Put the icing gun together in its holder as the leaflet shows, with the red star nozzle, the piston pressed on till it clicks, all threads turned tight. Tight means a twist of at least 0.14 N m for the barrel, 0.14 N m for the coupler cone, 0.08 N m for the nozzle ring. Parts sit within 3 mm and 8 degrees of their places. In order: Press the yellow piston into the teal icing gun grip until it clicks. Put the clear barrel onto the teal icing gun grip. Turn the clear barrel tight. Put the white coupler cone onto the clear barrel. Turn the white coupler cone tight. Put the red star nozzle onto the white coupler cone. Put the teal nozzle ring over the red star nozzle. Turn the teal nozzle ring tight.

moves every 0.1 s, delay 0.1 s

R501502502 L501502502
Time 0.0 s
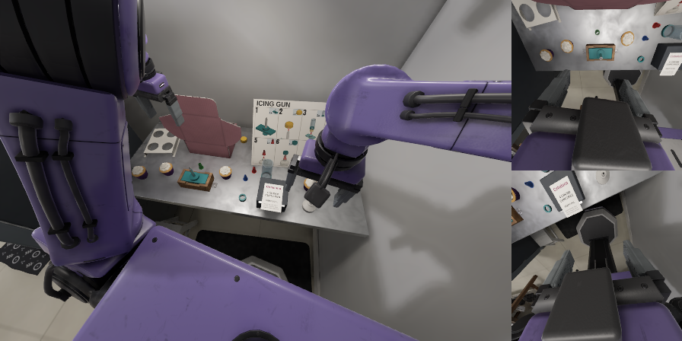C555 R534585292501600500593499464094e584505236 L433587356501600500593499464094e473510292

R499499503
R500496508
R501490517499501501500
R503483529498502501500
R506475541498503501500e487496499
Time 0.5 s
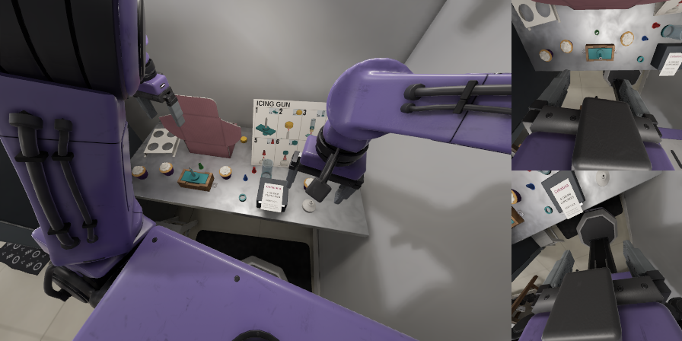C555 R534583294501600500593499463094e584505237 L433587356501600500593500464094e473510292

R510469550498503501500e483496502
R513464556498502501500e481497505
R516460558499501502500e481498508
R518459557e480499509
R520460554e481499507
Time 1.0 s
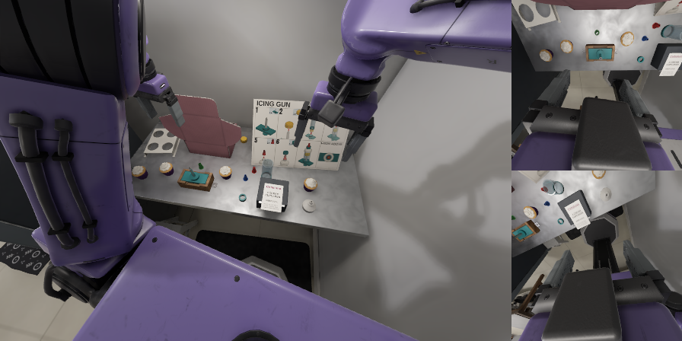C555 R539569314499600497592500461094e578507246 L433587356501600500593500464094e473510292

R520462549502499500500e481499505
R518466542503498499500e483499502
R515471534503497499500e486497497
R511478525502497499500e489495492
R507486517
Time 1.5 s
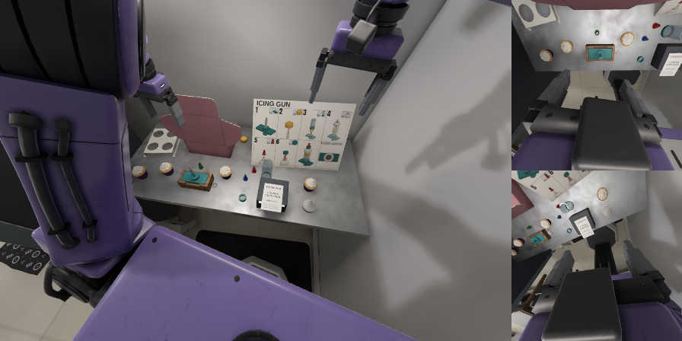C555 R546555331499600499593500463094e571511257 L433587356501600500593500464094e473510292

R504494510501499499500
hold
hold
hold
hold
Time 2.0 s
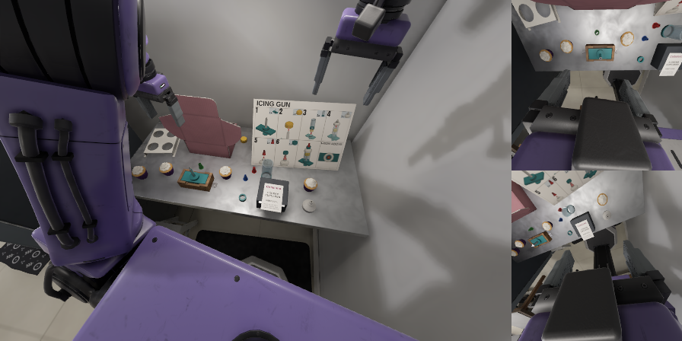C555 R547553334500600500593500464094e569512260 L433587356501600500593499464094e473510292

hold
R500500505
hold
R501500505
R501500505
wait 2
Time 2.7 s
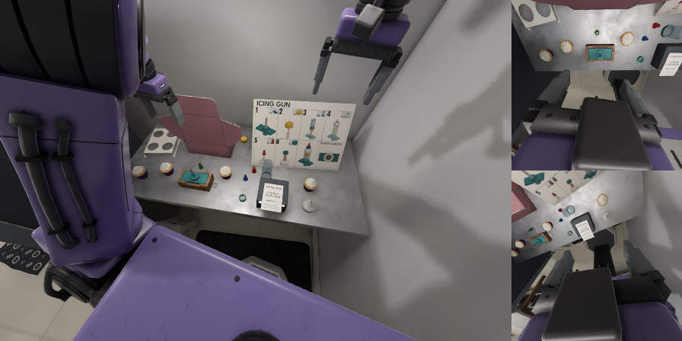C555 R547553334500600500593500464094e569513260 L433587356501600500593499464094e473510292

hold
R500498503 L499499502
R500493503e499480477 L499494502e500486480
R500485503e499472477 L500486502e500478480
R500476504e499464477 L500477502e500470480
R500469504e499460478 L500470502e500466479
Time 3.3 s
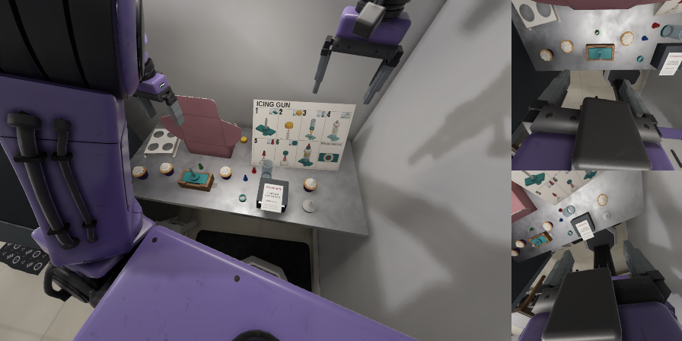C555 R547552334500600500593500464094e569513260 L433587356501600500593499464094e472510291

R500466504e498459478 L500467502e500464478
R500469504e499459477 L500469503e500464479
R501471504e499458477 L500471503e500465479
R501472504e500458476 L500473503e500465480
R501472504e500458476 L500474503e500465480
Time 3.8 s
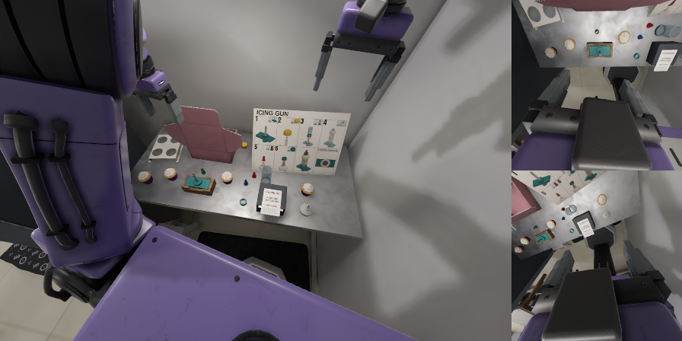C555 R547551334500600500593500464094e569513261 L433585356501600500593499464094e472510292

R500472504e500458476 L500474502e500465479
R500474504e500458475 L500475502e501466480
R500479504e501458475 L500479502e502466481
Re500466474
hold
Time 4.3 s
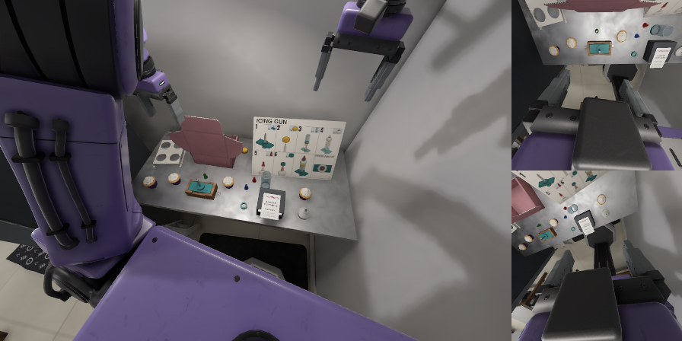C555 R547551335500600500593500464094e569513262 L433586356501600500593499464094e473510292

hold
hold
R500498504 L499499503
hold
hold
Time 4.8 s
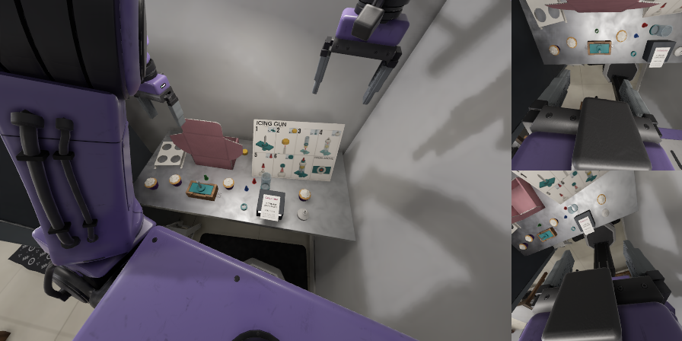C555 R547553335500600500593500464094e569513261 L433587356501600500593499464094e473510292

B503500498
B513500493
B528500485
B543499476
R505503511 L504503510 B554498469
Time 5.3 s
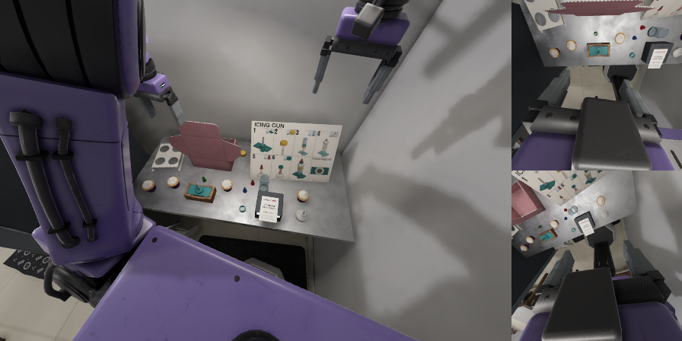C555 R547552335501600501593500464094e571513264 L433587357501600501593499464094e474510295

R506503511 B560498465
L503501506 B562498466
B560499471
B553499475
B539499478
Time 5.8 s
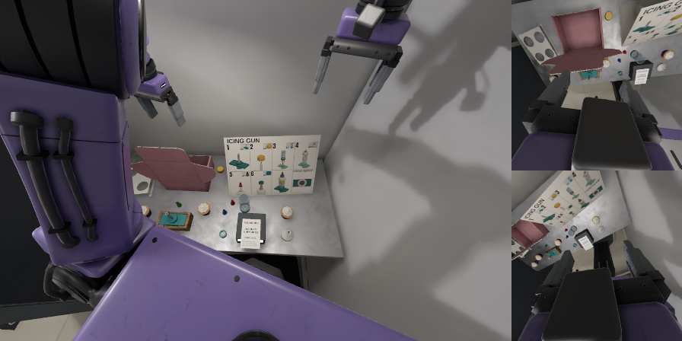C555 R548553334500600500593500464094e569513261 L433587356501600500593500464094e472510292

B525500482
R490496485
R487492471
hold
L491494473
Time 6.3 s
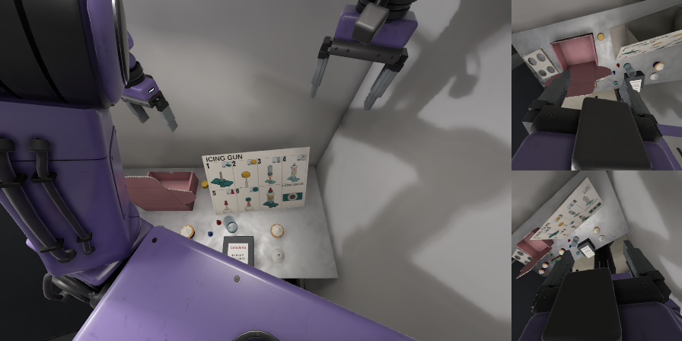C559 R542555322499600498593500464094e562508230 L428589343500600498593500464094e466508264

hold
hold
hold
hold
hold
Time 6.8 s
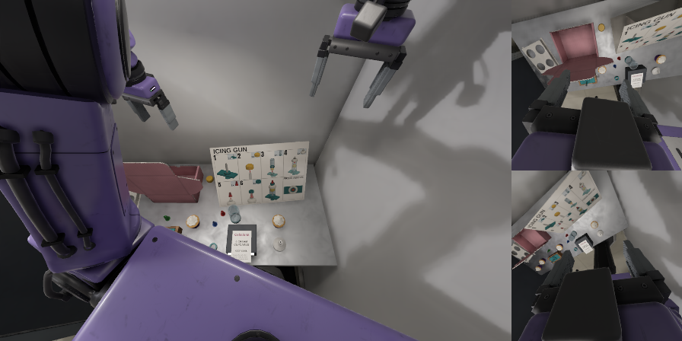C555 R543551329500600502593501464094e564510257 L429585352500600502593500464094e467509290

hold
hold
hold
R504500496 L503506497501501501464
R516501490501500502500 L514511495501504502500
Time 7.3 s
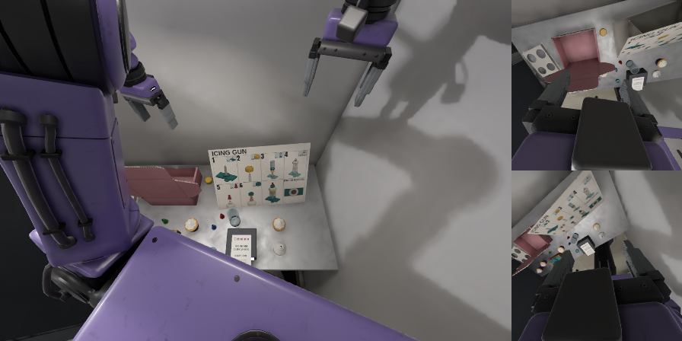C557 R542554330502600499593498465094e567511250 L429590351502600499593498464094e471509283

L516525495501510502500
L514539500502518501500
L505555509502525500500e486507527
R490503507 L495569518501531498500e483509530
L489576523501535498500
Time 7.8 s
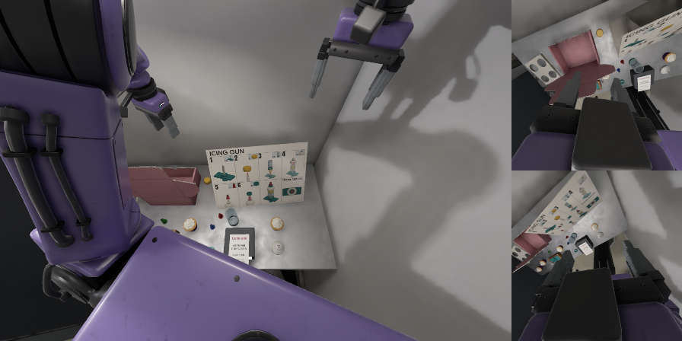C556 R543553328499600501593502464094e562510251 L429599353499600502586501449058e463511290

L490577525501538498500
L496574524501539498500
L502567520502539498500
L506556512502537498500e479514521
L510543504503534498500
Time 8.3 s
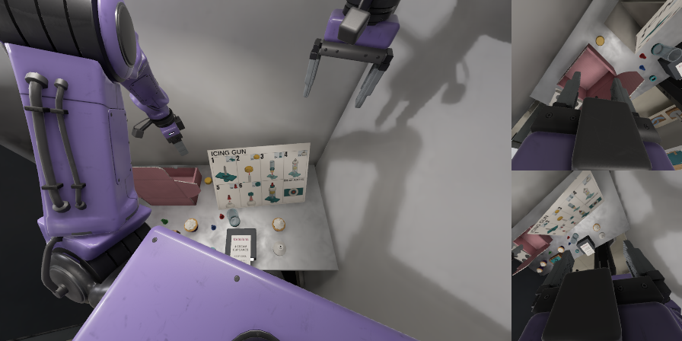C557 R542554329500600499594499465094e566510248 L430629358504600501549499413058e456518302

L511532501503530499500
L508529504502525499500
L501526508501518499500
L496523510500511499500
L496515507
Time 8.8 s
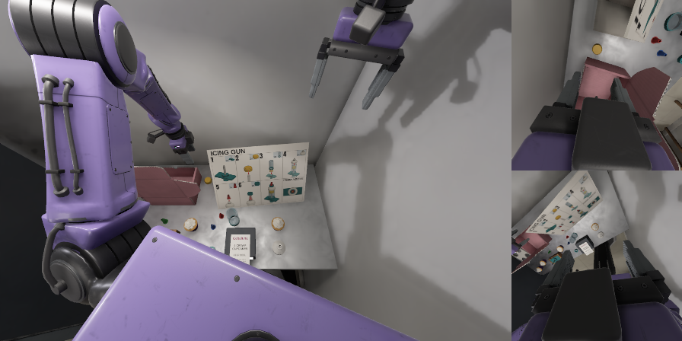C556 R543553328499600501593501464094e565510249 L432643362506600501510501400058e445526314

R497502503
hold
R505500494 L504498496
hold
hold
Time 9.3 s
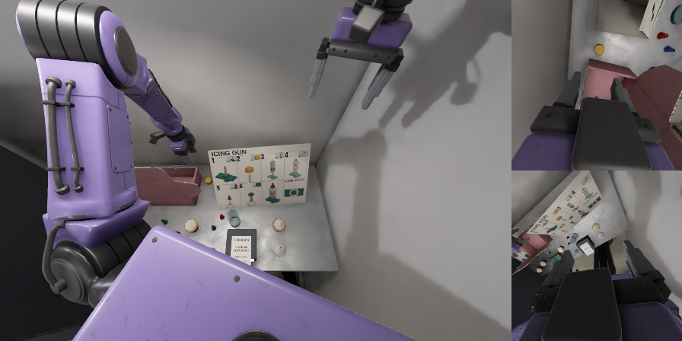C557 R544553328500600500593500465094e566510248 L432646362507600501505501400058e446527314

hold
L497503502
hold
R501501498
hold
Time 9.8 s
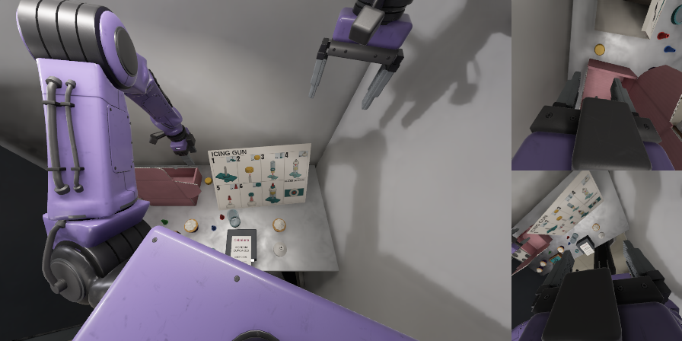C557 R544553327500600500593500465094e567510247 L433647361507600501505500400058e446527313

L501501500
R499502501
L501503501
L500502500
hold
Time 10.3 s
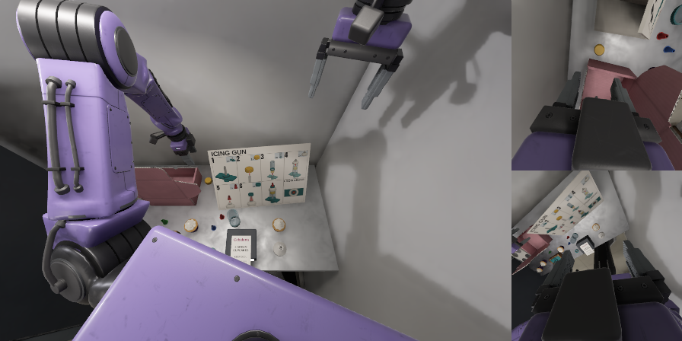C557 R543553327500600500593500465094e566510247 L433647361507600501505500400058e446527313

hold
L501508499
L503516500
L504527500
L506534500
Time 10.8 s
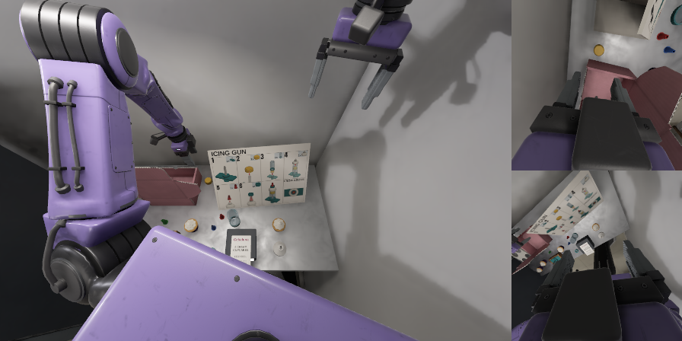C557 R543553328500600500593500465094e566510247 L433649361507600501505500400058e446528314

L506539499e501521515
L506541499
L505541499500500500500
L505541499
L505540499
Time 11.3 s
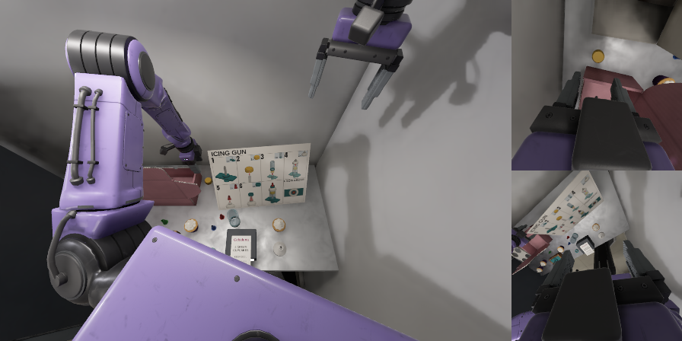C557 R543553328500600500593500465094e566510247 L435664361507600500505500400058e445538321

L505540499
L505540499
L505540500
L505540500
L504540500
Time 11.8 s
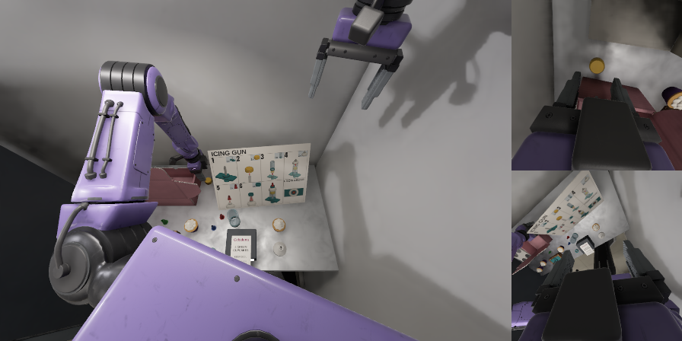C557 R544553328500600500593500465094e566510247 L438680361507600500505500400058e444551327

L504536499
L503531499
L502524500
L502517500
L501510501
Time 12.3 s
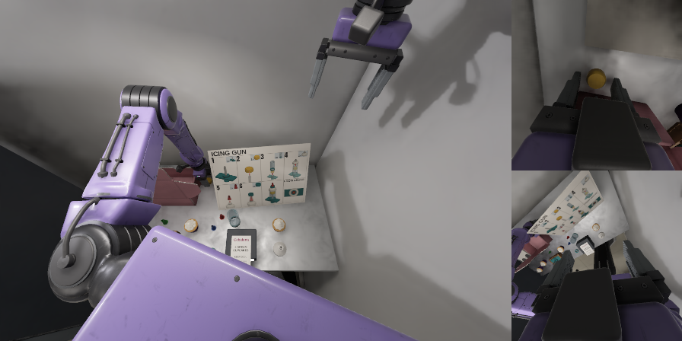C557 R544553328500600500593500465094e566510247 L439694360507600500505500400058e443563330

L500505500500500500460
L500502501500500500460
L500502500500500500460
L500502500500500500490
L500501500500500500490
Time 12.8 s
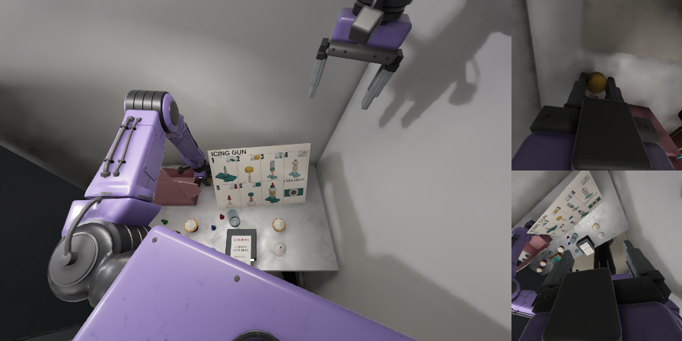C557 R544553328500600500593500465094e566510247 L439696360507600500505500400037e443565330

L500501500500500500490
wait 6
L500502501
Le504494499
hold
L500502501
hold
hold
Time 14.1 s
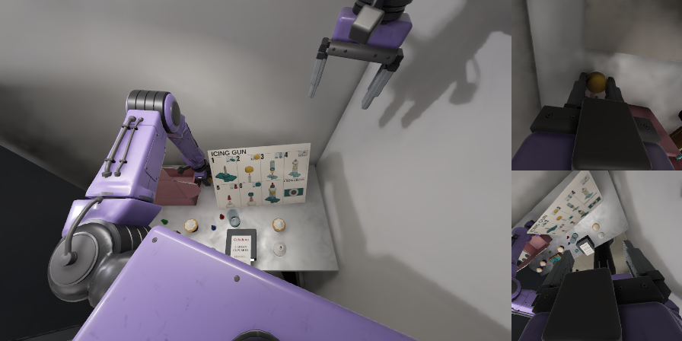C557 R544553328500600500593500465094e566510247 L439696361507600500505500400037e444565330

hold
R500496500 L499495501
R500489500 L499486501
R500475500 L498470500
R500465499 L497456499
R500457499 L496441499
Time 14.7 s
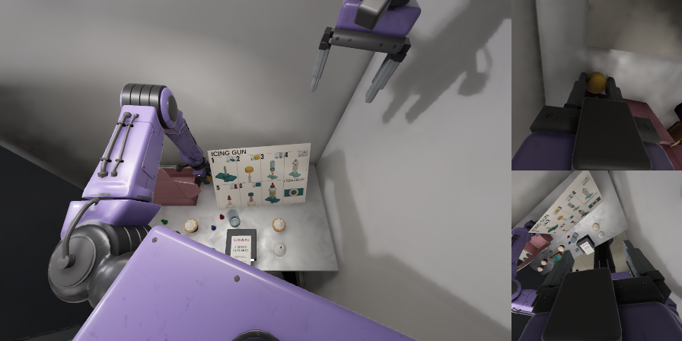C557 R543548328500600500593500464094e566510247 L439690361507600501505500400037e444561329

R500457499 L495431499e508436478
R500462499 L495426500e511434472
R501469500 L495424499e513436467
R501478500 L496424497e513440462
R501486500 L500425493e514443457
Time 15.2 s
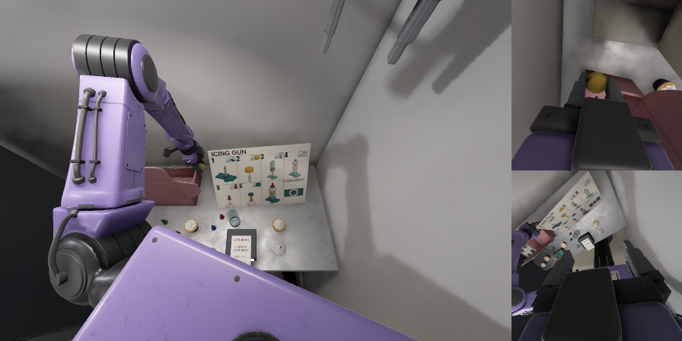C557 R544531328500600500594500465094e561512253 L437661361507600501505501400037e446538321

R500494499 L512433481e520447453
L527444468e526451448
L541457457e531457446
L551468453e533465445
L555480452e533473449
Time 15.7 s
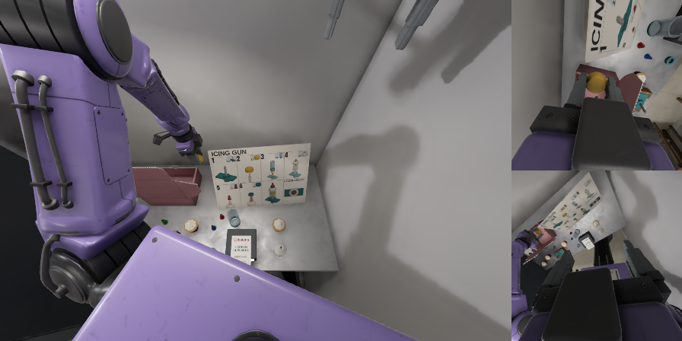C557 R543528328500600500594500465094e559515256 L446636351507600501506501400037e454517303

L556492454e531481455
L551504459e527489466
L545513464e522495476
L536519471e516499487
L528520477e511501494
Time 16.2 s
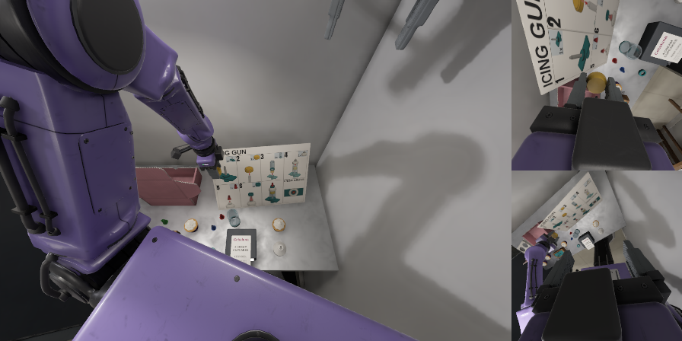C557 R543528328500600500594500465094e559515256 L467634334506600501505501400037e466511288

L519518484e507501498
L513514490
L507509494
hold
hold
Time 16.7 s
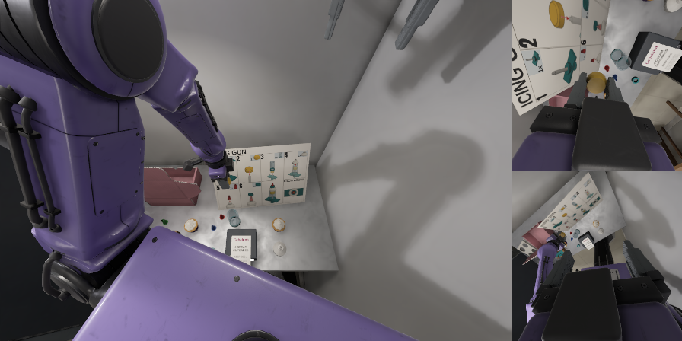C557 R543528328500600500594500465094e559515256 L474640328507600500505500400037e470512289

L500502500
hold
R501504498
hold
R500504498
hold
B497500504
B488500516
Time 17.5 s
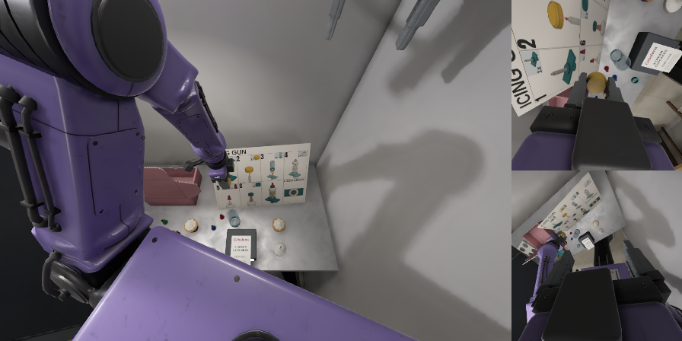C557 R544528328500600500593500465094e559515256 L474640327507600500505500400037e469512289

L499501500 B475499535
R497502494 L497500497 B463498557
B454496573
R493500494 B449496578
R498502502500499499500 L498501502 B448495577
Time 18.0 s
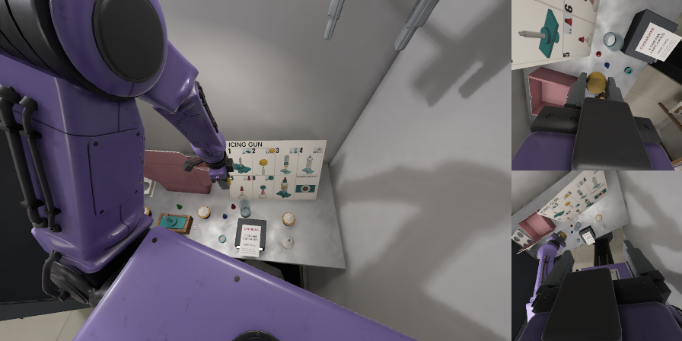C556 R543528328500600500594500465094e559515257 L474640328507600500505500400037e470512290

L505502510 B453496570
B462496558
R516505526 B474497539
R508498518 B488498520
R499491508501501501500 L501500502
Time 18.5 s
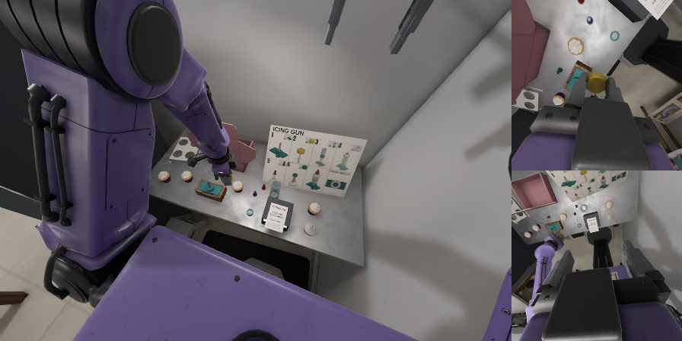C555 R546530334500600500594500465094e561520270 L476640335507600500505500400037e474514299

R498490507
hold
R504495512500500500500
R502495510500500500500
R499493508
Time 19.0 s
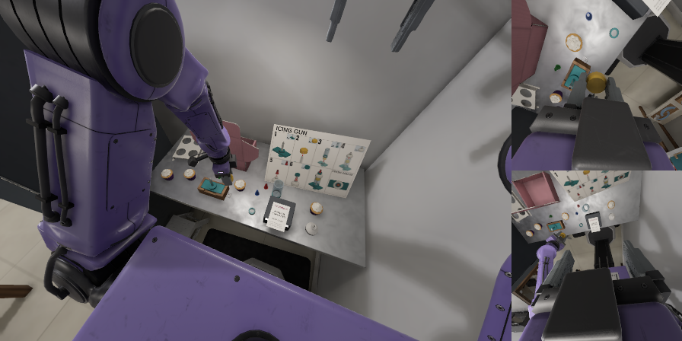C555 R547529335500600501594501465094e561521271 L476640335507600500505500400037e475515299

hold
hold
hold
hold
R501496508 L498505504500503500500 B500500500
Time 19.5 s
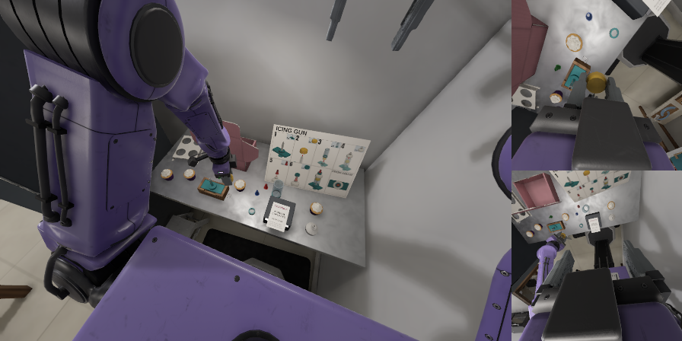C555 R547528335500600502594501465094e562521272 L477640335507600500505500400037e475515300

L494509506500508500500
L486513510500517500500
L481515515500526500500
L474517520500535500500
L468517524500542500500
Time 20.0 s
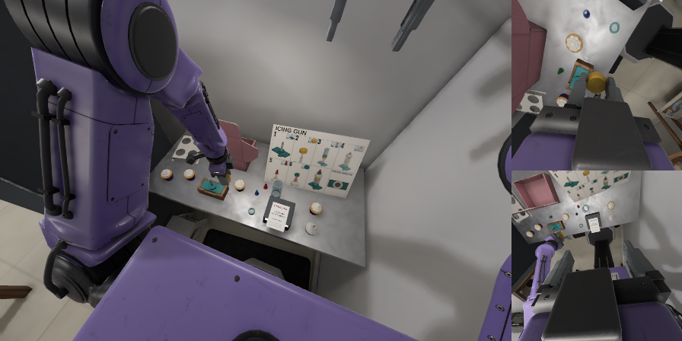C555 R547529335500600502594501465094e562520272 L473643337507600499489500401037e471516305

R499495509 L464517525500544500500e458501514
L463516525500544500500
L465516523500539500500
L469514522501534501500
L474513519501527501500
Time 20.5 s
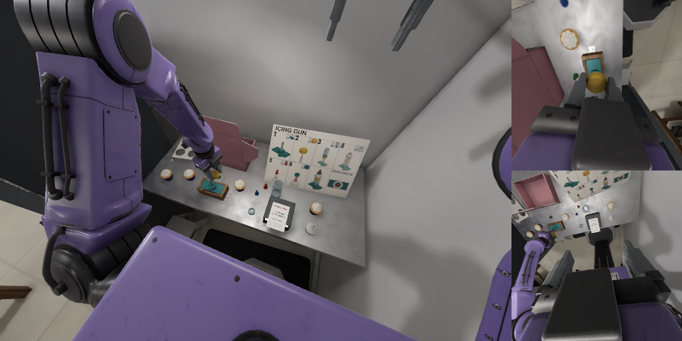C555 R547529335500600502594501465094e561521272 L459649346506600495435500424037e457522317

L479512516501522501500
L486511511500516500500
L491510508500511500500
hold
hold
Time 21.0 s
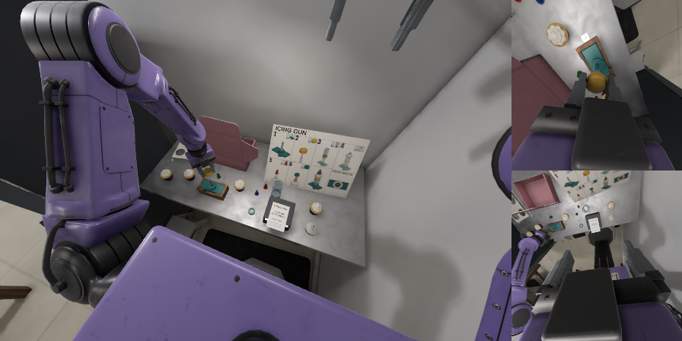C555 R547529335500600502594501465094e561521272 L451654351504600494415500448037e449527322

hold
hold
hold
hold
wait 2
L499501504
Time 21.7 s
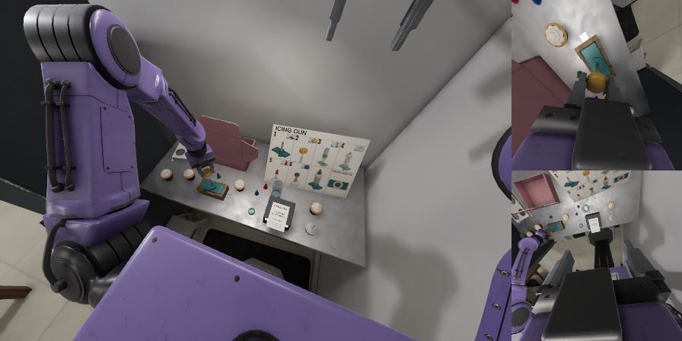C555 R547529335500600502594501465094e561521272 L450654351504600494414500450037e449528322

hold
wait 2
L499507504
L498513504
L498521504
L498525504
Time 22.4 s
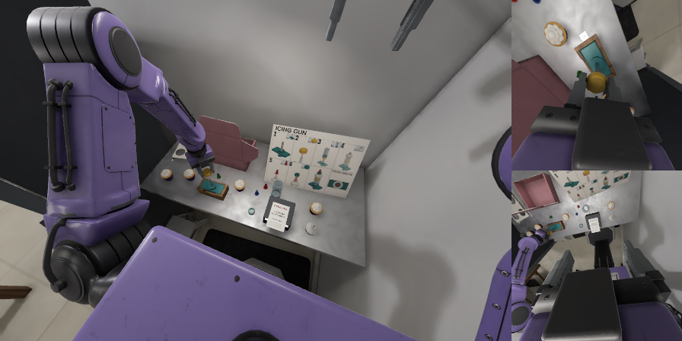C555 R546529335500600502594501465094e561521272 L450655352504600494414500450037e449529323

L498525503
L499521503
L499515502
L500511503
L500509503
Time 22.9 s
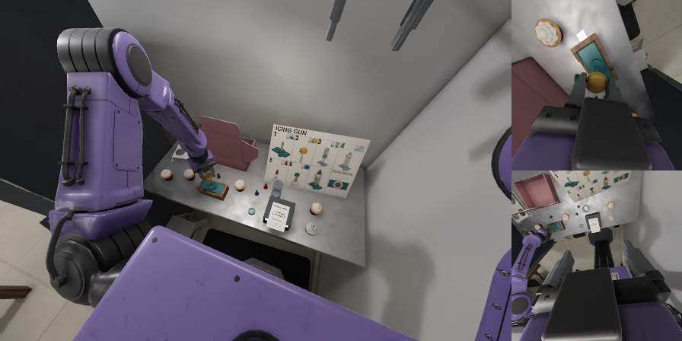C555 R547529335500600502594501465094e561521272 L449664351504600494414500450037e448535327

L500509503
L499510503
L499511503
L499509504
L500509503
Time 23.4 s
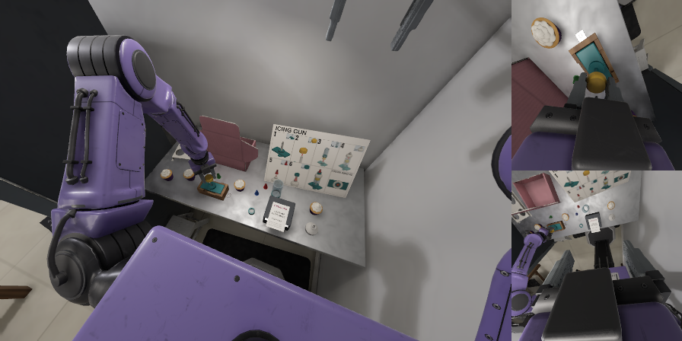C555 R546529335500600502594501465094e561521272 L449667352504600494414500450037e448537329

L500512503
L500513503
L499514503
L499512503
L499509504
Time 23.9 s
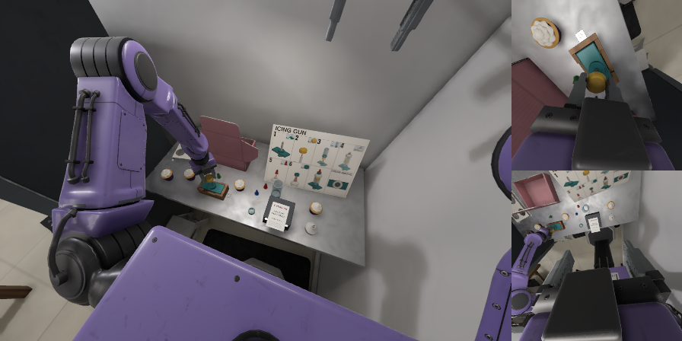C555 R546528335500600502594501465094e561521273 L449667353503600494414500450037e448538330

L499506504e496486492
L499505504e496484491
L499504504e495485492
Le492486492
hold
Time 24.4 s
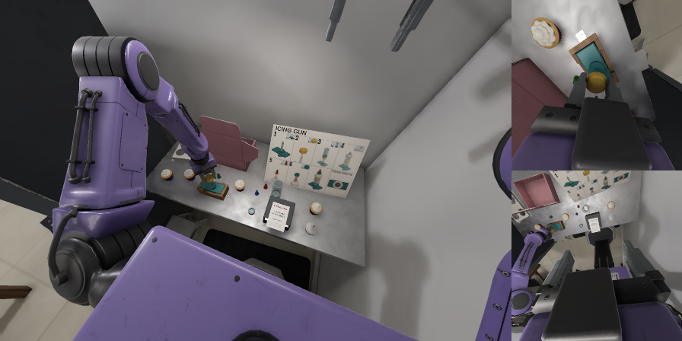C555 R546529335500600502594501465094e561521272 L449667352504600494414500450037e449538330

hold
hold
Le485486491
Le476487491
Le468488491
Le463489490
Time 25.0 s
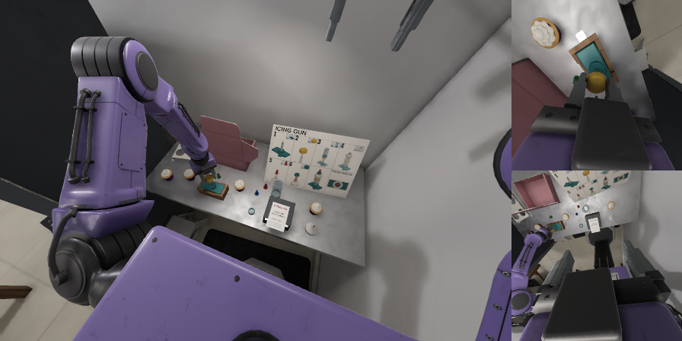C555 R547529335500600502594501465094e561521272 L449667352503600494414500450037e448538330

Le462490489
Le461492488
Le459493487
Le457495486
L500505504e455499485
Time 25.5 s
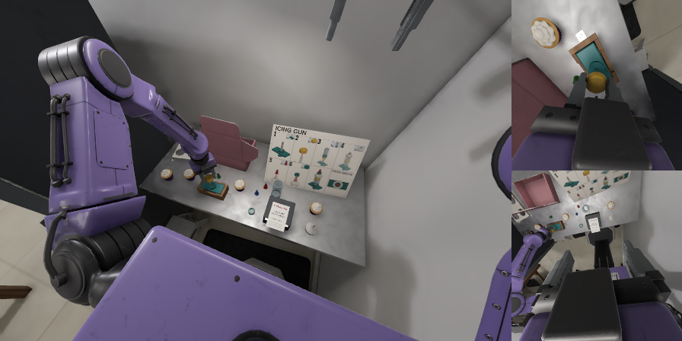C555 R546528335500600502594501465094e561521272 L449667352504600494414500450037e435539329

L500505504500501500500e453504484
Le449507481
L500505505e446513478
L499505506e444519475
L499505506500500501500e443526472
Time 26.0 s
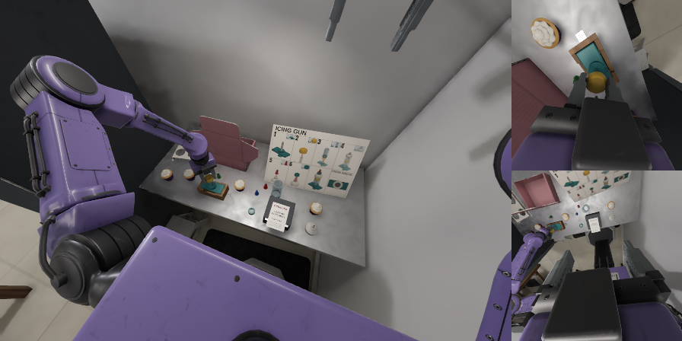C555 R546529335500600502594501465094e561521272 L449667352503600494413500450037e417547326

L498505506e443533469
Le444539465
L498505505e448542463
L498505504500500500500e455541463
L499505504e459539464
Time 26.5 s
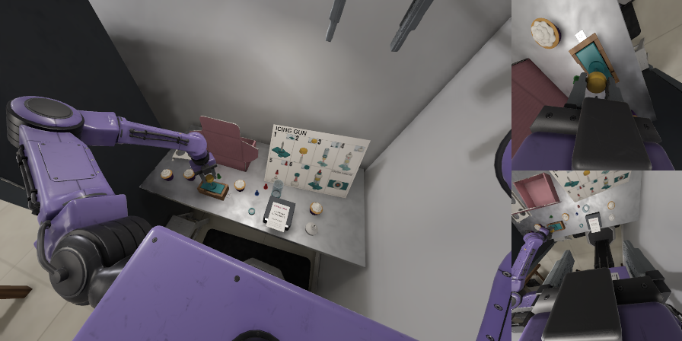C555 R546529335500600502594501465094e562521272 L450668352503600494413500450037e402561320

Le464535466
hold
hold
hold
hold
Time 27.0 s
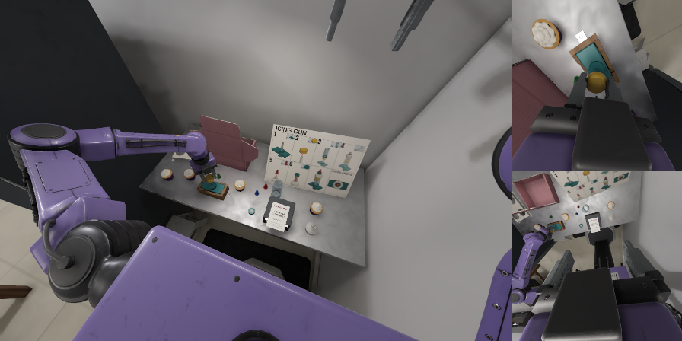C555 R547528335500600502594501465094e561521272 L450667352503600494413500450037e396571315

hold
R499495510500500500500 L500503503
hold
R500495509
hold
L501503503
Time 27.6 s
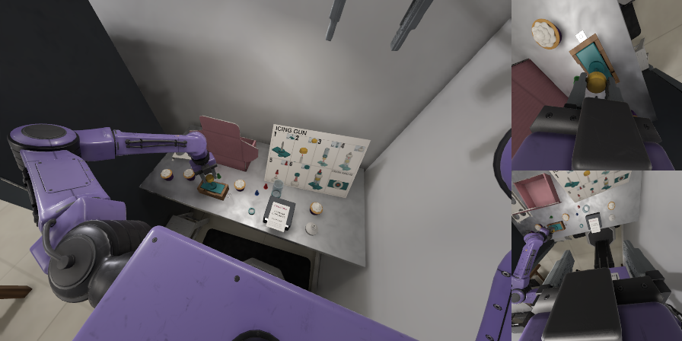C555 R546528335500600502594501465094e561521271 L450667352503600494413500450037e396571315

hold
hold
L500503503
L500503503500500500520
hold
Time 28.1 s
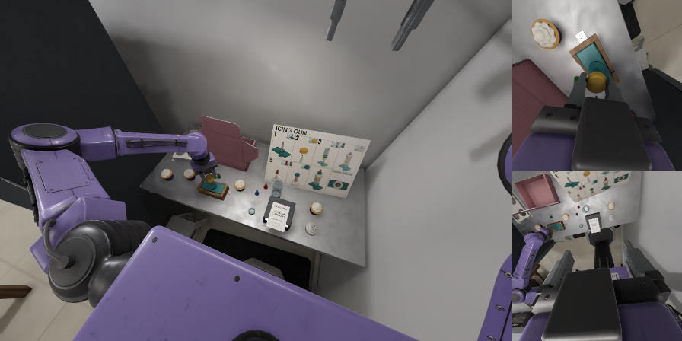C555 R547528335500600502594501465094e562520271 L450667352503600494413500450037e396571315

hold
hold
hold
L498497502
L497490504499499500500
R500495508 L506483504499492500500
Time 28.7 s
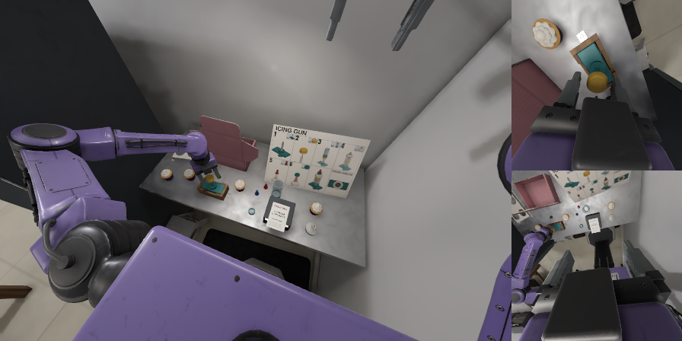C555 R547528335500600502594501465094e562520271 L450667352503600494413500450057e396571315

L518480503500483501500
L536482501500472501500
L549486499500464502500
L557491498500459501500
L560495498500457502500e521486517
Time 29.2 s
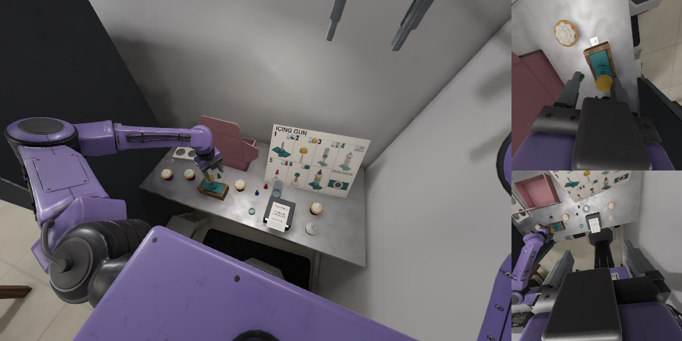C555 R547528335500600502594501465094e562521271 L459659352504600496429500429057e399567318

L560497498500456502500
L560499497500456502511
L560501497500455501500
L560502497500456501500e542482516
L561504497500456501500e545483514
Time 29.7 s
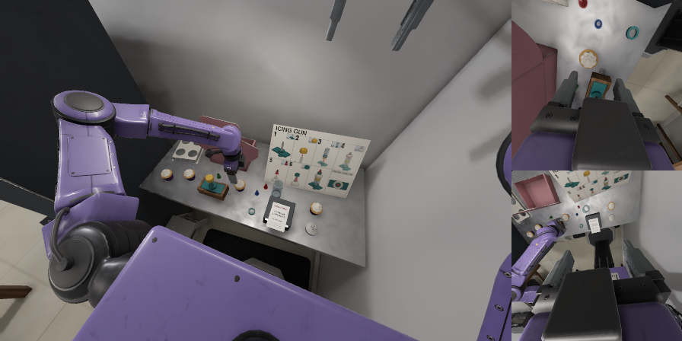C555 R547528335500600502594501465094e562521271 L484657350503600499484500401068e418562330

L561504497500456502500e548483511
L561506497500456502500e551484508
L560507498499457501500
L557508498499460501500
L552509498499464501500
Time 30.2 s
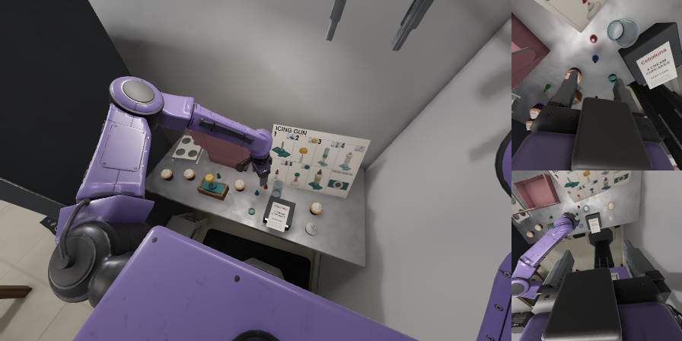C555 R547528335500600502594501465094e561521271 L509658348501600501545500411068e443560337

L543509499500470501500e536489496
L535509500500475500500
L526509501500481500500
L518508502500487500500
L511507502500493500500
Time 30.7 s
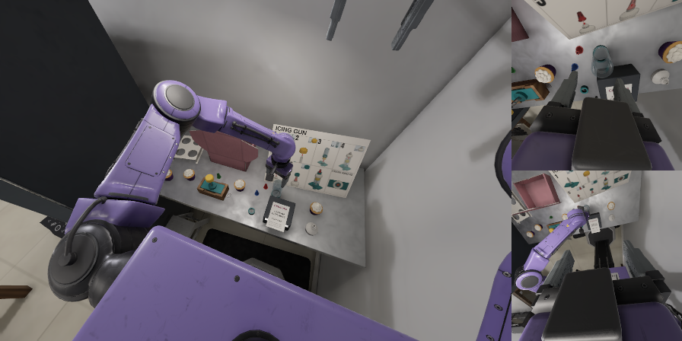C555 R547528335500600502594501465094e561521271 L526661346500600500578500438068e461562336

hold
hold
hold
hold
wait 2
L504501503
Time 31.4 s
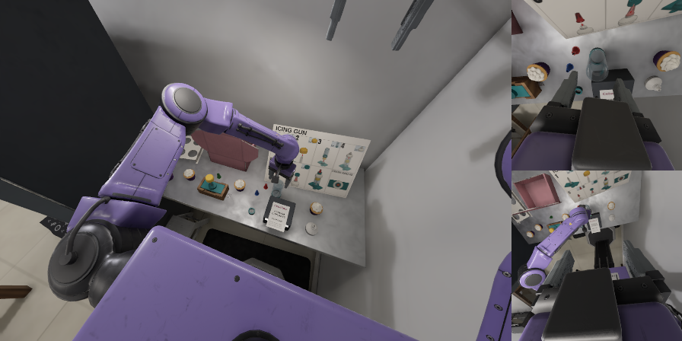C555 R547528335500600502594501465094e561521271 L528662346500600500582500443068e463562336

hold
hold
L503502502
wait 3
L503506504
L503512505
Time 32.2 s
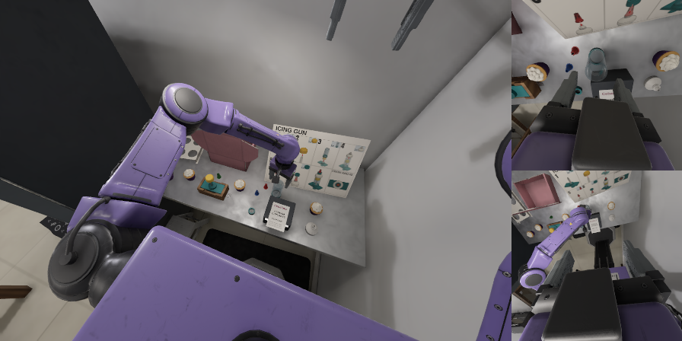C555 R547528335500600502594501465094e561521271 L528662346500600500582500443068e464562336

L503521506
L504528506
L504533505e501504500
L503533504e500506501
L502530504
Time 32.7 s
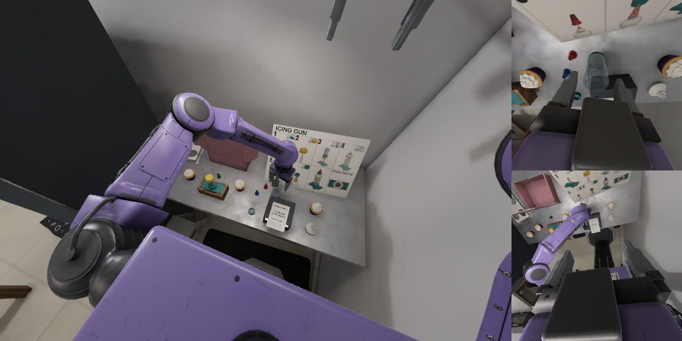C555 R547528335500600502594501465094e561521271 L529671347500600500582500443068e466568336

L503524503
L503519503
L503514503501500500472
hold
L503505504
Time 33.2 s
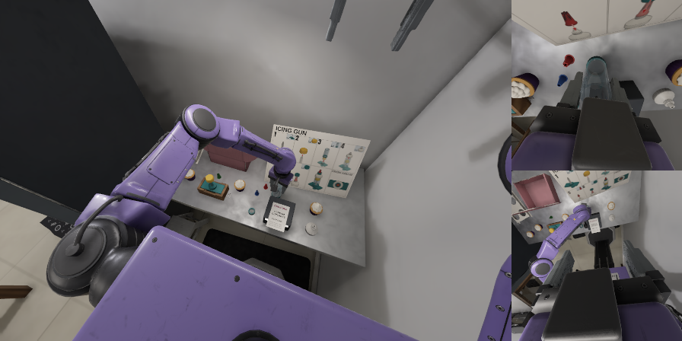C555 R547529335500600502594501465094e561520271 L529679347500600500582500443046e468575336

hold
hold
hold
L502497504
L501487504500498499500
L497470506500493499500
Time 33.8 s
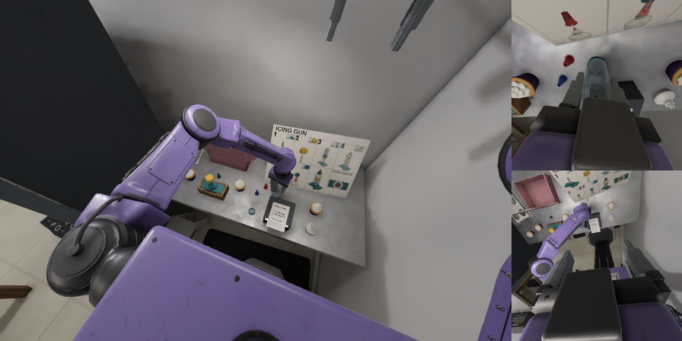C555 R547529335500600502594501465094e562520271 L529679347500600500582500443046e468575336

L491457507499486500500e474448501
L478450510499478500500e464441499
L464451513499472501500e454440496
L452455515499468501500e446440492
L444461515499467501500e441444487
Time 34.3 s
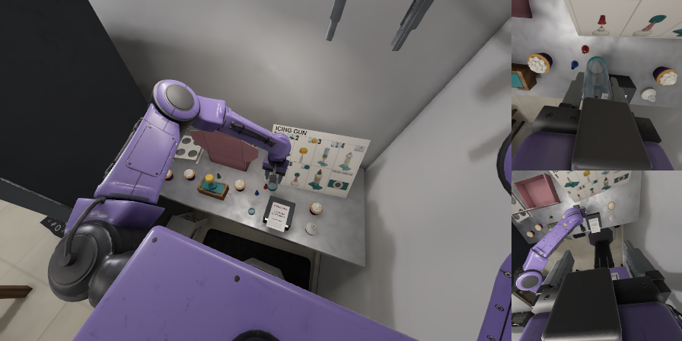C555 R547528335500600502594501465094e561521271 L520661350501600500594499466046e459561337

L439466513499467501500e437449482
L436470512499467501500e434454477
L434472511499468501500e432459472
L433474510499468501500e431464467
L432477508499468501500e431469462
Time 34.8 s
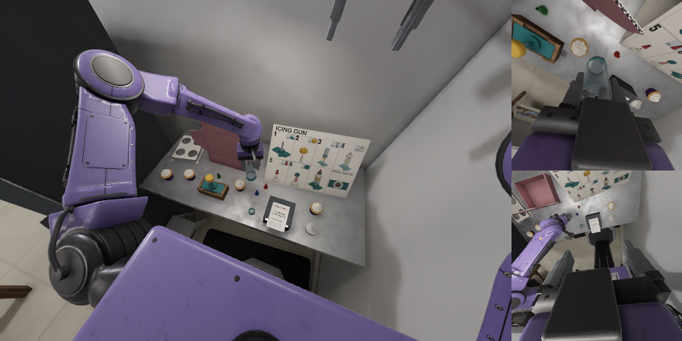C555 R547528335500600502594501465094e561521271 L494646354501600501599499512046e438546332

L432480506499467501500e431474457
L432482504499467501500e433479453
L434485502499467501500e436483450
L439489500499468501500
L447494498499470501500
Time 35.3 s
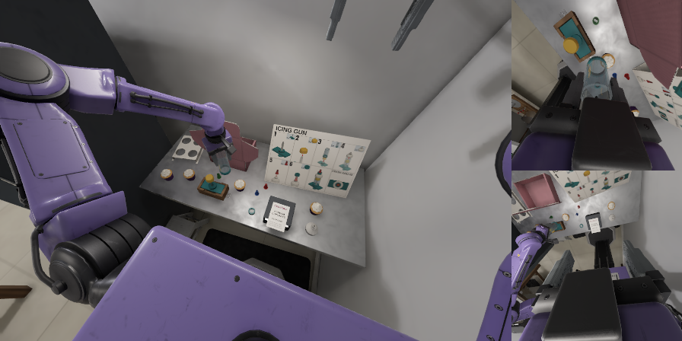C555 R547528335500600502594501465094e562521271 L466638355501600501584499555046e415539320

L458499496499473501500
L469503496499477501500
L480507497499483501500
L488509499499488501500e483492475
hold
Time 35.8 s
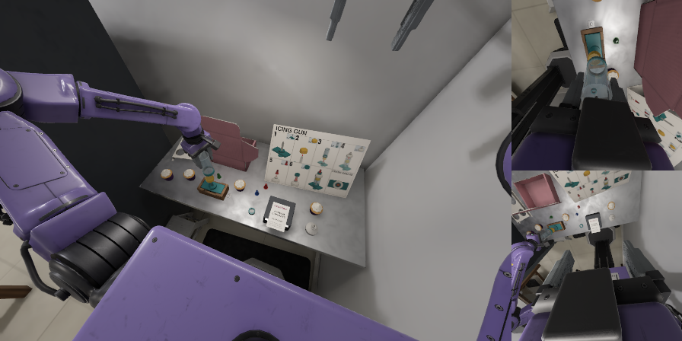C555 R547528335500600502594501465094e562521271 L451637353501600500560500580046e404537310

L499505503500497501500
hold
hold
L501501504
hold
hold
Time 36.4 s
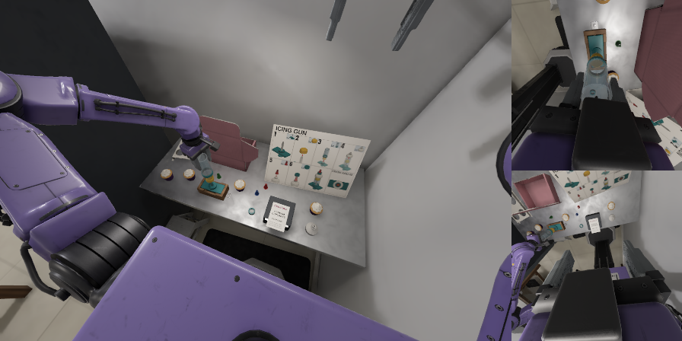C555 R547528335500600502594501465094e561521271 L449639352500600500557500582046e403538310

hold
hold
L501501504
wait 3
L501508503
L501514503
L501520503
L502522504e492499491
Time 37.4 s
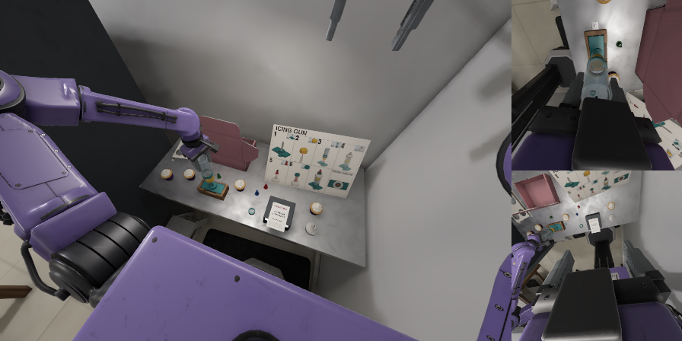C555 R547528335500600502594501465094e561521271 L449641352500600500557500582046e404538311

L501520504e492499490
L502517504e491498489
L501514504e491496488
L501514504e491496489
L500518504e492498491
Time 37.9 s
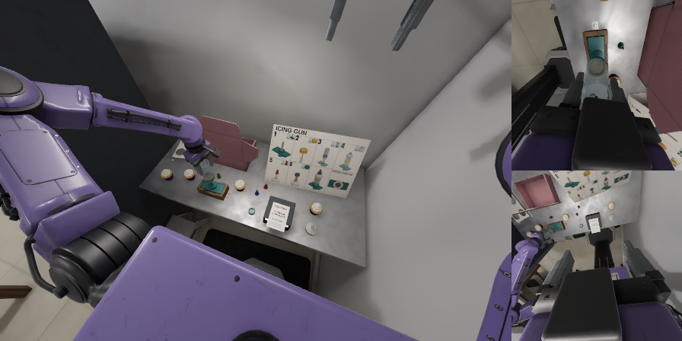C555 R547528335500600502594501465094e561521271 L449648352500600500557500582046e405542314

L500523504e493500493
L500529504e494503496
L500533504e495505498
L500532504e496506499
L500528505e495503497
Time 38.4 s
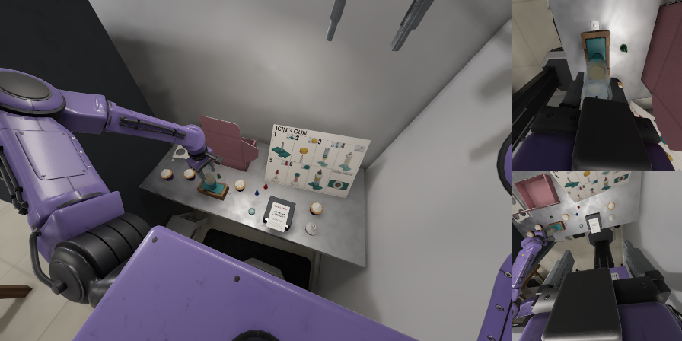C555 R547528335500600502594501465094e562520271 L449658351500600500557500582046e406546318

L500521504e493500494
L499515505e492497492
L499511504e490495490
L499510504500502501500e489495489
L499507504500515501500e486496487
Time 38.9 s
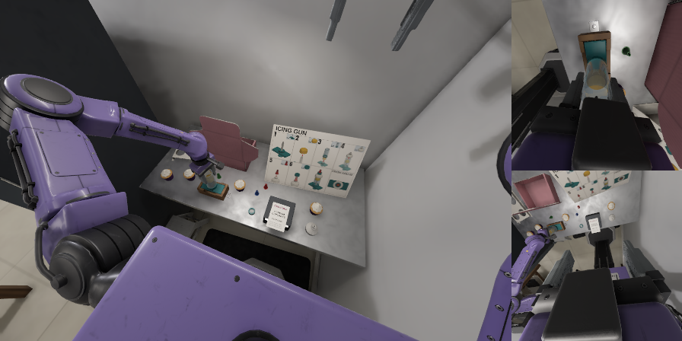C555 R547529335500600502594501465094e561521271 L449665352500600500557500582046e408551321

L499505504500532501500e481499484
L498504504500550500500e475503481
L498504504500563500500e472505479
L498504504500570500500e472507479
L498504505500573501500e473508479
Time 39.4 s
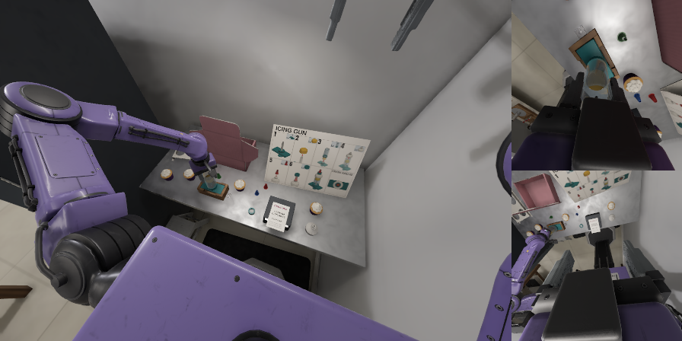C555 R547529335500600502594501465094e561521271 L449666352500600500592500539046e406553321

L497504505500574500500e471509477
L497504505500574500500e472510477
L497504505500574500500e472510477
L497504505500574500500e473511477
L497504505500574500500e472512476
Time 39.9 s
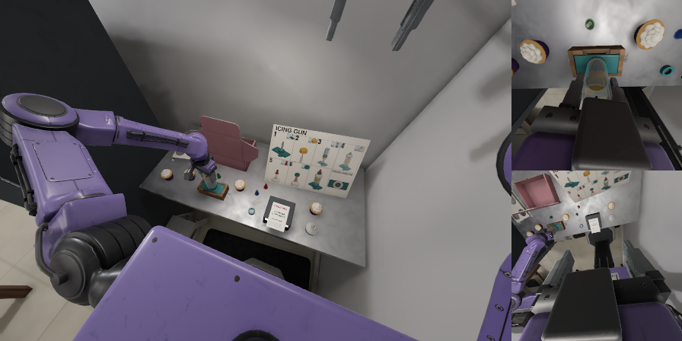C555 R547529335500600502594501465094e561521271 L449666352500600500579500439046e402558319

L497504505500574500500e472512475
L497504505500574500500e472513475
L497504505500574500500e473513475
L497504505500574500500e473513475
L497504505500574500500e475513476
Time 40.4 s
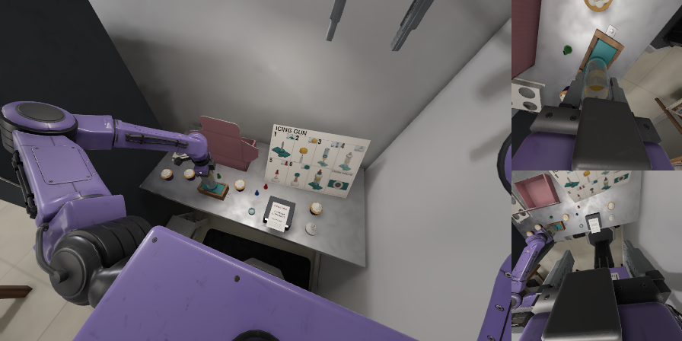C555 R547528335500600502594501465094e561520271 L449666352500600500486500401046e400561318

L497504505499574500500e473514475
L497504505499574500500
L497504505499574500500
L498504504500572500500
L498504504500563500500e475513475
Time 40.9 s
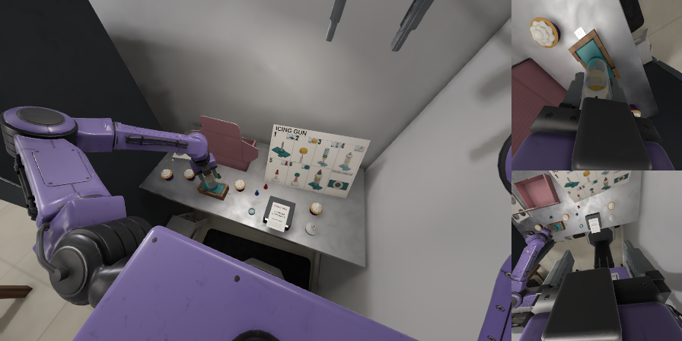C555 R547529335500600502594501465094e562520271 L449666352500600500407500464046e399563318

L498504504500552500500e475513475
L498503504499533500500e475512475
hold
hold
hold
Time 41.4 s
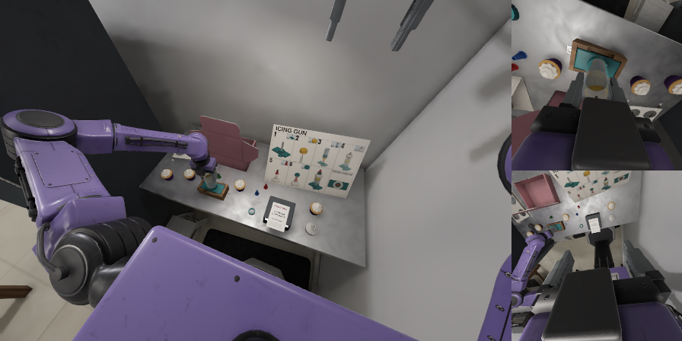C555 R547529335500600502594501465094e562520271 L449666352500600500402500521046e398564317

hold
L498504504499500501511
hold
hold
hold
L497503503500496500500
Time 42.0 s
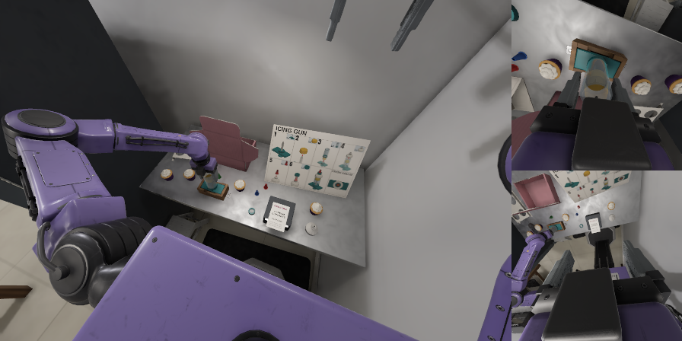C555 R547529335500600502594501465094e562520271 L449666352500600500402500521057e399564317

L497503502500475501500
L498503503500452501500
L498503503500433501500
L498502504499426501500e480504479
L498503503499424501500e480504479
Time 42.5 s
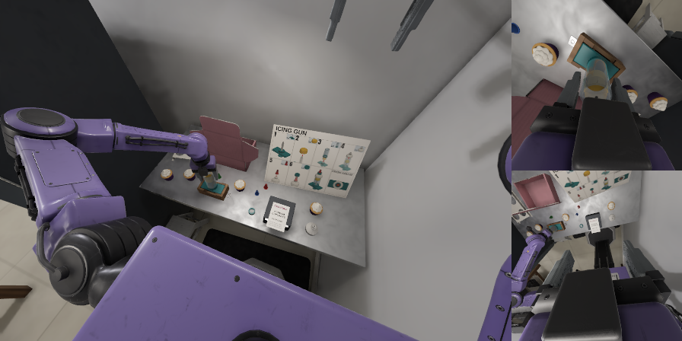C555 R547529335500600502594501465094e562520271 L449666352500600500402500480057e399563317

L498503504499423501500
L498503504500423501500
L498503504500423501500e483498482
L498502504499423501500e483498482
L498502505499423501500e484497483
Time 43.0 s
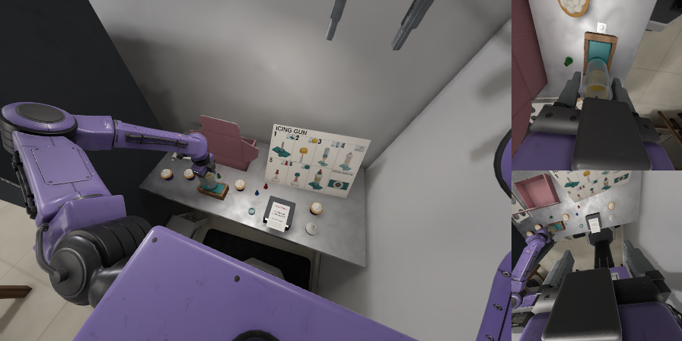C555 R547528335500600502594501465094e561521271 L449666352500600500473500404057e400561318

L497502505499423501500e484495483
L497503505499424502500e486493485
L497503504500424501500e489490486
L498502505500424501500e489488486
L498502505500423501500e491486487
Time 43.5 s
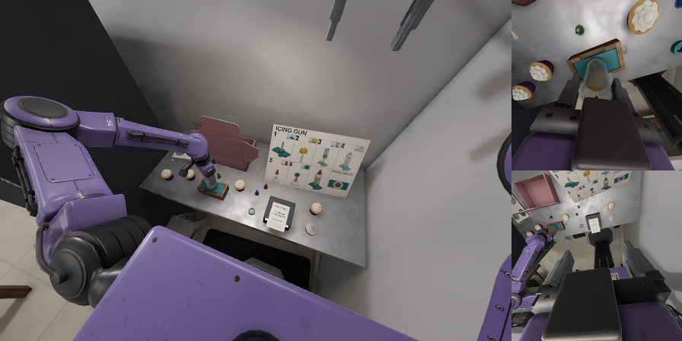C555 R547529335500600502594501465094e562520271 L450666352500600500573500431057e402558319

L499502505500423501500e492485488
L498503504499423501500e494483489
L499502505500425501500e495481489
L498502504500432501500e496481489
L499502505500443501500e497481490
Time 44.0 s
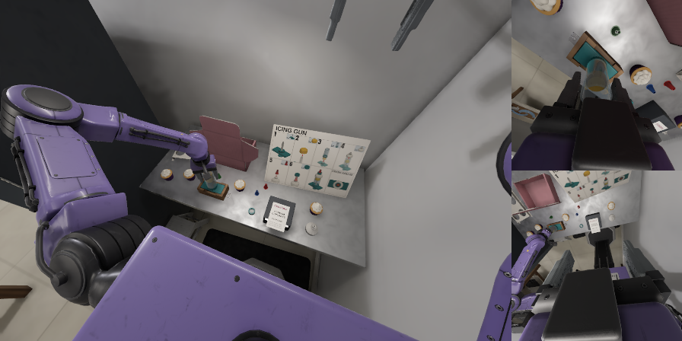C555 R547528335500600502594501465094e561521271 L449666352500600500594500533057e406554321

L499502504500457501500e495483489
L500502505500471500483
L499502504500484500500
hold
L499502504500498501500
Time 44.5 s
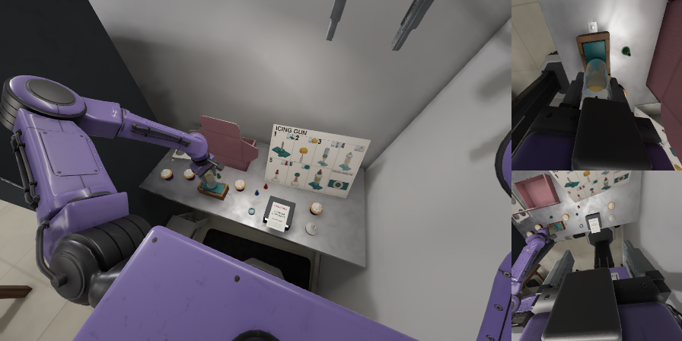C555 R547528335500600502594501465094e561521271 L449666352500600500558500581046e409551322

L500502504500503501500
L500502504500521501500
L500502505500542501500e478499483
L499502505500560501500e474504481
L499502505500568500500e472506479
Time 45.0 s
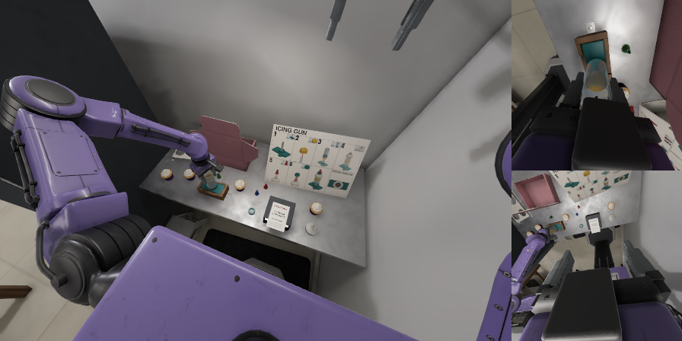C555 R547528335500600502594501465094e561521271 L449666352500600500571500570046e408552322

L498502505500571500500e473507479
L498502505500571500500e474507479
L499503505500571501500e472508478
L498503505500571501500
L498503505500571501500
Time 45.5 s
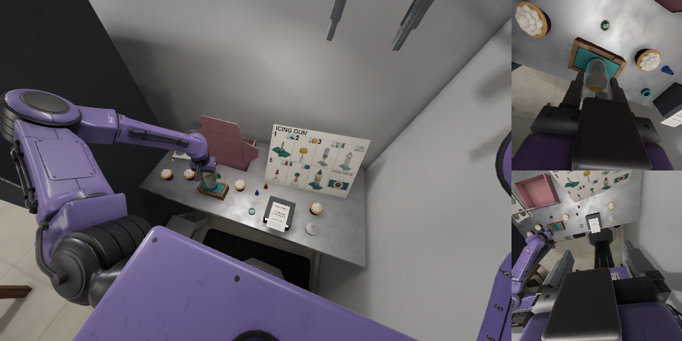C555 R547528335500600502594501465094e561521271 L449666352500600500598500479046e404557320

L497503505500571500500e473509477
L497503505500571500500e472511476
L497503504500571500500e471512475
L497503504500571500500e472511475
L497503504500571500500e473511475
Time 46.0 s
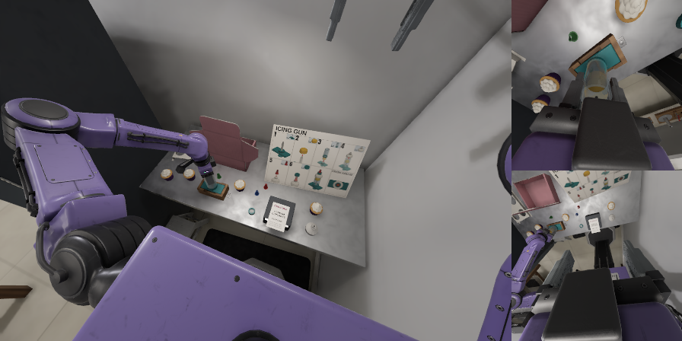C555 R547529335500600502594501465094e562520271 L449667352500600500533500405046e401560319

L497503505500571500500e473512475
L497503505500572501500e473513475
L498503504500572501500
L497503504500572501500
L498503504499571500500
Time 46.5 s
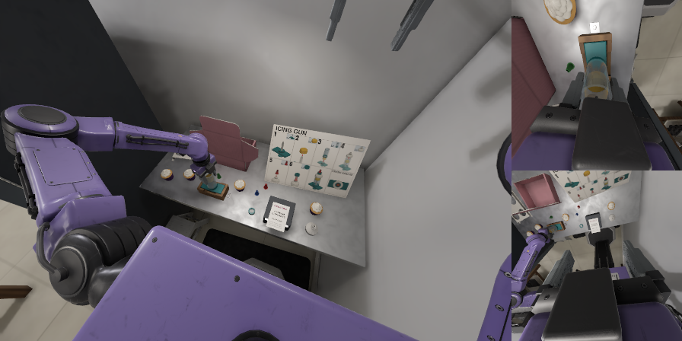C555 R547529335500600502594501465094e562520271 L449667352500600500436500423046e400562318

L498503504499569500500e474513475
L498503504500562500500
L497503504500551500500
L497503504500533500500
hold
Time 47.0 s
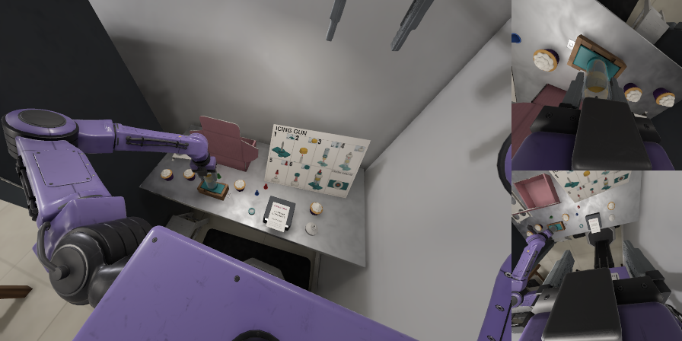C555 R547529335500600502594501465094e561520271 L449667352500600500400500507046e399564317

hold
hold
hold
L498503504500500501511
hold
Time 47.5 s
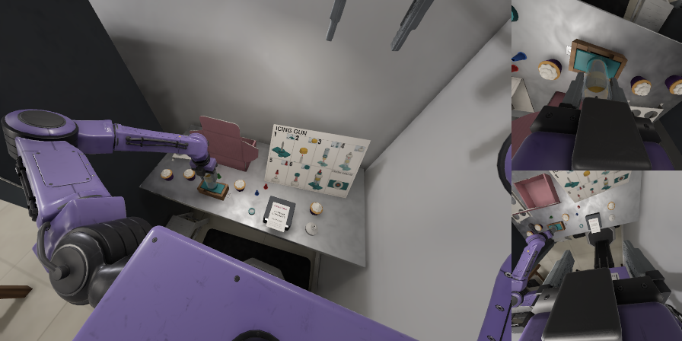C555 R547529335500600502594501465094e562520271 L449667352500600500402500521046e398564317

hold
hold
L498503503499495500500
L498503503499475500500
L498503503499452501500
L498503503499433501500e480504479
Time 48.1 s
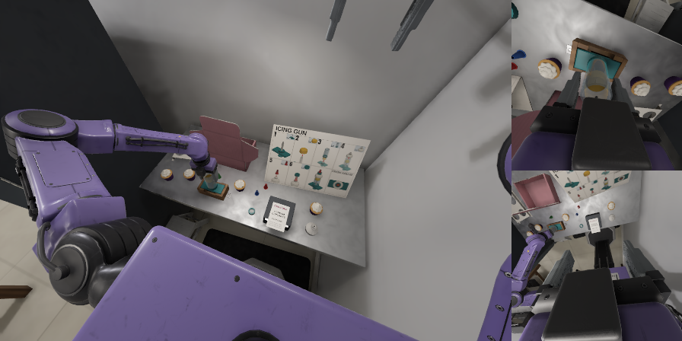C555 R547529335500600502594501465094e562520271 L449667352500600500401500515057e398564317

L498503504500426501500
L498503504500424501500
L498503504500424501500e482501481
L498503504499423501500e483500482
L497503504499423501500e483500482
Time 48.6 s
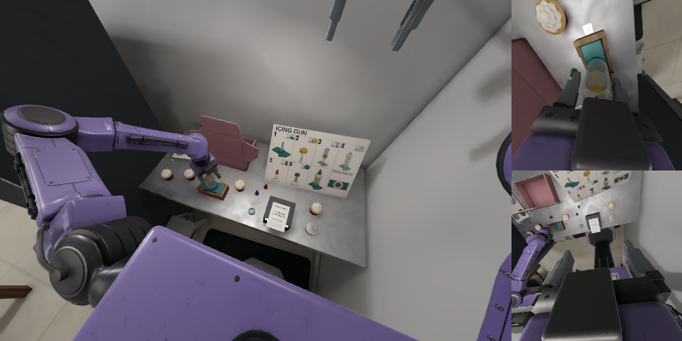C555 R547528335500600502594501465094e562521271 L450667352500600500434501425057e400562318

L498502504499423501500e484497483
L498502504499423501500e484496483
L498502504499423501500e485494484
L497502505500423501500e487493485
L497503505500423501500e487491485
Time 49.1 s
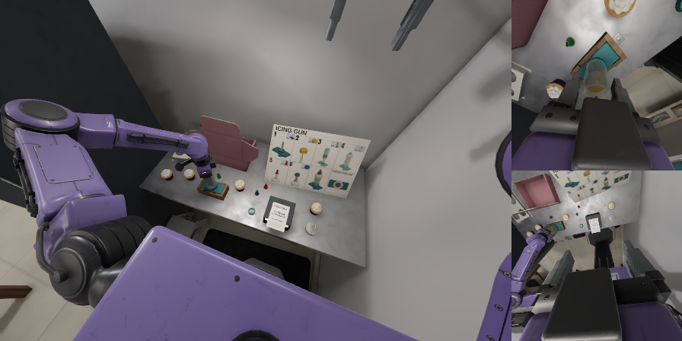C555 R547528335500600502594501465094e561521271 L450667352500600500537500407057e401560319

L498503505500424501500e488490486
L498503504499424501500e490488487
L498502505499424501500e492485488
L498502505499423501500e494483489
L498502505500425501500e495481489
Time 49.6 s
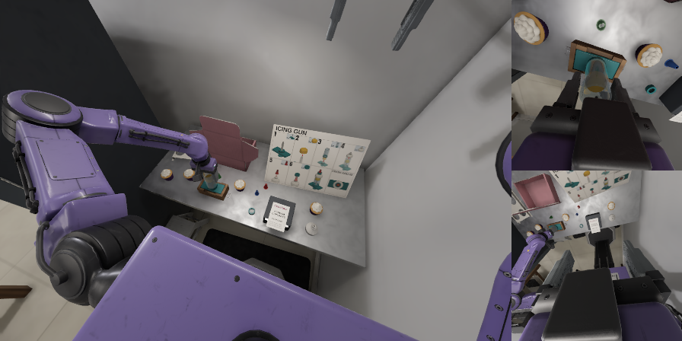C555 R547528335500600502594501465094e561521271 L450667352500600500599500490057e404556321

L499502504500432501500e495480489
L499502504500443501500e495481489
L499502504500457501500e494483489
L499502504500471501483
L499502505500484501500
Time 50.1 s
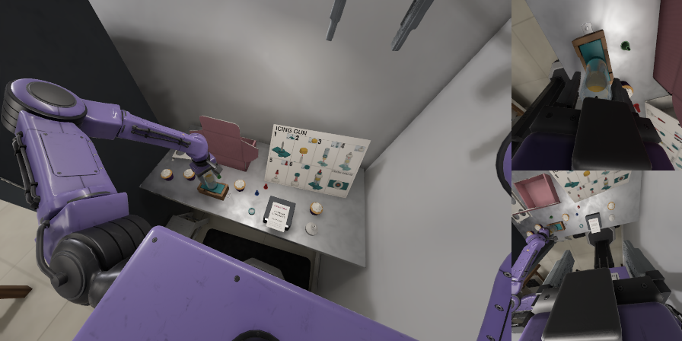C555 R547528335500600502594501465094e561521271 L449667352500600500568500573057e408553322

hold
hold
L499502504500503500500
L499502504500521500493
L499502504500542500504e478499482
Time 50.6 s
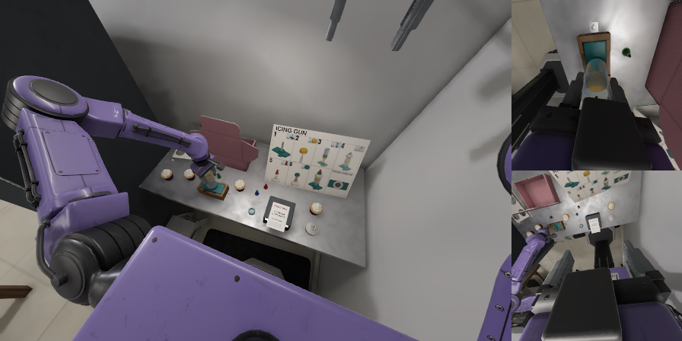C555 R547529335500600502594501465094e561520271 L449667352500600500558500582047e409552323

L500502505500561501500e474504481
L499502505500570501500e473507480
L499503505500574500500e472508479
L498502505500576500500e472508478
L498503505500576500500e471508477
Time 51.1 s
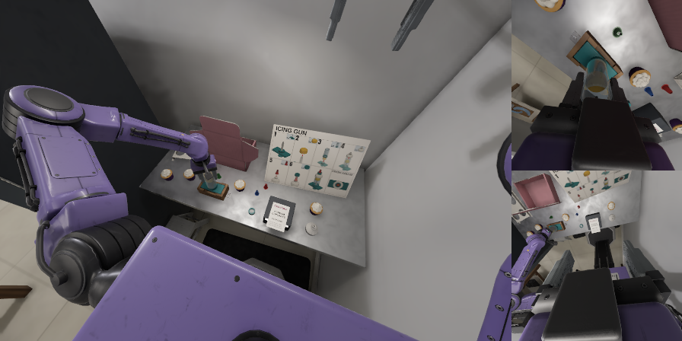C555 R547528335500600502594501465094e562521271 L449667352500600500599500517047e405556321

L498503505500576500500e473509478
L498503505500575500500e474510478
L498503505500575500500e472510476
L498503504500575500500e472511476
L498503504500576500500e473510476
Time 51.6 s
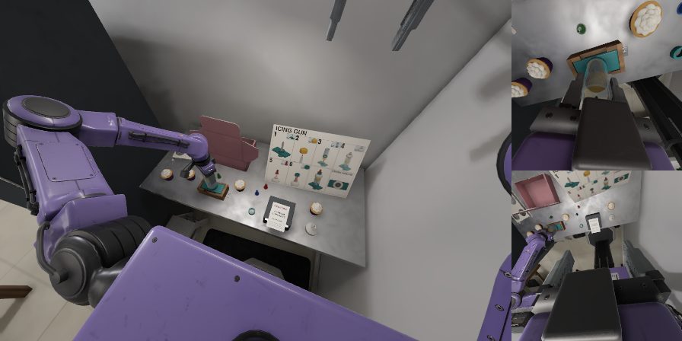C555 R547528335500600502594501465094e561521271 L450667352500600500561500421047e402559320

L498503504500576500500e473511476
L497503504500576500500e473512475
L497503504500575500500e473513475
L497503504499575500500e473513475
L498503504499576500500e473512475
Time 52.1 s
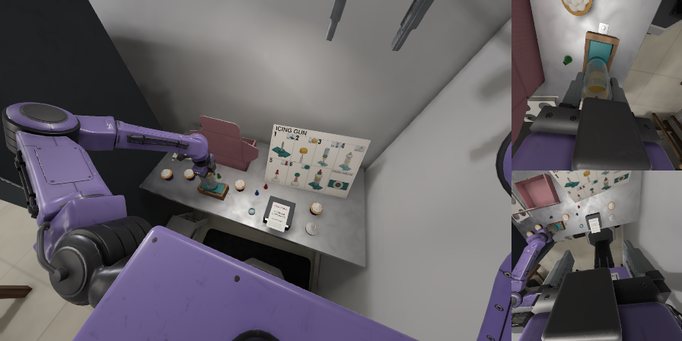C555 R547528335500600502594501465094e561521271 L450667352500600500458500409047e400562318

L498503504499575500500e475512476
L498503504500568500500e474512475
L498503504500559500500
L498503504500547500500
L498503504500536500500
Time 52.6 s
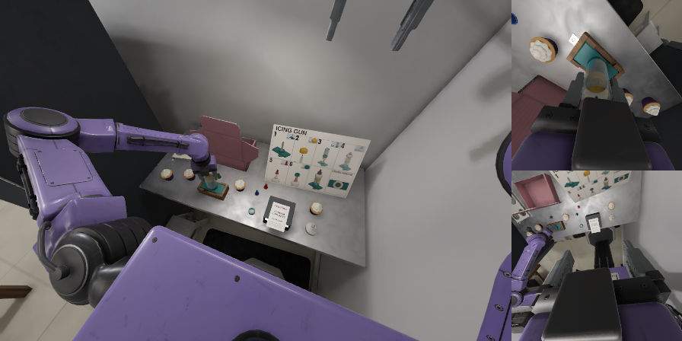C555 R547528335500600502594501465094e562521271 L450667352499600500401499487047e399564318

L498503504500524500500
hold
hold
hold
hold
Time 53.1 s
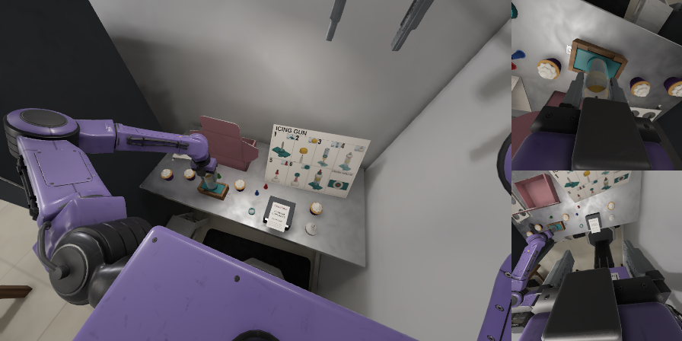C555 R547528335500600502594501465094e562520271 L450667352500600500402500519046e399564318

L498503504499502500520
hold
hold
hold
L498499503
L498491503
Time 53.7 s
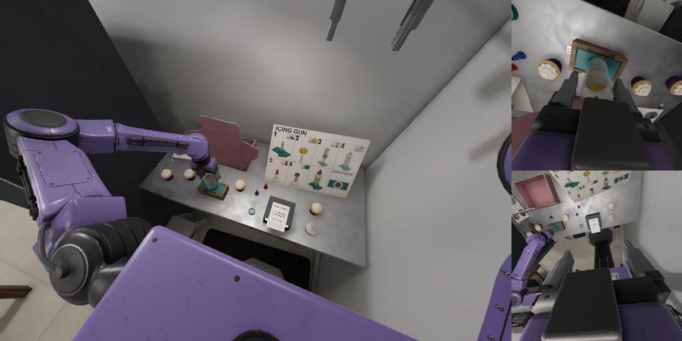C555 R547529335500600502594501465094e562520271 L450667352500600500402500520066e399564317

L499477502
L501462500e460517455
L510459488500501500500e462522454
L524467469500502500500
L538482452500506500500
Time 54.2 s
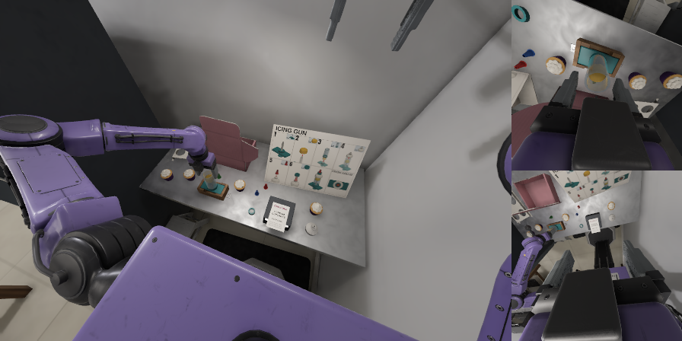C555 R547529335500600502594501465094e562520271 L450656351501600500402501521066e394564312

L550494445501509501500
L556502446502513501500
L559506449502514500500
L560509451502516499500
L562511454502516498500e553483535
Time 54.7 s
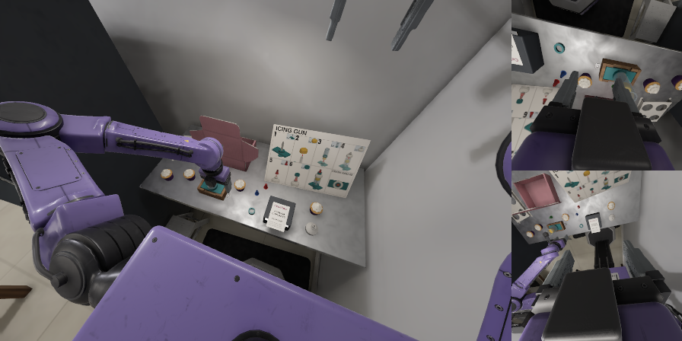C555 R547528335500600502594501465094e561521271 L469651330500600503406499534066e400558317

L565512457502517498509e566488536
L568513461502517498500e576494533
L571515464502517497500e582499527
L573516468502517497500e586504519
L575517471502517496500e584508511
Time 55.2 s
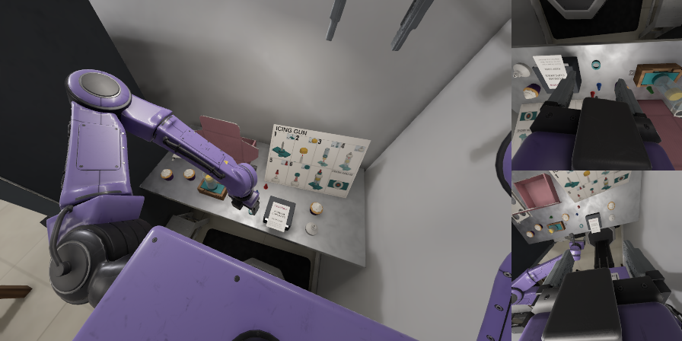C555 R547528335500600502594501465094e561521271 L496655312503600507416499555075e431554334

L576517474502517496500e581512504
L578517478502517496500e577515497
L579518482502517497500e572518492
L580519487502517497500
L580521491501516496500
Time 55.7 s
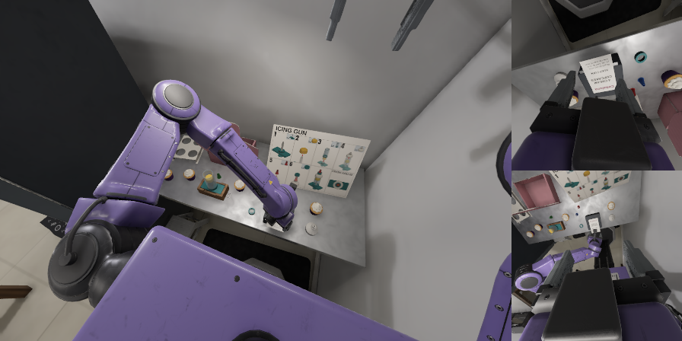C555 R547528335500600502594501465094e561521271 L526662302509599509432500573075e463562336

L577521495501515496500e554522481
L570521499501513496500e546522480
L560520502501511497500e537520481
L550519505501507497500e531516482
L538518506500505498500e524512485
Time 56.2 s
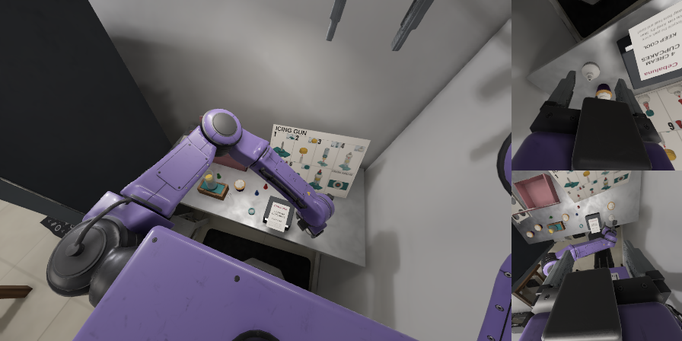C555 R547529335500600502594501465094e561521271 L555670299514599508448500586075e484575329

L526517505e516507489
L516513504500501499500e510502493
L509509502
hold
hold
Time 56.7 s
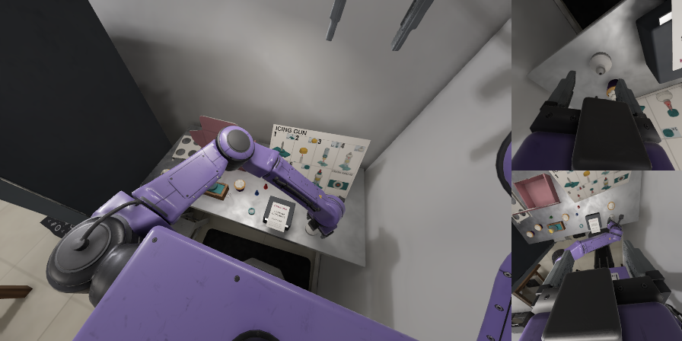C555 R547529335500600502594501465094e561521271 L565675301515599508452501588075e490582325

hold
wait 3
L503501502
L504501502
hold
L503502501
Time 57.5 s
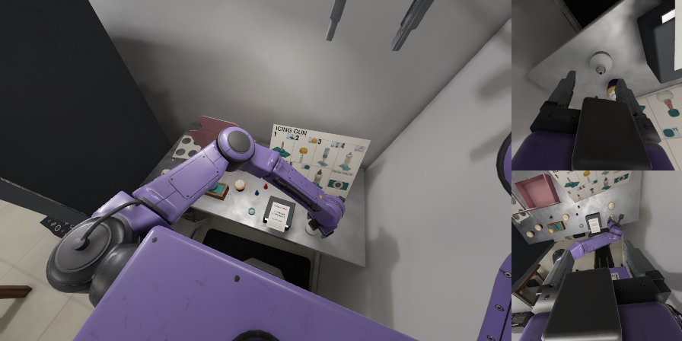C555 R547528335500600502594501465094e561521271 L566676301516598508452501588075e490582325

hold
hold
L505502506
L507504511
L508514512
L506525510
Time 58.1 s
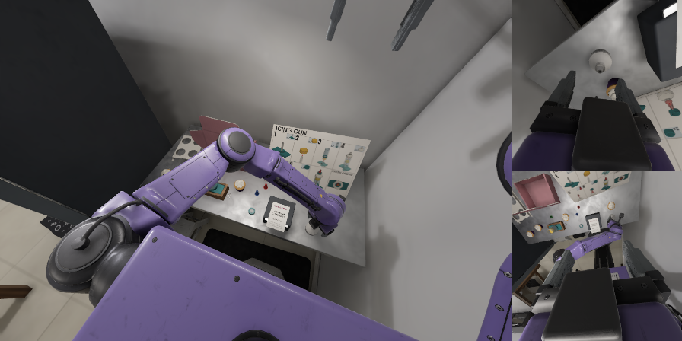C555 R547528335500600502594501465094e561521271 L567676303516598508452501588075e490583325

L504533506500500501500
L504535504e507512492
L504532502e505511493
L503529501e504509494
L503524502e505504495
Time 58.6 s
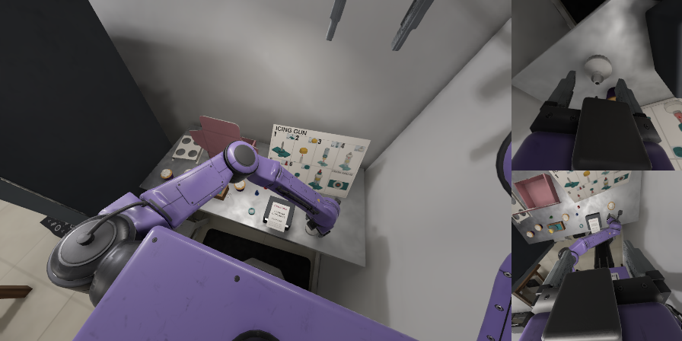C555 R547528335500600502594501465094e561521271 L567688304515599508452500588075e492591321

L503520502e503501497
L503515502
L503511501
hold
L503504501500500500473
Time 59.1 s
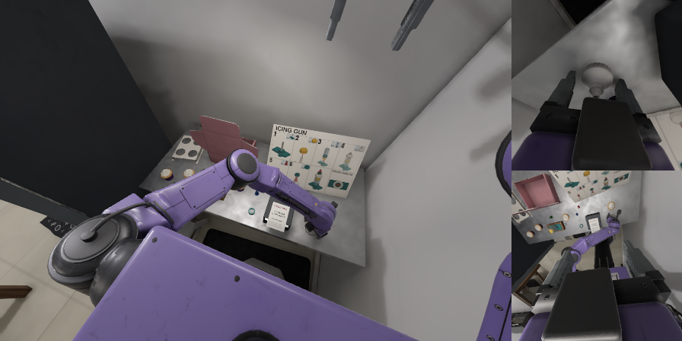C555 R547528335500600502594501465094e561521271 L567694304515599508452500588075e493596319

L503503502
hold
hold
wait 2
L503494502
L502483502500499500500
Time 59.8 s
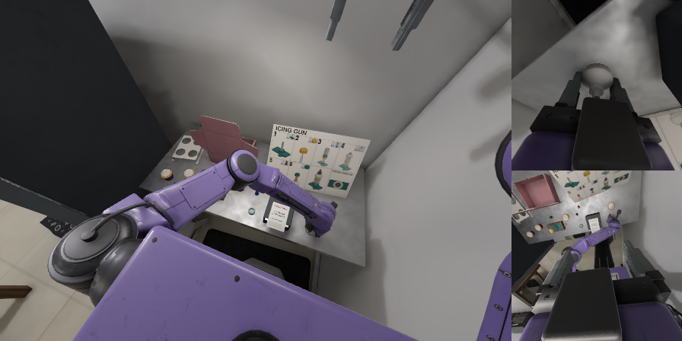C555 R547528335500600502594501465094e561521271 L567695304515599508452500588054e493596319

L500468503500492500500e497464514
L497458504500483500500e496456515
L491451507500472500500e494449516
L485449510499463501500e493444514
L478452513499456501500e491443512
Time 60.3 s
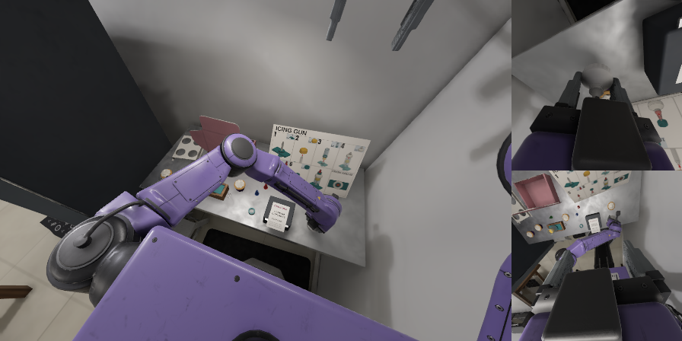C555 R547528335500600502594501465094e561520271 L565680305514598512435501576054e491586323

L474457515499452501500e489443509
L470462517499450501500e488445506
L466466517500449501500e486446504
L463470519500449501500e483449503
L461473519499448501500
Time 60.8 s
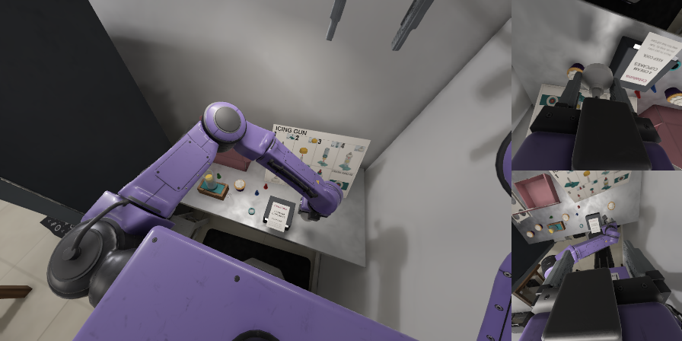C555 R547528335500600502594501465094e561521271 L553662311504598517402501518054e485568328

L460475519499448501500
L459477519499448501500
L458479519499449501500e474453496
L456481519499449501500e471457496
L456482519499449501500e468459495
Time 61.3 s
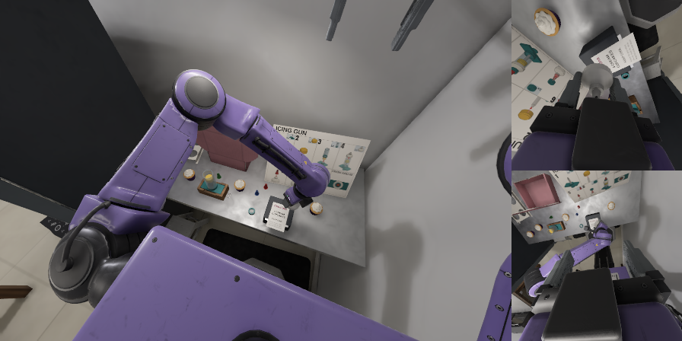C555 R547528335500600502594501465094e561520271 L536652319492599515415501448054e476553330

L456483519499449501500e466459493
L456485519499449501500e463461492
L455486519499449501500
L455487519499449501500
L455487519499449501500
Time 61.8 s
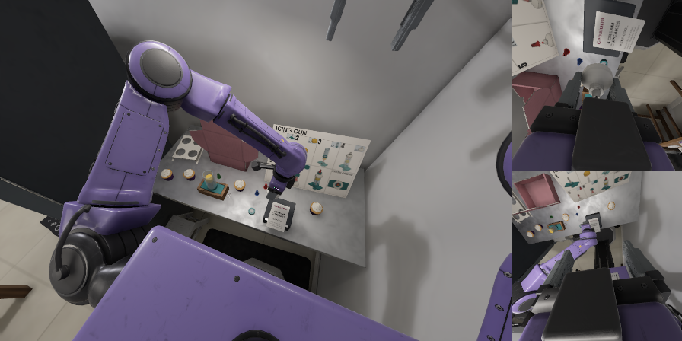C555 R547528335500600502594501465094e561521271 L516645326485599506470501404054e463542330

L456488519499449501500e456468485
L456489520499449501500
L456491519499449501500
L456492519499449500500
L457493519499449500500e453475476
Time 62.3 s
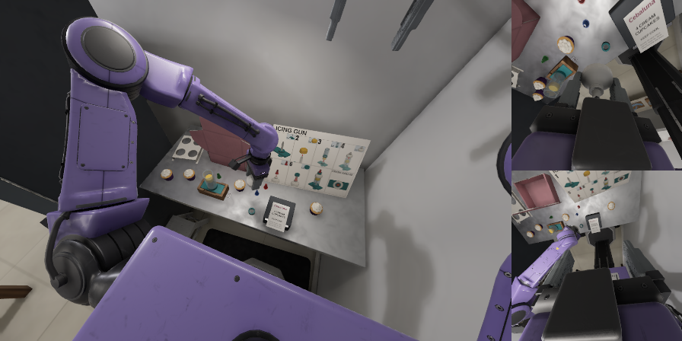C555 R547528335500600502594501465094e562521271 L497639333485599493541500409054e448534327

L457493519499449500500e452477474
L457494519499449501500e453479473
L457495520499449501500e456479470
L458497520499448501500e458480468
L459498520500448501500e461480467
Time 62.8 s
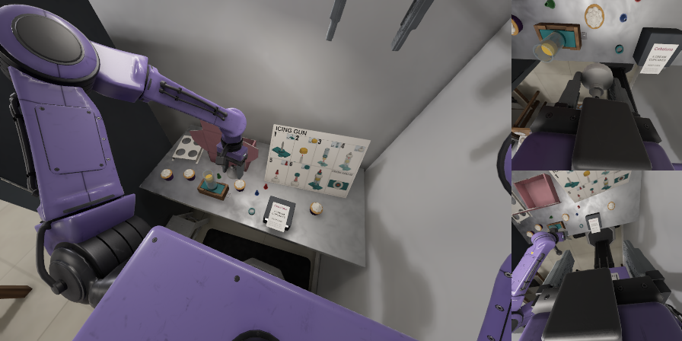C555 R547528335500600502594501465094e562520271 L479636340494599484592499460054e433530322

L459499519500448501500e464480466
L459500519500448501500e468480465
L460502519499447501500e472481465
L461504519499446501500e476481466
L463506518500445501500e481481468
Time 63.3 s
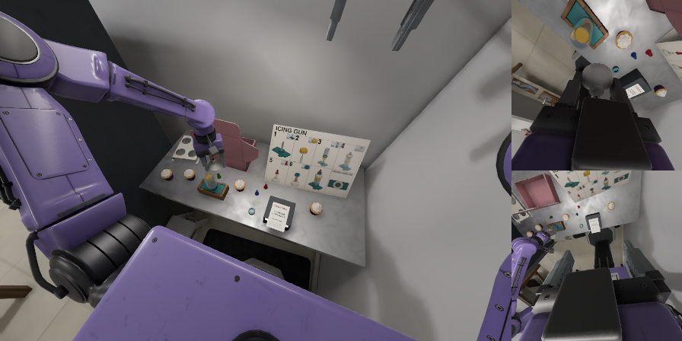C555 R547528335500600502594501465094e562520271 L461636347507598484594499535054e422527315

L465508517500446501500
L470511515500450501500
L475513513500454500500
L481514510500461501500
L487515508500468501500
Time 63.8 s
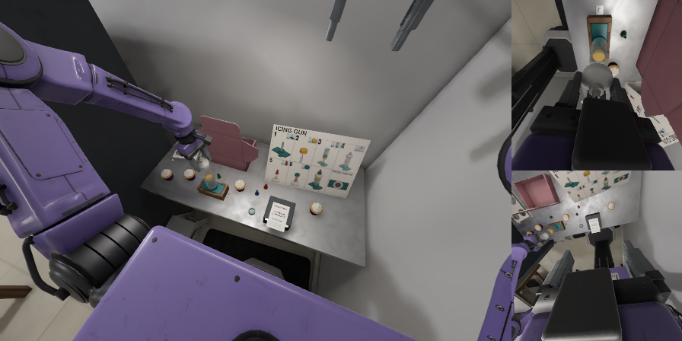C555 R547529335500600502594501465094e562520271 L448640352516598492546500589054e420525312

L492515506500478501500e496489485
L495514505500486500500
L497510504
hold
L500503503500500501500
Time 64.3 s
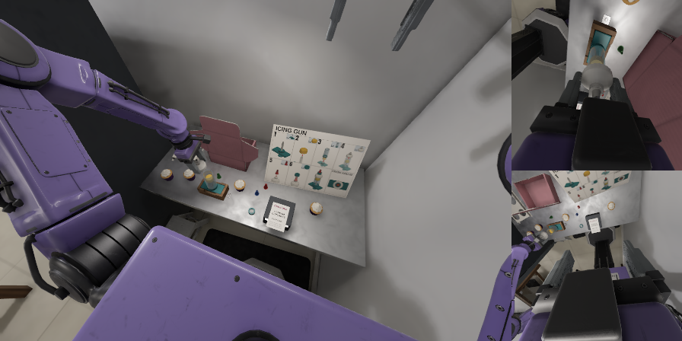C555 R547529335500600502594501465094e562520271 L445644353518598496520500598054e420526313

hold
L501501503
hold
hold
hold
hold
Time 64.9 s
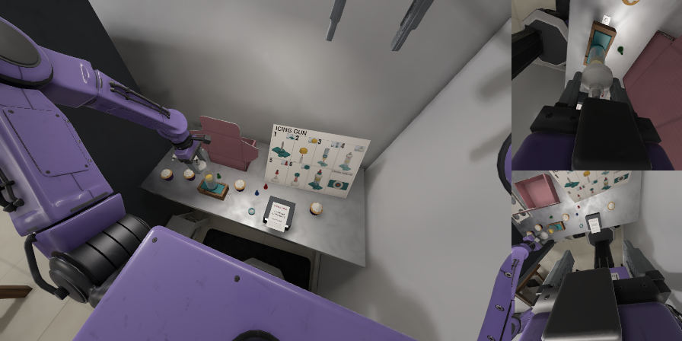C555 R547529335500600502594501465094e561520271 L445644353517598496521500598054e421526313

hold
L500501504
L499501504
hold
hold
hold
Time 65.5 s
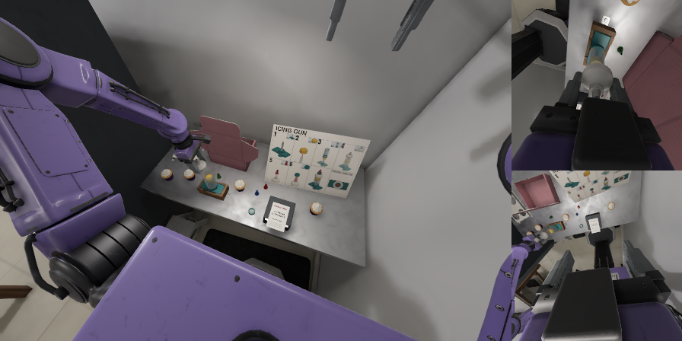C555 R547529335500600502594501465094e561520271 L445644353517598497521500598054e421526313

hold
L505503502
L509505501
L513510499
L514514499
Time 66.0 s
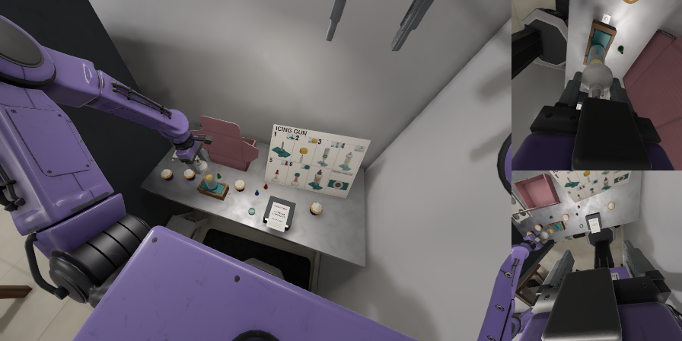C555 R547529335500600502594501465094e562520271 L447645353517598496521500598054e421526314

L512517499
L509517501
L504516502
L502514503
L501510503
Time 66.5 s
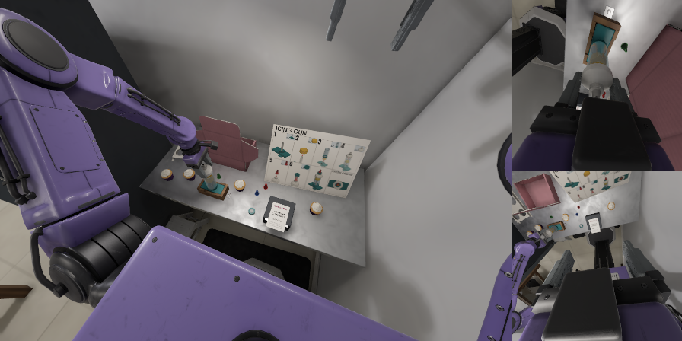C555 R547529335500600502594501465094e561520271 L451651351517598496521500598054e425529318

L501508503
L501508503
L500510502
L500511502
L500510503
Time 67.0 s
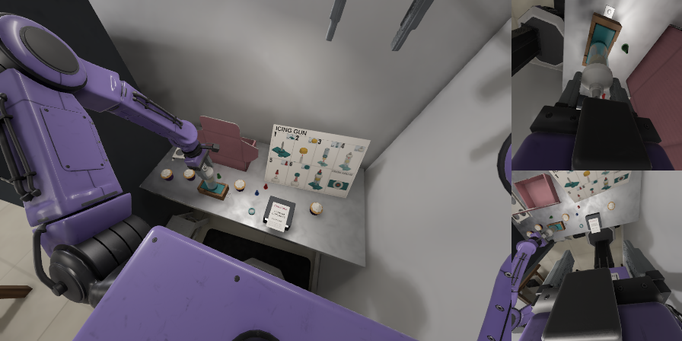C555 R547529335500600502594501465094e561520271 L451654351517598496521500598054e425531320

L500509504
L500508503500502501500
L499506502500515501500
L499504501500532500500e481496487
L498504500500551500500e474500487
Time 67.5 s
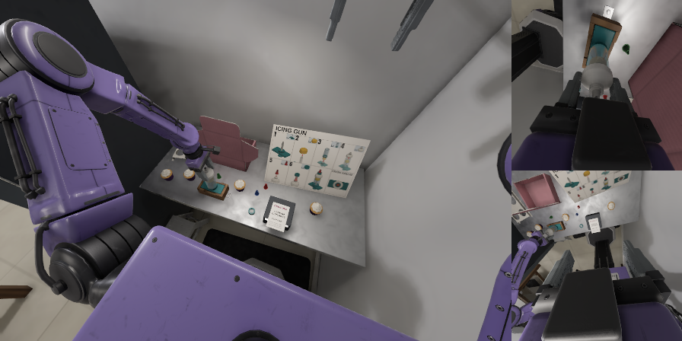C555 R547529335500600502594501465094e561520271 L451657351516599495528500596054e426533322

L497504500500564500500
L496504501500571500500
L496504502500573500500
L496504502500574500500e482501491
L495504503500574500500e482500490
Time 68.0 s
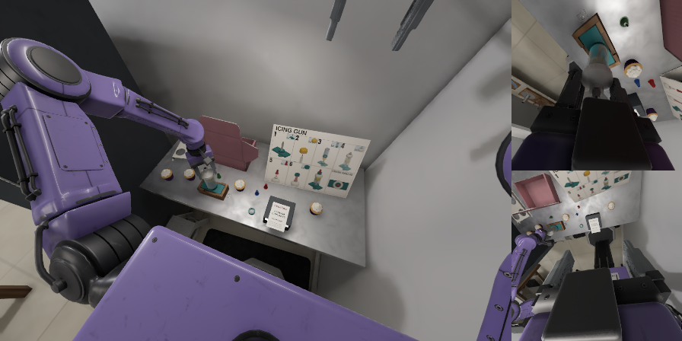C555 R547528335500600502594501465094e561521272 L450656350506598484593500537054e420539323

L495504504500575500500e481499489
L495504505500575500500e482498488
L495504506500575500500e481497487
L496504507500574500500e478497485
L496503508500574500500e476497483
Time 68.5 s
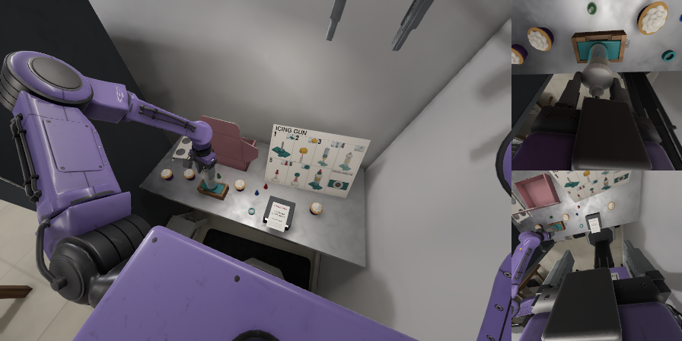C555 R547528335500600502594501465094e561521272 L448657351489598487578500437054e417543324

L497503508500574500500e472498481
L498503509500574500500e469499479
L499503509500574500500e466501477
L500503509500574500500e463503474
L501503509500574500500e460506471
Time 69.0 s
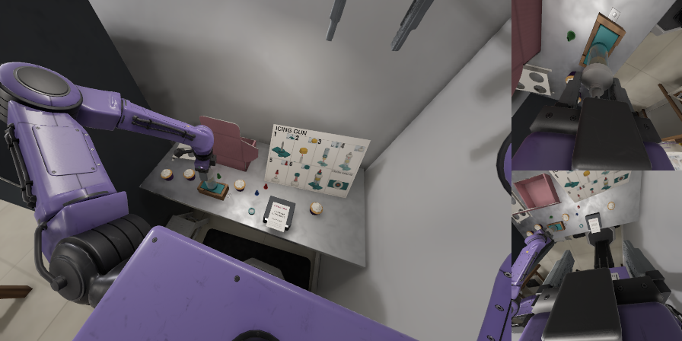C555 R547529335500600502594501465094e561521271 L447657352483598503484500401054e412546322

L502504508500574501500e459509469
L503504508500572501500
L503504507500564501500
L503504506500552501500
L502505505500533501500
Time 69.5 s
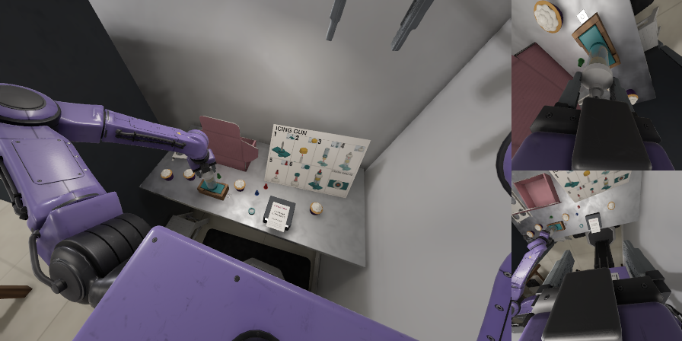C555 R547528335500600502594501465094e561521271 L448657354493599516408500461054e401551316

hold
hold
hold
hold
L500503505500500501500e494487487
hold
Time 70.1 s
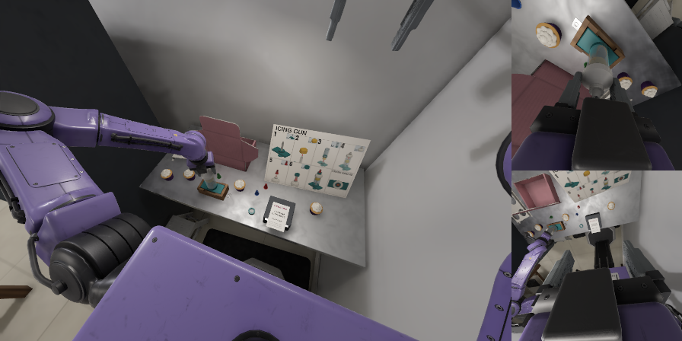C555 R547528335500600502594501465094e561521271 L449657354497598517402500481054e399553314

hold
hold
L500503505500499501512
hold
hold
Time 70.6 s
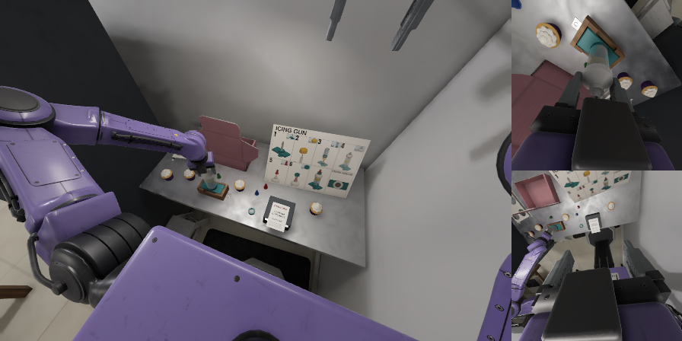C555 R547528335500600502594501465094e561521271 L449657354497598517402500482056e400551315

hold
L501503505500498501500
L500503504499480500500e492491488
L498503503498457499500e499487493
L497502501497437499500e505483497
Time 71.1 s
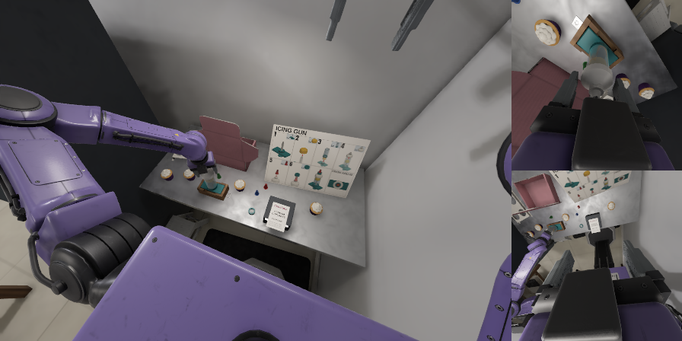C555 R547528335500600502594501465094e562521271 L449657354495599516404500471066e401551315

L496502501497427499500
L498502500498424499500e508480497
L499502500498423498500
L500501499499424498500e503482492
L500501500499424498500
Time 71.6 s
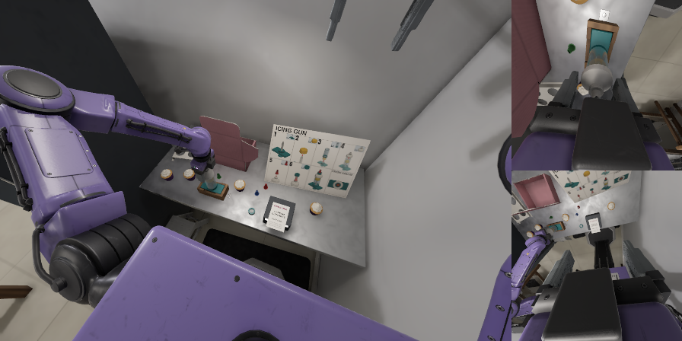C555 R547529335500600502594501465094e561520271 L448657352488599503476500403066e409547320

L502502501500424498500e501479489
L502502501501424498500
L503502502502424498500e501476486
L503501502502424498500
L503501503502424499500e507471486
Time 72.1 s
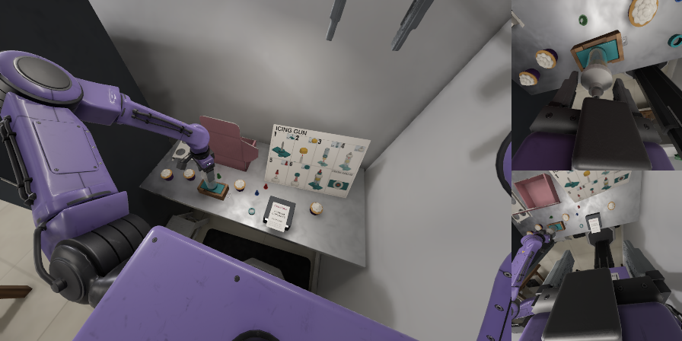C555 R547528335500600502594501465094e561521271 L448657351494600494575500434066e415542322

L503502504502424499500
L502502504502424500500e519467488
L501502505503424501500e525466488
L500501505503424502500e530466488
L500501505502425503500e535467489
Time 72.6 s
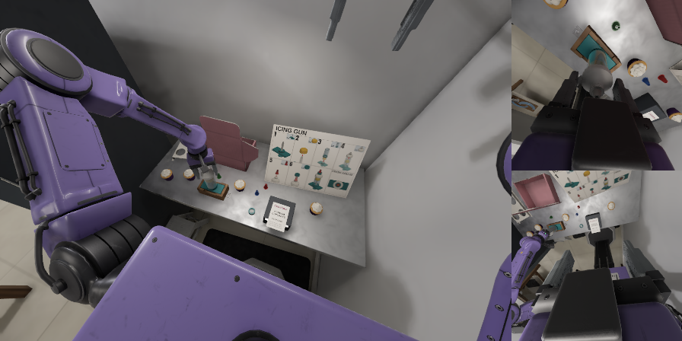C555 R547528335500600502594501465094e562521271 L449657351502600496593500536066e423536322

L500501504502431503500e535471489
L499502503501441503500
L500502503501455502500
L500502504501469501482
L500502503500482501500
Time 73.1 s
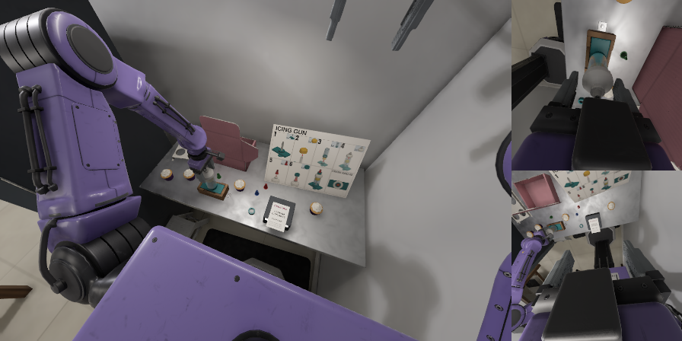C555 R547528335500600502594501465094e561521271 L449657351500600499531500595064e437530323

hold
hold
L500502503500501500500
L500502503500517500500
L500503503500538500500
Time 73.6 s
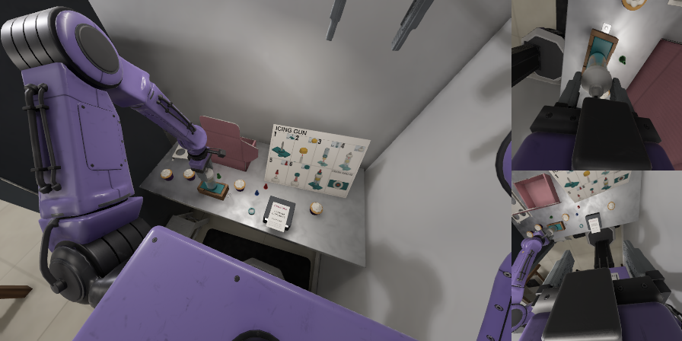C555 R547528335500600502594501465094e561521271 L449657351500600500521500598055e440529323

L500503503500558500500
L500503503500567500500e466493485
L500503503501571500500
L500503504501572500500
L501503504500572499500e459499483
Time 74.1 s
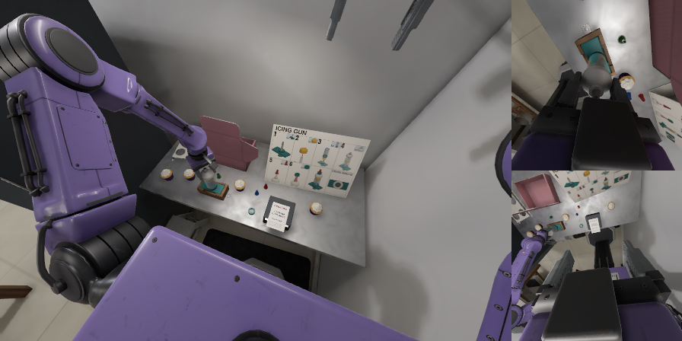C555 R547528335500600502594501465094e561521271 L449657351500600500586500551055e431532323

L501503504500571500500e457503482
L501503504500571500500
L501503504500571500500
L501503504500572499500
L501503505500572500500e462508479
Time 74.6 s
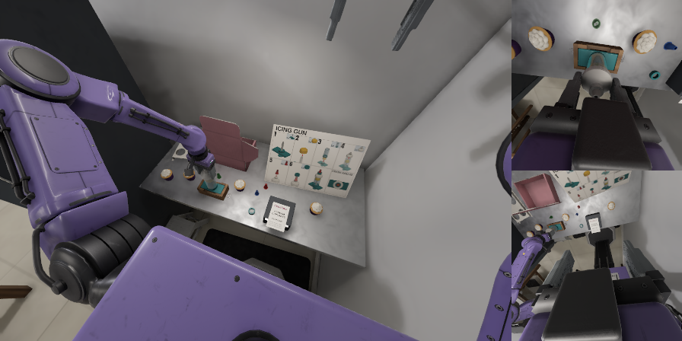C555 R547528335500600502594501465094e562521271 L449657352499600500588501453055e417538321

L500503505500572500500e463510479
L500503505500571500500e465509478
L500503505499571500500e468510479
L500503505500571501500e470510479
L500503505500572501500e470511478
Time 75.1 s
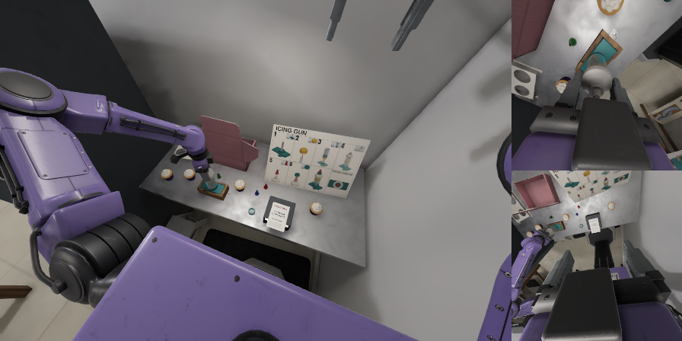C555 R547528335500600502594501465094e562521271 L449657352500600500505500400055e406546318

L499503504500572501500
L499503504500571501500
L499503505500570501500e474511478
L499503505500563501500e476511479
L499503505500554501500e477509479
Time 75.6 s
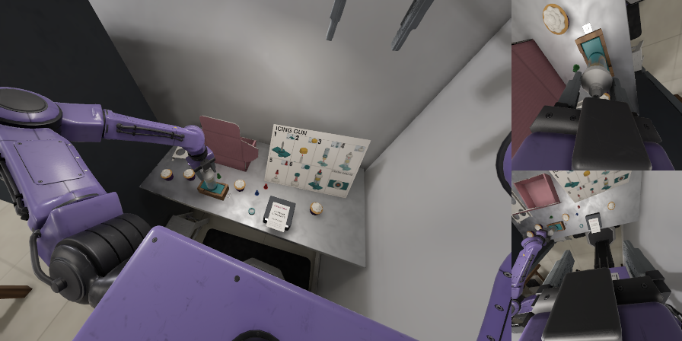C555 R547528335500600502594501465094e561521271 L449658352500600500418500443054e401553316

L499503505500536501500e478507479
L499503505500519501500
hold
hold
hold
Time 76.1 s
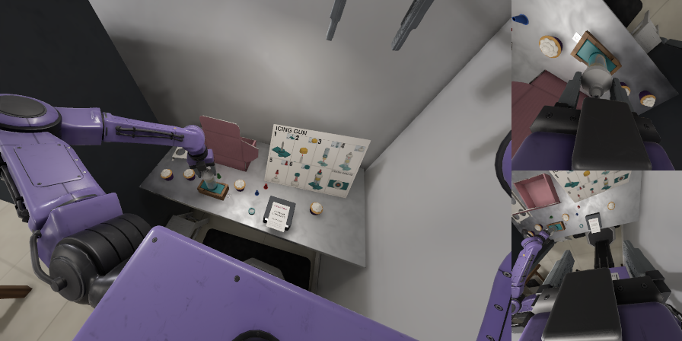C555 R547528335500600502594501465094e561521271 L449658352500600500402500481055e399555315

L498503505500500501511
hold
hold
hold
L499503505499498501500
L499503505499480501500
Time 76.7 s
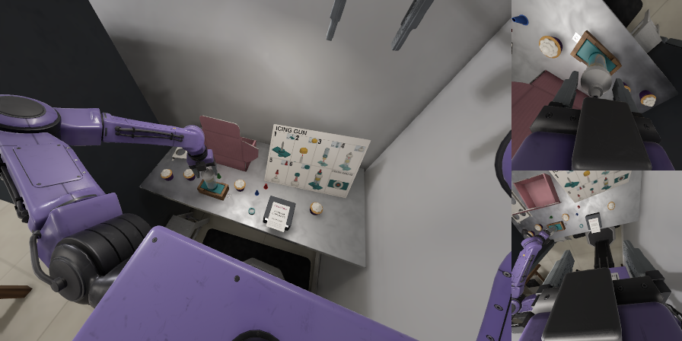C555 R547528335500600502594501465094e561521271 L449658352500600501402500482066e399555315

L499503505499456501500e489491485
L499502505500436501500e493485486
L500502505500426501500e495481487
L500502504500424501500e498478488
L500502504500423501500e501476489
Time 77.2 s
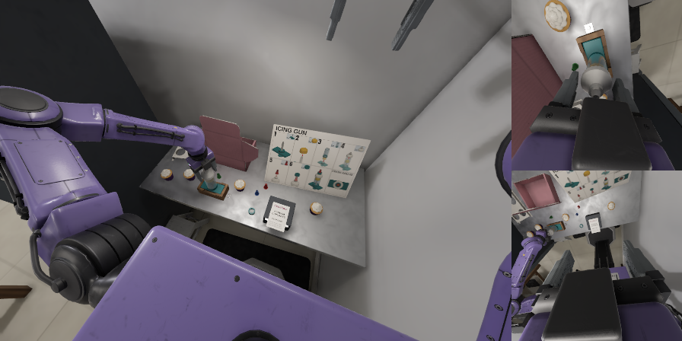C555 R547528335500600502594501465094e561521271 L449658352500600500437500423066e401552316

L500502504500424501500e503474490
L500502504500424501500e506472491
L500502504499424500500e509470491
L500502504499424500500e513468492
L500501504499424500500e516467492
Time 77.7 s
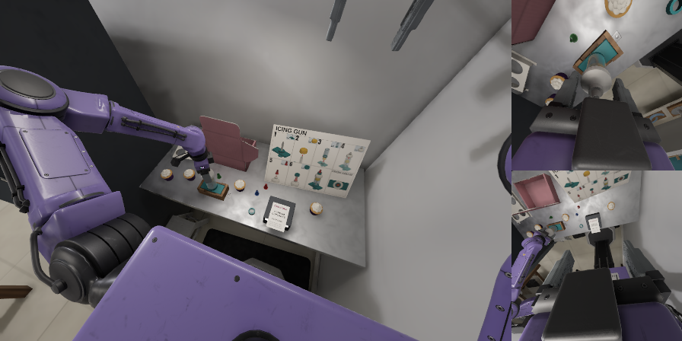C555 R547529335500600502594501465094e562520271 L449658351500600500539500408066e407546319

L501501503500424501500e520465492
L501502503500424501500
L501502502500424501500
L500502503499424500500e530466492
L500502503499424500500e531468491
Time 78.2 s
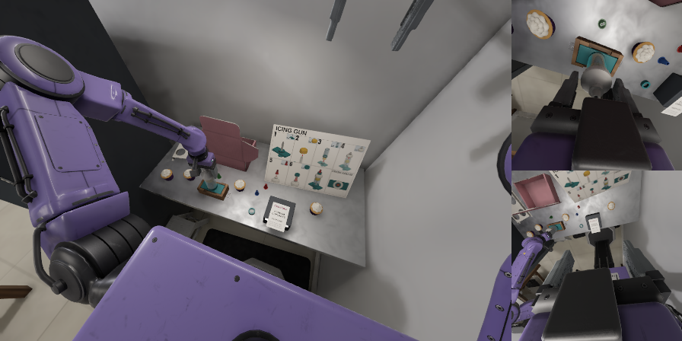C555 R547529335500600502594501465094e562521271 L449658351500600500600500493066e419537321

L500502503499424500500
L500502503500425501500e533472490
L500501504500431501500
L500501503500440501500
L500501503500455500500
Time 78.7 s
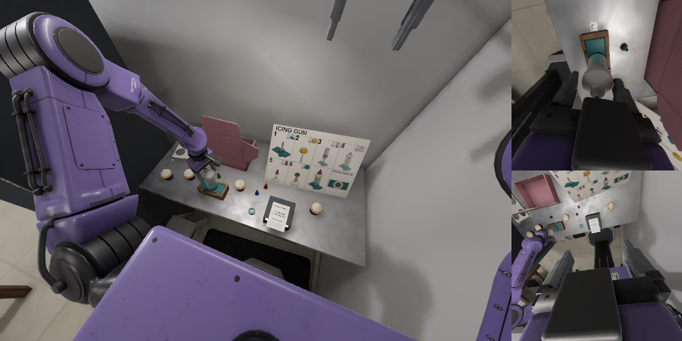C555 R547528335500600502594501465094e561521271 L449658351500600500555500584066e433531323

L500502503500469500483
L500502503500482500500
hold
hold
L501503502499501501500
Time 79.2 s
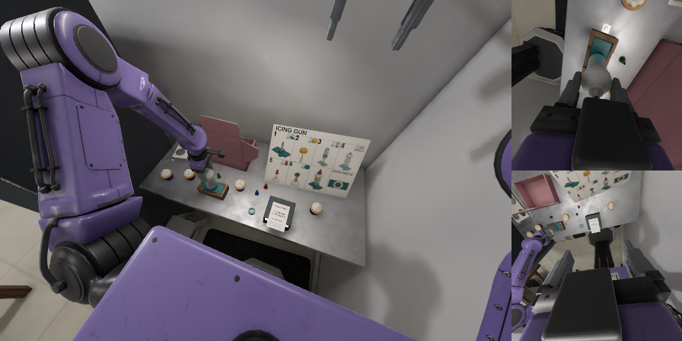C555 R547528335500600502594501465094e561521271 L449657351500600500520500598055e439530323

L501503502500518501493
L501503502500539500504e479489487
L500503502500559500500
L500503503500570500500
L501503503500574500500e459497484
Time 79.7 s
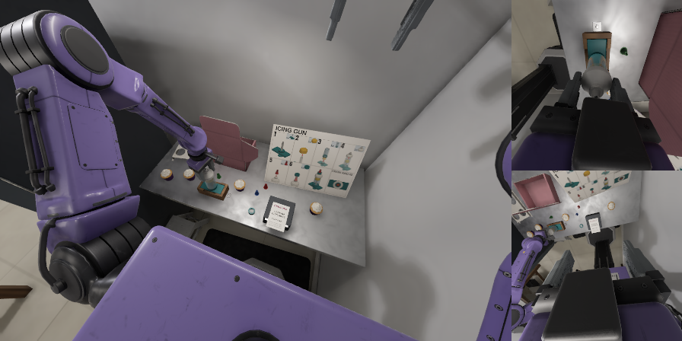C555 R547528335500600502594501465094e561521271 L449658351500600500559500580055e435531323

L501503503500576500500
L501503504500577500500
L501503504500577500500e457505481
L501503504500576500500e457506480
L501503504500576500500e459509480
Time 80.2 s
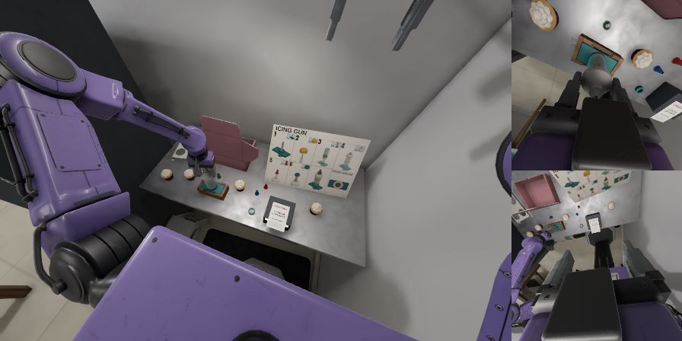C555 R547528335500600502594501465094e561521271 L449658351500600500599500485055e420536321

L501503505500576500500e461509480
L500503505500576500500e463510479
L500503505500576500500e465509478
L500503505500576500500e467510478
L500503505500576501500e469510478
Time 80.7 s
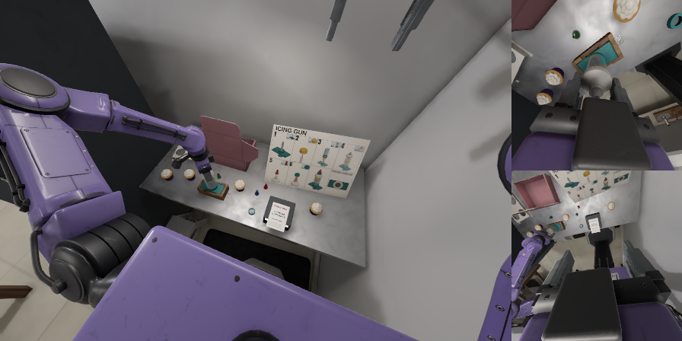C555 R547528335500600502594501465094e562520271 L449658352500600500533500405055e408545319

L500503505500575501500e470511478
L499503505500575501500e472510478
L499503505500575501500e472512478
L499503505500570501500e474510478
L499503505500562501500e473511477
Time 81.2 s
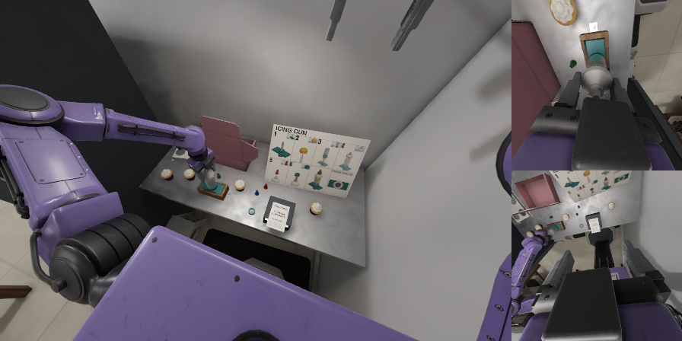C555 R547529335500600502594501465094e561521271 L449658352500600500432500427055e402552317

L499503505500549501500
L499503505500538501500
L499503505500524501500
hold
L498503505500505501500
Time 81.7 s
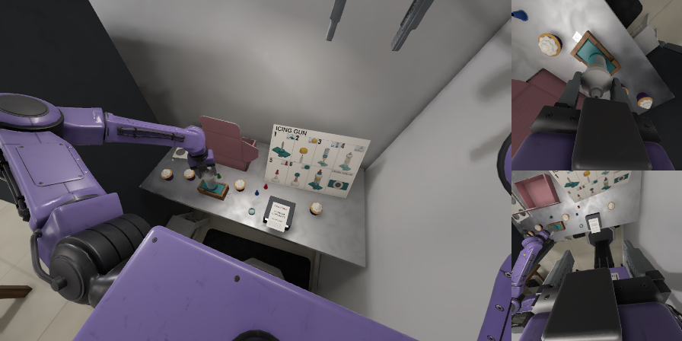C555 R547529335500600502594501465094e562520271 L449658352500600500402500478055e400555316

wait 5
L498503505
hold
hold
L498503505499501501521
hold
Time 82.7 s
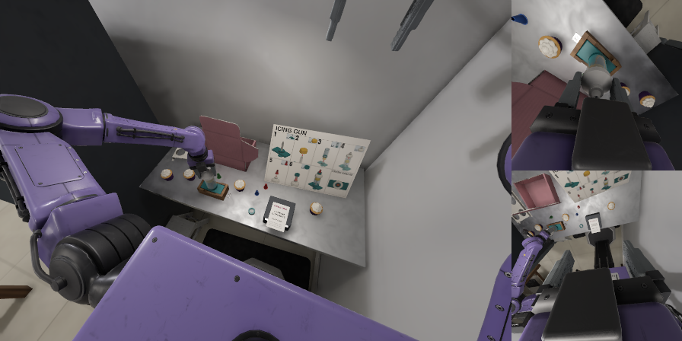C555 R547529335500600502594501465094e561520271 L449658351500600500402500480054e399556316

hold
L499503505500500501500
L499500505
L498494503
L498483501499499501500
L498469499498499501500
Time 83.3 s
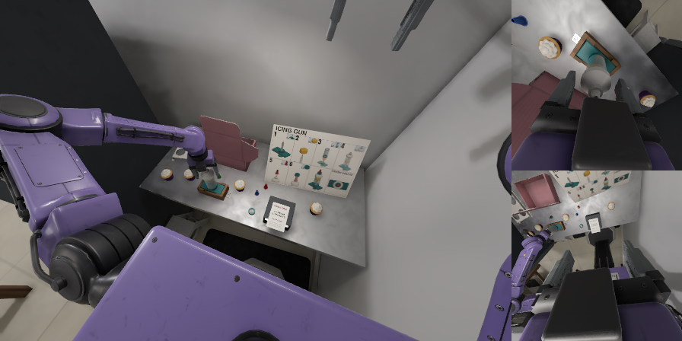C555 R547529335500600502594501465094e561520271 L449658351500600500402500481075e399555315

L504460495497495501500
L514463487498484501500
L525476480499471501500e497471479
L533494480500458501500e507471491
L537510483500450501500e517474503
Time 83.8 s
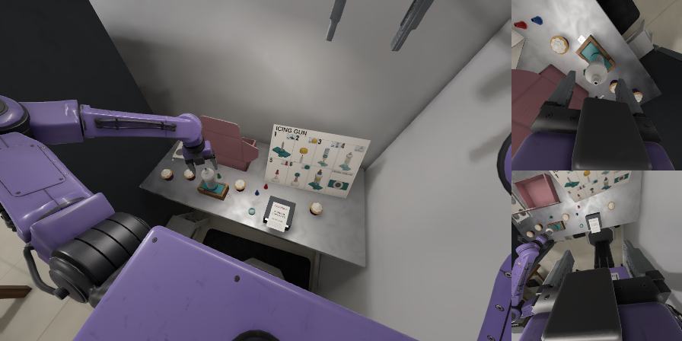C555 R547528335500600502594501465094e562521271 L452642347501600500405500468075e396549309

L539521487499446501500e527476513
L540526489499445501500e535478518
L541528493499445501500e542480520
L542529495500446500500e546483519
L543529499500446500500e550486518
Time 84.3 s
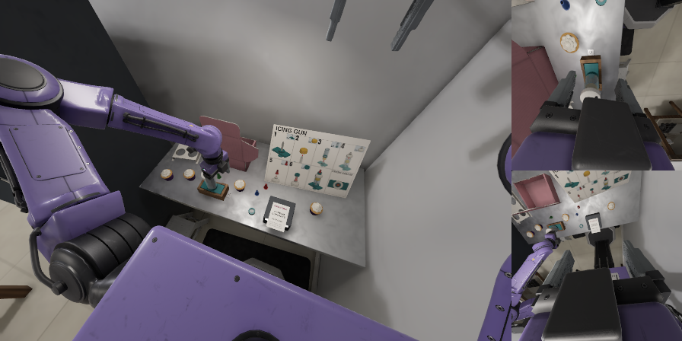C555 R547529335500600502594501465094e562520271 L468649340499600500452499412075e413542320

L544529502500447500467e553489516
L545529506500447500500e556491513
L545530509500447500500e558494510
L546529512500447500500e558496506
L546528515501447500500e557498502
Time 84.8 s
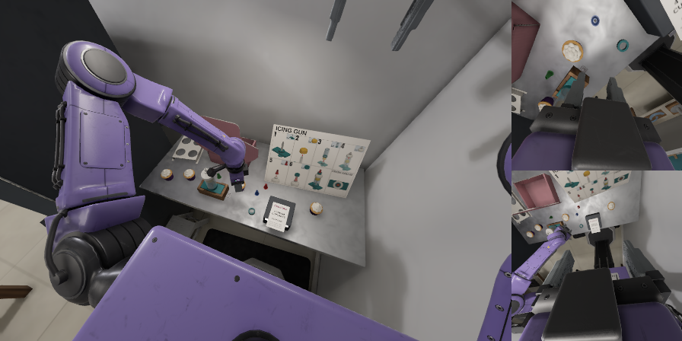C555 R547529335500600502594501465094e561521271 L485660339499600499526499404042e438543331

L546528518501447500500
L545527522501447500500
L544525525501447499500
L542523528501449499500
L538520528501453499500e537504493
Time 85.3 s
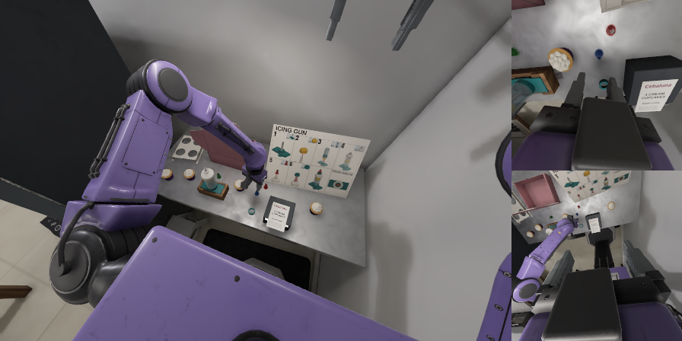C555 R547528335500600502594501465094e561521271 L503671345499600499586500448042e460551334

L533518527501458500500e529503493
L527514524501465500500e523499493
L521512520501472500500e519494492
L514509516501479499500e513489493
L510508512501486499500e509485493
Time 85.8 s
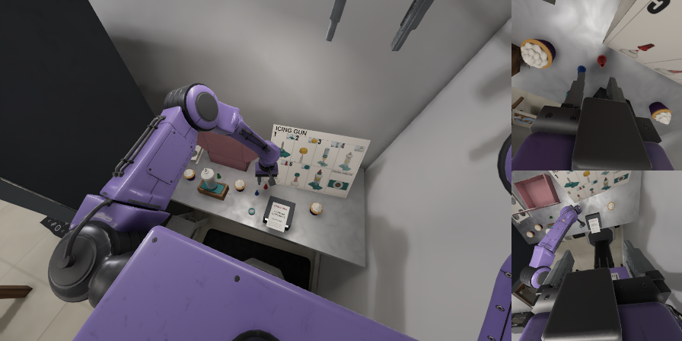C555 R547529335500600502594501465094e561520271 L514678354499600499600501505042e472560333

hold
hold
L504502504500500500500
hold
hold
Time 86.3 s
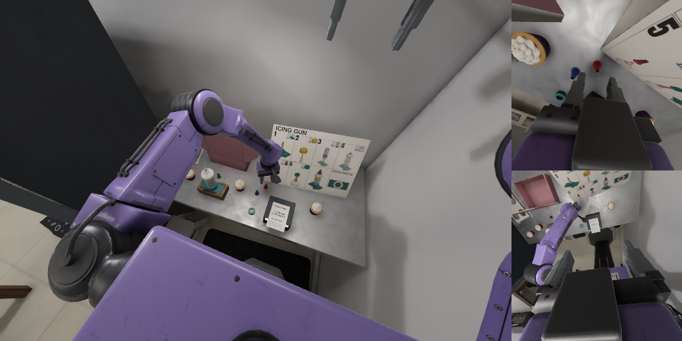C555 R547528335500600502594501465094e561521271 L516679356500600500598500517042e474562333

L503502503
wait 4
L504502503
L505502503
hold
hold
hold
L503509504
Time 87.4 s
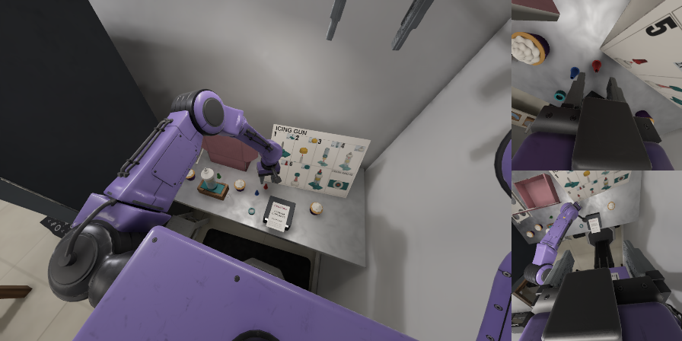C555 R547528335500600502594501465094e561521271 L516679356500600500599500517042e474562333

L503516505
L503527506
L504534506
L505535505
L505532504
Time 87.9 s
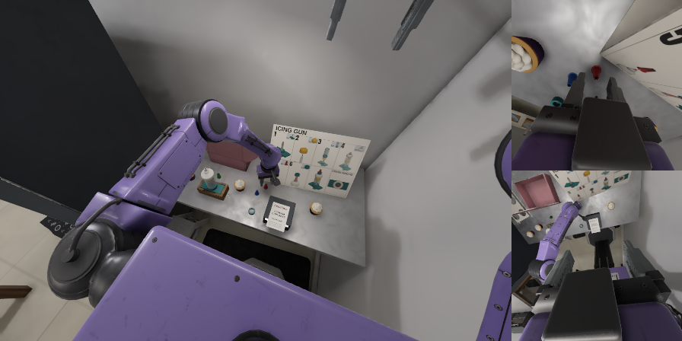C555 R547528335500600502594501465094e561521271 L516687357500600499599500517042e475568333

L505525504
L504519504
L504512504
L504508503501500500471
hold
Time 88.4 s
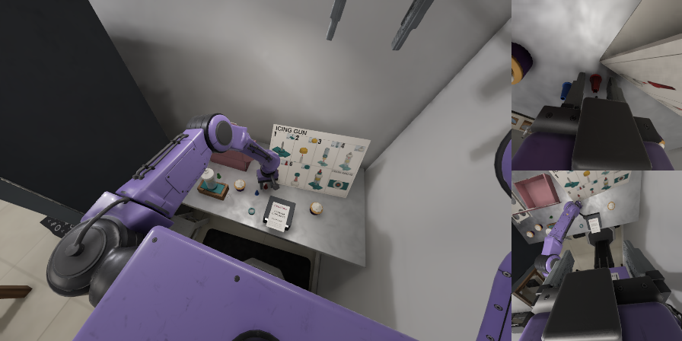C555 R547528335500600502594501465094e561521271 L516695357500600500599500517040e477577333

hold
hold
hold
L505502503500500500495
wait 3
L503495503500501500500
L501486503500503500500
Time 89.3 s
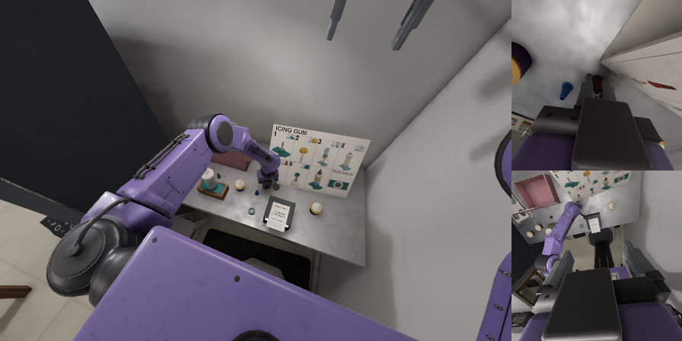C555 R547528335500600502594501465094e561521271 L516695357500600500598500518017e477576333

L493473503500510500500
L483464501499518500500e476439503
L471456500499527500500e463431502
L463452499499533500500e452431500
L457450498499536500500
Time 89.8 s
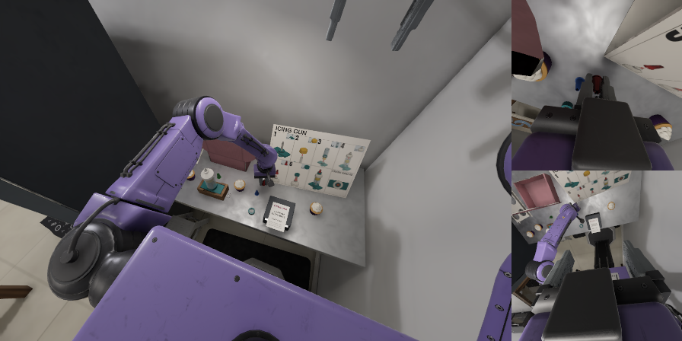C555 R547529335500600502594501465094e561520271 L511683357500600501600500501017e471565334

L456450498499538500500
L455451498499538500500
L455452498499539501500
L454454499499539501500e426456474
L453455499500540501500e423464469
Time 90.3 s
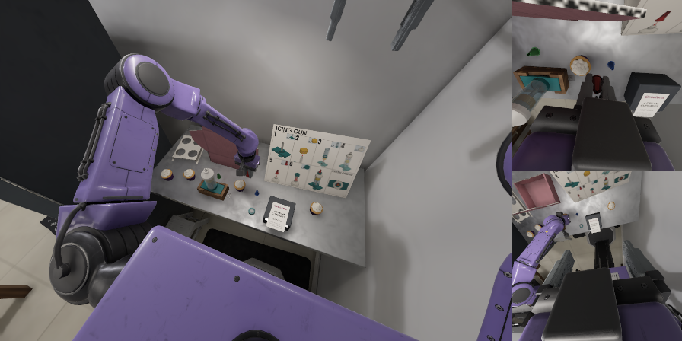C555 R547528335500600502594501465094e561521271 L492662356501600500587499451017e448546333

L451457499500541501500
L450460499500541501500
L449464499499542501500
L448469500499541501500
L450476500499539501500
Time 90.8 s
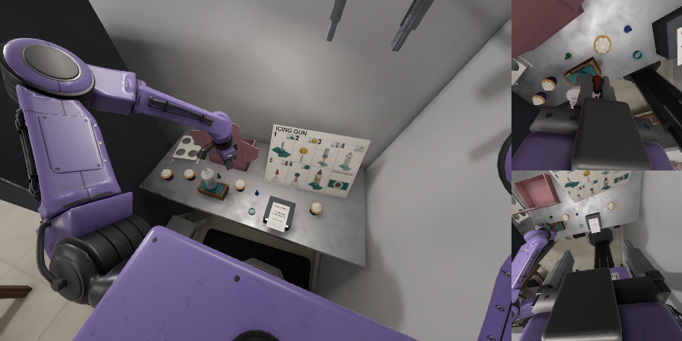C555 R547529335500600502594501465094e562520271 L472644354501600501547500412017e420539323

L454484500499536501500
L461496499499531502500
L469505498498526502500
L478511498498519502500
L486511500498513502500
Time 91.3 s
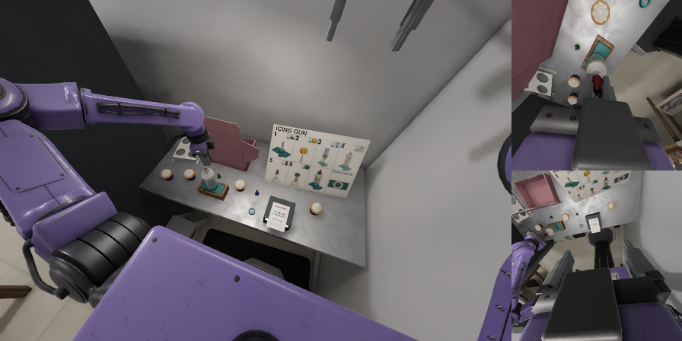C555 R547529335500600502594501465094e562520271 L453637353501600500500500400017e400544311

L493510501
L497510501498503502500
hold
hold
hold
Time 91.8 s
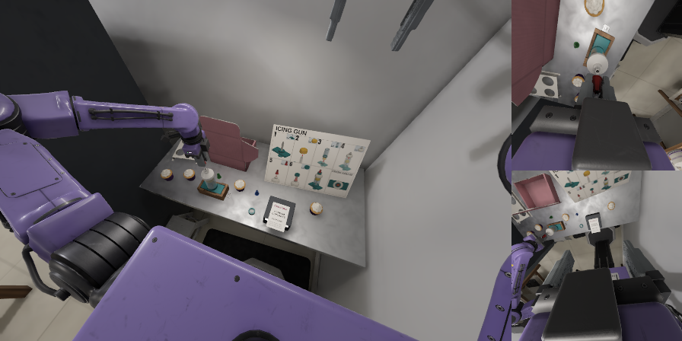C555 R547529335500600502594501465094e562520271 L449637352500600500488500401017e396547308

L499515499
L498521499
L498527499
L498531499e489507490
L498529499e489507490
L498526499e489506489
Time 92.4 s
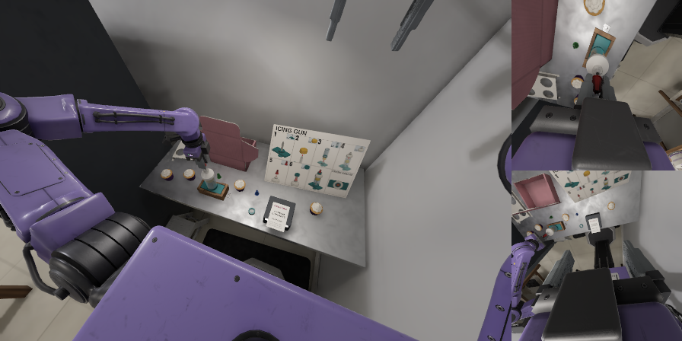C555 R547529335500600502594501465094e562520271 L449642352500600500488500401017e397549310

L498522499e489504488
L499520499
L499518499
L499518500
hold
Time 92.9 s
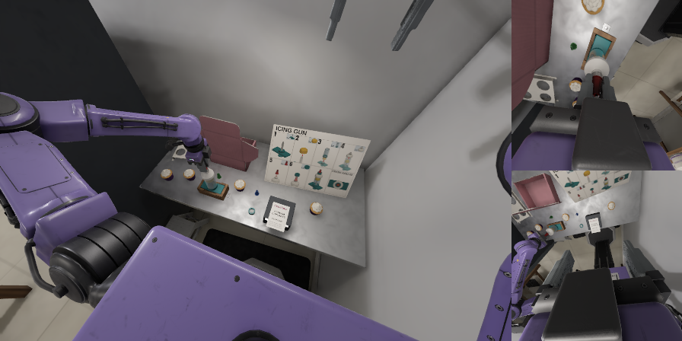C555 R547528335500600502594501465094e562521271 L449647352500600499488499401018e397551312

hold
hold
hold
hold
L497509501499499502520
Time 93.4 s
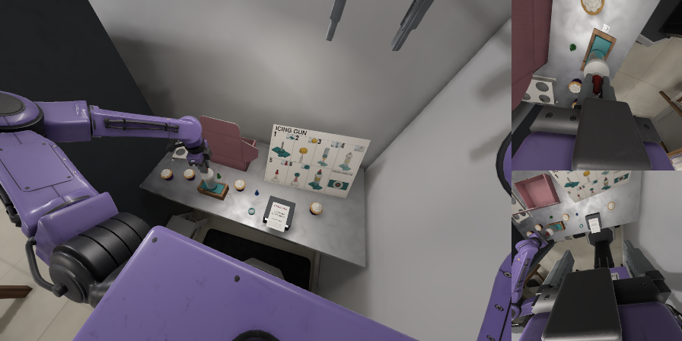C555 R547528335500600502594501465094e561521271 L449648352500600499488499401017e397551312

L498509502
hold
hold
L499503501
L499497500
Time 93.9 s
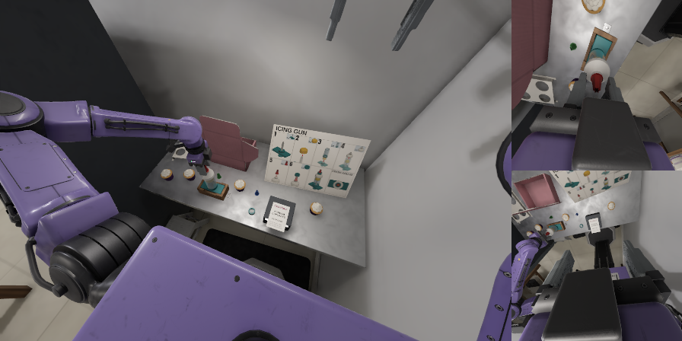C555 R547528335500600502594501465094e562521271 L449649352500600500488500401037e398551312

L503487499499501501500
L510476496499502501500e486486474
L525477490500505501500e491484480
L542488482500507501500e502484493
L554511474500509501500e516486510
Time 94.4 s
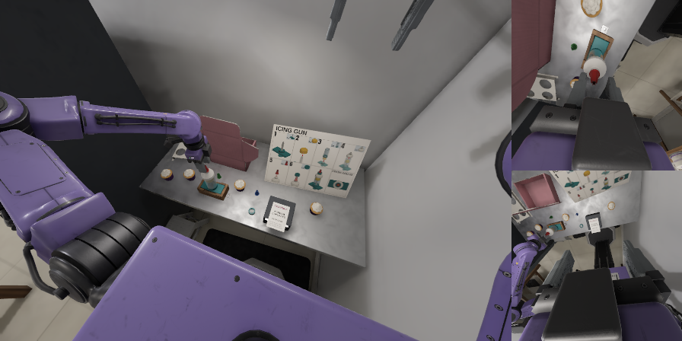C555 R547528335500600502594501465094e562521271 L451641350500600500486501401037e397548309

L558531470499509501500e528489522
L557543470500509501500e537494528
L554548472500508500500e543500530
L552551472500508499500e549507530
L550552473500508499500e553512529
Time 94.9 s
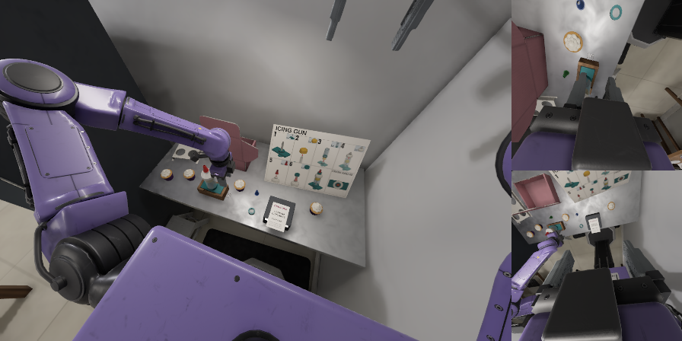C555 R547528335500600502594501465094e561521271 L474651337498600501473500404037e415545324

L547551474500508499514e553517525
L542547478500507499500
L536542482500505499500
L529536486500504499500
L521530491500503499500
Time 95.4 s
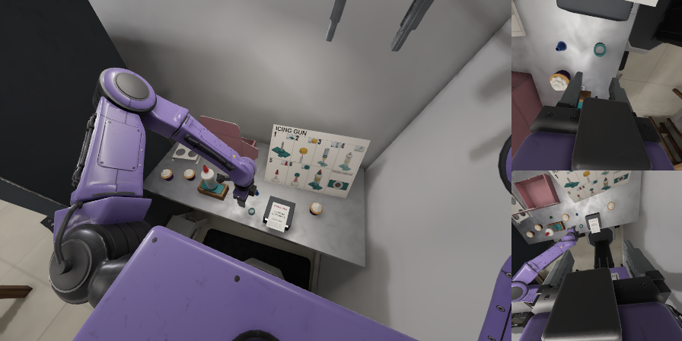C555 R547529335500600502594501465094e561520271 L492671326499600500464500407051e439556336

L513523496
L507516500
hold
hold
hold
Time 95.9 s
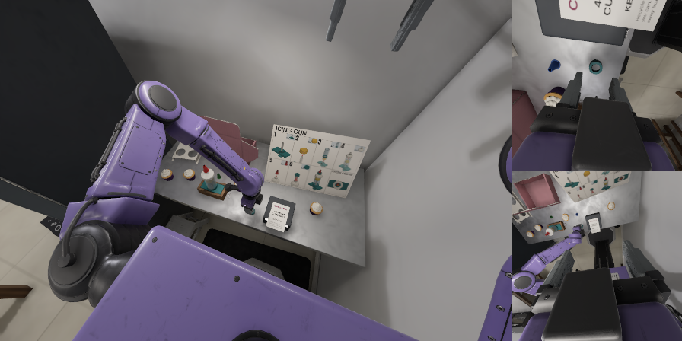C555 R547529335500600502594501465094e562520271 L498679323500600500461500408051e448562337

hold
hold
L501509504e496498499
L501516506e495504501
L501527508
L501533510
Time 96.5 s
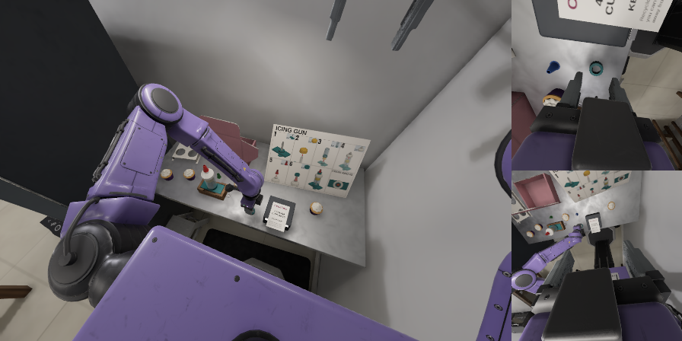C555 R547528335500600502594501465094e561521272 L498682324500600501461500408051e448564338

L501535508
L500532506
L500525504
L500519504
hold
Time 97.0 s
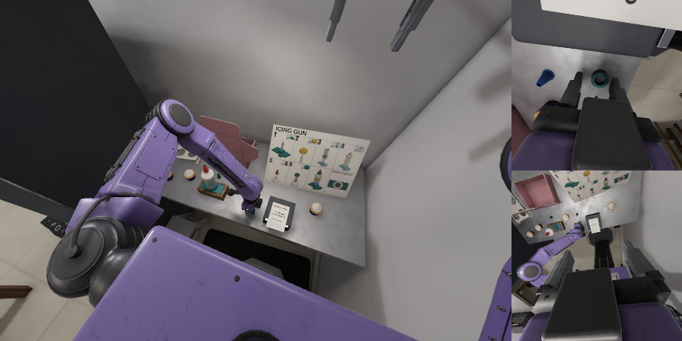C555 R547529335500600502594501465094e562520271 L498694325500600500461500408051e452573338

L501506503499500500474
hold
hold
hold
L501502503500500501500
L501502503500500501493
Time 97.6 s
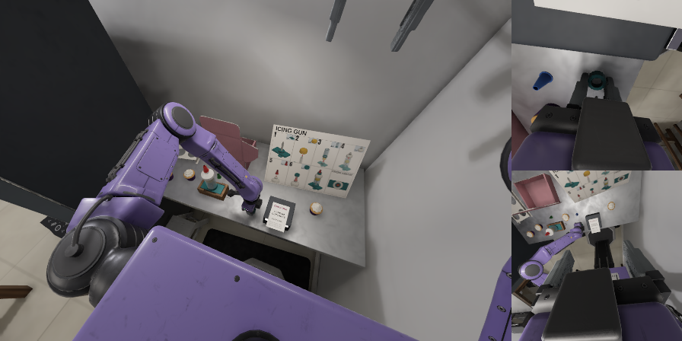C555 R547529335500600502594501465094e562520271 L498696326500600500461500408032e452575338

hold
hold
L500495503e490489499
L500486503500499500500
L496475505500490500500
L491466508500480501500
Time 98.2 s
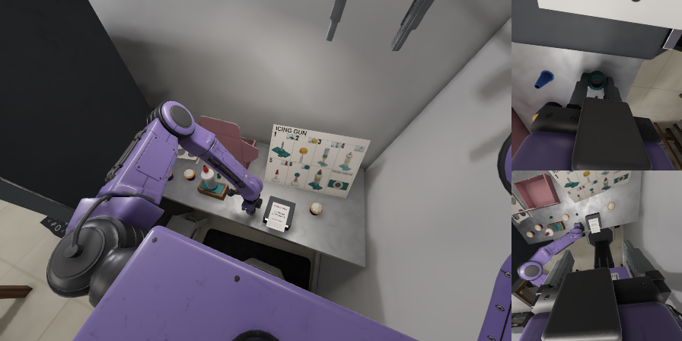C555 R547528335500600502594501465094e561521271 L498694326500600500462500408032e451573338

L485461511499468501500
L481457514499461501500e461455491
L478457517499456501500e456456487
L476458518499454501500e455457483
L475460519499452501500e456458480
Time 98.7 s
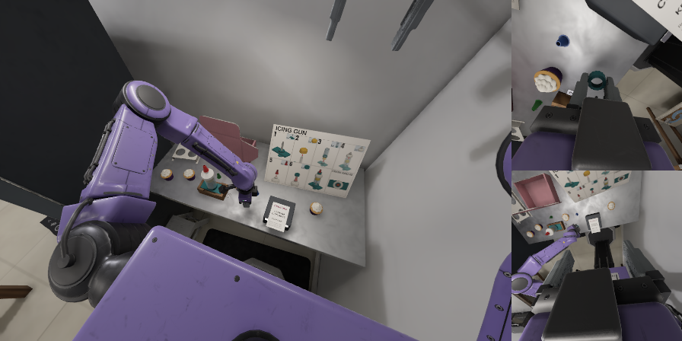C555 R547528335500600502594501465094e561521271 L492677329500600500503500400032e440560337

L475461518499451501500e457459476
L475462518500450501500e458461473
L475463518500450501500
L475464519500450501500
L475465519499449501500e464465466
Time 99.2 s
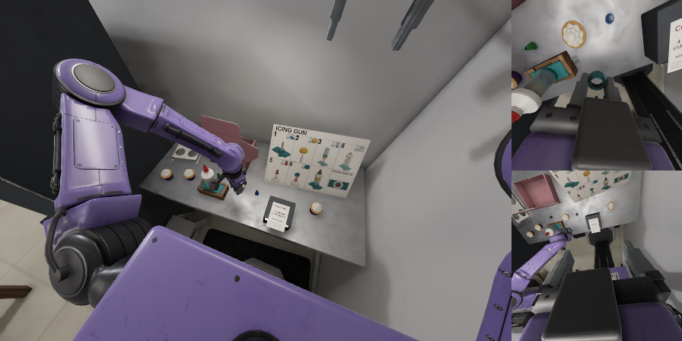C555 R547528335500600502594501465094e561521271 L481660336500600501566500425032e426548330

L475467519499448501500e466467465
L475468519499447501500e468468463
L474471519499447501500e472468461
L474472519499447501500e476468460
L473475519499446501500e480468460
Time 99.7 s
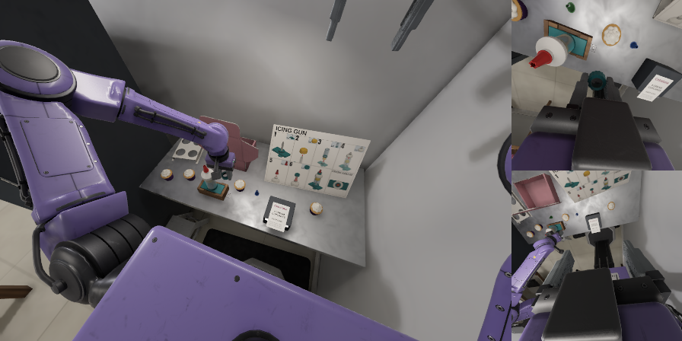C555 R547528335500600502594501465094e562521271 L470645343500600500599500489032e416538320

L472477518500445501504e483468460
L471481518500445501500e487469461
L471484517500447501500e490470462
L473489516500451501500e494473466
L476494514500456501500e496475469
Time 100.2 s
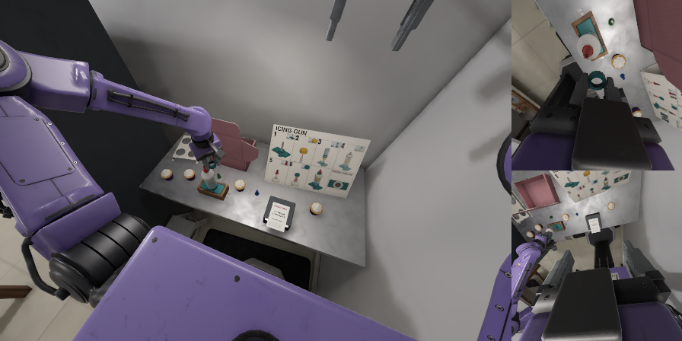C555 R547528335500600502594501465094e562521271 L458635349500600500578500562032e413529311

L480499512500463501500e498479473
L484502510500470501500
L489504508500478501500
L493504506500485501500
L497504505500492501500
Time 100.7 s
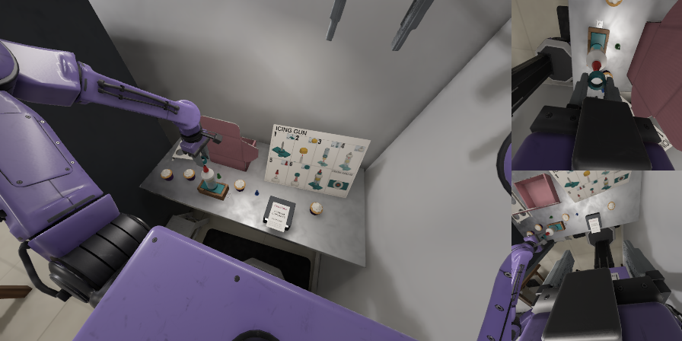C555 R547528335500600502594501465094e562521271 L450634352500600500536500593032e416525309

hold
hold
L500501503500500500500
hold
hold
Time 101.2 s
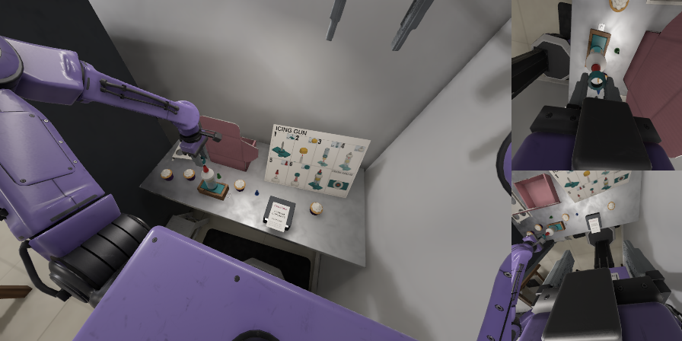C555 R547528335500600502594501465094e561521271 L449635352500600500529500596032e417525309

L501501503
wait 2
L503507502
L504513501
L505519501e496495491
L503521502
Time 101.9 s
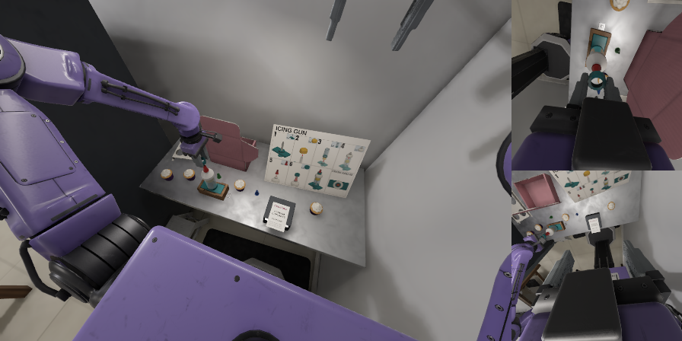C555 R547528335500600502594501465094e562521271 L450636352500600500529500596032e417525310

L502521503
L501520503500500500500
L501520503
L501520503
L500517503
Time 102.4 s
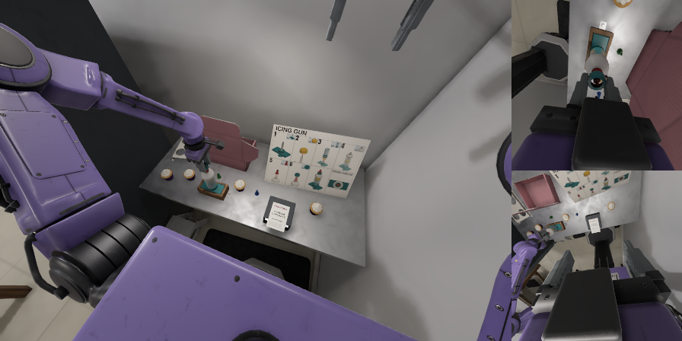C555 R547528335500600502594501465094e562521271 L450644351500600500529500596032e419529315

L500513504
L500510504
L500509503500503500500
L500507503500516500500e485494486
L501504503500532500500e476498483
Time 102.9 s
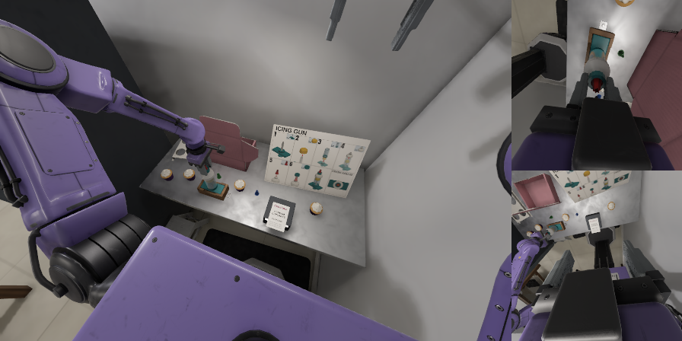C555 R547528335500600502594501465094e562521271 L450649351500600500530500595032e420531318

L500504503500551500500e467504481
L499504503500564500500e463508479
L499504504500572500500e461511478
L499504504500575500500e462513478
L499504505500576500500e463514477
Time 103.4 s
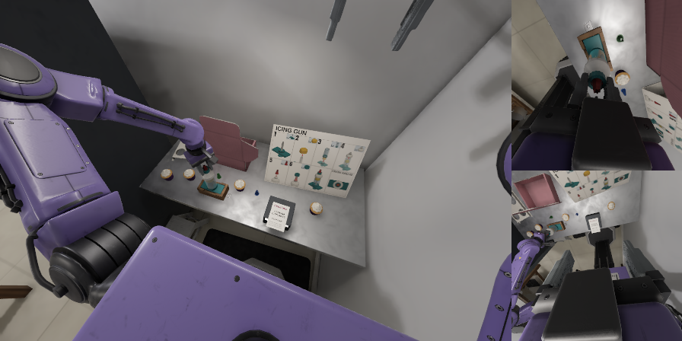C555 R547528335500600502594501465094e561521272 L450650351500600500583500556032e411537316

L499504505501576500500e465514477
L499504506501576500500e467515477
L498505505500576500500e470515478
L498507504499576501500e470518478
L497509503499576501500
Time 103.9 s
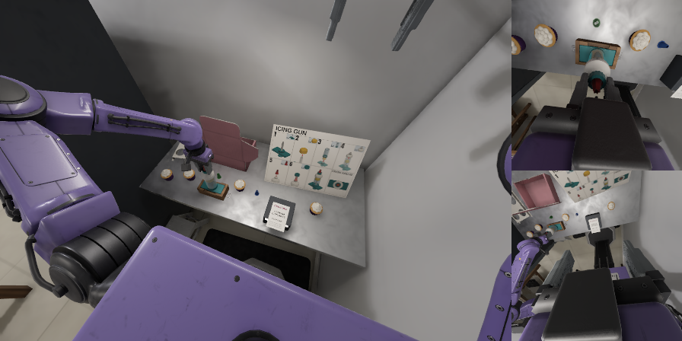C555 R547528335500600502594501465094e561521271 L449650351500600500589500454032e401546314

L497510503498576501500
L497510504498576500500e476519480
L498510505497575500500e476521480
L499509507498575500500e475525479
L500507508499575500500e477524479
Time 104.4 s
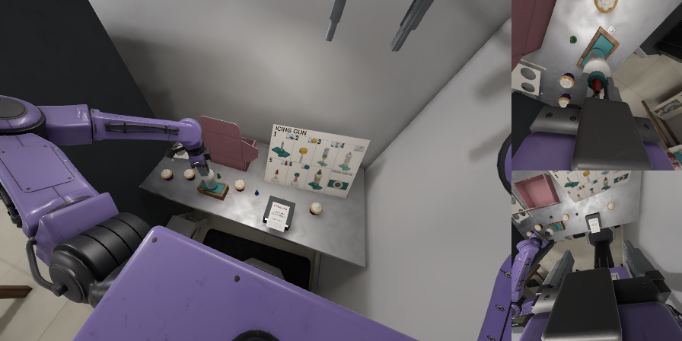C555 R547529335500600502594501465094e561520272 L448650352500600499501499400032e396554312

L500505509500575500500e477523478
L499506505500575501500e475524476
L498508503500573501500e475527476
L498508503500564501500e475527476
L498505505500551501500
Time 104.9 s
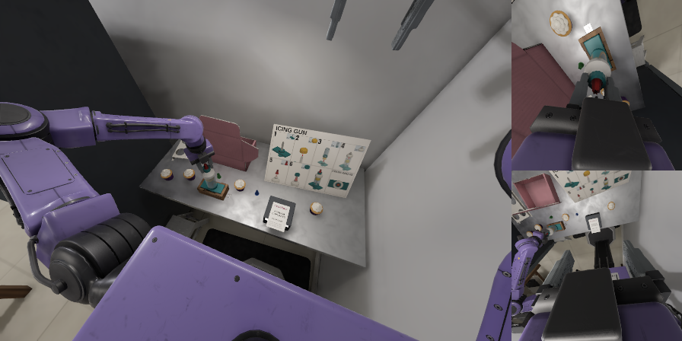C555 R547528335500600502594501465094e561521272 L449650353500600500412500452032e395557312

L499504506499532501500
L498504506499516501500
hold
hold
hold
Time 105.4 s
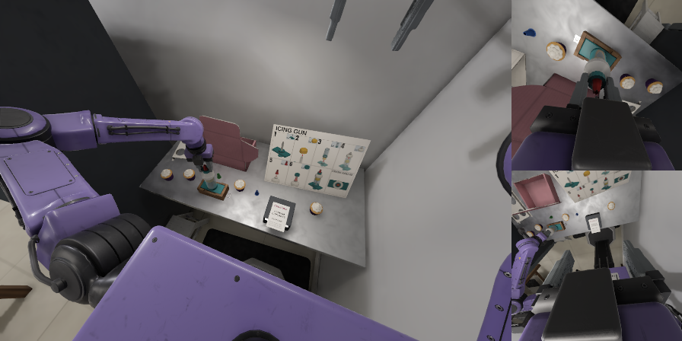C555 R547528335500600502594501465094e561521271 L449650353500600500400500498032e394559312

hold
L498504505499499501511
hold
hold
L499503505
L499503505500486501500
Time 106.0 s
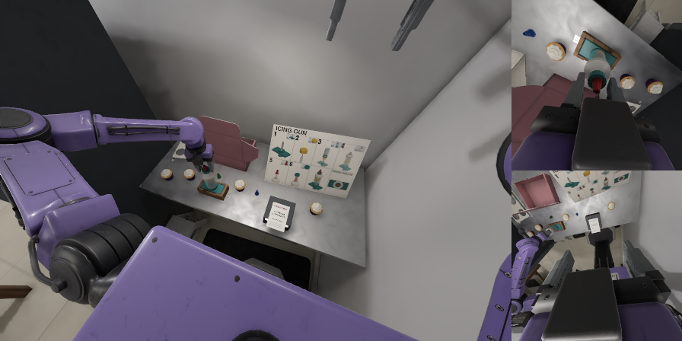C555 R547528335500600502594501465094e562521271 L449650353500600500400500498043e395559312

L498503505500462501500
L497503505500440501500
L496505503499426502500e481510478
L495508500498422502500
L495509499498421503500
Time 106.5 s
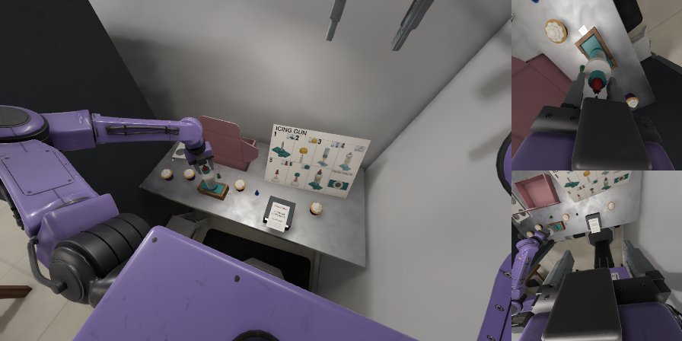C555 R547528335500600502594501465094e562521271 L449650353500600500415500448043e395558311

L497509499498421503500
L498509499498421503500e491489485
L498509499498421502500e493487486
L499506500499422502500e495483486
L500505501499422501500e498479487
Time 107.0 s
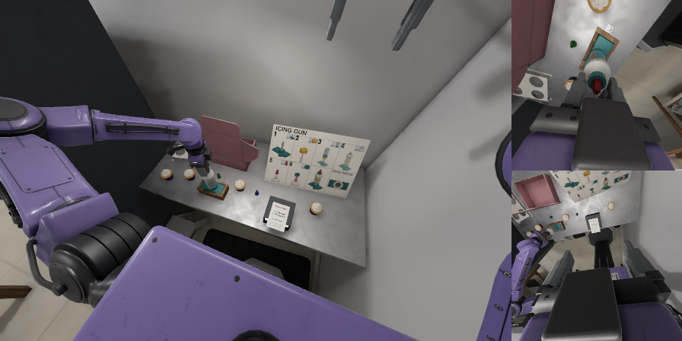C555 R547528335500600502594501465094e561521271 L448650352500600500509500400043e396554312

L501503503499422501500e501476488
L502502504500422501500e503473488
L502502504499422501500e506470489
L502502504500422501500e509468489
L502501505500422501500e512466489
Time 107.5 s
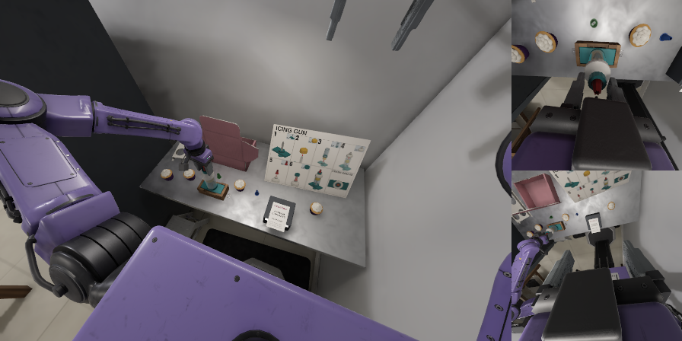C555 R547528335500600502594501465094e561521271 L449650351500600500593500464043e402547314

L501501505500422501500e515465489
L501501505500422500500e518464489
L501501504500427500500e518464488
L501501504500436500500e518467488
L501501504500450501500e514471487
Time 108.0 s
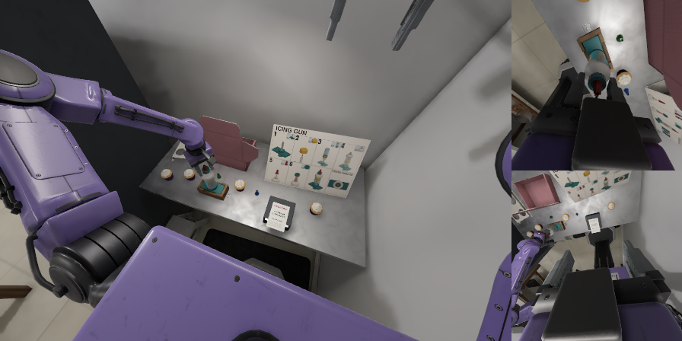C555 R547528335500600502594501465094e561521271 L449650351500600500573500568043e411537316

L500502504500465501500
L500502503500478501482
L500502503
L501502503500496500500
hold
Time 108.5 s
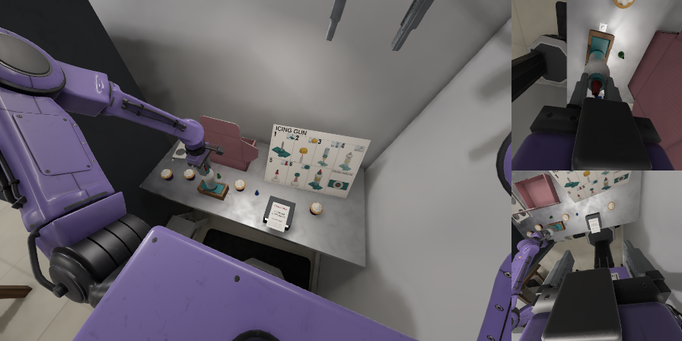C555 R547528335500600502594501465094e561521271 L449650351500600500530500595032e418533317

L501502503500512500500
L501502504500532500500
L501502504500553500500e468503480
L501502505500566500500e463509479
L501502505500571500500e462512478
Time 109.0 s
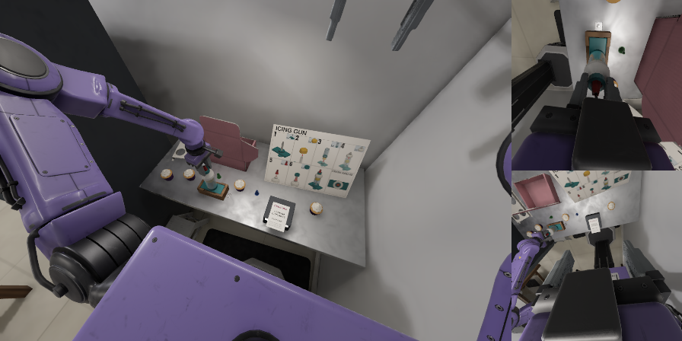C555 R547529335500600502594501465094e561521271 L449650352500600500554500584032e414535317

L501502505500573500500e464513478
L501502504500573500500e466513478
L501502504500573500500e468513478
L501503504500573500500e470513478
L500504503500573500500e471514478
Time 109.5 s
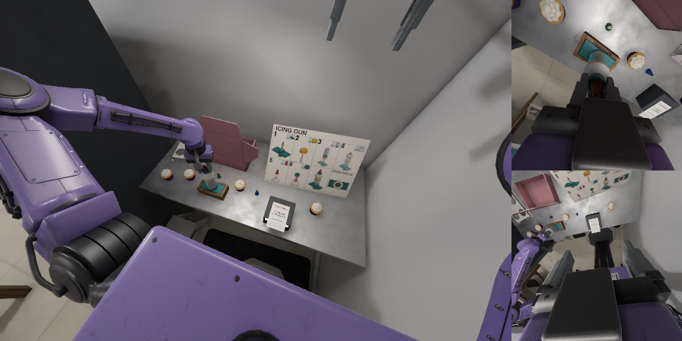C555 R547528335500600502594501465094e562521271 L449650352500600500600500497032e404544315

L499506502499573500500e472516478
L499507502499573501500e473517479
L498508502498573501500e474518479
L498509502498572500500e475520479
L498509503498572500500e475521478
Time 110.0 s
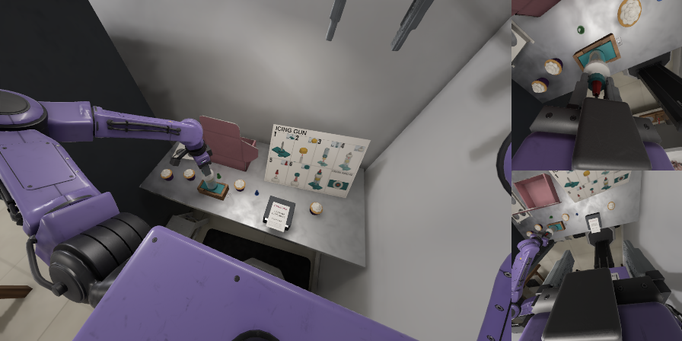C555 R547529335500600502594501465094e561521271 L449651352499600500547500412032e398552313

L498508503498572500500e475522477
L498507503499573501500e475525477
L497507503500572501500e474526475
L497508503500572501500e474527475
L497508503500572501500e474529474
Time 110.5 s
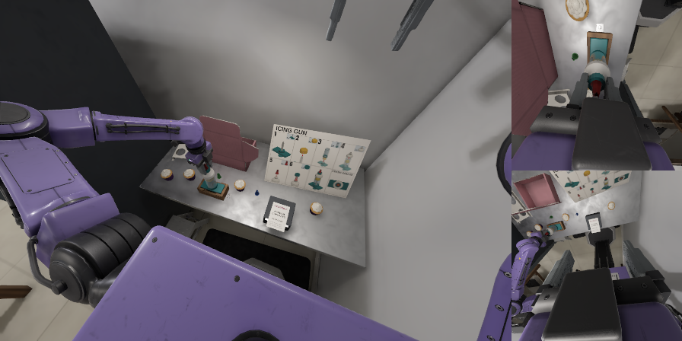C555 R547528335500600502594501465094e562520271 L450650352501600500447500415032e395557312

L496508502499567501500e474530474
L497505504499558501500e475528474
L498504506499542501500
hold
L499503505499509501500
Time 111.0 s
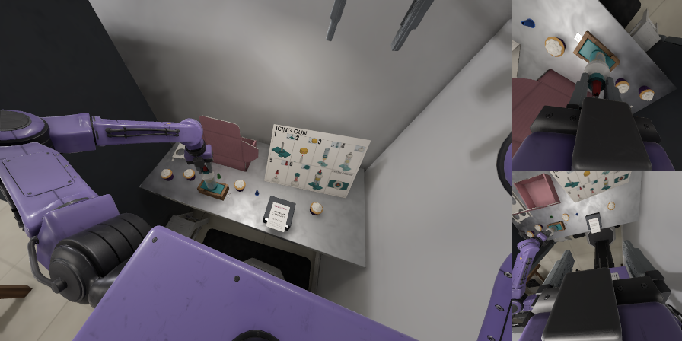C555 R547528335500600502594501465094e562521271 L449651352501600500401501490032e394560311

hold
hold
hold
L499503505500499501511
hold
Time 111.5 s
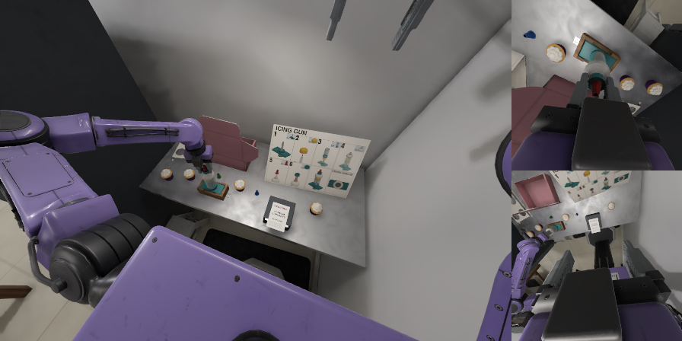C555 R547528335500600502594501465094e562521271 L449651352501600500400501498032e394560311

hold
hold
L499504505499495501500
L499504505499475501500
L499504505499451502500
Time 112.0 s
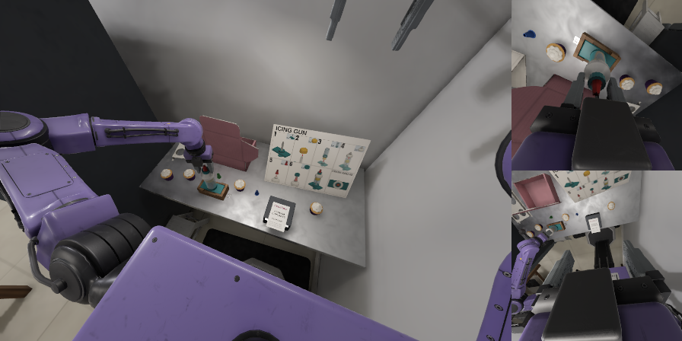C555 R547528335500600502594501465094e561521271 L449650352501600500400501498043e393560311

L500504506499431502500
L499505505499423502500
L498507503498421502500e484505481
L497507502498421502500
L497508501498421502500
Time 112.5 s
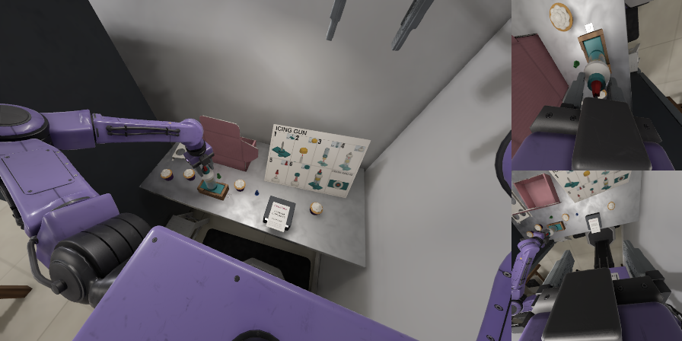C555 R547528335500600502594501465094e561521271 L449651352500600500436500423043e395557312

L497508501499421503500e492490486
L499508502499422502500e494486487
L500507502499422502500e495484487
L500504504499422501500e497480487
L500502505499422501500e500477488
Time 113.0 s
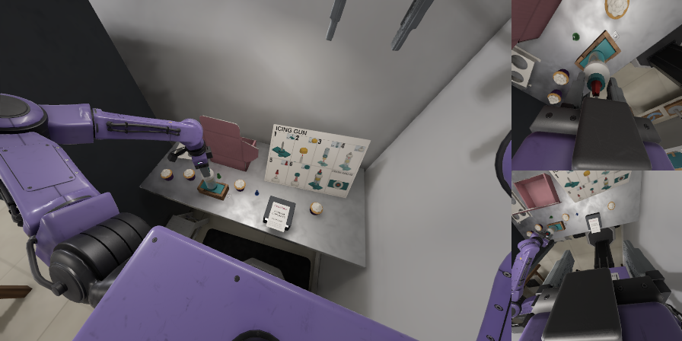C555 R547528335500600502594501465094e561521271 L449651352500600500541500409043e398552313

L500503504499422501500e502473488
L500503504499422501500e505471489
L500502504500422501500e507469488
L501501505500422501500e510466488
L501501504500422501500e514465488
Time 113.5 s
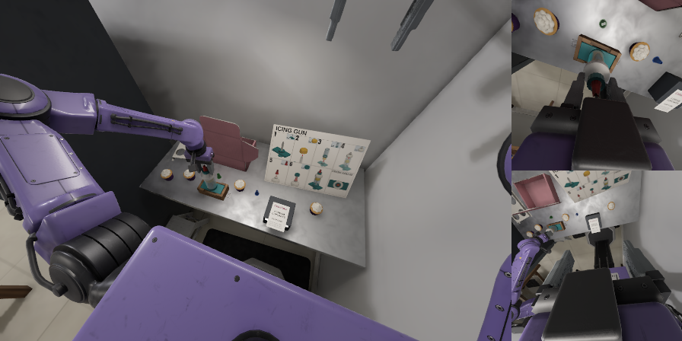C555 R547529335500600502594501465094e562520271 L449651351500600499600500497043e404545315

L501501503500424501500e516464488
L500501503500431501500
L500501503500442501500e514469487
L500502504500457500500
L500502504500471500482
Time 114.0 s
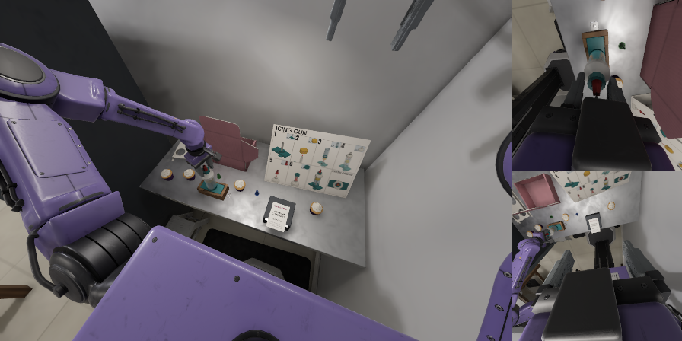C555 R547528335500600502594501465094e561521271 L449651351500600500554500584043e413536317

L501502504500484500500
hold
hold
L501502503500504501500
L501502503500522500500
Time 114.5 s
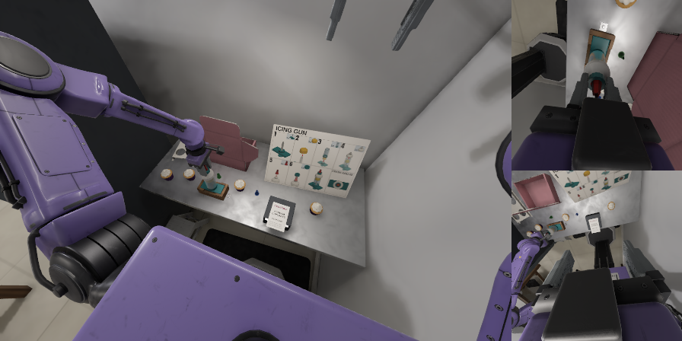C555 R547528335500600502594501465094e561521271 L449651352500600500529500596031e417534317

L501502504500543500500e473500481
L500502504500562500500e464507479
L500502505500572500500e463511479
L500502505500576500500e464513478
L501502505501578500500e466514478
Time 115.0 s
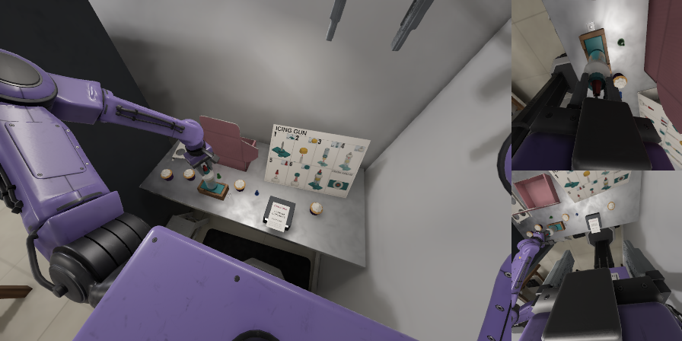C555 R547529335500600502594501465094e562520271 L449651352500600500577500564031e409539316

L501502505501578501500e467514477
L501503504501578501500e470514478
L500505503500577501500e471516478
L500506502499577500500e472517478
L499507502498577500500e472518478
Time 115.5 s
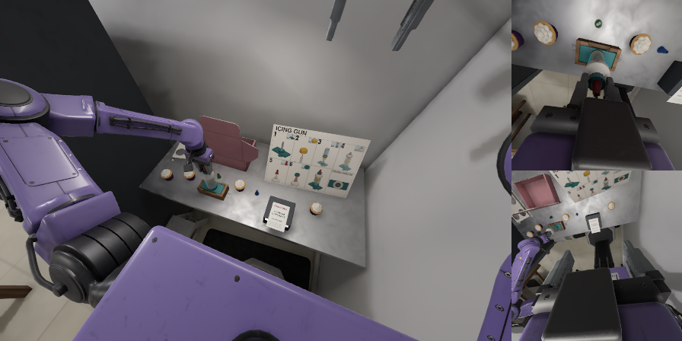C555 R547528335500600502594501465094e562521271 L449651352500600500591500459031e401548314

L499508502498577500500e473520478
L499508503498577500500e474521478
L499507504498577500500e474522477
L499506505499577500500e475524477
L498505505500577501500e474525475
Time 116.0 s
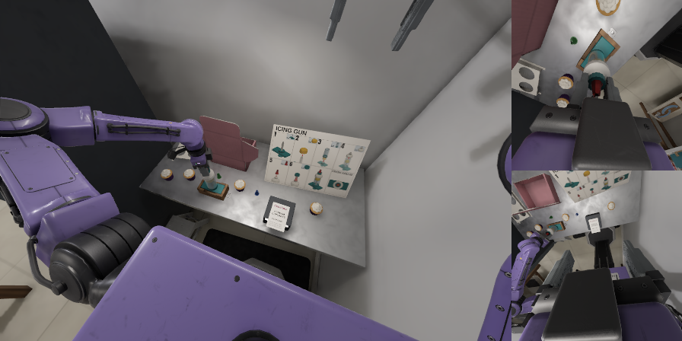C555 R547528335500600502594501465094e562520271 L450651352500600500504500400031e396555312

L497507503500577501500e473528474
L496508502499576501500e472530473
L496509502499569501500
L497505504499559501500
L498504505499547501500
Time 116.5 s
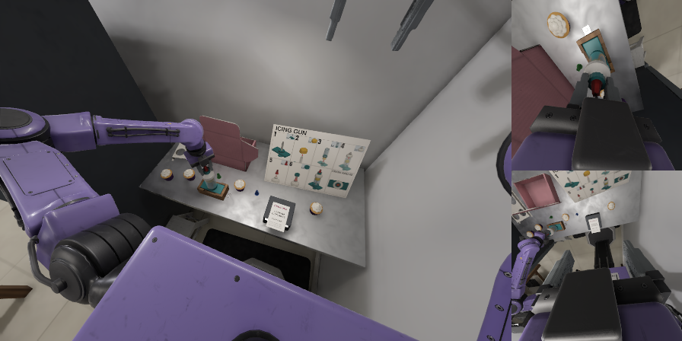C555 R547529335500600502594501465094e561521271 L449651352501600500413501450032e394559311

L498504505500536501500
L499504505500522500500
hold
hold
hold
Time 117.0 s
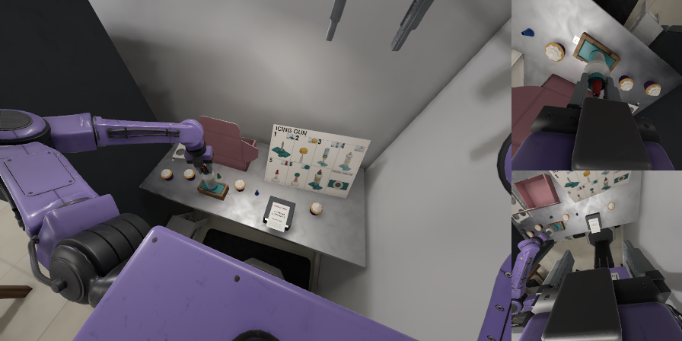C555 R547529335500600502594501465094e562521271 L449651352500600500400500496031e394560311

L499504505499501501500
hold
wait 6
L498504504499501501520
hold
hold
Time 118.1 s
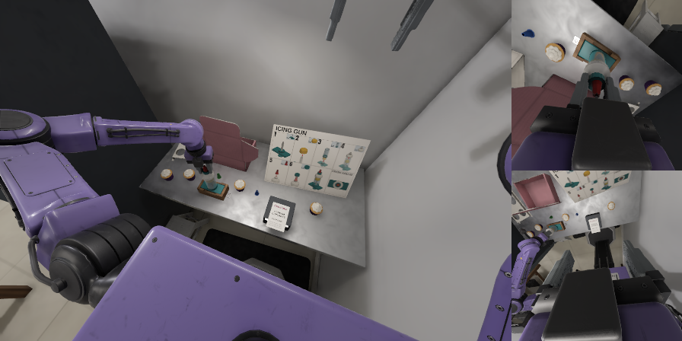C555 R547529335500600502594501465094e562521271 L449651352500600500400500497043e394560311

hold
L500500506
L500494506
L501482506e472531468
L502468505499499500500e469538464
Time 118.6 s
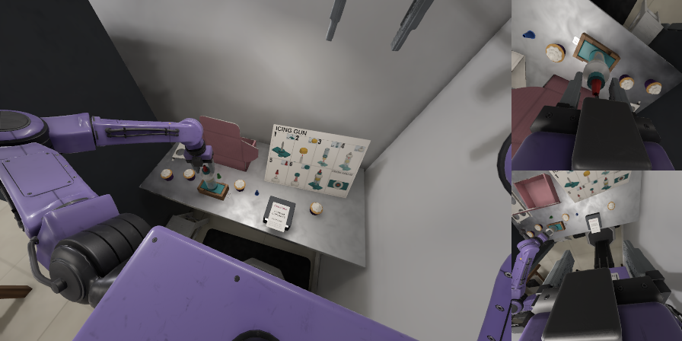C555 R547529335500600502594501465094e562521271 L449650352500600500400500499051e394560311

L509457509499498500500e478521473
L524452517499497501500e496491492
L541453524499495501500e518466510
L554458529499494501500e532455517
L559461531499493501500
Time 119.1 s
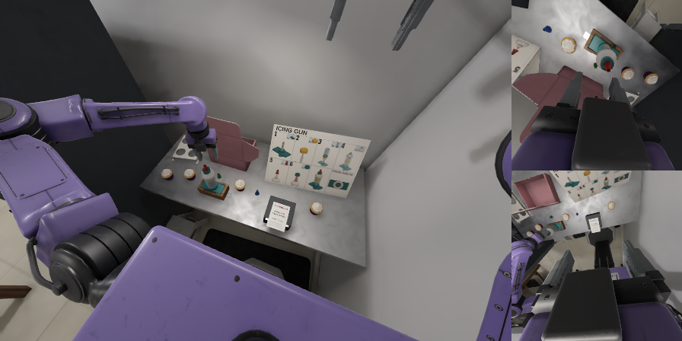C555 R547528335500600502594501465094e562521272 L458631356500600500400500495051e396554312

L558463530499494500500
L553464528499494500500
L547467525500495499500
L540471522500496499500
L533477519500497500500
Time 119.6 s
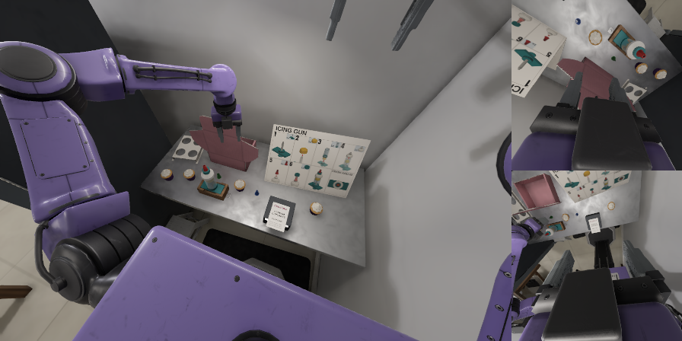C555 R547528335500600502594501465094e562521271 L480616366500600499401499488051e419540323

L526482516500498500500
L519487513
L512492509
hold
hold
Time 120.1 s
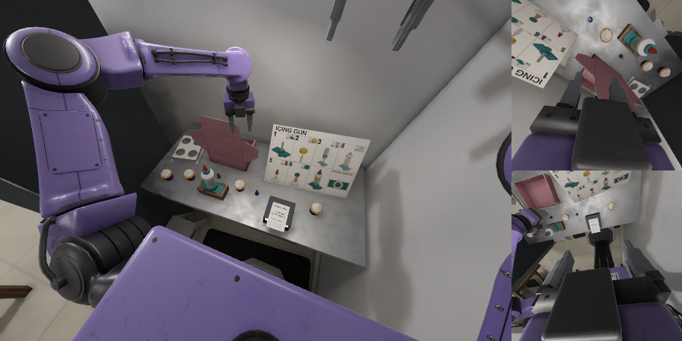C555 R547528335500600502594501465094e561521271 L489609370500600499401500486051e429537325

hold
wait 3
L501500505
hold
L501500505
hold
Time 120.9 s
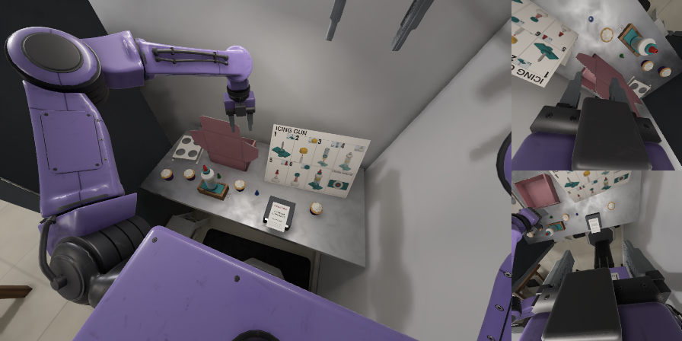C555 R547528335500600502594501465094e562521271 L489609371500600499401500486051e430537325

hold
hold
hold
hold
hold
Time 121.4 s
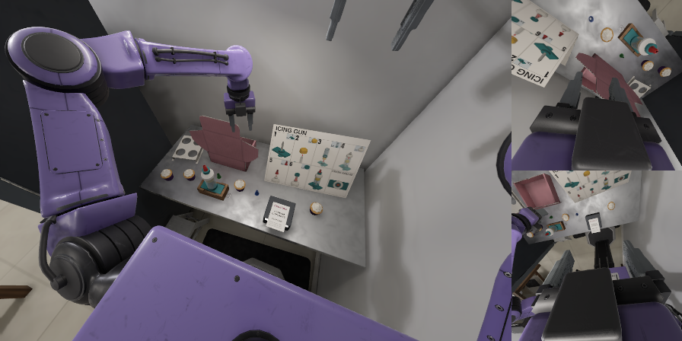C555 R547528335500600502594501465094e561521271 L489609371500600499401500486051e430537325

hold
hold
hold
hold
hold
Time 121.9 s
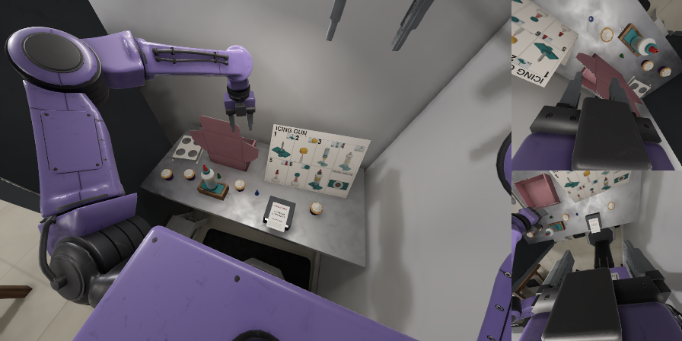C555 R547528335500600502594501465094e561521271 L489609371500600499401500486051e430537325

done
